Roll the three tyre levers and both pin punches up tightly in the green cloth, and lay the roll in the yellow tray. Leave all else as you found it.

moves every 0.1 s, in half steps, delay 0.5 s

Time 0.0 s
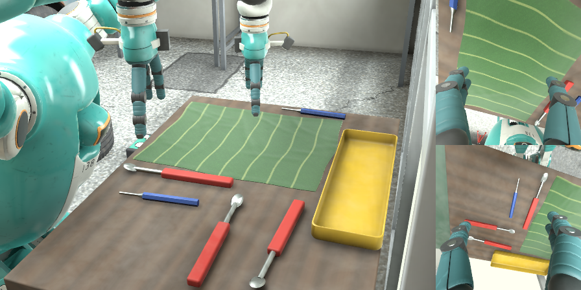C529 R468589449500600500504500600126t500425646i512574647m488574647e425531388 L517613517500600501497501400126t500575645i512426647m488426647e484549583

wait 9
Rt500501500i500499500m500499500 Lt500499500i500501500m500501500
R500498500t500509500i500491500m500491500 L503500505500496500500t500491500i500509500m500509500
R500496500t500512500i500488500m500488500 L508500515500490500500t500488500i500512500m500512500
Rt500511499i500489499m500489499 L519500535500476500500t500489500i500511500m500511500
Rt500508499i500490499m500490499 L533500558500460500500t500492500i500511500m500511500
Rt500506500i500489500m500489500 L546500579500444500500t500493500i500511500m500511500
Rt500506500i500488500m500488500 L552500592500434500500t500494500i500511500m500511500
Rt500506500i500488500m500488500 L555502598500432500500t500494500i500511500m500511500
Rt500507500i500488500m500488500 L557502599500430500500t500494499i500511496m500511496e485504530
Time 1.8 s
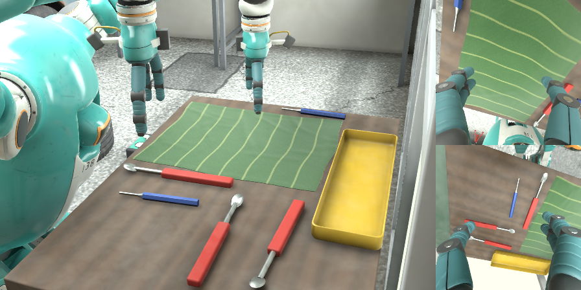C529 R469588449500600500504500600111t500435646i512563647m488563647e425531388 L518613519500600501502501400112t500565646i512436647m488436647e484549584

Rt500508500i500488500m500488500 L557500599500430500500t500493500i500511492m500511492e489502521
Rt500509500i500488500m500488500 L554498596500432500500t500492499i500513485m500513485
Rt500509500i500488500m500488500 L545504584500442500500t500491496i500512487m500512487
Rt500509500i500495500m500495500 L537506565502454500500t500491493i500511492m500511492
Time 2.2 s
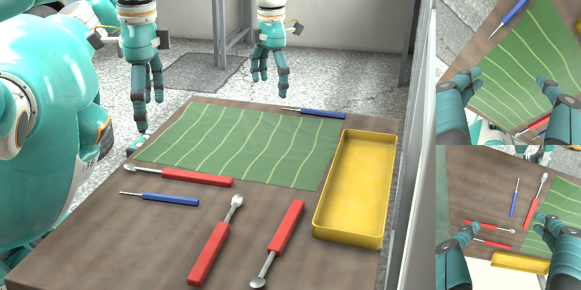C529 R469588449500600500504500600090t500443646i512550647m488550647e425531388 L529613537500600500545500411090t500556646i512449647m488449647e481551593

Rt500509500i500495500m500495500 L525506541502470500500t500491490i500503497m500503497
Rt500511500 L513504519500486500500t500487487i500505499m500505499
Rt500502500 L504502507500494500500t500489491
Rt500510498i500490498m500490498 Lt500492495i500503500m500503500
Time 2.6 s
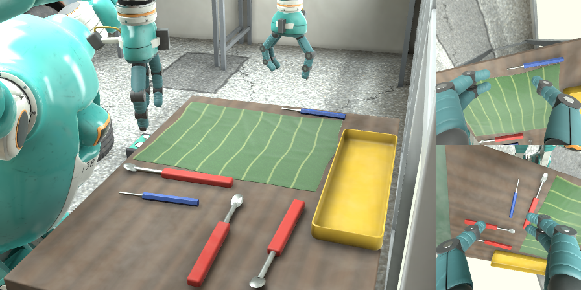C529 R468588449500600500504500600069t500452646i512538647m488538647e425531388 L540613556500600500580500440069t500549646i512463639m488463639e478552598

Rt500505500i500499500m500499500 Lt500495498
Rt500510498i500494499m500494499 Lt500503503i500503499m500503499
Rt500501501i500504501m500504501 Lt500505501i500501500m500501500
Lt500497499
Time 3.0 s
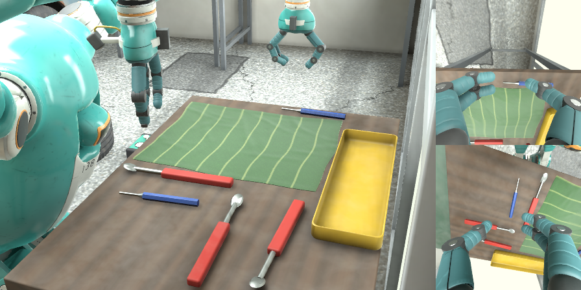C529 R469588449500600500504500600049t500464646i512530647m488530647e425531388 L546614566500600500593500462043t500533633i512473630m488473630e478554599

R500500498 Lt500495498
R502498493502498500500
R505498488501496498500 Li500499500m500499500
R506496482503494495500e486506487
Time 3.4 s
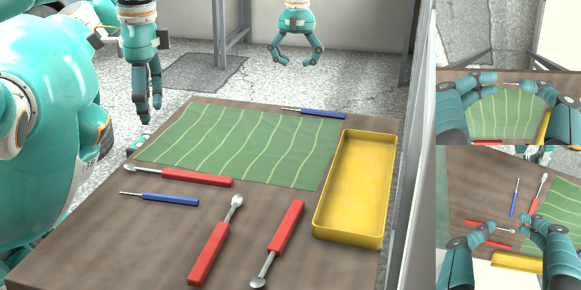C529 R468588449500600500504500600038t500471645i512526646m488526646e425531388 L545614566500600500593500463035t500528630i512476630m488476630e478554599

R507496478505490495500e481510482
R510496473505488495500e482518476
R510498467505486495500e481524474
R512498464507482494500e480528468
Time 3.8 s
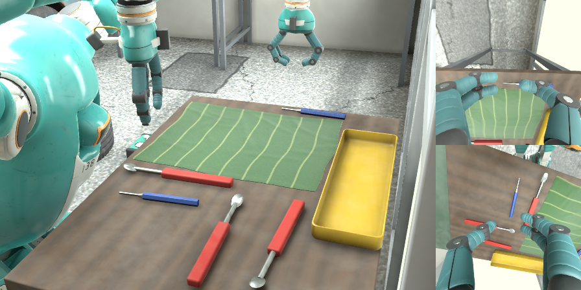C529 R469588448501600501504499600041t500470646i512529647m488529647e425531387 L545614566500600500593500463033t500526629i512476630m488476630e478554599

R511502462508480492500e481534465
R511506462508476492500e485540463
R512510466508472492500e489546464
R513514470510468491500e495554464
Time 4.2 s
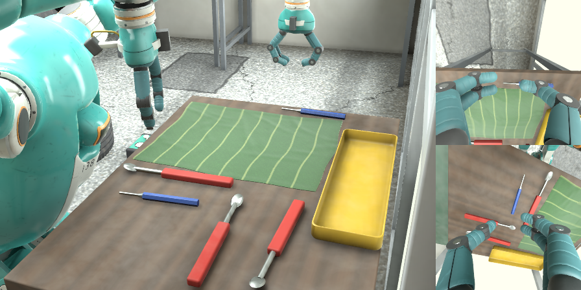C529 R471587442504600504496496600042t500470646i512529647m488529647e422534383 L545614566500600500593500463033t500526629i512475630m488475630e478554599

R514518474510462491500e502558465
R516524480510458491500e509560469
R516528490510454491500
R519532502508450490500e530564478
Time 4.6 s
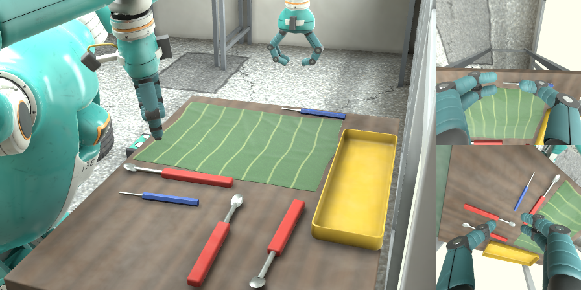C529 R473588434509599512478490597042t500470646i512529647m488529647e418542375 L545614566500600500593500463033t500526629i512475630m488475630e478554599

R519534512507446488500e538558487
R518534524507440488500
R519536535505436486500e558552500
R517534545502434485500e565550507
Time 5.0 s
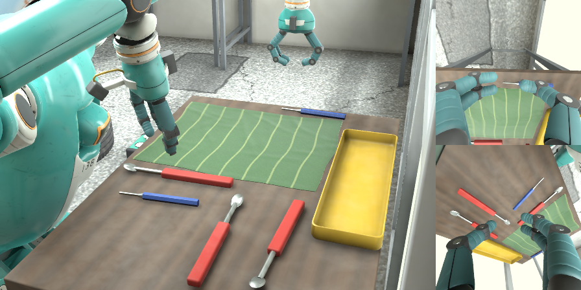C529 R476593430510597523450485585042t500470646i512529647m488529647e418555368 L545614566500600500593500463033t500526629i512475630m488475630e478554599

R515532552501432485500e572540517
R512530557499430486500e576530525
R509526562496430484500e576518531
R505524563496430484500e573508538
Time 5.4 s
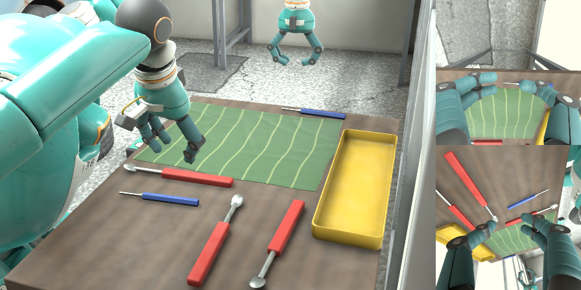C529 R481600433506594532418487555042t500470646i512529647m488529647e427569364 L545614566500600500593500463033t500526629i512475630m488475630e478554599

R501522562494430485500e573504544
R498518558492432483500e567494547
R497516554490434484500e562484551
R495516548488438486500e556482550
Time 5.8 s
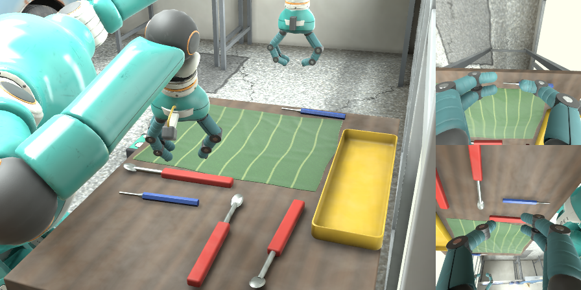C529 R484607445499594533400497505042t500470646i512529647m488529647e443578367 L546614566500600500593500463033t500526629i512475630m488475630e478554599

R494514545486444487500e550474552
R493512539486448487500e542476547
R493510531487452489500e535478543
R496510524487460491500e526472537
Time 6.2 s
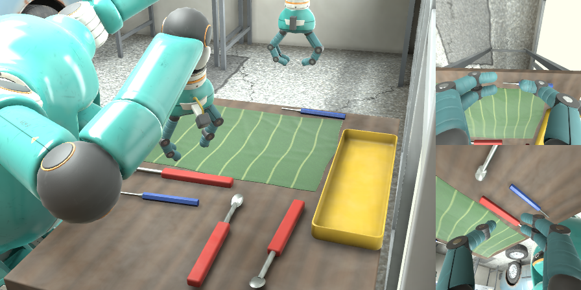C529 R484612459494597525412506454042t500470646i512529647m488529647e459578377 L545614566500600500593500463033t500526629i512475630m488475630e478554599

R497508519488466493500e523472536
R496504517490470494500e520480530
R497506511493478496500e512488524
R499502506495484495500e506486515
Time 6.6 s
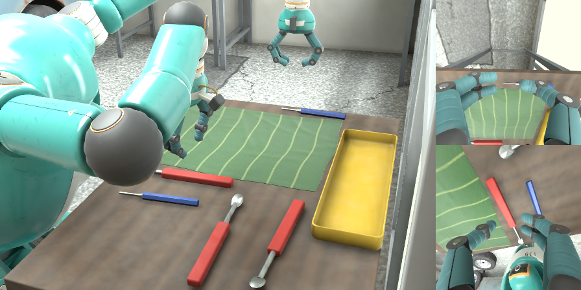C529 R483615468495599512440507420042t500470646i512529647m488529647e470573388 L545614566500600500593500463033t500526629i512475630m488475630e478554599

R499502504497490497500
hold
R500500500500500500500
hold
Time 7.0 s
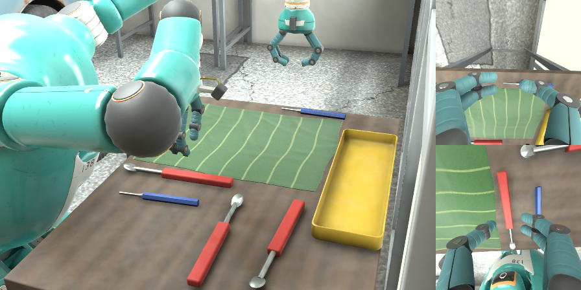C529 R482616472498600502462502407042t500470646i512529647m488529647e475568396 L545614566500600500593500463033t500526629i512475630m488475630e478554599

R500500500
Rt500503500i500497500m500497500
Rt500503499i500498499m500498499
R502502500t500511497i500492498m500492498
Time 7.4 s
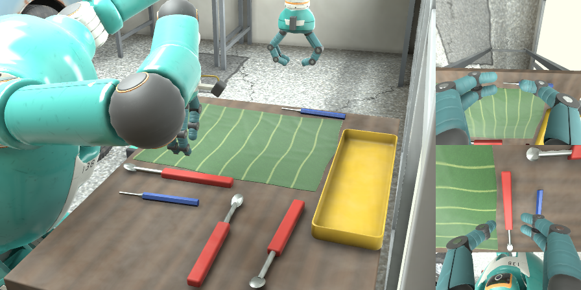C529 R482617472500600500468500405042t500470646i512529647m488529647e477567398 L545614566500600500593500463033t500526629i512475630m488475630e478554599

R504510499t500501500i500499500m500499500
R504520501t500508498i500494499m500494499
R507534502t500498501i500501501m500501501
R508548500t500503500i500497500m500497500
R506556499t500496502i500501501m500501501
R504558501t500497501
R502550501
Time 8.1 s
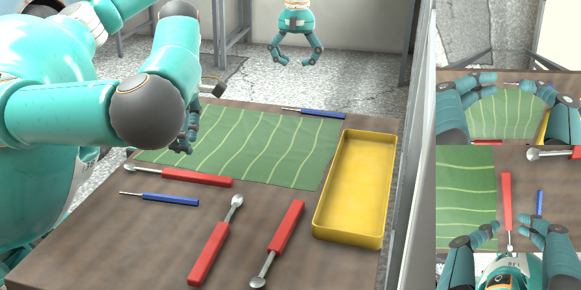C529 R482617472500600500468500405030t500477644i512524646m488524646e477567398 L545614566500600500593500463033t500526629i512475630m488475630e478554599

R500540500i500501500m500501500
R498526500500498500500
R500512500
hold
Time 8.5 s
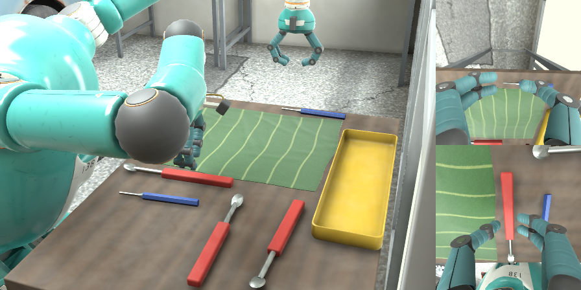C529 R484627472500600500468500405028t500478645i512523646m488523646e478573398 L545614566500600500593500463033t500526629i512475630m488475630e478554599

hold
R500502500t500502501i500499501m500499501
R500498502t500504500i500496500m500496500
R500496502t500505500i500496500
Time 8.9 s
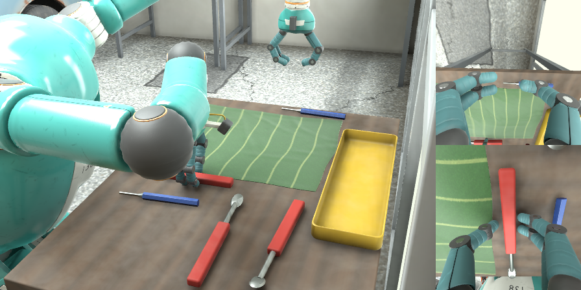C529 R484636473500600500468500405032t500475645i512524646m488524646e479578398 L545614566500600500593500463033t500526629i512475630m488475630e478554599

Rt500506500i500495500m500495500
Rt500505500i500495500m500495500
Rt500505500i500495500m500495500
R500500500t500501500i500495500m500499500
Rt500509496i500494498m500494498
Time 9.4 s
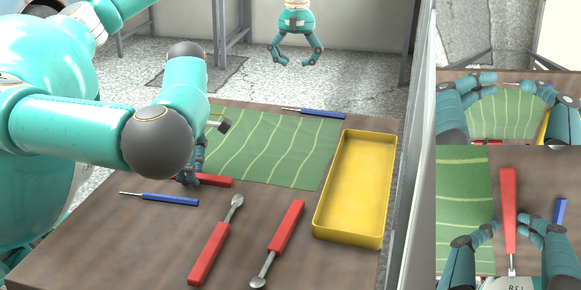C529 R484636473500600500469500405029t500477646i512523647m488523647e479578398 L545614566500600500593500463033t500526629i512475630m488475630e478554599

Rt500519492i500487495m500486495
R500498500t500526487i500482492m500481492
R500490500i500482492m500481492
R500476500i500480492m500480492e498482499
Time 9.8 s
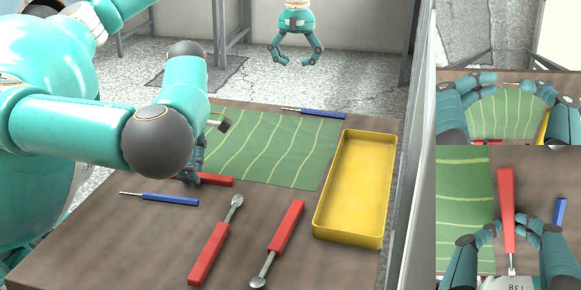C529 R484635473500600500469500405019t500482646i512518647m488518647e479578398 L545614566500600500593500463033t500526629i512475630m488475630e478554599

R503456503500504500500e498466507
R506440509500512500500
R515450519500528500500
R526472531498546500500 L500504500
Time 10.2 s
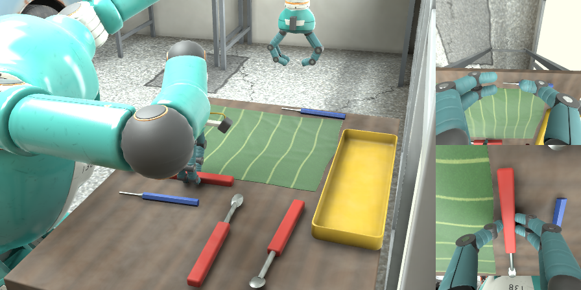C529 R484635473500600500469500405016t500484645i512517647m488518646e479578398 L545614566500600500593500463033t500526629i512475630m488475630e478554599

R538486544500564500500
R542496554500576500500
R544500555500582500500
R546500555500582500500
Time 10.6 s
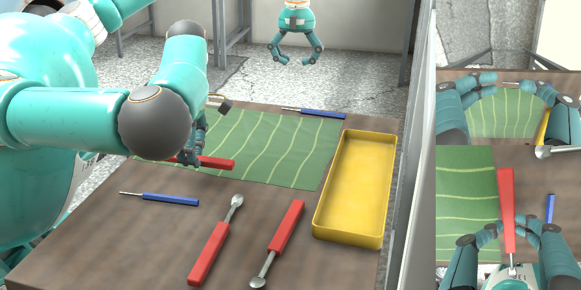C529 R485626474500600500465500406016t500484645i512517646m488517646e478571399 L546613566500600500593500463033t500526629i512475630m488475630e478553599

R546500555500582500500
R545500557500582500500e515486562
R544506555500582500500
R541514550500576498500
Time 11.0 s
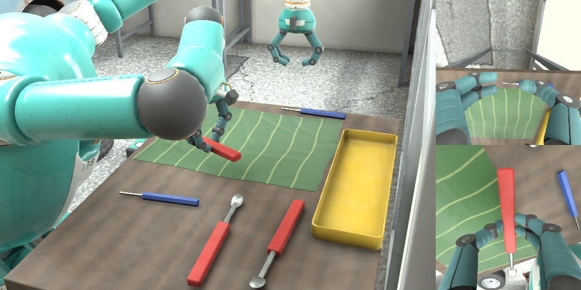C529 R492623483500600500427500432016t500484645i512517646m488517646e483569409 L546614566500600500593500463033t500526629i512475630m488475630e478554599

R532530539500560498500
R524540529501544498500
R512544516502524500500
R505540505500508500500
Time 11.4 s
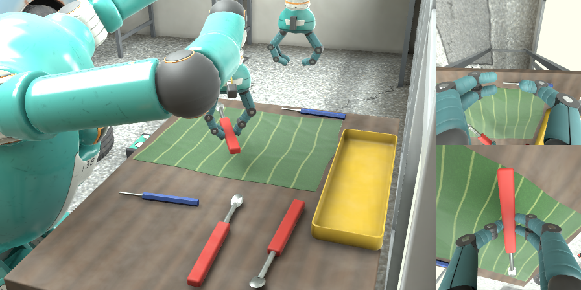C529 R502623495499600499401499488016t500484645i512517646m488517646e487568422 L546614566500600500593500463033t500526629i512475630m488475630e478554599

R500526500500502500500
R500512500t500518492i500485494m500485494
R500504500t500506498i500495499m500495499
Rt500499500i500501500m500501500
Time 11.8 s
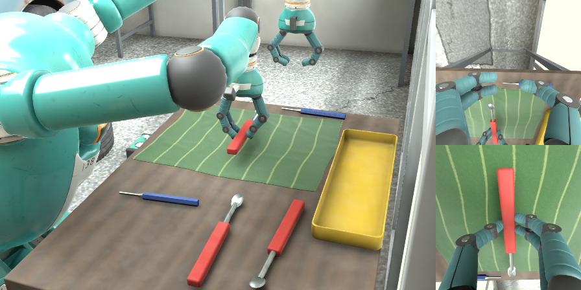C529 R510629504500600499406500534016t500484645i512517646m488517646e490570432 L546614566500600500593500463033t500526629i512475630m488475630e478553599

Rt500498500i500502500m500502500
Rt500497500i500503500m500503500
Rt500497500i500504500m500504500
Rt500494500i500504500m500504500
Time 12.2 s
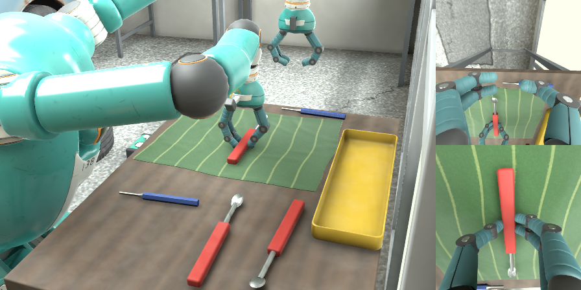C529 R511635504500600500407500538016t500484645i512517647m488518646e490573433 L546614566500600500593500463033t500526629i512475630m488475630e478553599

hold
Rt500497500
hold
hold
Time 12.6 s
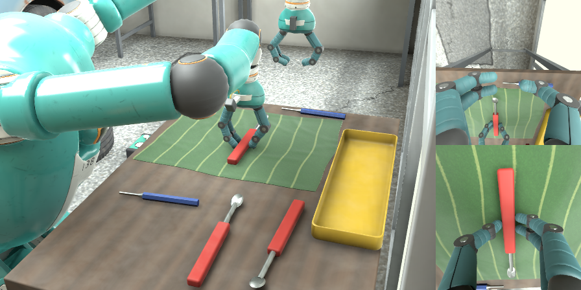C529 R511635504500600500407500538023t500481646i512520647m488520647e490573433 L546614566500600500593500463033t500526629i512475630m488475630e478553599

hold
R500492500t500494500i500506500m500506500
R500480498
R498454492
R496434483
R491434457
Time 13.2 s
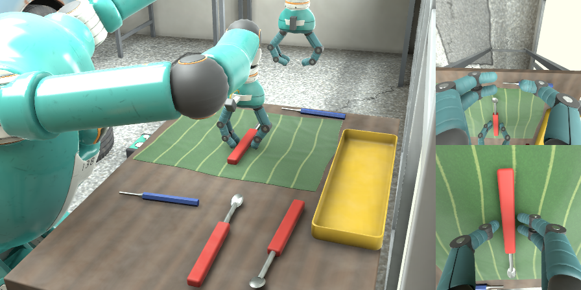C529 R511635504500600500407500538031t500476646i512523647m488523647e490573433 L546614566500600500593500463033t500526629i512475630m488475630e478553599

R487450431500498500500
R483472407
R480490394
R479498388500498500500
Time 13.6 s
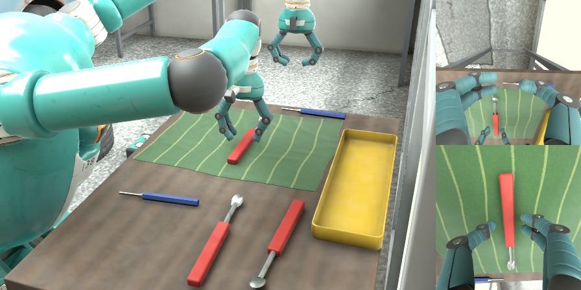C529 R510628503500600500407500538042t500470646i512529647m488529647e490571432 L546614566500600500593500463033t500526629i512475630m488475630e478553599

R479500388
R479500388499498502500e439494404
R479502388499498502500
R479500390498498500500
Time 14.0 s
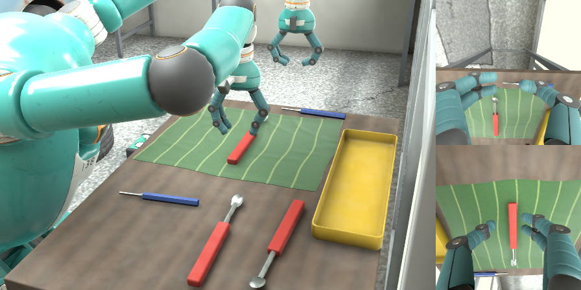C529 R507619487500600500407500537043t500470646i512529647m488529647e486565418 L546614566500600500593500463033t500526629i512475630m488475630e478553599

R479500390500496500500
R477506388
R479510388
R481524396498498500500
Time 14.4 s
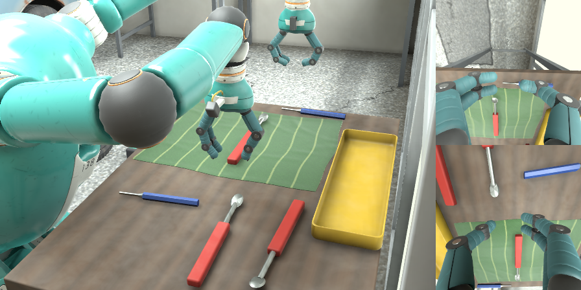C529 R502619462500600500407500536043t500470646i512529647m488529647e474565395 L546614566500600500593500463033t500526629i512475630m488475630e478554599

R484538409
R488548433
R492554459
R497550480
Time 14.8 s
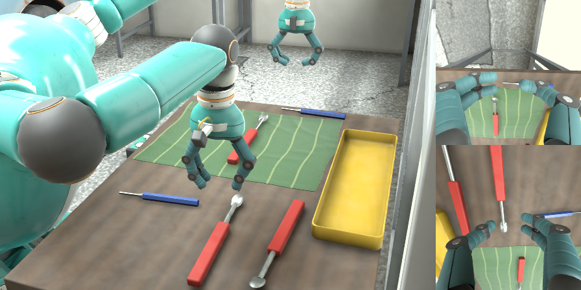C529 R497620437500600501406500534043t500470646i512529647m488529647e456565377 L546614566500600500593500463033t500526629i512475630m488475630e478554599

R501540494
R500524500
R500512502
hold
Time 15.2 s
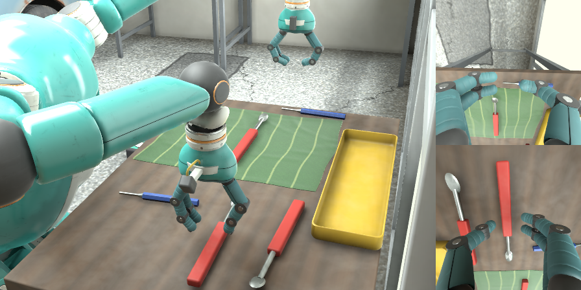C529 R493628419500600500406500533043t500470646i512529647m488529647e440566368 L545614566500600500593500463033t500526629i512475630m488475630e478554599

hold
hold
R504500499t500509500i500492500m500491500
R508496498t500505500i500495500m500495500
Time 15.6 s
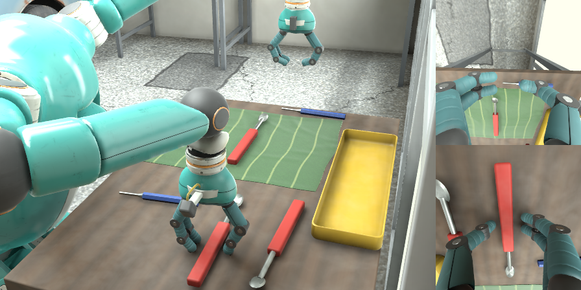C529 R493636418500600500406500533043t500470646i512529647m488529647e438568367 L546614566500600500593500463033t500526629i512475630m488475630e478554599

R508496498t500505500i500495500m500495500
Rt500505500i500495500m500495500
R500500500500498500500t500505500i500495500m500495500
Rt500505500i500495500m500495500
Rt500505500i500495500m500495500
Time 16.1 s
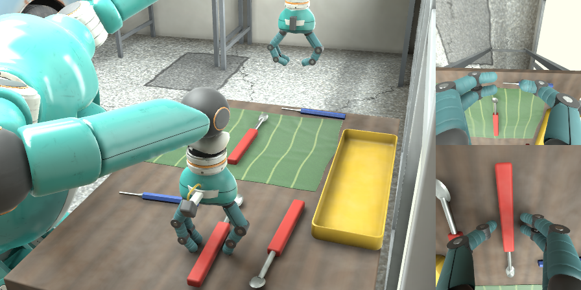C529 R493635417500600500406500533035t500474646i512526647m488526647e439568367 L545614566500600500593500463033t500526629i512475630m488475630e478554599

Rt500505500i500495500m500495500
Rt500501500i500498500m500499500
Rt500509496i500493497m500493497
R500500500t500519491i500486494m500486494
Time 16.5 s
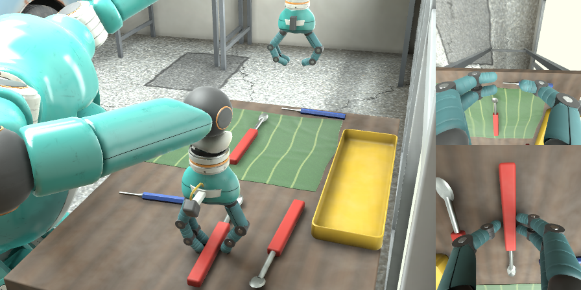C529 R494635417500600500405500532024t500479646i512521647m488520647e439568368 L546614566500600500593500463033t500526629i512475630m488475630e478554599

R500498500t500526487i500481492m500481492
R500488500t500524488
R500476502t500524488i500481492m500481492
R501456506e501482506
R506440515
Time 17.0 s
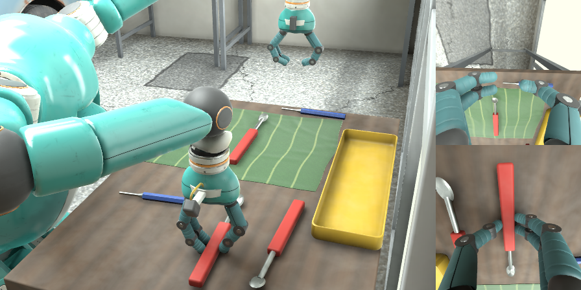C529 R494635417500600500405500532019t500482646i512518647m488517647e439568368 L546614566500600500593500463033t500526629i512475630m488475630e478554599

R516450541500502500500
R525472570
R535488594500502500500
R542496611
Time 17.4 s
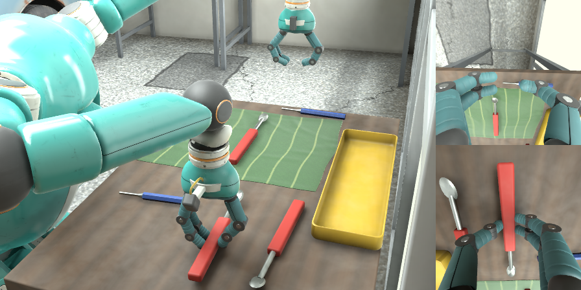C529 R494632418500600500405500532016t500484645i512517646m488517646e439568368 L546614566500600500593500463033t500526629i512475630m488475630e478554599

R544498619500502500500e601506576
R544498621e596504588
R544498621500502500500e584502593
R544500621500504500500e576502601
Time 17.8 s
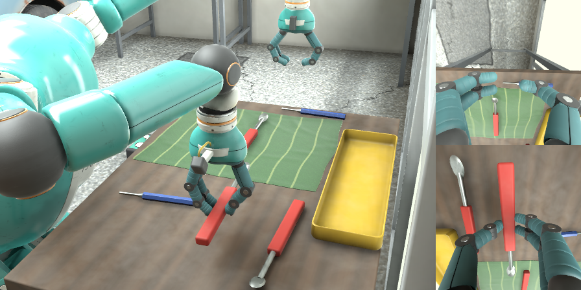C529 R498623429500600500406500533016t500484645i512517646m488517646e447566372 L546614566500600500593500463033t500526629i512475630m488475630e478554599

R546500620e565502606
R544502621501502498500
R543506617501502498500
R541516609
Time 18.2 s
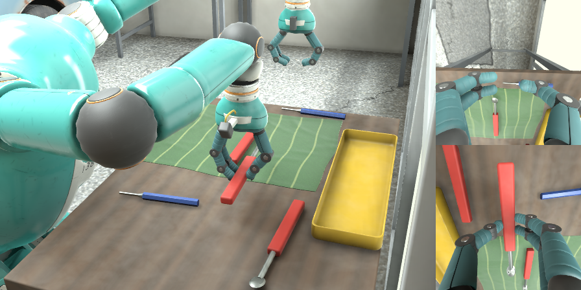C529 R509622455499600499406500534016t500484645i512517646m488517646e469567388 L546614566500600500593500463033t500526629i512475630m488475630e478554599

R532530587502502500500
R522542563
R514544532
R507538513
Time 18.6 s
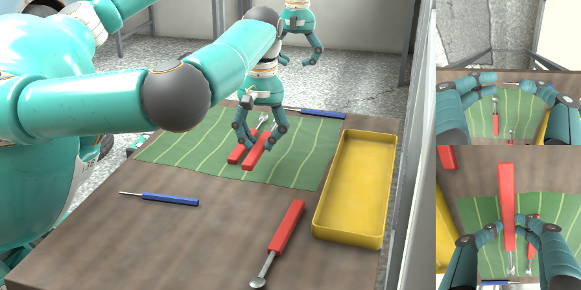C529 R518623478499600499407500536016t500484645i512517646m488517646e484568412 L546614566500600500593500463033t500526629i512475630m488475630e478554599

R500526502
R500514500t500518492i500485494m500485494
R500504500t500506498i500495499m500495499
Rt500499500i500501500m500501500
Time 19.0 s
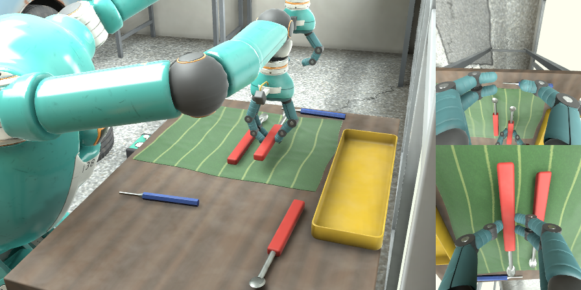C529 R525630499499600500407499538016t500484645i512517646m488517646e490572432 L546614566500600500593500463033t500526629i512475630m488475630e478554599

Rt500498500i500502500m500502500
Rt500498500i500503500m500503500
Rt500497500i500504500m500504500
Rt500495500i500504500m500504500
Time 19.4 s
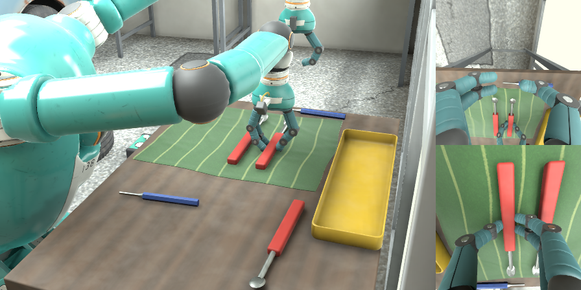C529 R526635499500600500407500538016t500484645i512517646m488517646e491575433 L546614566500600500593500463033t500526629i512475630m488475630e478554599

hold
Ri500502500m500502500
hold
hold
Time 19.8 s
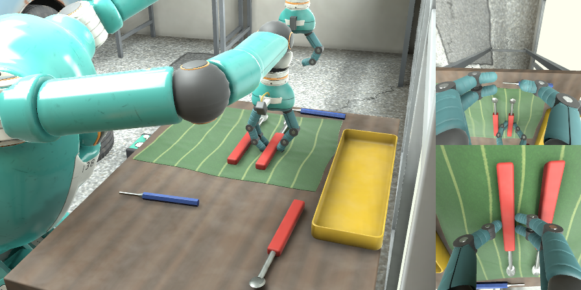C529 R526635500500600500407500538022t500480645i512519647m488519647e491575433 L546614566500600500593500463033t500526629i512475630m488475630e478554599

hold
R500492500t500494500i500506500m500506500
R500478498
R501454494500494500500
R499436488500486498500
R499436469500466498500
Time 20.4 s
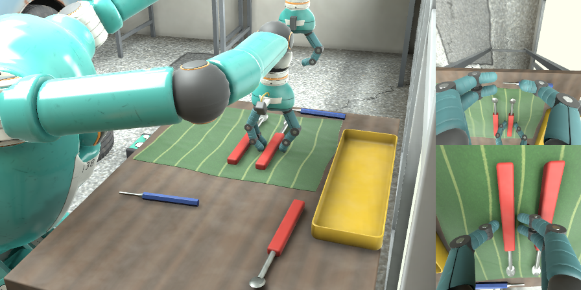C529 R525635500500600500407500538031t500476645i512523647m488523647e491576433 L546614566500600500593500463033t500526629i512475630m488475630e478554599

R498450451500444500500
R499472436500426500500
R496490427500416500500
R495500423498412500500
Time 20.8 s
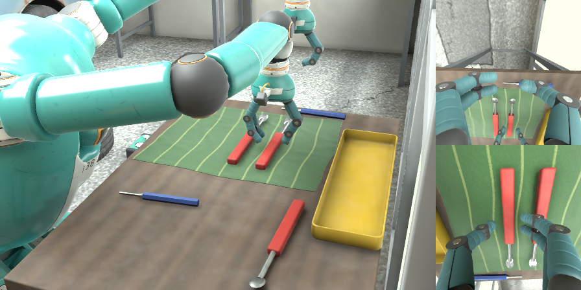C529 R526628499500600500406500535042t500470645i512529647m488529647e490573433 L546614566500600500593500463033t500526629i512475630m488475630e478554599

R497500420500408500500
R497500420500408500500e476504434
R497500422500410500500e472502437
R495500423500408500500e471504441
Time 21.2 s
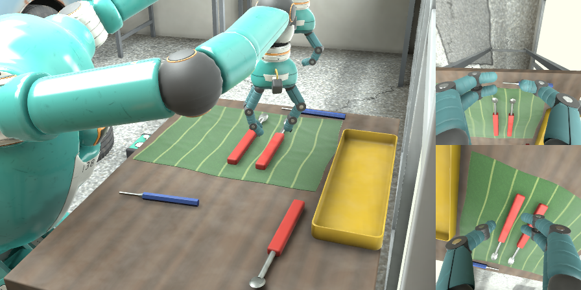C529 R525619487500600500401501490042t500470645i512529647m488529647e488568424 L546614566500600500593500463033t500526629i512475630m488475630e478554599

R495500423500408500500e470506444
R497502422500408498500e468506446
R497500422500408498500e467502450
R497498420498408500500
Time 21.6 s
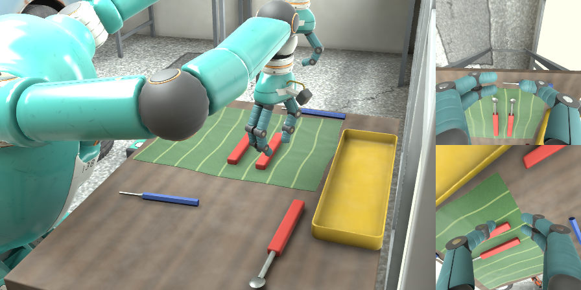C529 R524619470500600500430500429042t500470645i512529647m488529647e484570409 L546614566500600500593500463033t500526629i512475630m488475630e478554599

R497500422498410500500
R497506422500410500500
R495512423500408500500
R496524427500414498500
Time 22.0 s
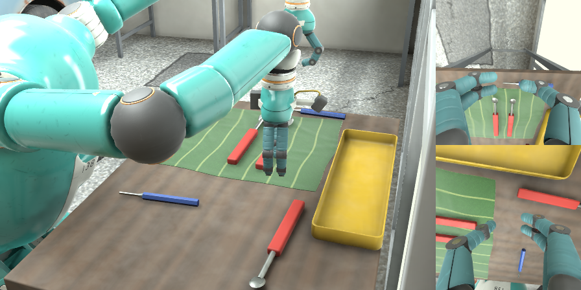C529 R523619452500600500492500400042t500470645i512529647m488529647e477571397 L546614566500600500593500463033t500526629i512475630m488475630e478554599

R499538436500424498500
R499548453500444500500
R499554471500464500500
R499550488500482500500
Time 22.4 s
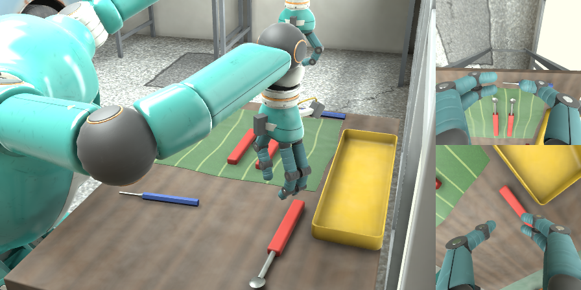C529 R522620435500600500557500418042t500470645i512529647m488529647e469572386 L546614566500600500593500463033t500526629i512475630m488475630e478554599

R499540496e497508497
R500524500
R500512500
hold
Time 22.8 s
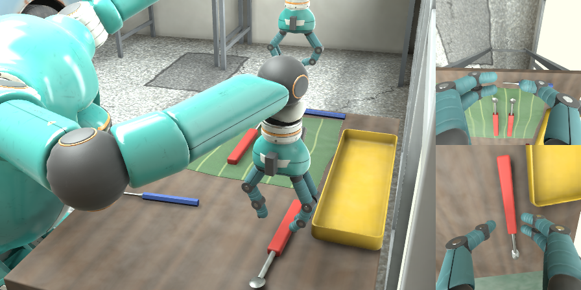C529 R521627423500600500588500452042t500470645i512529647m488529647e461576379 L545614566500600500593500463033t500526629i512475630m488475630e478554599

hold
R500500500t500504500i500496500m500496500
R500496500t500505500i500495500m500495500
Rt500505500i500495500
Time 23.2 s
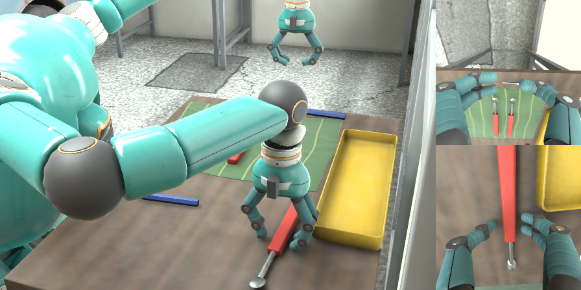C529 R521636422500600500591500459042t500470645i512529647m488529647e460578378 L546614566500600500593500463033t500526629i512475630m488475630e478554599

Rt500505500i500495500m500495500
Rt500505500i500495500m500496500
Rt500505500i500495500m500496500
Rt500505500i500495500m500496500
Rt500505500i500495500m500496500
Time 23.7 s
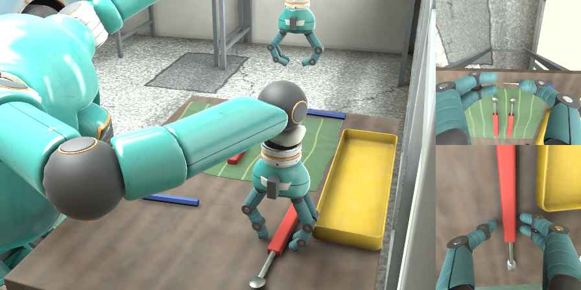C529 R521636421500600500591500459037t500473645i512526647m488526646e460578378 L546614566500600500593500463033t500526629i512475630m488475630e478554599

Rt500505500i500495500m500496500
Rt500499500i500500499m500496500
Rt500504498i500496498m500497499
Rt500514494i500489496m500491496
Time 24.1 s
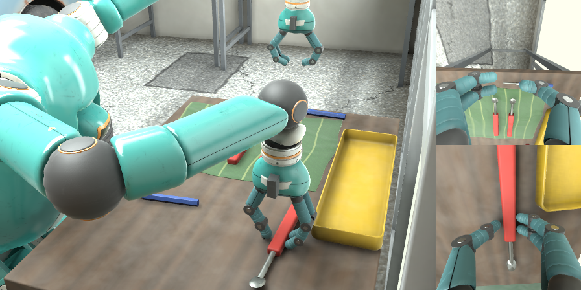C529 R521635422500600500591500459025t500479645i512521647m488521646e460578378 L546614566500600500593500463033t500526629i512475630m488475630e478554599

Rt500523490i500482494m500485494
R502498500t500525488i500480493m500482493
R502490500
R500476502i500481492
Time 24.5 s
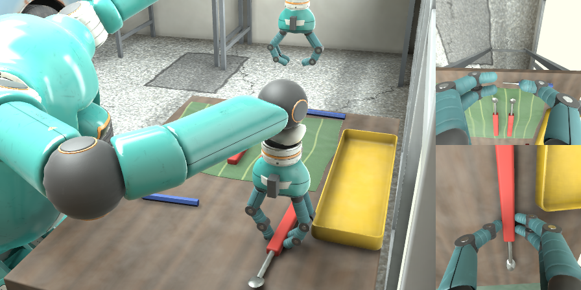C529 R521635422500600500591500459020t500481646i512518647m488518647e460578378 L546614566500600500593500463033t500526629i512475630m488475630e478554599

R499454504
R498440509m500482493
R497450521
R496470536
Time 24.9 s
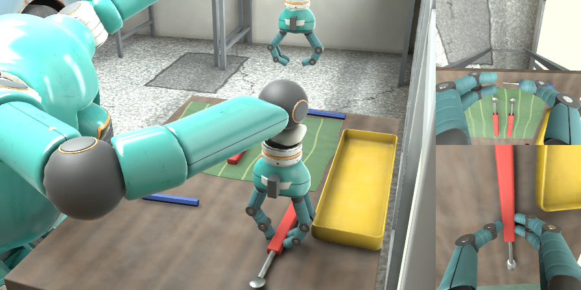C529 R521635421500600500591500459016t500484645i512517646m488517646e460578378 L546614566500600500593500463033t500526629i512475630m488475630e478554599

R495488548
R495496557
R494500559
R492500562
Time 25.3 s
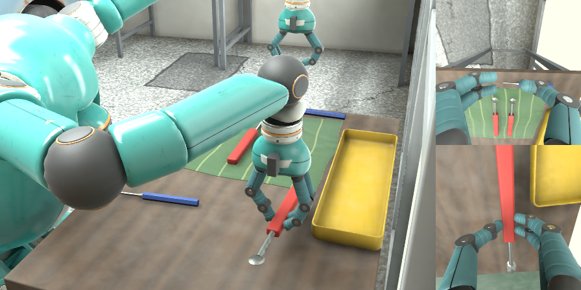C529 R521625423500600500591500459016t500484645i512517647m488517646e461575379 L546614566500600500593500463033t500526629i512475630m488475630e478554599

R492498562e528498530
R494498561e529492534
R494500561
R494500561500504500500
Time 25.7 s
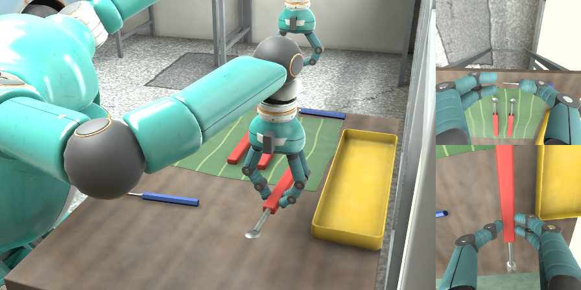C529 R520623434500600500591500459016t500484645i512517647m488517646e465574383 L546614566500600500593500463033t500526629i512475630m488475630e478554599

R494498561500518500500
R492500562500534502500
R492500562500560502500
R494498561500584500500
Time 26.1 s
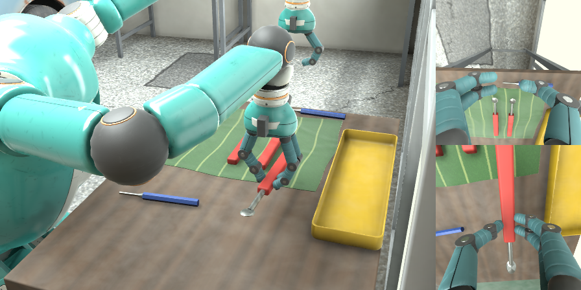C529 R519622446500600500591500459016t500484645i512517647m488517646e472574389 L546614566500600500593500463033t500526629i512475630m488475630e478554599

R494498561500598500500
R494500559502604500500
R494500559500606500500e520490547
R494500561500608500500e518486549
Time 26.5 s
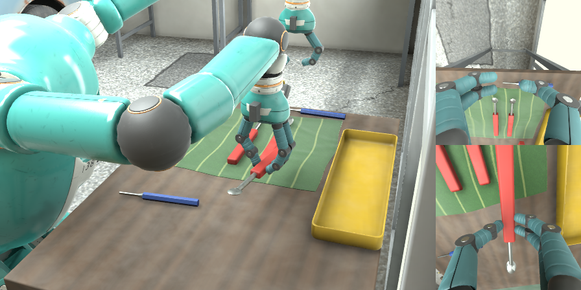C529 R518623461499600500582500442016t500484645i512517647m488517646e478574398 L546614566500600500593500463033t500526629i512475630m488475630e478554599

R493498564500606500500e516486550
R492500562500606500500e514488548
R494498561500608500500
R494498561500608500500
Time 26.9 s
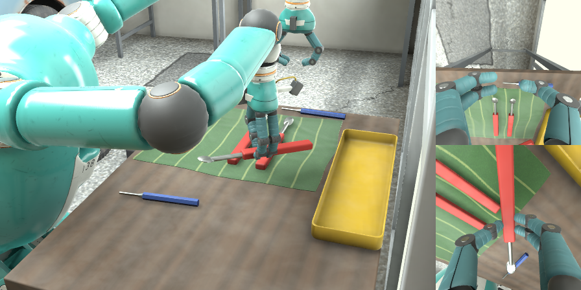C529 R517623475500600500521500402016t500484645i512517647m488517646e483574407 L546614566500600500593500463033t500526629i512475630m488475630e478554599

R494500561500606500500
R494500561500606500500
R494500559500604500500
R493502555500598500500
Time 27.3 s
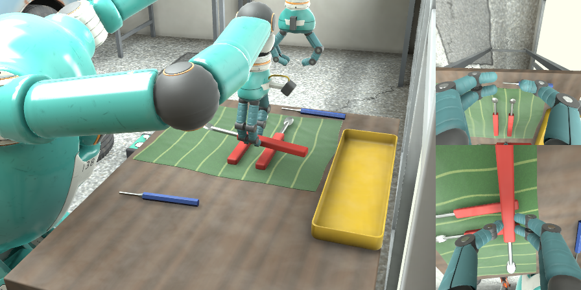C529 R515623489500600500444500417016t500484645i512517647m488517646e487571418 L546614566500600500593500463033t500526629i512475630m488475630e478554599

R494512545500578500500
R495524530500556500500
R498532517500532500500
R499534506500512500500
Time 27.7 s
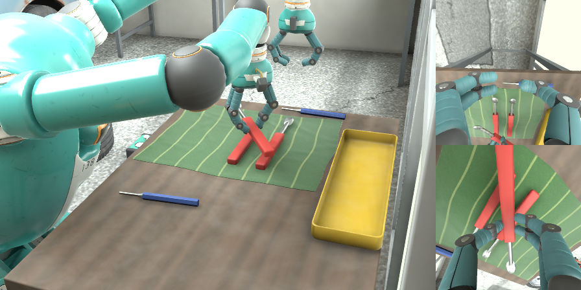C529 R514623502500600500401500483016t500484645i512517647m488517646e489569430 L546614566500600500593500463033t500526629i512475630m488475630e478554599

R500526500500504500500
R500514500t500518492i500485494m500486495
Rt500506498i500495499m500495499
Rt500499500i500501500m500501500
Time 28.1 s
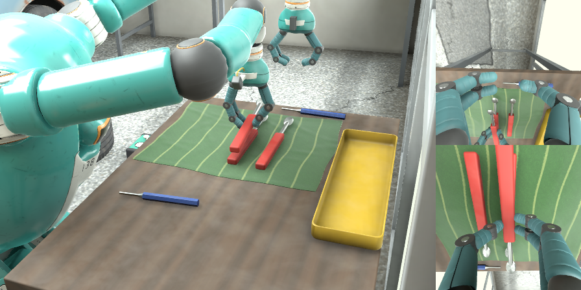C529 R513627511500600500406500535016t500484645i512517647m488517646e490569439 L546614566500600500593500463033t500526629i512475630m488475630e478554599

Rt500498500i500502500m500502500
Rt500497500i500503500m500503500
Rt500497500i500504500m500504500
Rt500495500i500505500m500504500
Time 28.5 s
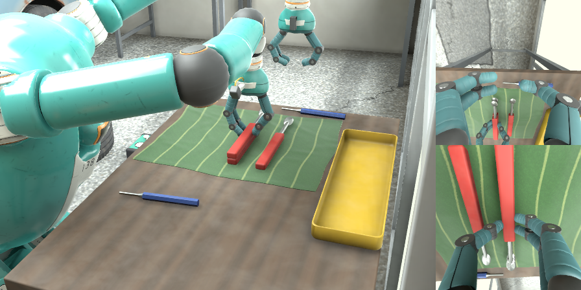C529 R513631511500600500408500538016t500484645i512517646m488517646e491572440 L546614566500600500593500463033t500526629i512475630m488475630e478554599

hold
Ri500502500
hold
hold
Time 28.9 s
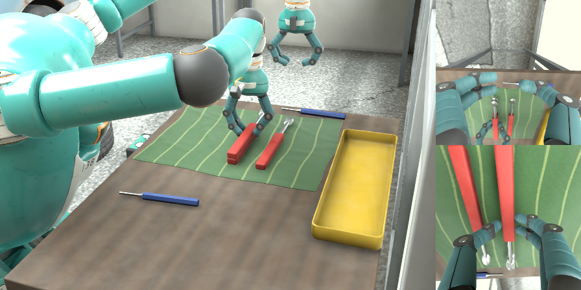C529 R513631511500600500407500538023t500480645i512519647m488520646e491572440 L546614566500600500593500463033t500526629i512475630m488475630e478554599

hold
R500490500
R500476498
R494456493
R488442484
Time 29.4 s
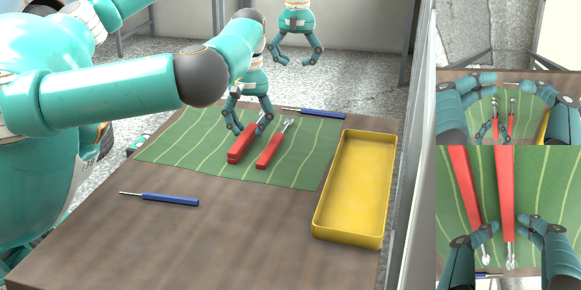C529 R513631511500600500407500538030t500476645i512524647m488523646e491572440 L546614566500600500593500463033t500526629i512475630m488475630e478554599

R478452470
R474472463
R480490470
R487498482
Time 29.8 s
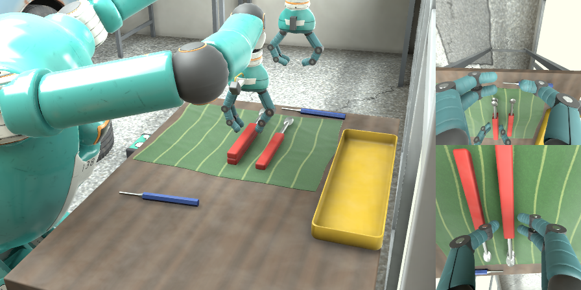C529 R513628511500600500407500538031t500476645i512524647m488523646e491571440 L546614566500600500593500463033t500526629i512475630m488475630e478554599

hold
R498500499
hold
hold
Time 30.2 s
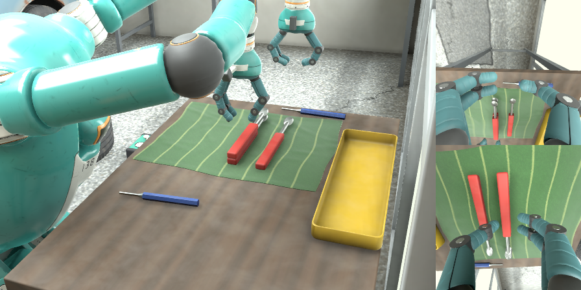C529 R509619505501600500407501538031t500476645i512524647m488523646e489565434 L546614566500600500593500463033t500526629i512475630m488475630e478554599

Rm500501500
Rt500492503i500507502m500508502
Rt500478505i500522504m500524504
Rt500464503i500540502m500535503
Rt500461498i500540498m500541498
Rm500529496
Rt500485496i500515496m500517496
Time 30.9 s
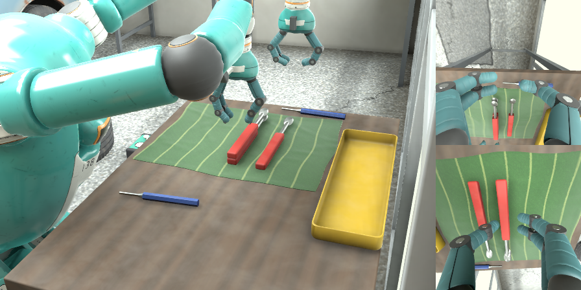C529 R507619503500600500407500538031t500476645i512524647m488523646e489565431 L546614566500600500593500463033t500526629i512475630m488475630e478554599

Rt500491497
hold
Rt500497500
Rt500505500i500496500m500496500 Lt500496500i500504500m500504500
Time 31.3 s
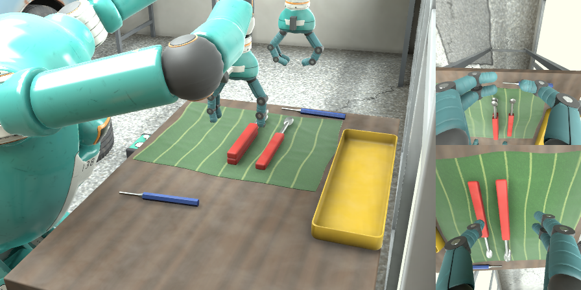C529 R507619503500600500407500538100t500442650i512559650m488557651e489565431 L546614566500600500593500463033t500526629i512475630m488475630e478554599

R497500495500494500500t500513500i500488500m500488500 L501500498500496500500t500498500i500501500m500501500
R490500486500486500500i500488500e499494486 L502500493500488500500t500493497i500505498m500505498
R475500465500468500500t500510499i500489499m500490499e493494463 L508500484500470500500t500501500i500501500m500501500
R459500442500444500500t500507500i500489500m500489500 L514500474500450500500t500496498i500505499m500505499
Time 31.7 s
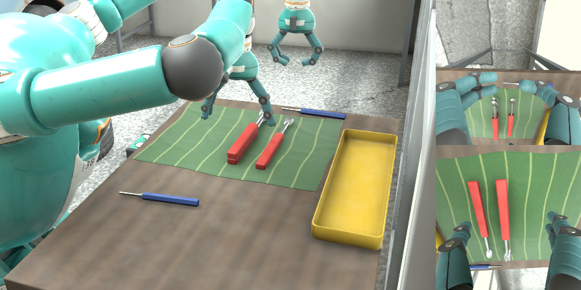C529 R507619503500600500407500538126t500425645i512573647m488574647e489565431 L546614566500600500593500463033t500526629i512475630m488475630e478554599

R444500421500424502500t500506500i500488500m500489500 L518504465500430500500t500500501i500501501m500501501
R434500407500410502500t500505500i500488500m500488500 L521514458500418500500t500497499i500503499m500503499
R429500402500404500500t500506500i500488497m500489499 L524528455500412500500t500501502i500499501m500499501
R428500400500402500500t500507500i500488492m500488494 L524540455500410502500t500501501e525510451
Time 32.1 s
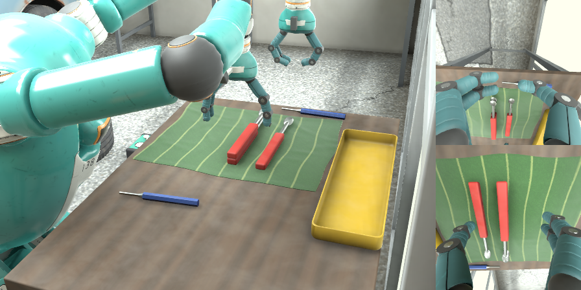C529 R506619502500600500406500533111t500435646i512563647m488564647e488565429 L546614565500600500594500466028t500522629i512478630m488478630e479554598

R428500400499402502500t500509500i500487485m500488488 L524552457500410502500i500499501m500499501e524514449
R431500404499406502500t500509498i500489487m500488485e434502407 L522554457500412500500
R440502416500418502500t500509494i500490492m500489490e430500418 L520550462500424500500
R451506434500434502500t500509491i500497497m500491495e437498437 L516540471500438500500
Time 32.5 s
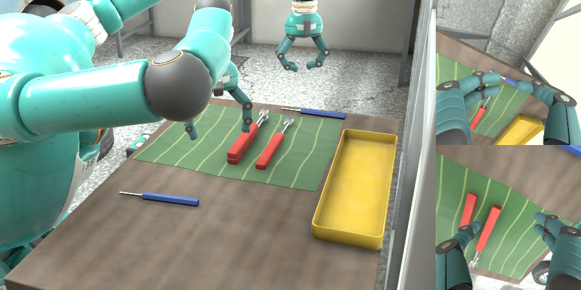C529 R495619486500600500402500480090t500443646i512549647m488551647e484566412 L550615558500600500599500515023t500520628i512481630m488481630e483554592

R469506458499456502500t500511488i500495500m500497499e460500462 L510526481500460500500
R487504481498478500500t500511489i500497500m500497499e481500482 L504510493500480500500
R494504493500492500500t500509493i500497500m500498500e493502496 L502506500
R498500500500498500500t500507497e500500502 L502500500
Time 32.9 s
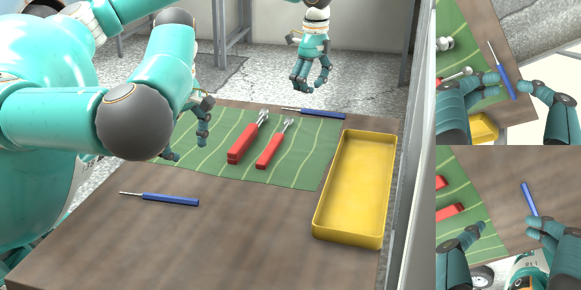C529 R479619464500600500441500419063t500453645i512532633m488534636e471568390 L555626548500600500568500574024t500521629i512480630m488480630e488557581

Rt500498504i500496499m500497499e502500501
Rt500494503i500499500m500499500
Rt500503499
Rt500505497i500501500 L499500502
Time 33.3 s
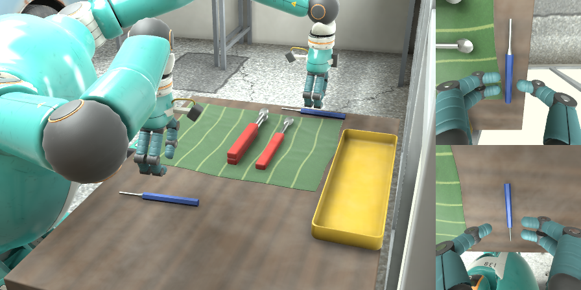C529 R471620454499600500473500404043t500467633i512526631m488527631e461568381 L557632544500600500540500592024t500521629i512480630m488480630e491561575

Ri500501500 L495504503
L493514506
L494526508
L497534505500498500500
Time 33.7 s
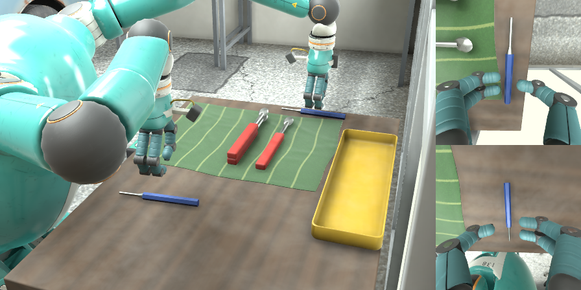C529 R471620454499600500474500404038t500469633i512524630m488524630e461568381 L557632544500600500540500592024t500521629i512480630m488480630e491561575

L500534502
L500526498
L498516499
hold
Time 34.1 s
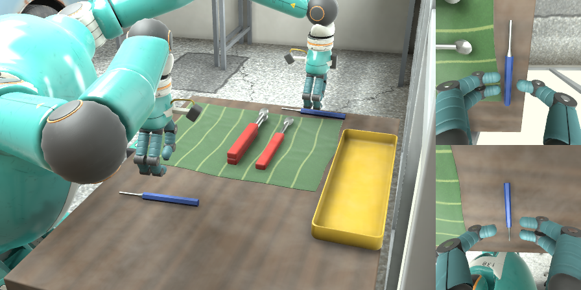C529 R471620454499600500473500404034t500473630i512525631m488525631e461568381 L557632544500600500540500592024t500521629i512480630m488480630e490561577

Lt500500501
Lm500499501
R502500500
Li500499501m500499502
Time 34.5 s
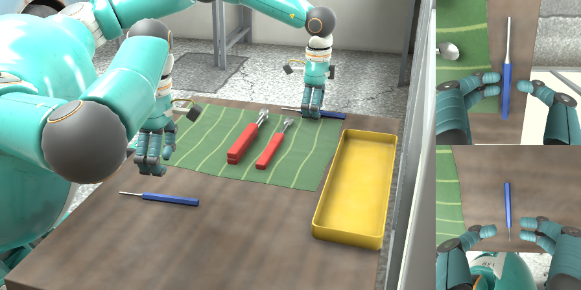C529 R471620454499600500473500404034t500473630i512525631m488525631e461568381 L556639545500600500539500592024t500521629i512480630m488480630e491563577

L500506500
L500502500t500496501i500503501m500503501
Lt500495501i500505501m500504501
Li500505500m500505500
R500500500 Lt500497500i500505500m500505500
Lt500497500i500505500m500505500
Lt500497500i500505500m500505500
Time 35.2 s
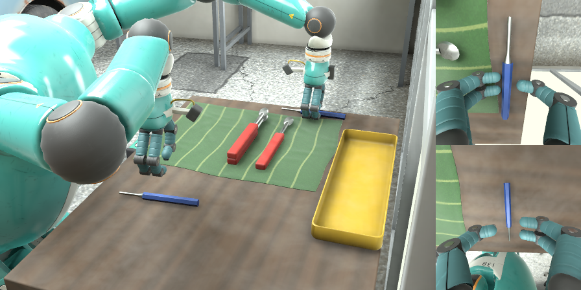C529 R471620454499600500473500404034t500473630i512525631m488525631e461568381 L556640545500600500539500592023t500521629i512480630m488481630e491563577

Lt500501500i500501500m500501500
Lt500498499i500503499m500502499
Lt500497498i500504498m500503498
L500498502
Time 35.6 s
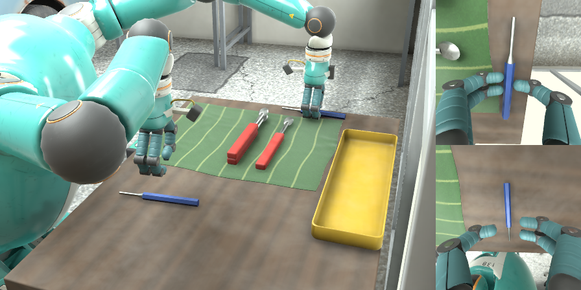C529 R471620454499600500473500404034t500473630i512525631m488525631e461568380 L556639545500600500539500592013t500516629i512486631m488485631e491563577

L500490502
L500484500m500503499
L500482498t500497499
L500480500500502500500m500503499
L500472498
L493452489500510500500t500497498i500503499m500503499
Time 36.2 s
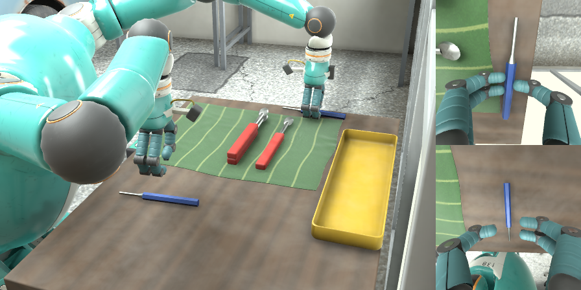C529 R471620454499600500473500404034t500473630i512525631m488525631e461568380 L556639545500600500539500592011t500516629i512488631m488487630e491563577

L484438477500522500500
L470446452500542498500
L454464429500562498500
L443482411500580500500
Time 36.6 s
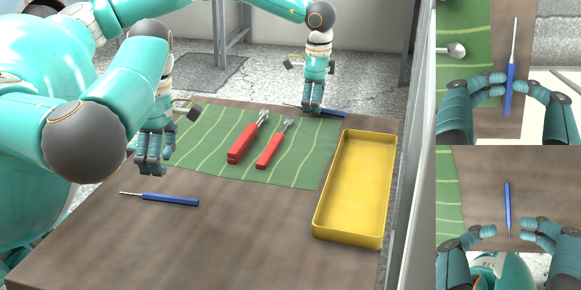C529 R471620454499600500473500404034t500473630i512525631m488525631e461568380 L556636545500600500540500592009t500515629i512489630m488488630e490562578

L438494400500588500500
L435498396500590500500
L433500397500592500500e505492460
L436506400500588500500e506496455
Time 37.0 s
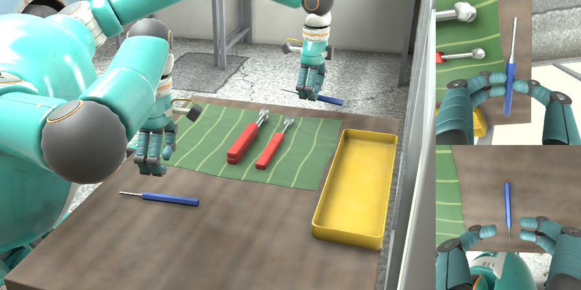C529 R471620454499600500473500404034t500473630i512525631m488525631e461568380 L552625539500600500556500583008t500515629i512490630m488489630e488556577

L440512408498582500500e509504453
L453522427498566500500
L467528450500546500500
L483522473500524500500
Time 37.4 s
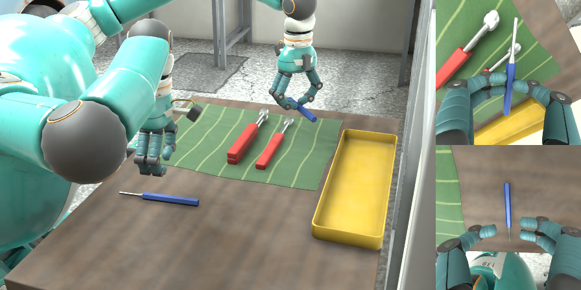C529 R471620454499600500473500404034t500473630i512525631m488525631e461568381 L539623518500600500594500533008t500515629i512490630m488489630e488552573

L496514491498508500500
L500504498
L500500500
hold
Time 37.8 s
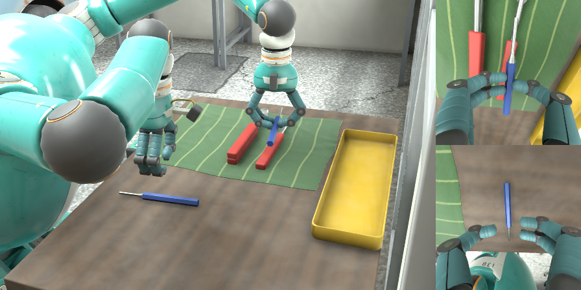C529 R471620454499600500473500404034t500473630i512525631m488525631e461567380 L526625499500600500596500473008t500515629i512490630m488489630e490553563

hold
L500504502
L499510502
L498520500
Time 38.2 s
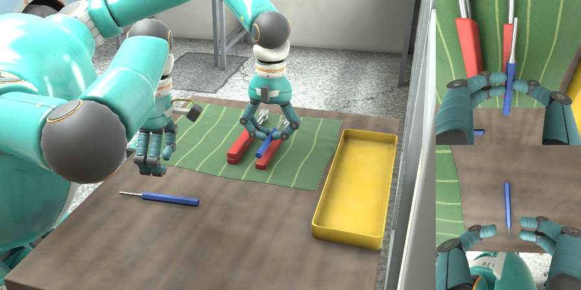C529 R471620454499600500473500404034t500473630i512525631m488525631e461567381 L524629495500600500593500462008t500515629i512490630m488489631e491555561

L498526500
L498524500
L498514500t500497499i500502499m500502499
L498506500t500499500i500501500m500501500
Lt500501500i500499500m500499500
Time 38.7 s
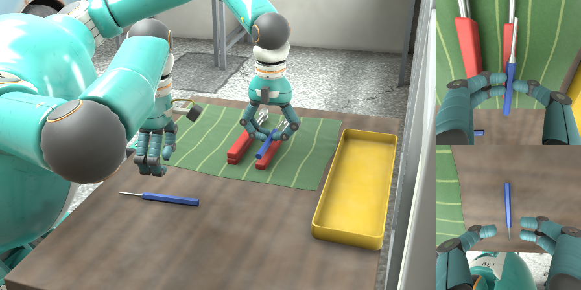C529 R471620454499600500473500404034t500473630i512525631m488525631e461567380 L524630495500600500593500462008t500515629i512490630m488489631e491555561

L500502500t500503500i500498500m500497500
Lt500504500i500496500m500495500
Lt500505500i500495500m500495500
Lt500504500i500493500m500494500
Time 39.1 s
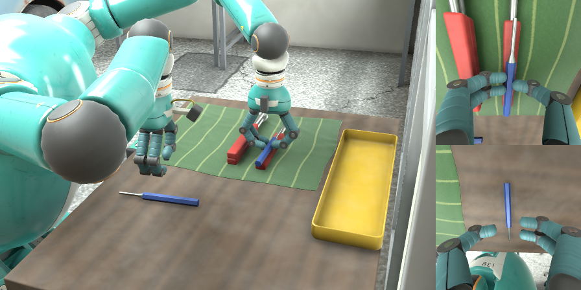C529 R471620454499600500473500404034t500473630i512525631m488525631e461567380 L523635495500600500593500463008t500515629i512490630m488489630e492558561

hold
Lt500501500
hold
hold
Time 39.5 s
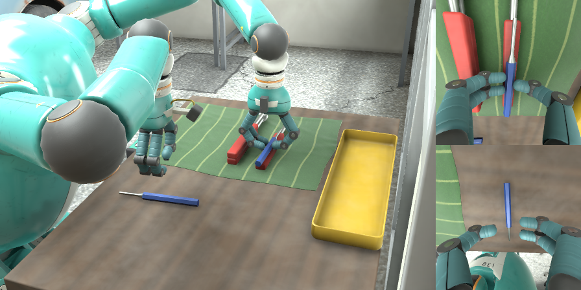C529 R471620454499600500473500404034t500473630i512525631m488525631e461567380 L523635495500600500593500463013t500517629i512488630m488487630e492558561

hold
L500492500
L500478502
L504454507
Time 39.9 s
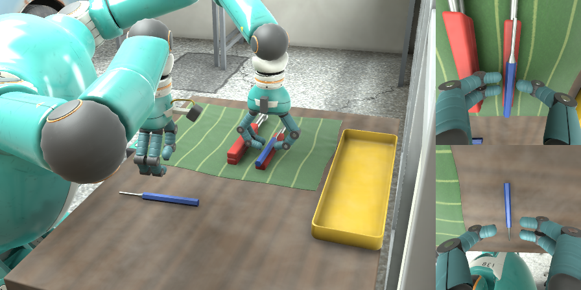C529 R471620454499600500473500404034t500473630i512525631m488525631e461567380 L523635495500600500593500462023t500521629i512481631m488481630e492558561

L508434517
L512436532
L517452543
L515474535
L509490520
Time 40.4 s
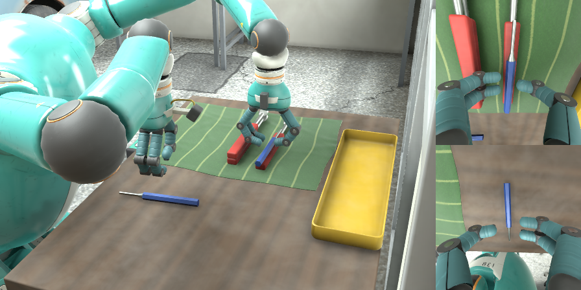C529 R471620454499600500473500404034t500473630i512525631m488525631e461567381 L523633495500600500593500463023t500521629i512481631m488481630e491557561

L504500507
hold
L500500502
hold
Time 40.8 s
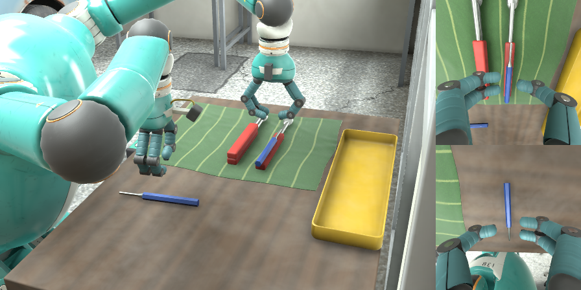C529 R471620454499600500473500404034t500473630i512525631m488525631e461567380 L526619503500600499593500463023t500521629i512481631m488481630e489551566

L500500500i500499500
Lt500506506i500493506m500493506
Lt500522515i500477515m500477515
Lt500537517i500458516m500458516
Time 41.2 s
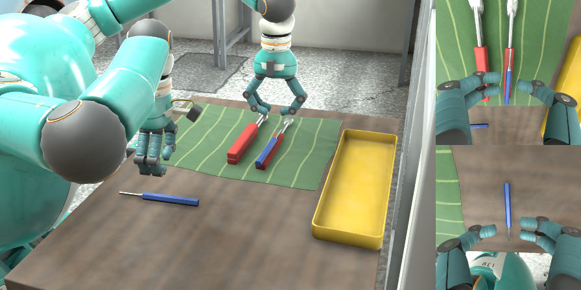C529 R471620454499600500473500404034t500473630i512525631m488525631e461567380 L527619504500600500593500463023t500521629i512481631m488481630e489551568

Lt500544510i500454509m500454509
Lt500530502
Lt500518498i500485498m500484498
Lm500495499
hold
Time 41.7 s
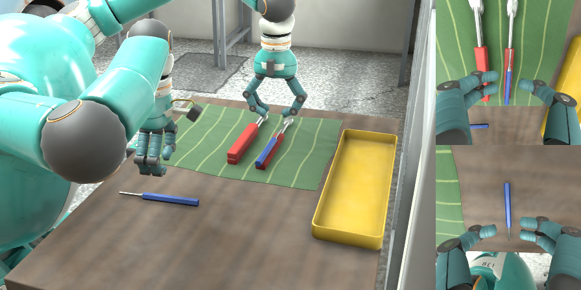C529 R471620454499600500473500404034t500473630i512525631m488525631e461567380 L527619505500600500593500463039t500528637i512473638m488473638e489551568

L500498500t500496500i500504500m500504500
R500502500 L500490500t500488500i500512500m500512500
R500504500 L500480500i500512500m500511500
R500512502 L500476502t500491499i500511499m500510499
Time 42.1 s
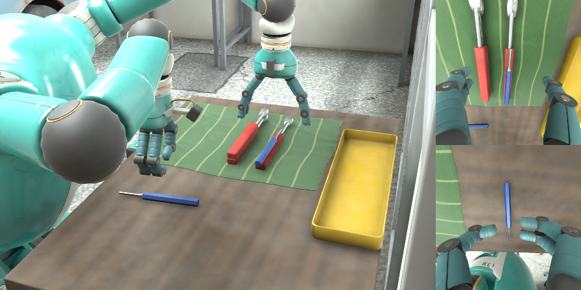C529 R471620454499600500473500404034t500473630i512525631m488525631e461567381 L527619505500600500593500463126t500571647i512428647m488428647e489551568

R502524501 L502478508t500493499i500511499m500511499
R502540501 L506488523t500494500i500511500m500511500
R502550501 L513498544t500494500i500512500m500512500e493494529
R502556501 L522502571t500494500i500513500m500513500
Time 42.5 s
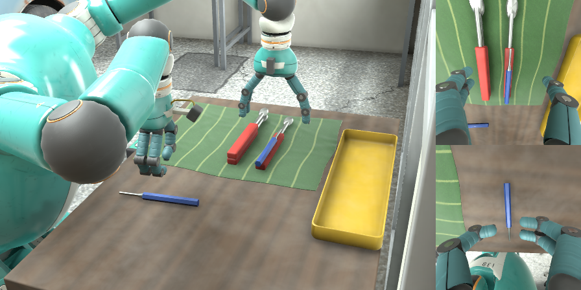C529 R471620454499600500473500404034t500473630i512525631m488525631e461568380 L527618505500600500593500463114t500566646i512435647m488435647e488551568

R502558501 L529500592t500492500i500512500m500512500
R500550502 L530502604t500492500i500512500m500512500
R500536502 L530500606t500491500i500512500m500512500
R500522500 L533500607t500491500i500512500m500512500
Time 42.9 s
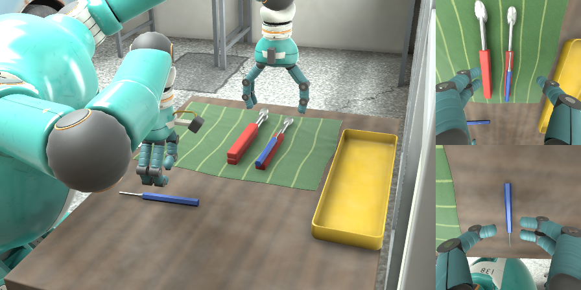C529 R471627454499600500473499404034t500473630i512525631m488525631e462570381 L528614508500600500593500463092t500557646i512448646m488447646e487549570

R500510500 L533500607t500491500i500511500m500512500
R500506500 L532500605502500500500t500490500i500505500m500505500e478506545
L532500603t500488500i500504500m500505500e482506535
L528500588t500488500e486508528
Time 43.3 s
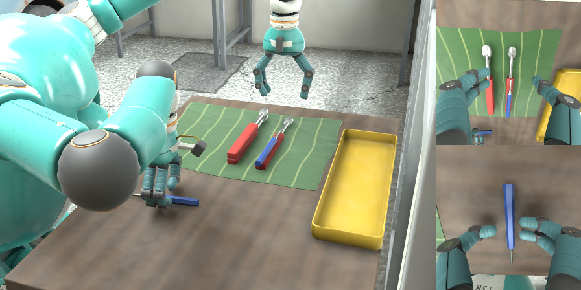C529 R472638455499600500473499404034t500473630i512525631m488525631e464577381 L533614526500600499593500463072t500550646i512461647m488460647e485550583

L522500571t500498499i500503499m500503499
Rm500501501 L513500546t500491497i500509498m500509498
Ri500500501 L508502523t500497499i500501500m500502500
Lt500489498i500505499m500506499
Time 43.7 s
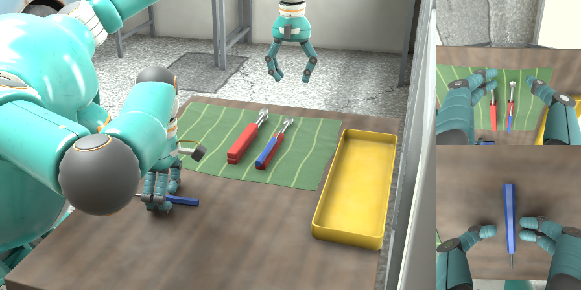C529 R472640455500600500473499404034t500474629i512525630m488525630e464579381 L541614552500600500593500462046t500537646i512474647m488473647e481553594

Ri500500502 Lt500500501i500496501m500496501
Li500496501
Rt500501501i500501502 Lm500495501
Rm500501502 L500500500t500501501
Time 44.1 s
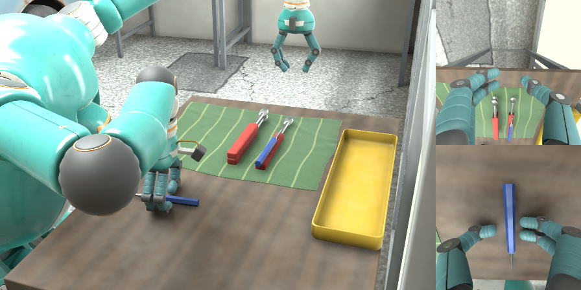C529 R472640455500600500473499404034t500474629i512525630m488525630e464579381 L545614566500600500593500462031t500527644i512479645m488479645e479554599

hold
Rt500500501
R500504500
R500502500t500505500i500495500m500495500
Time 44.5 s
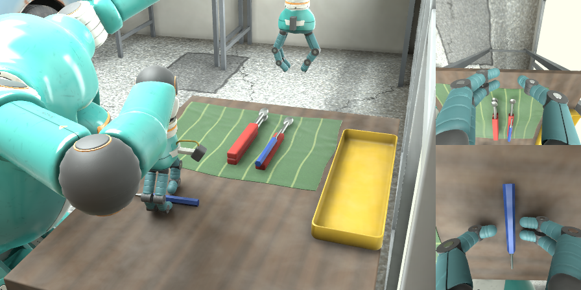C529 R472640455500600499473499404034t500474629i512525630m488525630e464579381 L546614566500600500593500463031t500525645i512477646m488477646e479555599

hold
Ri500495500m500495500
Rt500502500i500495500m500495500
Rt500502500i500495500m500495500
Rt500502500i500495500m500495500
Rt500503500i500495500m500495500
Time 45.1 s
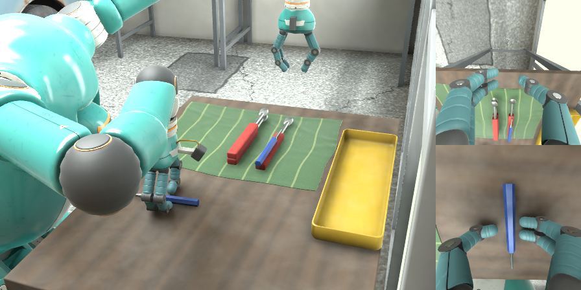C529 R472640455500600499473499404032t500475630i512524631m488524631e464579381 L545614566500600500593500463033t500525646i512476647m488476646e479555599

Rt500503500i500495500m500495500
Rt500504500i500495500m500495500
Rt500504500i500496500m500495500
Rt500499500i500500501m500500501
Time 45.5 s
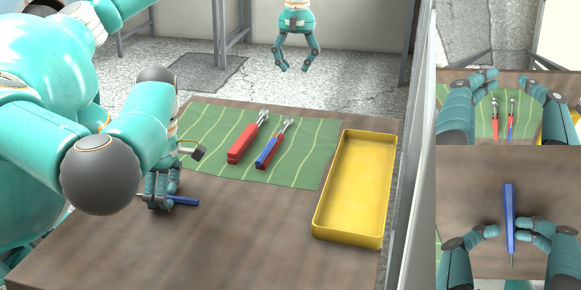C529 R472640455500600500473500404021t500480629i512517630m488517630e464579381 L546614566500600500593500463033t500525646i512476647m488476646e479555599

Rt500501499i500499499m500499499
Rt500502499i500498499
Rt500503499
R500498500t500503499m500497499
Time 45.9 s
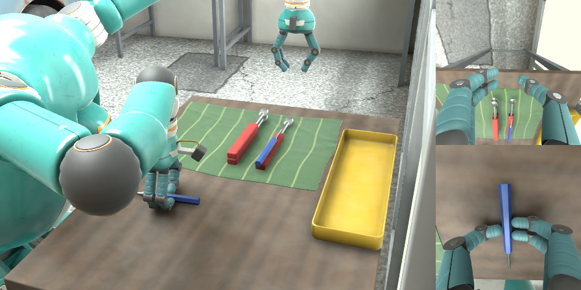C529 R472640455500600500473500404012t500483629i512512630m488512631e464579381 L546614566500600500593500463033t500525646i512476647m488476646e479555599

R500492500t500503499i500497499
R500484500
R500482500t500503499
R500482500m500498499
R500480500t500503499
R505464503500506500500i500498500
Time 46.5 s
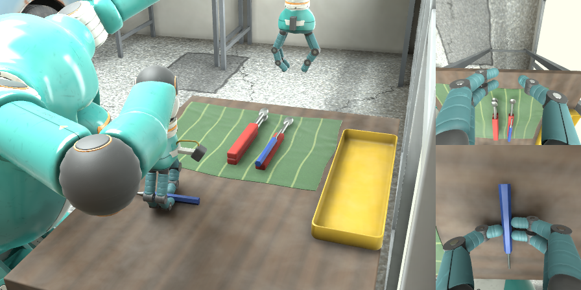C529 R472640455499600500473499404012t500483629i512512630m488512630e464579381 L546614566500600500593500463033t500525646i512476647m488476646e479555599

R509442512500514500500m500497500
R521440526500528500500i500497499m500497499
R536456545500548500500t500503499m500496499e539476542 L500500500
R550476560500566500500e552480559
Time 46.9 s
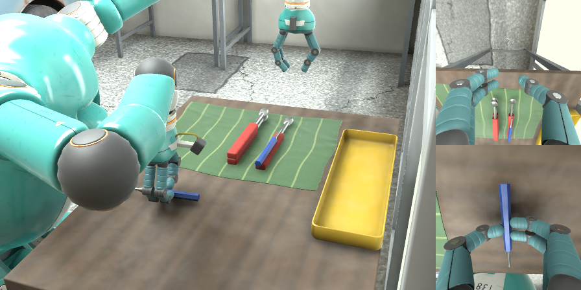C529 R472636455499600500473499404009t500485629i512511630m488510630e464577381 L546614566500600500593500463033t500525646i512476647m488476646e479555599

R558490568500576500500
R561498574500582500500
R562500575500584500500
R560500576500584498500
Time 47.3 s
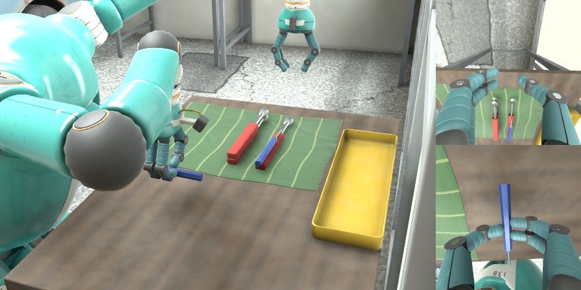C529 R475625459500600500458500409008t500485629i512510630m488510631e466572384 L545614566500600500593500463033t500525646i512476647m488476646e479555599

R559500574500584498500
R559498572500582500500
R556500569500578500500
R547504556500564498500
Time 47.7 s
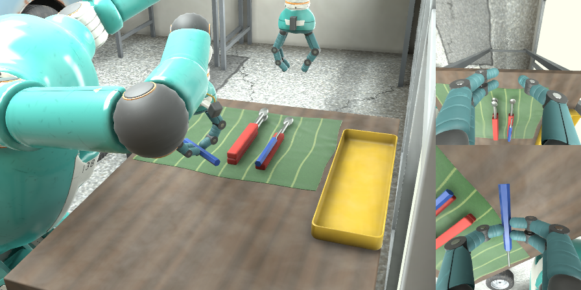C529 R488623474499600500415499448008t500485630i512510630m488510631e477570398 L546614566500600500593500463033t500525646i512476647m488476646e479555599

R532508539501546498500
R518510522501526498500
R508510508500510500500
hold
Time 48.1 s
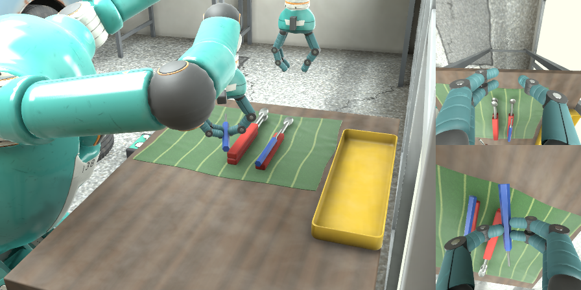C529 R500623488499600499400499501008t500485630i512510630m488510631e486569415 L546614566500600500593500463033t500525646i512476647m488476646e479555599

R498502500502500500500
R498500500
hold
hold
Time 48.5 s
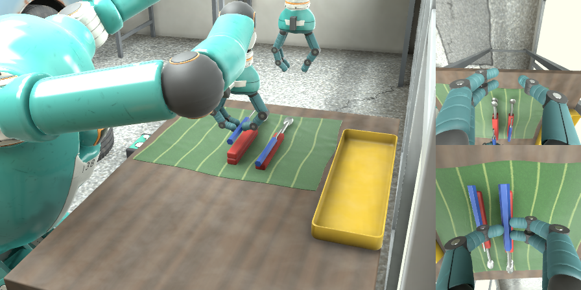C529 R508625498500600499407500537008t500485630i512510630m488510631e489570426 L546614566500600500593500463033t500525646i512476647m488476646e479555599

R500504500
R498510500
R498520500
R498526500
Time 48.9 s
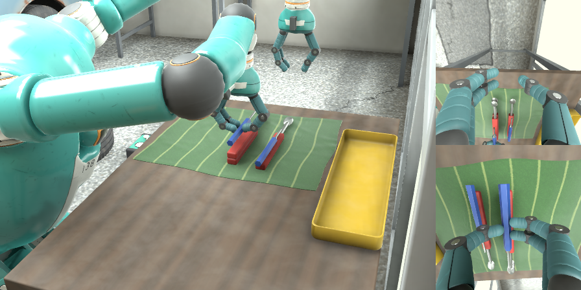C529 R508626498500600500407500538008t500485630i512510630m488510631e489570426 L546614566500600500593500463033t500525646i512476647m488476646e479555599

R498522500
R498514500i500498499m500498498
R500506500t500501500i500499500m500499500
Rt500499500i500501500m500501500
Rt500497500i500503500m500502500
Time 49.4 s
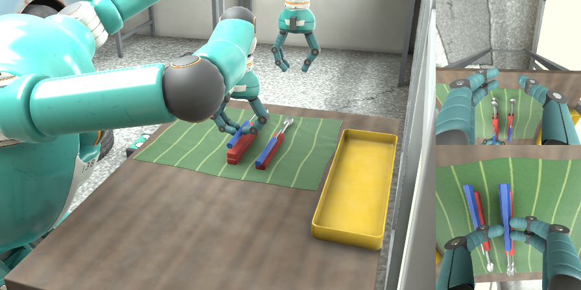C529 R508628498500600500407500538008t500485630i512510630m488510631e489571425 L546614566500600500593500463033t500525646i512476647m488476646e479555599

Rt500496500i500504500m500504500
Rt500495500i500505500m500505500
Rt500496500i500507500m500509500
Rt500498500m500507500
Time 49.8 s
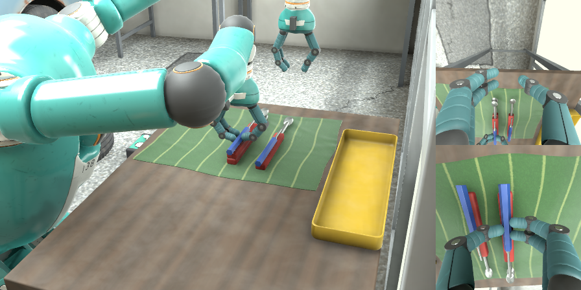C529 R507631498500600500407500538008t500485630i512510630m488510631e489573425 L546614566500600500593500463033t500525646i512476647m488476646e479555599

Rm500504500
hold
hold
hold
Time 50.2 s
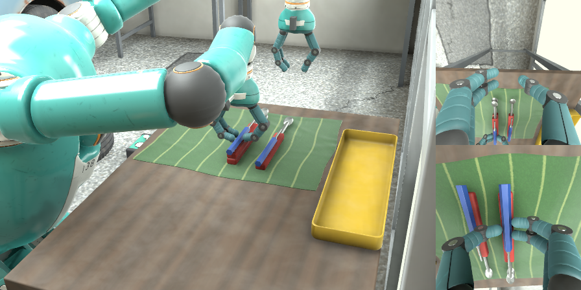C529 R507631498500600500407500538015t500481630i512514630m488513631e489573425 L546614566500600500593500463033t500525646i512476647m488476646e479555599

R500490500
R500476498
R496456491e492466494
R491444482e490464484
R488454468
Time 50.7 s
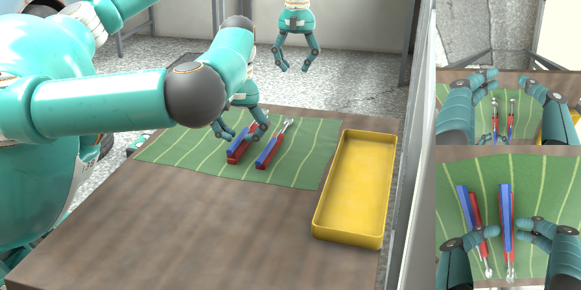C529 R507631498500600500407500538023t500479630i512519630m488519631e489573425 L546614566500600500593500463033t500525646i512476647m488476646e479555599

R484478459
R488486466
R491498480
R496500493
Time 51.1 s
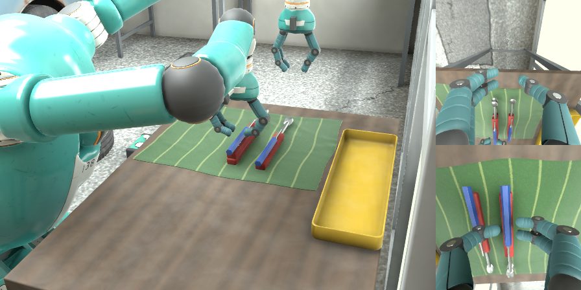C529 R507626497500600500407500538023t500479630i512519630m488519631e489570425 L546614566500600500593500463033t500525646i512476647m488476646e479554599

R500500498
hold
hold
hold
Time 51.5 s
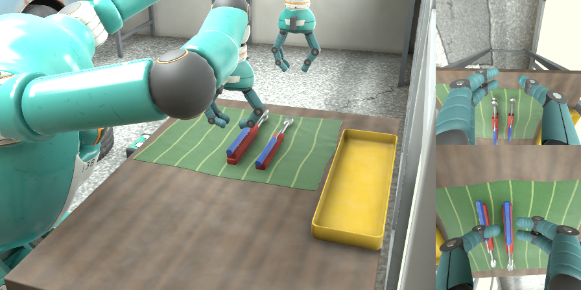C529 R504619490500600500407500538023t500479630i512519630m488519631e486566417 L546614566500600500593500463033t500525646i512476647m488476646e479555599

Rt500494506i500507506m500506506
Rt500479515i500523515m500523515
Rt500463517i500542517m500542517
Rt500456509i500546509m500546509
Rt500470502
Rt500482498i500515498m500515498
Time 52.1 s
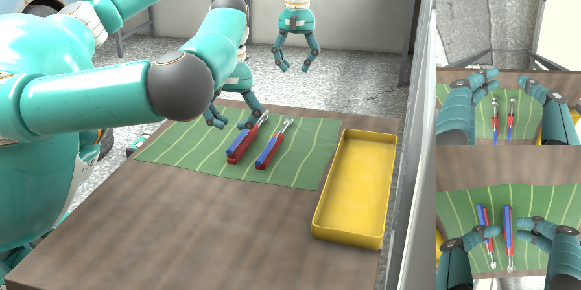C529 R504619489500600500407500538023t500479630i512519630m488519631e485566416 L546614566500600500593500463033t500525646i512476647m488476646e479555599

hold
Rt500496499m500502499
Rt500504499i500497499m500497499 Lt500504500i500496500m500496500
R502500500t500512500i500489500m500489500 L501500496t500505500i500495500m500495500
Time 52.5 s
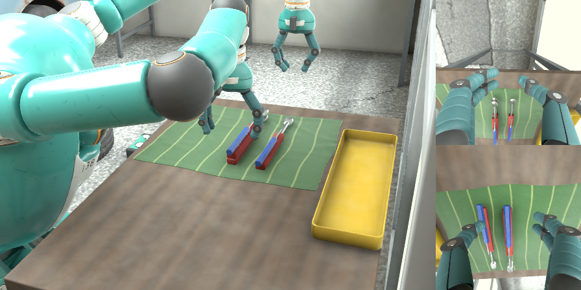C529 R504619489500600500407500538098t500443648i512559649m488559649e485566416 L546614566500600500593500463033t500525646i512476647m488476646e479555599

R508500498i500489500m500489500 L502500489t500504500m500496500
R521500495t500510500i500489500m500489500 L505500472
R534500489t500507499i500489499m500489499 L509500454
R546502487t500506500i500489500m500489500 L513500437
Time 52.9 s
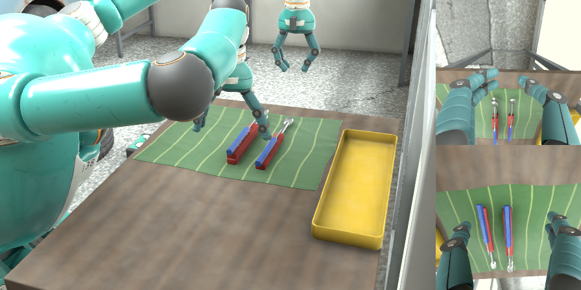C529 R504619489500600500407500538126t500425646i512573647m488573647e485566416 L546614566500600500593500463033t500525646i512476647m488476646e479555599

R554502485t500505500i500489500m500489500 L515500426
R556500484t500506500i500488500m500488500 L514502422
R558498484t500507500i500488500m500488500 L516506422
R558502484500500498500t500508500i500488500m500488500 L516516422
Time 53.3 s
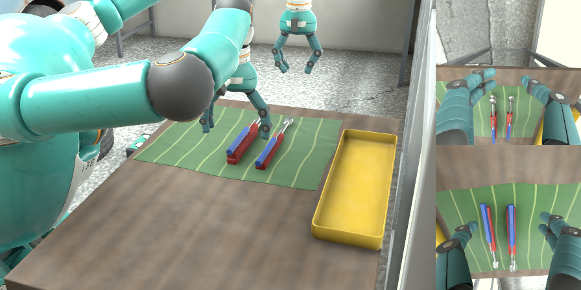C529 R507619488500600500407500538103t500439646i512559647m488559647e486566416 L546614562500600500593500462042t500530646i512471647m488471647e480555597

R558508484t500509500i500488500m500488500 L516526422
R558518484t500509500i500489500m500489500 L516540422
R556530486t500509500i500495500m500495500 L514550424e521524433
R549538488t500509500i500496500m500496500 L512550433
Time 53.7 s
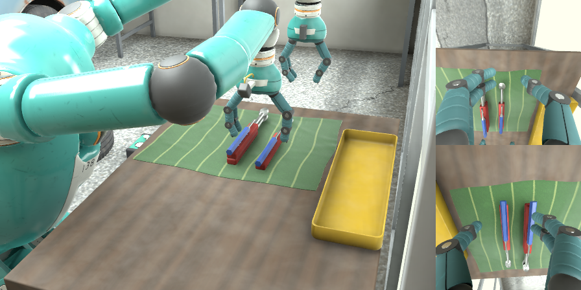C529 R517619485499600500407499538085t500445646i512547647m488547647e486568417 L549614548500600500593500463042t500530646i512471647m488471647e485555587

R539538490t500512500 L511538446
R525526492t500502499i500496499m500496499 L506526468
R512514497t500510498i500490498m500490498 L502514485
Rt500503500i500498500m500498500
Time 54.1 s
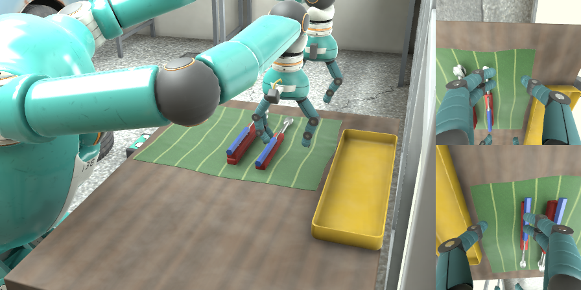C529 R530621481500600500407500538061t500455646i512533647m488533647e487570420 L552620530500600500593500462042t500530646i512471647m488471647e491559573

Rt500512498i500494499m500494499 L500500500
Rt500500501i500505501m500505501
hold
Rt500496501
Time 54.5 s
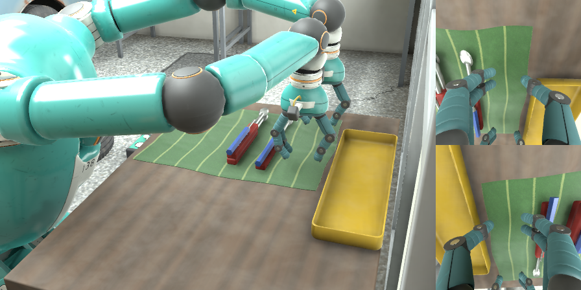C529 R538629478500600500407500538046t500466645i512528646m488528646e489574423 L555629518500600500593500462042t500530646i512471647m488471647e493564561

R502500500
R502502500 L500502500
R503510497 L500510500
R505520497 L500520500
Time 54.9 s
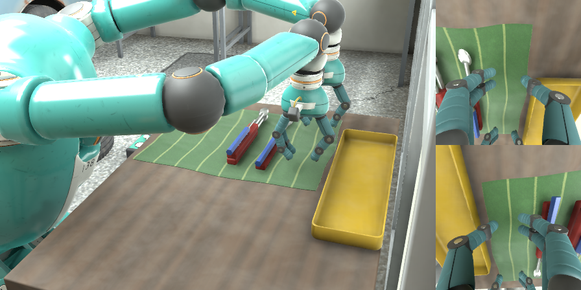C529 R539629479500600500407500538036t500473645i512525646m488525646e489574423 L555629518500600500593500462042t500530646i512471647m488471647e494565561

R506528499 L500528500
R504532499 L500532500
R502526500 L500526500
R502514500 L500514500
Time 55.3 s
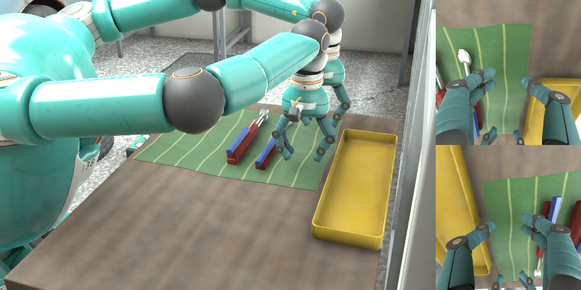C529 R539630478500600500407500538042t500470646i512529647m488529647e489574423 L555629518500600500593500462042t500530646i512471647m488471647e494565561

R500510500
hold
hold
R502508500
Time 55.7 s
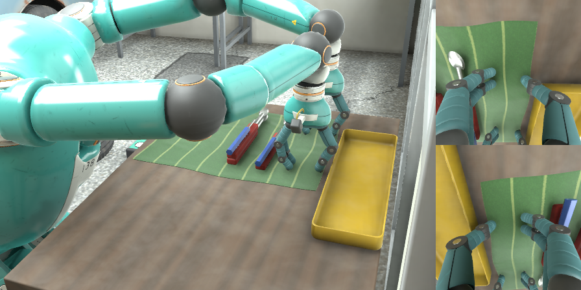C529 R540636478500600500407500538042t500470645i512529647m488529647e489577423 L555635518500600500593500462042t500530646i512471646m488471646e494568561

R502506500t500504500i500496500m500496500 L502506500t500496500i500503501m500503501
Rm500495500 Lt500495500i500504500m500504500
Rt500505500i500495500 Lt500495500m500505500
Rt500504500i500495500m500495500 Lt500495500i500505500m500505500
Rt500504500i500495500m500495500 Lt500495500m500505500
Rt500504500i500495500m500495500 Lt500495500i500504500m500505500
Rt500504500i500495500m500495500 Lt500495500i500504500m500505500
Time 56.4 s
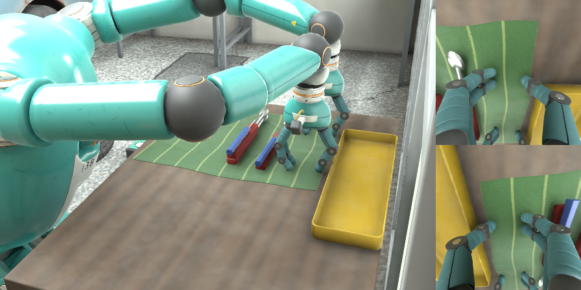C529 R540636478500600500407500538042t500470645i512529646m488529646e489578423 L555635518500600500593500462042t500530645i512471646m488471646e494568561

R501506498t500504500i500495500m500495500 Lt500495500i500504500m500505500
Rt500504500i500495500m500494500 Lt500495500i500504500m500505500
Rt500504501i500494500m500494500 Lt500495500i500504500m500505500
Rt500504501i500494500m500494500 Lt500495500i500504500m500505500
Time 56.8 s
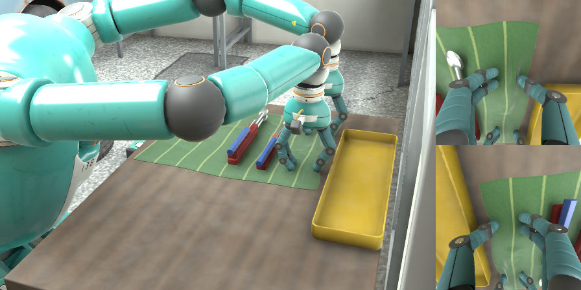C529 R540636478500600500407500538033t500475645i512525647m488525647e489578423 L555635518500600500593500462030t500523645i512476646m488476647e494568561

Rt500505500i500494499m500494499 Lt500495500i500504500m500505500
Rt500506500i500494500m500493500 Lt500495500i500504500m500505500
Rt500506500i500494500 Lt500496500i500504500m500505500
Rt500505500i500494500m500494500 Lt500496500i500504500m500505500
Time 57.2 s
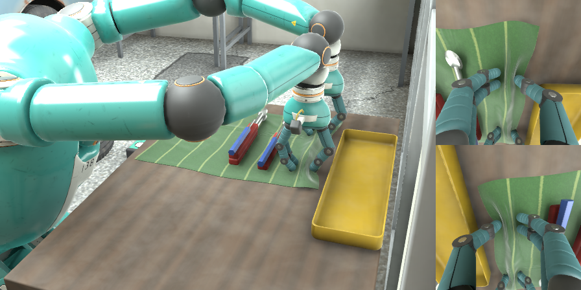C529 R540636478500600500407500537025t500480645i512521647m488522647e489578423 L554635518500600500593500462021t500518645i512479646m488480647e494568561

Rt500505500i500493499m500493499 Lt500496500i500505500m500506500
Rt500505500i500493499m500493499 Lt500496500i500505500
Rt500505500i500494499m500493499 Lt500496500i500505500m500506500
Rt500505500i500494500m500494500 Lt500496500i500505500m500506500
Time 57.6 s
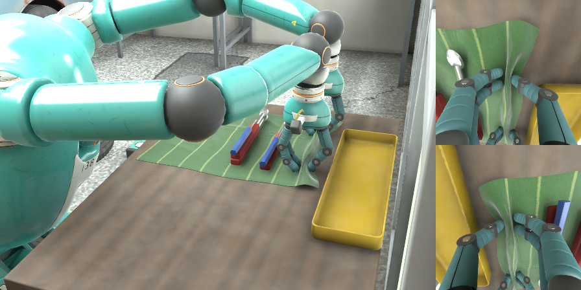C529 R540635478500600500407500538016t500485646i512517647m488518647e489578423 L554635518500600500593500462012t500512645i512483646m488483647e494568561

Rt500505500i500494500m500494500 Lt500496500i500505500m500506500
Ri500494499m500493499 Lt500496500i500505500m500501500
Rt500502499i500497499m500497499 Lt500499499i500506499m500501499
Rt500512494i500489495m500489495 Lt500499499i500507499
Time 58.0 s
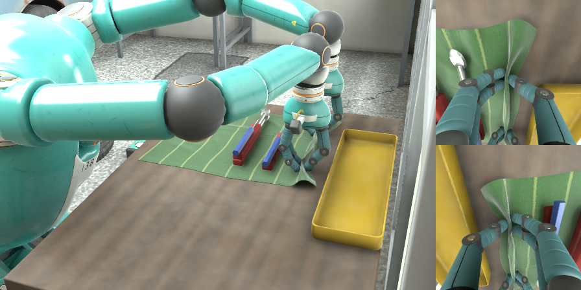C529 R540635478500600500407500538002t500492645i512511647m488511647e489578423 L554635518500600500593500462001t500507645i512488646m488488647e494568561

Rt500521488i500482491m500482491 Lt500490495i500509496m500510496
Rt500526483i500477488m500477488 Lt500480490i500515493m500517493
Lt500473484i500520489m500522490
hold
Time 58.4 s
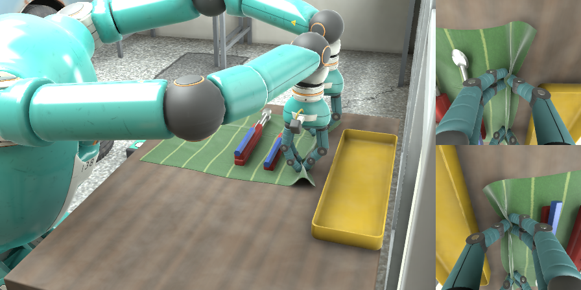C529 R540635478500600500407500538000t500495647i512508648m488509648e489578423 L554635518500600500593500462000t500505646i512491647m488491648e494568561

R503504497t500524485 L500504502m500520490
R501498498 L500498502
R496484499 L497484505
R490468500 L491470506
R481460505 L483462508
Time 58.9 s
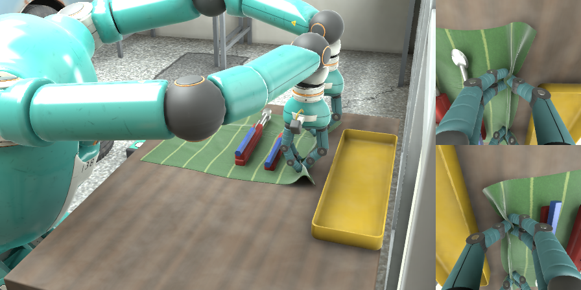C529 R540635478500600500407500537000t500497645i512507647m488507647e489578423 L554635518500600500593500462000t500504646i512492647m488493647e494568561

R473462507 L476462512
R467466510 L471466515
R462472513 L467472516
R458480514 L463478517
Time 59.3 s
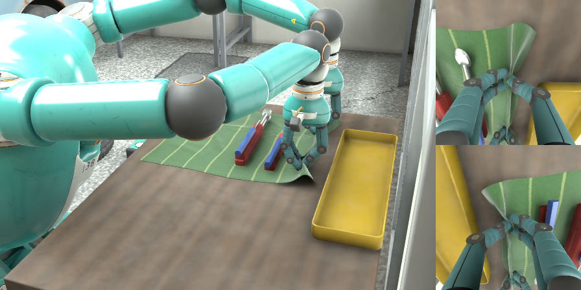C529 R539633479500600500407500538000t500497645i512507647m488507647e489577423 L554633518500600500593500462000t500504646i512492647m488493647e494567562

R456484515e493480489 L461484518
R454488515e497486495 L459488518
R452490516e497488495 L458488521
R452490516e497490495 L458488521
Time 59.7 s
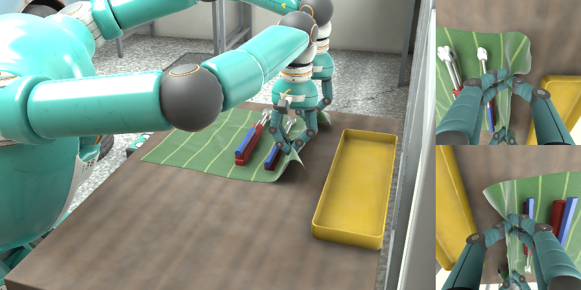C529 R534626481500600500407500538000t500497645i512507647m488506647e488573422 L549626520500600500593500462000t500504646i512492647m488493647e492561568

R452492516 L458490521
R454494515 L460490520
R454498515 L459498518e479482532
R454502515 L459502518
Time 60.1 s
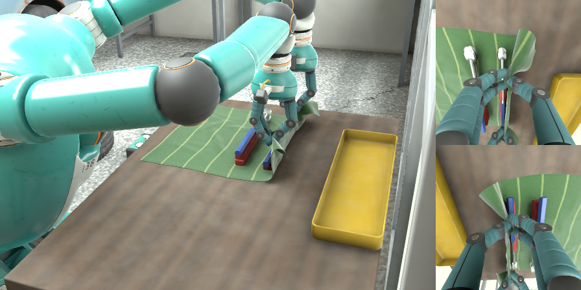C529 R525623484500600500407500538000t500497645i512507647m488506647e487570420 L541623523500600500593500462000t500504646i512492647m488493647e489556577

R454508515 L460506520
R456514515 L462512520
R464516513 L467514516
R475512506 L478512512
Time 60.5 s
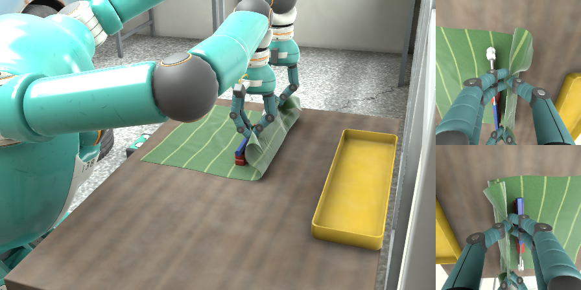C529 R514621489501600500407501538000t500497645i512507647m488506647e487568419 L530620527500600500593500462000t500504646i512492647m488493647e485552585

R486508501 L490508509
R494504499
hold
L501500504
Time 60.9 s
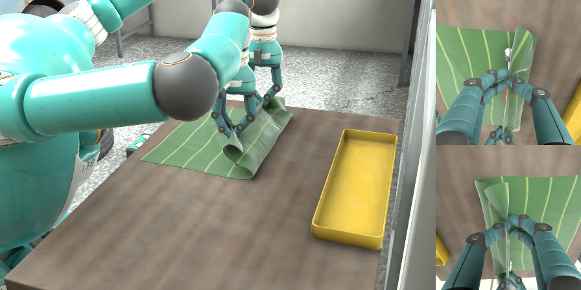C529 R505623493501600500407501538000t500497645i512507647m488506647e487568420 L521622531500600500593500462000t500504646i512492647m488493647e481550592

hold
hold
hold
hold
hold
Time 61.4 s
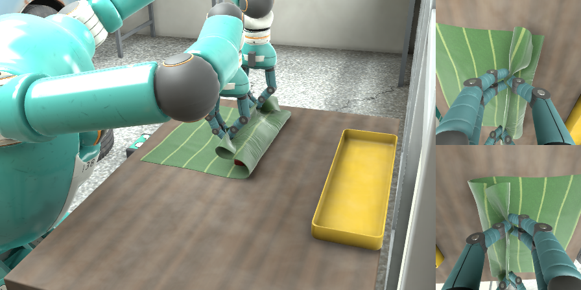C529 R502624494501600500407500538000t500497645i512507647m488506647e487568420 L519624532500600500593500462000t500504646i512492647m488493647e480550594

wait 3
Ri500479489m500480489 Lt500475484
Rt500516490i500485492m500486492 Lt500483489i500514493m500514493
Rt500500497i500498497m500498497 Lt500499496i500503497m500502497
Rt500489500i500506499m500507499 Lt500510500i500495500m500494500
Rt500487501i500508500m500508500 Lt500511501i500493501m500492501
Rt500488502i500508501m500508501 Lt500511501i500492501m500492501
Rt500495501i500504501m500504501 Lt500505500i500496500m500496500
Rt500499500 Lt500501500m500499500
Rt500497500i500504500m500504500 Lt500503500i500496500m500497500
R495500503 L494500501
R485500506 L484500504
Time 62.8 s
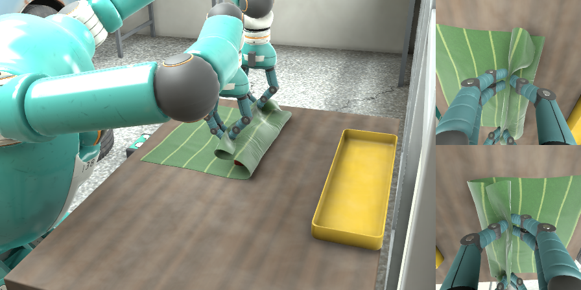C529 R502624494500600500407500538001t500491644i512509646m488509645e487568420 L519624532500600500593500462001t500509644i512491646m488490646e480550594

R466500514 L464500513
R444500524t500496500i500504500m500504500 L442500523t500504500i500496500m500496500
R424500535t500489500i500511500m500511500 L419500530t500511500i500489500m500489500
R411502540 L403500534e452490555
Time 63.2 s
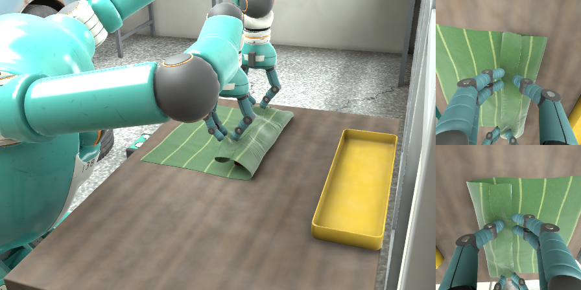C529 R502624493500600500407500538014t500484646i512515647m488515647e487568420 L519624532500600500593500463013t500516645i512486646m488485646e480550594

R409506539 L401506535m500492500e451492551
R416514535499500502500 L411516532t500503500e456498546
R439530527 L434530524e473510533
R461542518 L458542514
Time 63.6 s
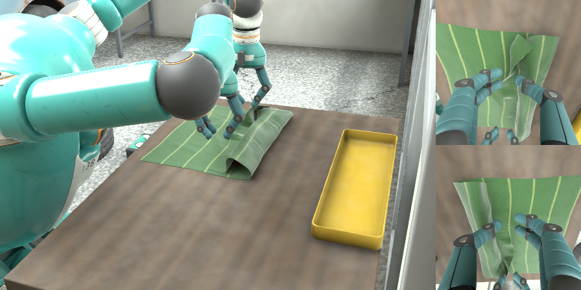C529 R495624497500600500407500538022t500480646i512519647m488519646e488568422 L512624535500600500593500463021t500520645i512481647m488482646e476550599

R481546507 L479544505
R494540501 L492540502
R500528500 L500528500
R500514500 L500514500
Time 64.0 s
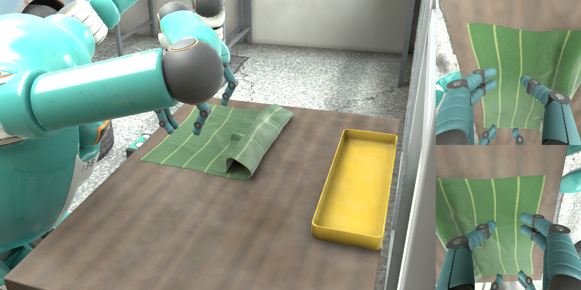C529 R476626505500600500407500538041t500470646i512528647m488528646e489566432 L491625543501600500593499463041t500530645i512472647m488471647e466548611

hold
L502506501
Rt500501500m500501501
Ri500501501 Li500499501
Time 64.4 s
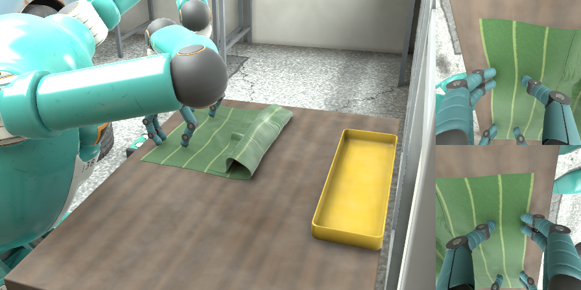C529 R470635508500600499407500538042t500470646i512529647m488529646e490571436 L485634545500600500593500463042t500530645i512471647m488471647e466552613

Lm500500501
hold
R502506500t500504500i500497501m500497501 Lt500496501i500503501m500503501
Rt500505500i500496500m500495500 Lt500495500i500504500m500505500
Rt500505500i500495500 Lt500495500i500505500
Rt500505500i500495500m500495500 Lt500494500i500505500m500505500
Rt500505500i500495500m500495500 Lt500495500i500505500m500505500
Rt500505500i500496500m500495500 Lt500495500i500504500
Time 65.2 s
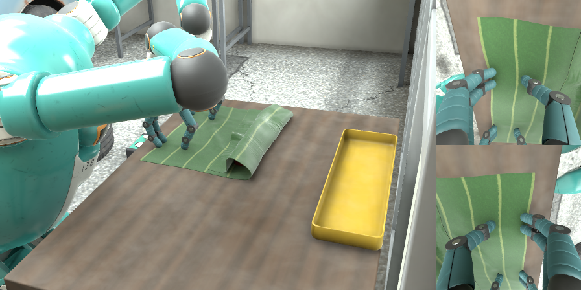C529 R470636508500600500407500538042t500469645i512528646m488528646e491572436 L485635545499600500593501462042t500530645i512471646m488471646e466553613

Rt500505500i500496500m500495500 Lt500495500i500504500m500505500
Rt500501499i500496500m500495500 Lt500495500i500504500m500504500
Ri500496500m500495500 Lt500495500i500504501m500504501
Ri500496500m500496500 Lt500495500i500504501m500504501
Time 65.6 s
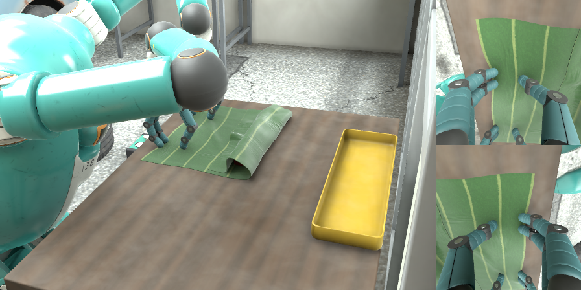C529 R470636508500600500407500538034t500473646i512524646m488524646e491572436 L485635545500600500593500463033t500525646i512475646m488475646e466553613

Rt500500501m500496500 Lt500495500i500504500m500504500
R500506500i500497500m500496500 Lt500494500i500505500m500505500
Rt500499500i500497501m500496501 Lt500494500i500505500m500505500
Rt500499500i500497501m500496501 Lt500494499i500504500m500505500
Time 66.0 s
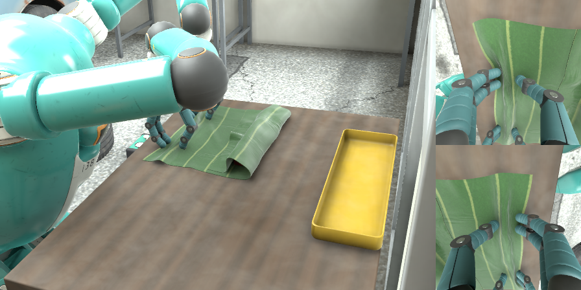C529 R471635508500600500407500538027t500475646i512520646m488518646e491571436 L485635545500600500593500462023t500520646i512480646m488480646e466553613

Ri500496501m500496501 Lt500494499i500504500m500505500
Ri500496500m500495500 Lt500494500i500504500m500505500
Rt500501500i500495500m500495500 Li500504500m500504500
Ri500495500m500495500 Lt500501500i500504500m500504500
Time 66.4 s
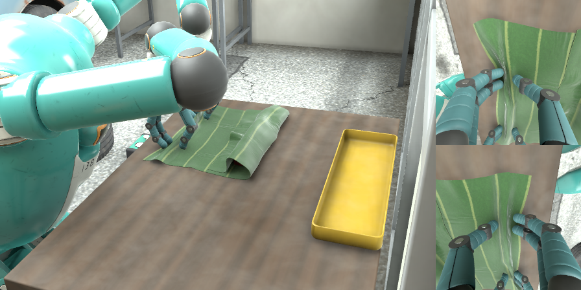C529 R470636508500600500407500538024t500474646i512516646m488514646e491571436 L485635545500600500593500462013t500515646i512485646m488485646e466553613

Rm500495500 Lt500501499i500504500m500505500
Ri500496500m500495500 Li500505500m500505500
Ri500496500m500496500 Lm500505500
Ri500496500 Li500504500m500505500
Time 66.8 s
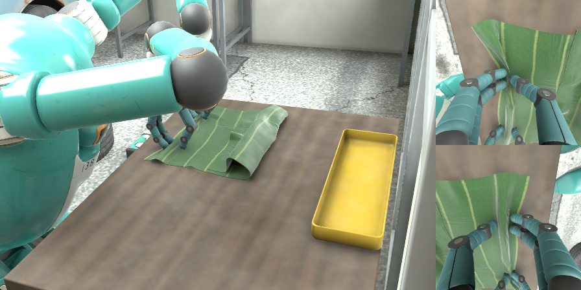C529 R470635508500600500407500538020t500473646i512511646m488509647e491571436 L485635545500600500593500462002t500510646i512490646m488491646e466553613

Ri500496501 Lt500499500i500505500
Rt500504499i500499499m500498499 Lt500499500i500502500m500501500
Rt500515496i500492496m500491496 Lt500489496i500507497m500507497
Rt500524491i500487492m500484491 Lt500480490i500513493m500515492
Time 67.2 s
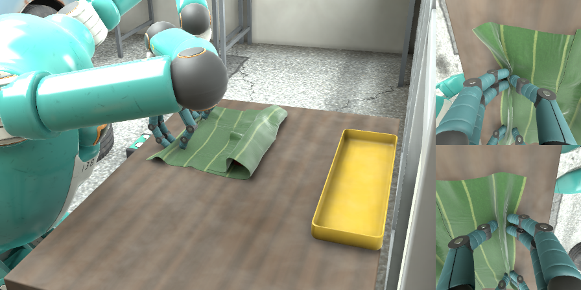C529 R470636508500600500407500538014t500473646i512506646m488503646e491571436 L485635545500600500593500462000t500511645i512494646m488495647e466553613

R500504500t500525490i500485492m500484491 L502506501t500474485i500518489m500520488
R500496500i500489494 L500502502i500518490m500519489
R501488498 L502492500
R509474496t500519491i500489494 L510474498
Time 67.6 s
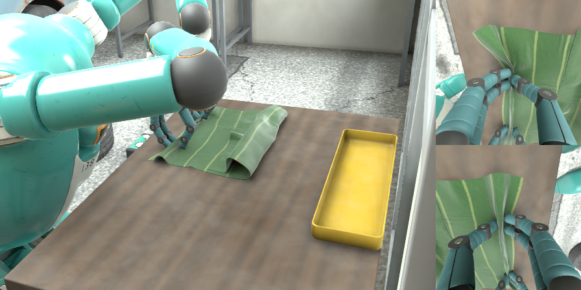C529 R470636508500600500407500538010t500473645i512501646m488500646e491571436 L485635545500600500593500462000t500512646i512496647m488498647e466553613

R517460494 L519460493
R530454487 L532454488
R541456482 L544456485e509480479
R551462479 L551462481e514480474
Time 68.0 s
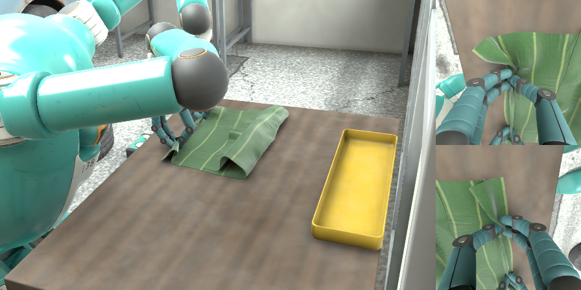C529 R470636508500600500407500538000t500483643i512494642m488495644e491572436 L485635545500600500593500462000t500510645i512498646m488499646e466553613

R554468478 L552468479
R556474478 L554474478
R556480478 L558480477
R558490477 L560490477
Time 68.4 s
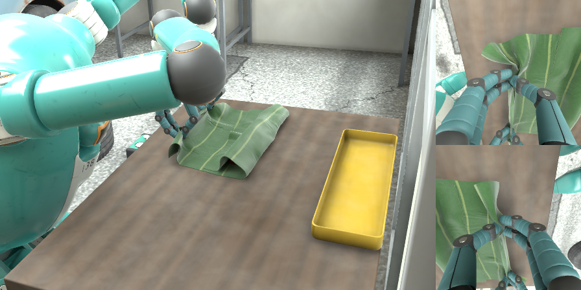C529 R474628506500600500407500538000t500483643i512494642m488495644e490568433 L489628543500600500593500463000t500510645i512498646m488499646e466550612

R560496475 L560498477
R560500475 L560502477
R562502476e496500484 L560502475e527502458
R562502476 L562502475
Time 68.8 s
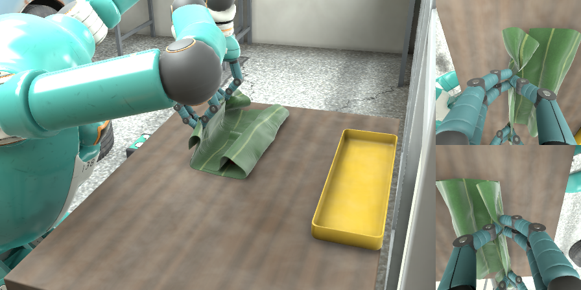C529 R486620501499600500407500538000t500483643i512494642m488495644e488565427 L501620538500600500593500463000t500510645i512498646m488499646e470547605

R560502477501500498500 L562502476
R560506477 L560508477
R558512477 L558512477
R554522478 L554522478
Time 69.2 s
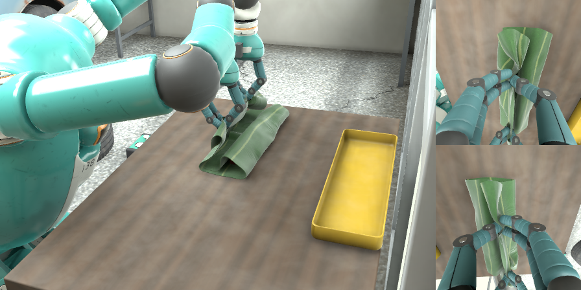C529 R497619497499600500407499538000t500483643i512494642m488495644e487566423 L512619534499600500593501462000t500510645i512498646m488499646e477548597

R551532479 L551532479
R543536483 L543538483
R534536488 L536536487
R523528492 L523528492
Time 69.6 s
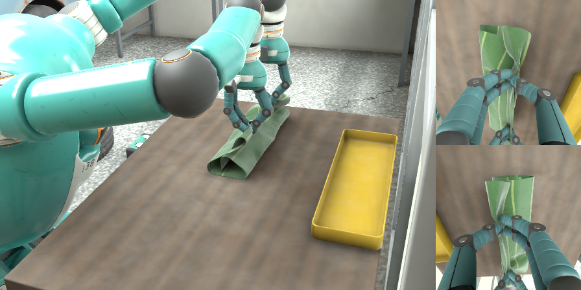C529 R511620491500600500407500538000t500483643i512494642m488495644e487567421 L526619528499600500593501463000t500510645i512498646m488499646e483551587

R511516495 L509516496
L502506500
R500502500
L500500500
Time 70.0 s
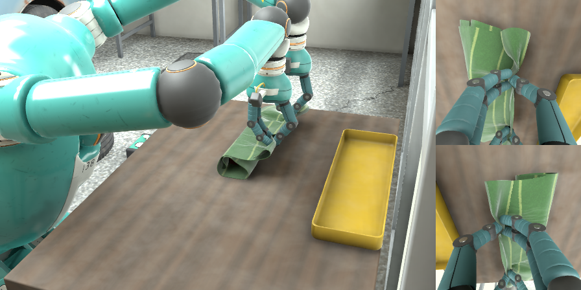C529 R523626486499600500407499538000t500483643i512494642m488495644e488571420 L538626523499600500593501462000t500510645i512498646m488499646e489556578

hold
hold
Lt500476487
Rt500515495i500497498m500495496 Lt500483491i500510494m500511493
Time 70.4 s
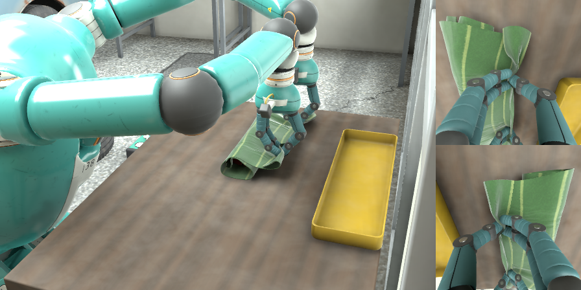C529 R526630485500600500407500538000t500483643i512494642m488495644e488574421 L541630522500600500593500462000t500510645i512498646m488499646e490559575

Rt500507499i500510502m500509501 Lt500496497i500497499m500497498
Rt500501502i500519504m500519503 Lt500505500i500488501m500487500
Rt500499502i500520504m500519503 Lt500507501i500487501m500486501
Rt500497502i500515503m500515502 Lt500508502i500489502m500488502
Ri500506501m500506501 Lt500504501i500495501m500495501
Ri500501500m500501500 Li500499500m500499500
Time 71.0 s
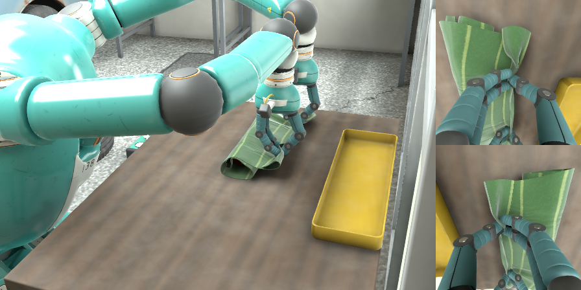C529 R526630485500600500407500538000t500484644i512495643m488496644e488574421 L541630522500600500593500462000t500510645i512498645m488498646e490559575

L502500500
R505502497 L506502499
R511502495 L511502495
R523498492 L520500489
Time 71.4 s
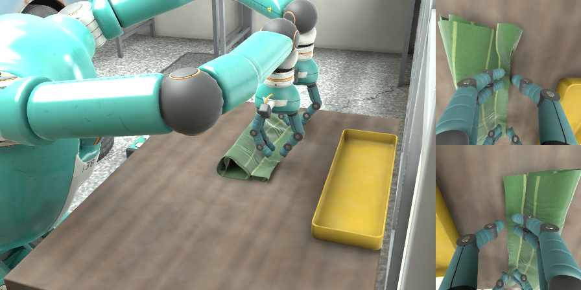C529 R526630485500600500407500538014t500484645i512515647m488515647e488574421 L541630522500600500593500462014t500516645i512485647m488485647e490559575

R529490491t500496500i500503500m500504500 L525494484t500504500i500495500m500496500
R520470497502500500500t500487500i500512500m500512500 L516476480498500500500t500513500i500487500m500487500
R502454510503500497500t500480500i500520500m500520500 L498460476496500501500t500520500i500479500m500480500
R481458521505500497500t500475500i500525500m500525500 L475458475496500501500t500525500i500475500m500475500
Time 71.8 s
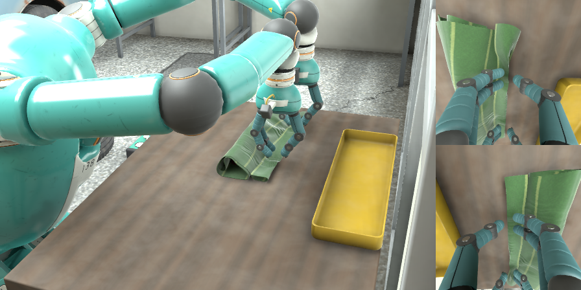C529 R527630485500600500407500538015t500484646i512516647m488516647e488574421 L542630522500600500593500463015t500516646i512485646m488485646e491560575

R465474527506500499500t500476500i500524500m500524500 L459468475496500501500t500523500i500476500m500476500e489468507
R457488527504500499500 L454482478496500501500
R453496528504500499500m500509499 L453492483497500503500
R453502528504500499500 L450500488497500503500
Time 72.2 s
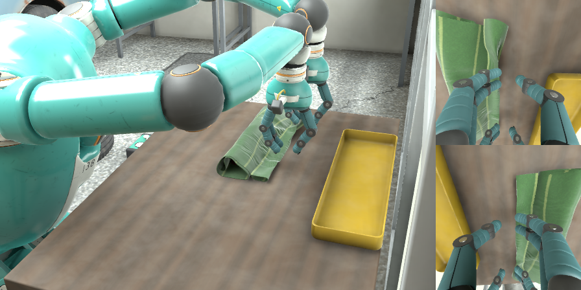C529 R532626484500600501407500538029t500476646i512522647m488522647e488573422 L546627518500600499593500462030t500524646i512477647m488477647e492561569

R457502525 L449500492496500501500
R469502518 L447500494
R484500510 L452500497499500502500
R493500504 L467502498499500502500
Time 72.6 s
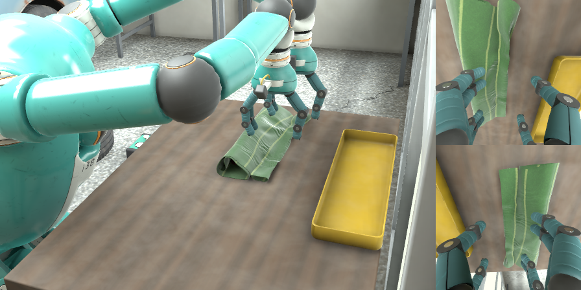C529 R524621490502600504407500538080t500450646i512548647m488548647e488570421 L537621513499600496593500463080t500549646i512452647m488452647e490555571

L484502500
L494500499
hold
L500500500
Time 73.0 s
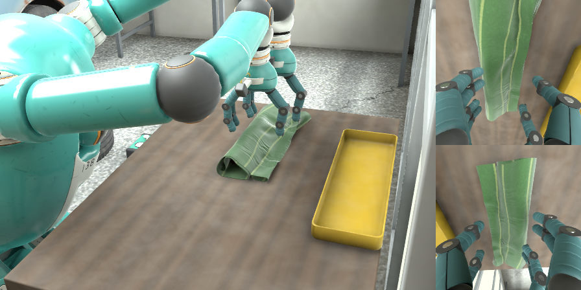C529 R517621494503600506407500538084t500449646i512549647m488550646e488569421 L527621511498600494593499463083t500551646i512450647m488450647e487552576

hold
hold
R501500504 L499500504 B500500498
R500500508502498500500 L498500511500498500500 B501500496
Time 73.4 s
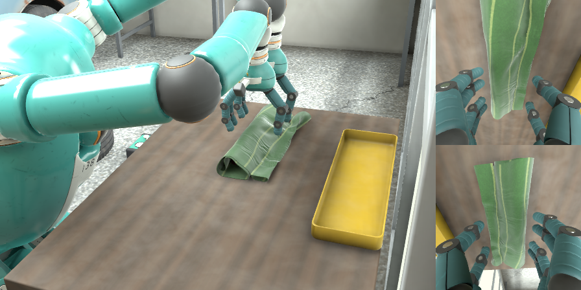C529 R516621495502600506407500538084t500449646i512549647m488550646e488569421 L522621511497600494593500463083t500551646i512450647m488450647e486551578

R497500513 L496500516 B501500493
R498502519500496500500 L495500520500496500500 B502500490
R497500523500494500500 L494500524500494500500 B502499487
R496500528500494500500 L493500529500494500500 B502499485
R495500532500494500500 L492500533500494500500 B503499482
R495500536500492500500 L491500537500492500500 B503500480
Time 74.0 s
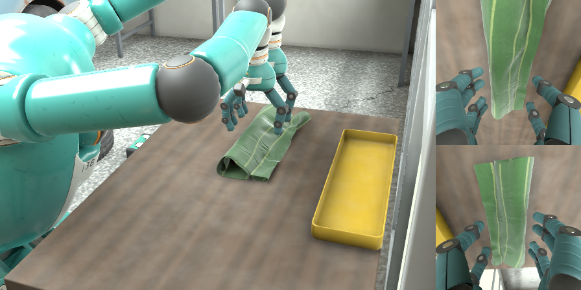C529 R516621495503600507407500538084t500449646i512549647m488550646e488569421 L522621511497600494593500463083t500551646i512450647m488450647e487551579

R495500538500492500500 L491502539500492500500 B503500479
R493500539500492500500 L490500542500492500500e480492538 B503499479
R493500539500490500500 L488498542500490500500 B504499478
R493500539500490500500 L487500540500490500500 B504499478
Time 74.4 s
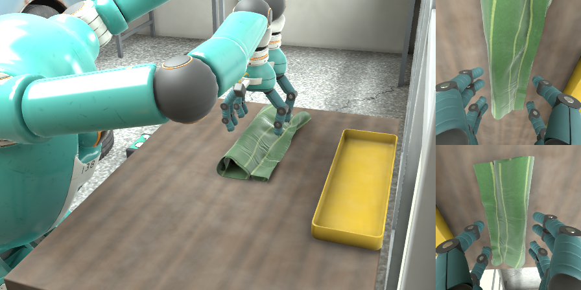C529 R516621495502600507407500538084t500449646i512549647m488550646e487570422 L522621511497600494593500462083t500551646i512450647m488450647e489551580

R495500540500492500500 L490500542500492500500 B503499478
R495500540500492500500 L490500542500492500500 B503499479
R493500537500492498500 L489500538500492500500 B503500480
R494500532500492500500 L490500535500492502500 B503500481
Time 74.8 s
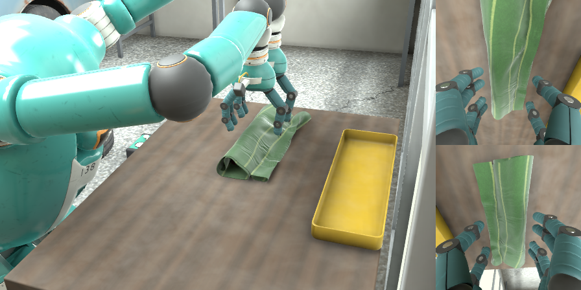C529 R516621495502600506407500538084t500449646i512549647m488550646e485570423 L522621511498600493593500462083t500551646i512450647m488450647e492550582

R495500530500492500500 L492500533500494502500 B503499482
R496500528502494500500 L495500528500494500500 B503499485
R497500521502496500500 L495500522502494500500 B502500488
R498500517500496500500 L496500517 B501500490
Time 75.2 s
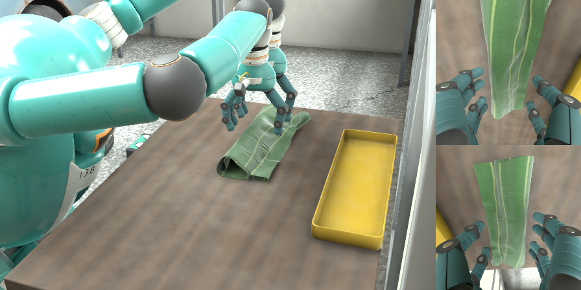C529 R516621495502600506407500538084t500449646i512549647m488550646e482570424 L522621511498600493593499462083t500551646i512450647m488450647e495550583

R499498513 L495500514500498500500 B501500493
R498500507 L496500507 B501500496
hold
hold
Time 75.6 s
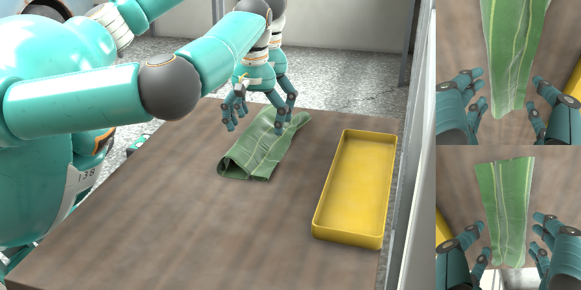C529 R516621495503600507407500538084t500449646i512549647m488550646e481570424 L522621511497600493593500463083t500551646i512450647m488450647e498550584

R500500500
hold
hold
R496504501 L496504501
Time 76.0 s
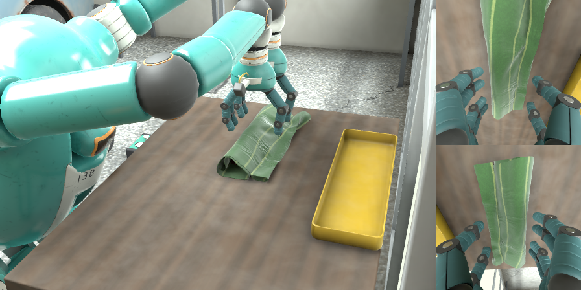C529 R516621495503600506408500538084t500449646i512549647m488550646e480570425 L522621511497600493593500462083t500551646i512450647m488450647e499550584

R490510502 L493510504
R490526502 L491526504
R492538502 L492538502
R494544501 L496544501
R498542500 L498542500
R500530500 L500530500
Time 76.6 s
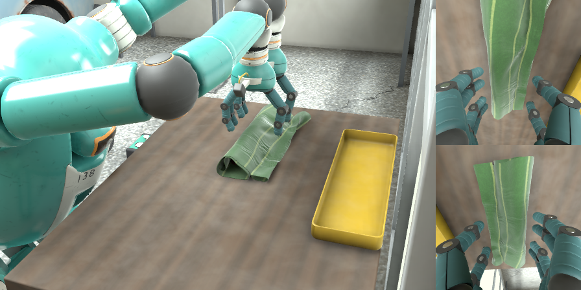C529 R515621495503600506408500538084t500449646i512549647m488550646e480570425 L522621511497600494593500462083t500551646i512450647m488450647e499550584

R500516500 L500516500
hold
hold
hold
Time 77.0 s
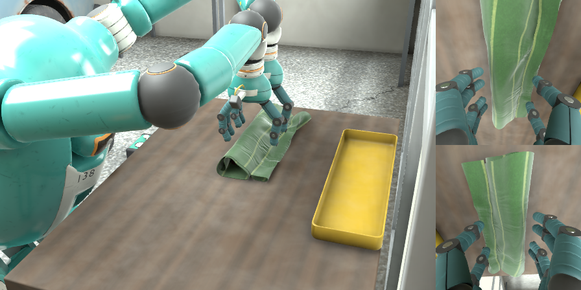C529 R514629495503600506408500538084t500449646i512549647m488550646e480573424 L520629512497600494593500462083t500551646i512450647m488450647e500553585

R502494500t500510499i500493499m500491500 L502496500t500490500i500508500m500508500
R500490500t500513499i500489499m500488500 L500492500t500487500i500512500m500512500
R499492502t500511500i500489500m500489500 L498492500i500512500m500511500
R495498503t500504500i500497500m500497500 L495496503t500497500i500503500m500503500
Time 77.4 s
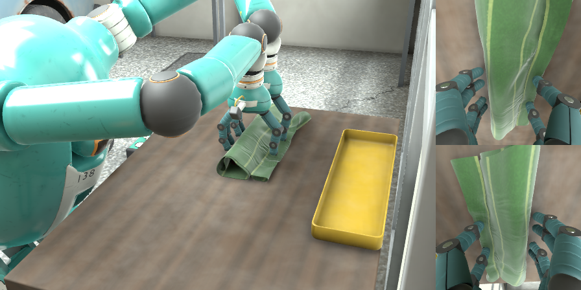C529 R514633495503600506408500538084t500449646i512549647m488550646e480576424 L520633512497600494593500462083t500551646i512450647m488450647e501555584

R493502504t500501500i500497500m500497500 L495500503t500499500i500502500m500503500
R494506501t500507499i500494499m500494499 L494506501t500493498i500506499m500506499
R496512501t500516497i500487498m500487498 L494512501t500484496i500513498m500513498
R498516500t500503500i500497500m500497500 L496516501t500501500i500501500m500501500
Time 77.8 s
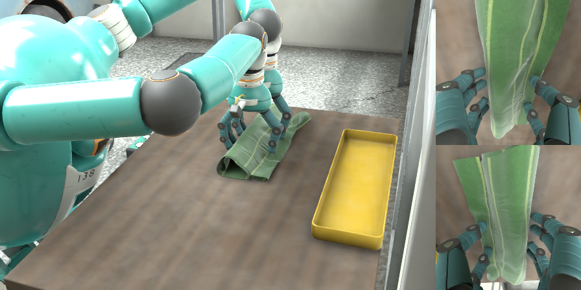C529 R514632495503600506408500538075t500454645i512546647m488546646e480575424 L520632512497600494593500462075t500546646i512454647m488454647e500554585

R498516500500498500500t500494501i500504501m500504501 L500516500m500496501
R500514500t500491501i500506501 L500514500t500509502i500494501m500494501
R500508500t500493501 L502508500t500504501
Rt500498500i500501500 Lt500501500i500497500m500499500
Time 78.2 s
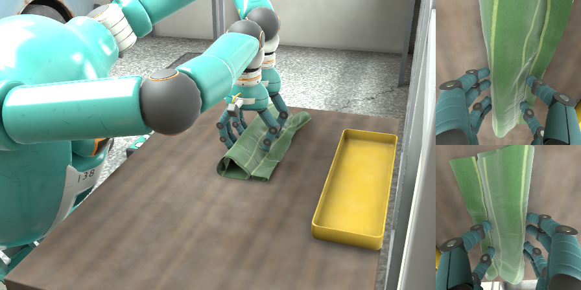C529 R512632496503600506408500538058t500462645i512537646m488537646e480575424 L519632512497600493593500462058t500538645i512462646m488463646e500554585

R500502500t500504500i500496500m500496500 Lt500496500i500503500m500504500
Rt500512500i500488500m500488500 Lt500488500i500512500m500512500
Rt500512500m500488500 Lt500488500m500512500
Rt500512500i500488500m500488500 Lt500488500i500512500m500512500
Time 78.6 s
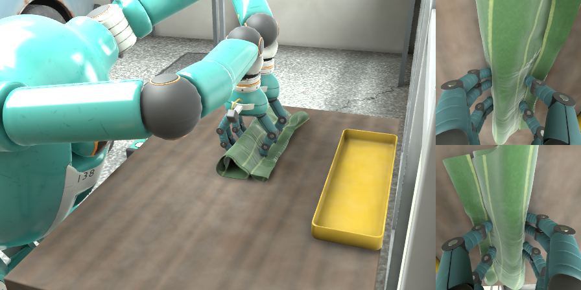C529 R512635496503600506407500537056t500463645i512536646m488536646e481577424 L519635512497600494593500462057t500538645i512464646m488464647e501556585

Rt500500499i500488500m500487500 Lt500498499i500505500m500506500
Rt500507499i500495499m500495499 Lt500488496i500509498m500510497
Rt500518495i500487496m500487496 Lt500477493i500517496m500517495
Rt500529491i500481494m500481493 Lt500469489i500522493m500523492
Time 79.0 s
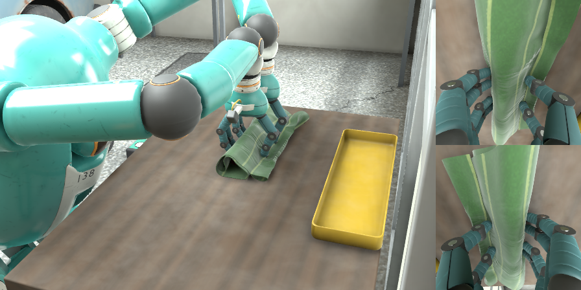C529 R512635496503600506407500538052t500465645i512534646m488533647e481577424 L519635512497600494593500462052t500535646i512465646m488466647e501556585

Rt500531489i500479493m500478492 Li500522494m500523493
R502498500t500530490m500478493 L502498501t500471490
R502494500 L502494501
R501478498 L504478499e494484499
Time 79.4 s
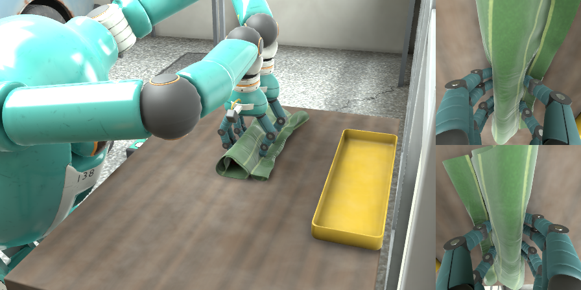C529 R512635496502600507407500537046t500465646i512528648m488528648e481577424 L519635512497600494593500462046t500533646i512469647m488470648e501556585

R505464495 L505464497
R508456484t500529490 L508460484t500477491
R511462469t500519493i500483495m500484495 L511464469t500483493i500515496m500517495
R511464454500500498500t500519492i500483495m500483494 L511464454500500498500i500515496
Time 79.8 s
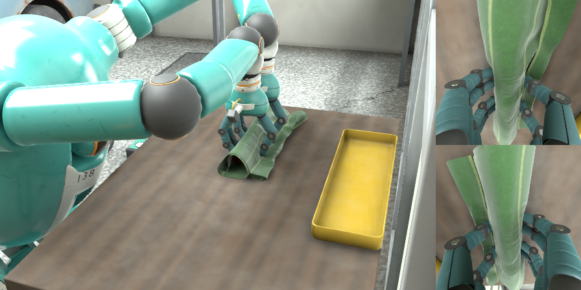C529 R512635496503600507407500538045t500467646i512529647m488529647e481577424 L519635512497600494593500462045t500532646i512469647m488469647e501556585

R509464446t500520492 L510464448
R509472446499500496500t500522491 L510474448498500499500t500482492i500515495m500517494
R510480450t500519493i500486496m500485495 L512482450497500497500t500481492i500516495m500518494
R512486450t500515495i500488497m500487496 L512488450
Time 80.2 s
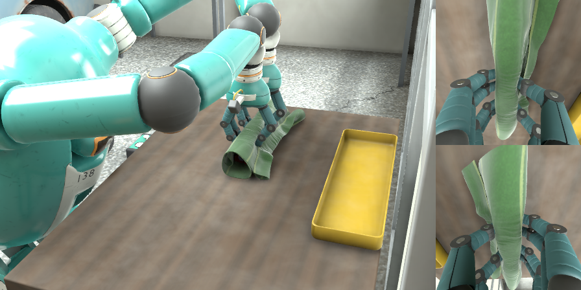C529 R513629494503600506407500538022t500481643i512520645m488519645e480574423 L520629511497600494593500462018t500516642i512481644m488480645e500553584

R512488450500500498500t500510497i500490498m500490497 L514488449
R512490450t500506499i500493499m500493498 L514492449t500481491i500516494m500519493
R514490449500500498500t500505499i500495499m500494498 L514494449500500498500t500480491i500516494
R515494451t500507498i500494498m500493498 L514496449e507496451
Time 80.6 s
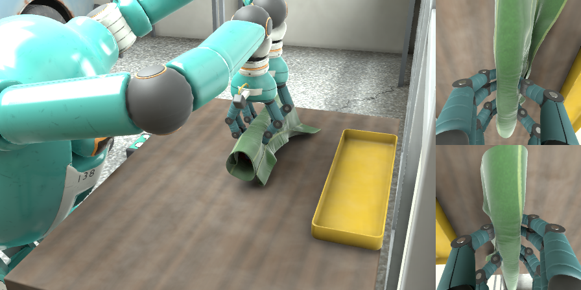C529 R516622483504600506407501538022t500480644i512520645m488519646e478570415 L522622500498600493593499462016t500515643i512482645m488481645e503550575

R514496455500500498500t500509497i500493498m500492498 L513496453497498497500i500516494
R509496469t500510497i500492498 L509496469t500479490m500519492
R504494484t500511496m500491497 L504496484i500516494
Rt500512496i500491497m500491497
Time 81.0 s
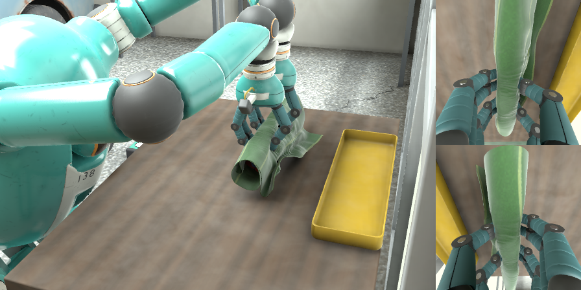C529 R519620472505600505408503538023t500479645i512520646m488519646e475570407 L525620489499600493593498462016t500515643i512483645m488482646e506550564

R500498500t500513496i500490497m500490497
Rt500513495m500489496
Rt500514495i500488496m500488496
Rt500515494m500487495
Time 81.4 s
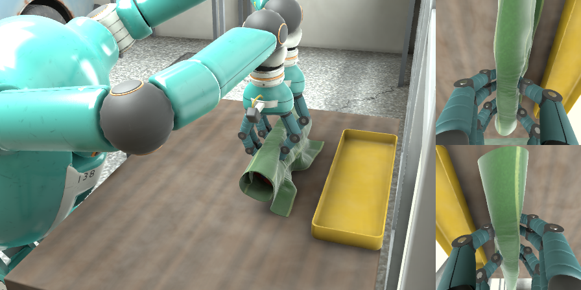C529 R521619463506600505408504538023t500479645i512519646m488519647e472570401 L528619479501600492593496463016t500515644i512483645m488482646e507549555

Ri500487496
Rt500516494i500486496m500486495
Rt500517493i500486495
Rt500518493i500485494m500485494
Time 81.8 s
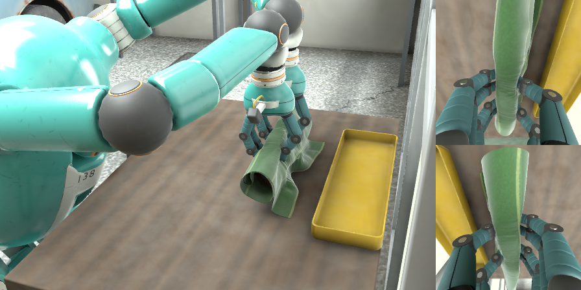C529 R522619462506600505408504538022t500480645i512519646m488518647e472570401 L528619479501600492593496463015t500515644i512483645m488482646e507549554

Ri500484494m500484494
Rt500517493i500485494m500485494
Ri500486495
Rt500513496i500489497m500489496
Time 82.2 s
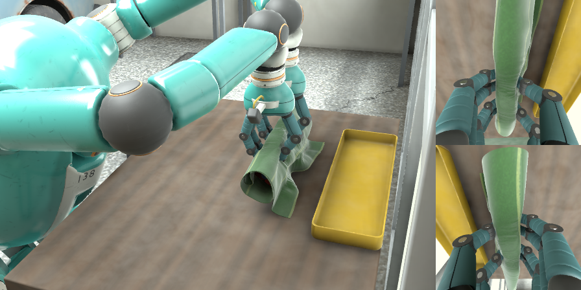C529 R522619462506600505408504538021t500480645i512519647m488518647e472570401 L528619479501600492593496463015t500515644i512483645m488482646e507549555

Rt500508497i500492497m500492497
L500498500
R503496497t500510497i500491497m500491497 L503498497
R511496495t500511496 L511498495
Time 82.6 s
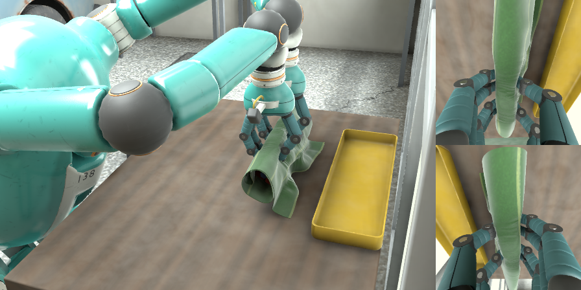C529 R522619462506600505408504538020t500481645i512519646m488518647e472570401 L528619479501600492593496463015t500515644i512483645m488482646e507549555

R522496490500500498500t500512496i500490497m500490497 L522496490
R534496486t500513495m500489496 L534496488500502498500
R539494484500500498500i500489496 L539496484
R541494484t500514495i500488496m500488496 L543496483500500498500
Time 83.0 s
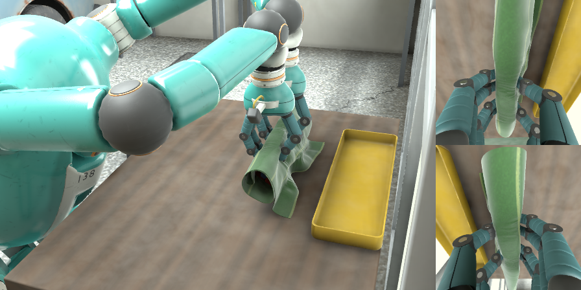C529 R522619462506600505408504538021t500480645i512519647m488518647e472570401 L528619478501600492593496463015t500515644i512483645m488482646e507549555

R543496483499500496500t500515494i500487495m500487495 L543496483
R543496483t500516494m500486495 L543498483497500497500
R543496483t500517493i500486495 L543498483
R543498483500502498500i500485495m500485494 L543498483
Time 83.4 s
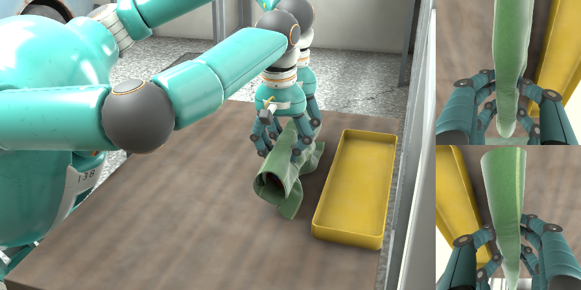C529 R528619460507600505408504538021t500481645i512519647m488518647e473570402 L534619476502600492592495462015t500515644i512483645m488482646e508551552

R543498483499502496500t500518493m500484494 L543498483500500498500
R543498483t500519492i500484494 L543500481499500496500
R543500483t500520492i500483494m500483493 L543500481
R543500483500500498500t500520491m500482493 L543502483500500498500
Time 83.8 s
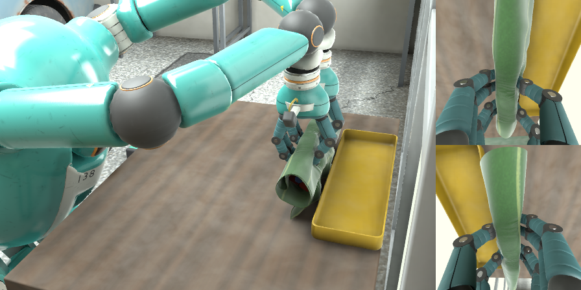C529 R536619456508600505408506538020t500481645i512519647m488518647e475571406 L543619473503600491592494462015t500515644i512483645m488482646e509554545

R542502486499500496500t500521491i500482493 L543504483
R540508486t500517493i500485494m500485494 L539510484500500498500
R536518487t500515494i500486495m500486495 L535520485
R532526488i500487495 L532528488
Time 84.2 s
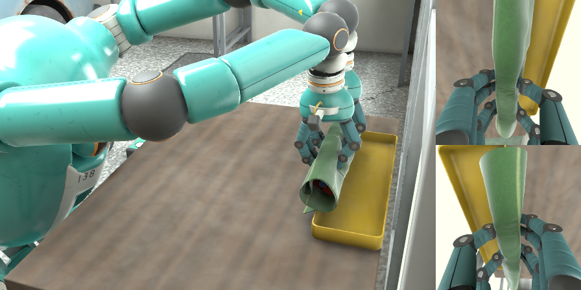C529 R547619452509600504408507539020t500481645i512519647m488518647e477571412 L554619468504599491592492462015t500515644i512483645m488482646e510558537

R524530490500502498500t500516494i500486495 L524532490500500498500
R517526494t500517493i500485495m500485494 L517526492i500517494
R510514498m500484494 L509516496
R504506499t500518492i500484494m500483493 L502508500
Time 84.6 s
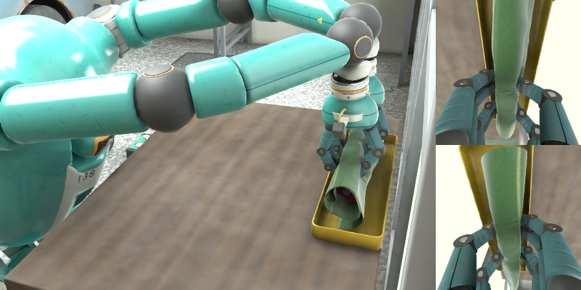C529 R556621448510599504408508539020t500481645i512519647m488518647e479572421 L563621465505599490592492462015t500515644i512483645m488482646e509563527

Rt500519492i500483494
Rt500519492m500482493
Rt500520491i500482493m500481492
Ri500481492
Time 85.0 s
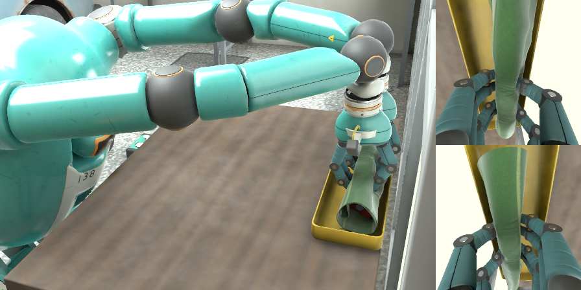C529 R561628446510599503408508539020t500482645i512519647m488518647e481576429 L568627462506599490592491462015t500515643i512483645m488482646e508571518

Rt500521490m500480491 L500500500
Rt500522490i500480492m500479491
Rm500478491
Rt500523489i500479491
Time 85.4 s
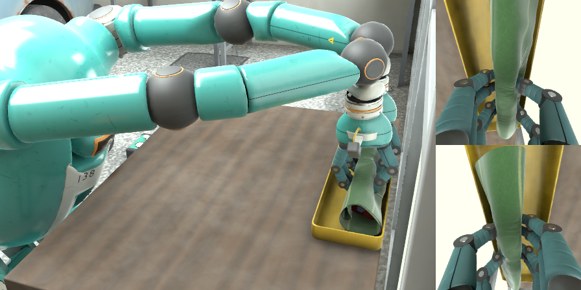C529 R561628446511599503408509539019t500482644i512519647m488518648e481576431 L568628462506599490592490462015t500514643i512483645m488482646e507572517

hold
hold
hold
R498496500
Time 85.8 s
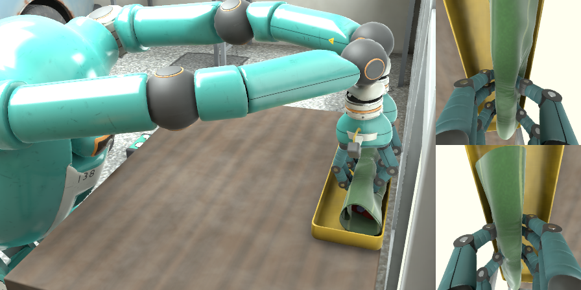C529 R561628446511599503408509539019t500483644i512519647m488518648e481577430 L568628462506599490592490462015t500514643i512482646m488482646e507572517

hold
hold
hold
hold
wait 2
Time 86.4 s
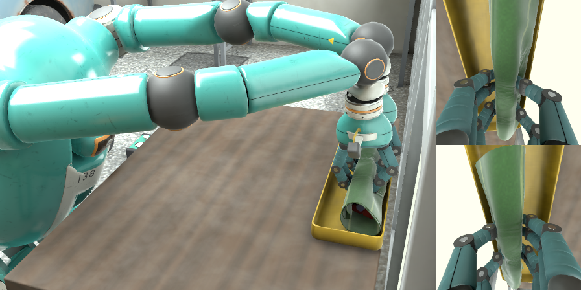C529 R561628446511599503409509539018t500483644i512518647m488518647e481577430 L568628462506599490592490462015t500514643i512482646m488482646e507572517

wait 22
R498500500 L500502500
R498502500 L500504500
R500502498 L500506500m500520492
R500506500t500522490 L499508502t500481491m500520492
R496504501t500516493i500485494m500484493 L497506503t500487495i500513496m500514495
R490500502t500504499i500496498m500495497 L493502504t500501500i500503499m500504498
R486498503t500489501i500509500m500509499 L489500505t500514503i500491501m500492500
R485498506t500494501i500504499m500504499 L485500506t500510503i500495501m500496500
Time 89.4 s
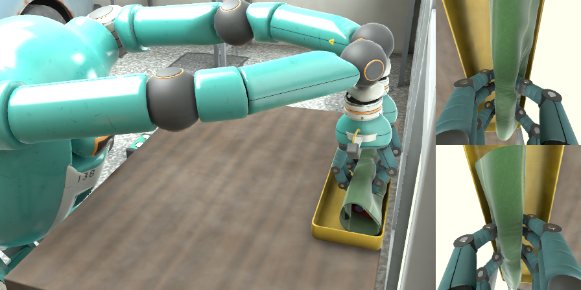C529 R561629446511599503409509539018t500483644i512518647m488518647e481577430 L568628462506599490592490462015t500514643i512482646m488482646e507572517

R485498506t500485501i500512499m500512499 L485498508t500518502i500486500m500486500
R485498506t500492500i500506499m500506499 L485498506t500505500i500496500m500496500
R491496504t500485500i500514499m500514499 L490494502t500510500i500490500m500490500
R496492501t500496500i500507500m500506500 L498490500t500502500i500497500m500497500
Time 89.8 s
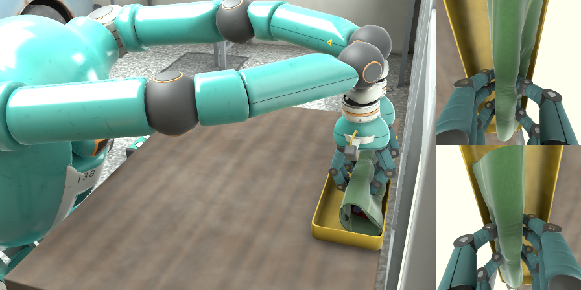C529 R560630446511599503409509539019t500483644i512518647m488518647e481577427 L567629463506599490592490462016t500514643i512482646m488481647e508571519

R500482500t500491500i500511500m500510500 L500480500t500510500i500489500m500489500
R500472500t500496500i500505501m500504501 L500472500t500503500i500496500m500497500
R498462500t500489500i500511500m500511500 L500462500t500510500i500490500m500490500
R498458500t500489500i500511500m500511500 L498458500t500514500i500486500m500486500
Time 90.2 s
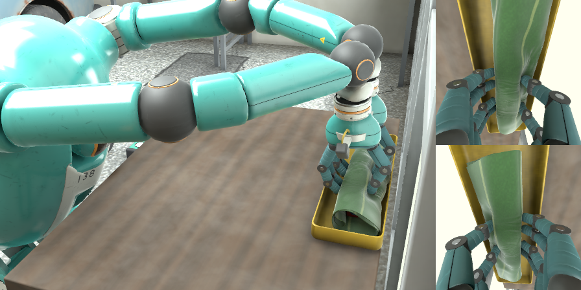C529 R557629448511599503409509539044t500468645i512530646m488530646e480577421 L564629464506599490592491462042t500530646i512472647m488471647e510569525

R491458498 L493458506
R479460499 L487462515
R458458496 L473458531e502454551
R438452492499498502500 L460450547500500502500
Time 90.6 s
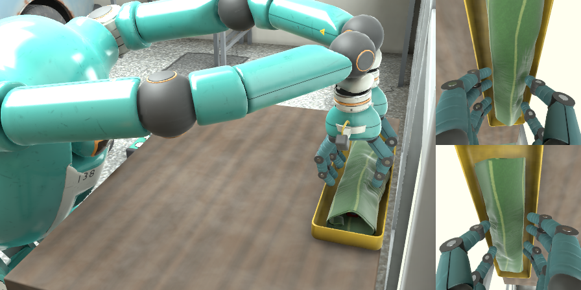C529 R557625448511599503409509539063t500459645i512540647m488539647e480575422 L564624464506599490592491462057t500537646i512464647m488464647e509567525

R421454490499498504500 L449452560505500503500
R413462490498500509500 L442462568507500504500
R404472488497500513500 L440472573510500506500
R403478489497498513500 L438478575510500508500
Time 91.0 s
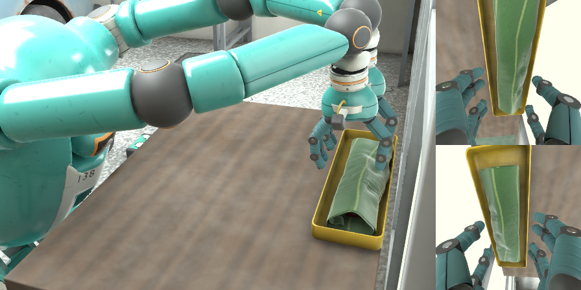C529 R553616448511599503409509539083t500450645i512550646m488549647e479570420 L562615467506599490592491462083t500551646i512451647m488451647e509562527

R419490489497498511500 L449488562510498508500
R445496493498498509500 L465496542
R474500496499500506500 L482500521503500503500
hold
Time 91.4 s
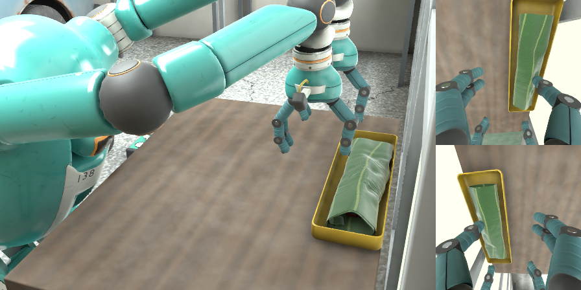C529 R538607446509600502408507539083t500449645i512550646m488549646e473565404 L552607478505600493592493462084t500551646i512450647m488450647e508551545

hold
R500500500
hold
hold
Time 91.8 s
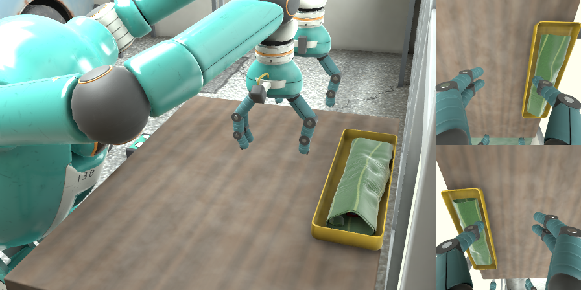C529 R520604444501600500407501538083t500449645i512550646m488549646e467563395 L540604492501600499593499463084t500551646i512450647m488450647e505546558

hold
hold
hold
hold
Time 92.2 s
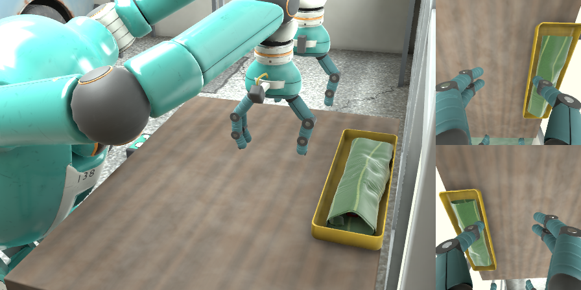C529 R520604444500600500408500538083t500449645i512550646m488549646e467563394 L540604493500600499593500462084t500551646i512450647m488450647e505546559

hold
hold
hold
hold
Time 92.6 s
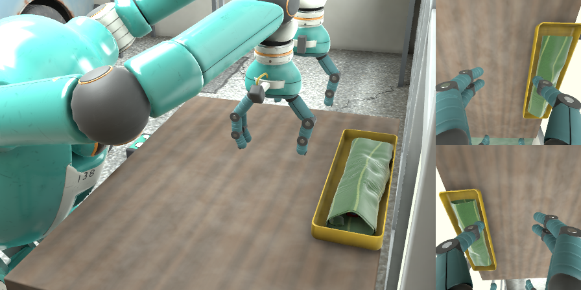C529 R520604444500600500408500538083t500449645i512550646m488549646e467563394 L540604493500600500593500462084t500551646i512450647m488450647e505546559

hold
hold
hold
hold
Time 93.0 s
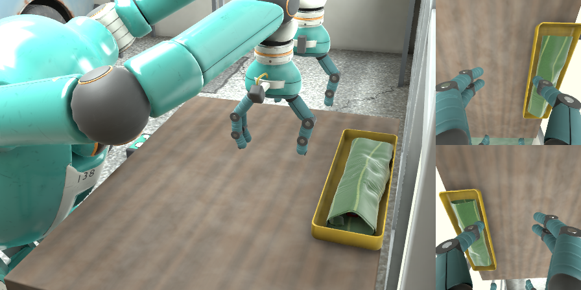C529 R520604444500600500408500538083t500449645i512550646m488549646e467563394 L540604493500600500593500462084t500551646i512450647m488450647e505546559

done
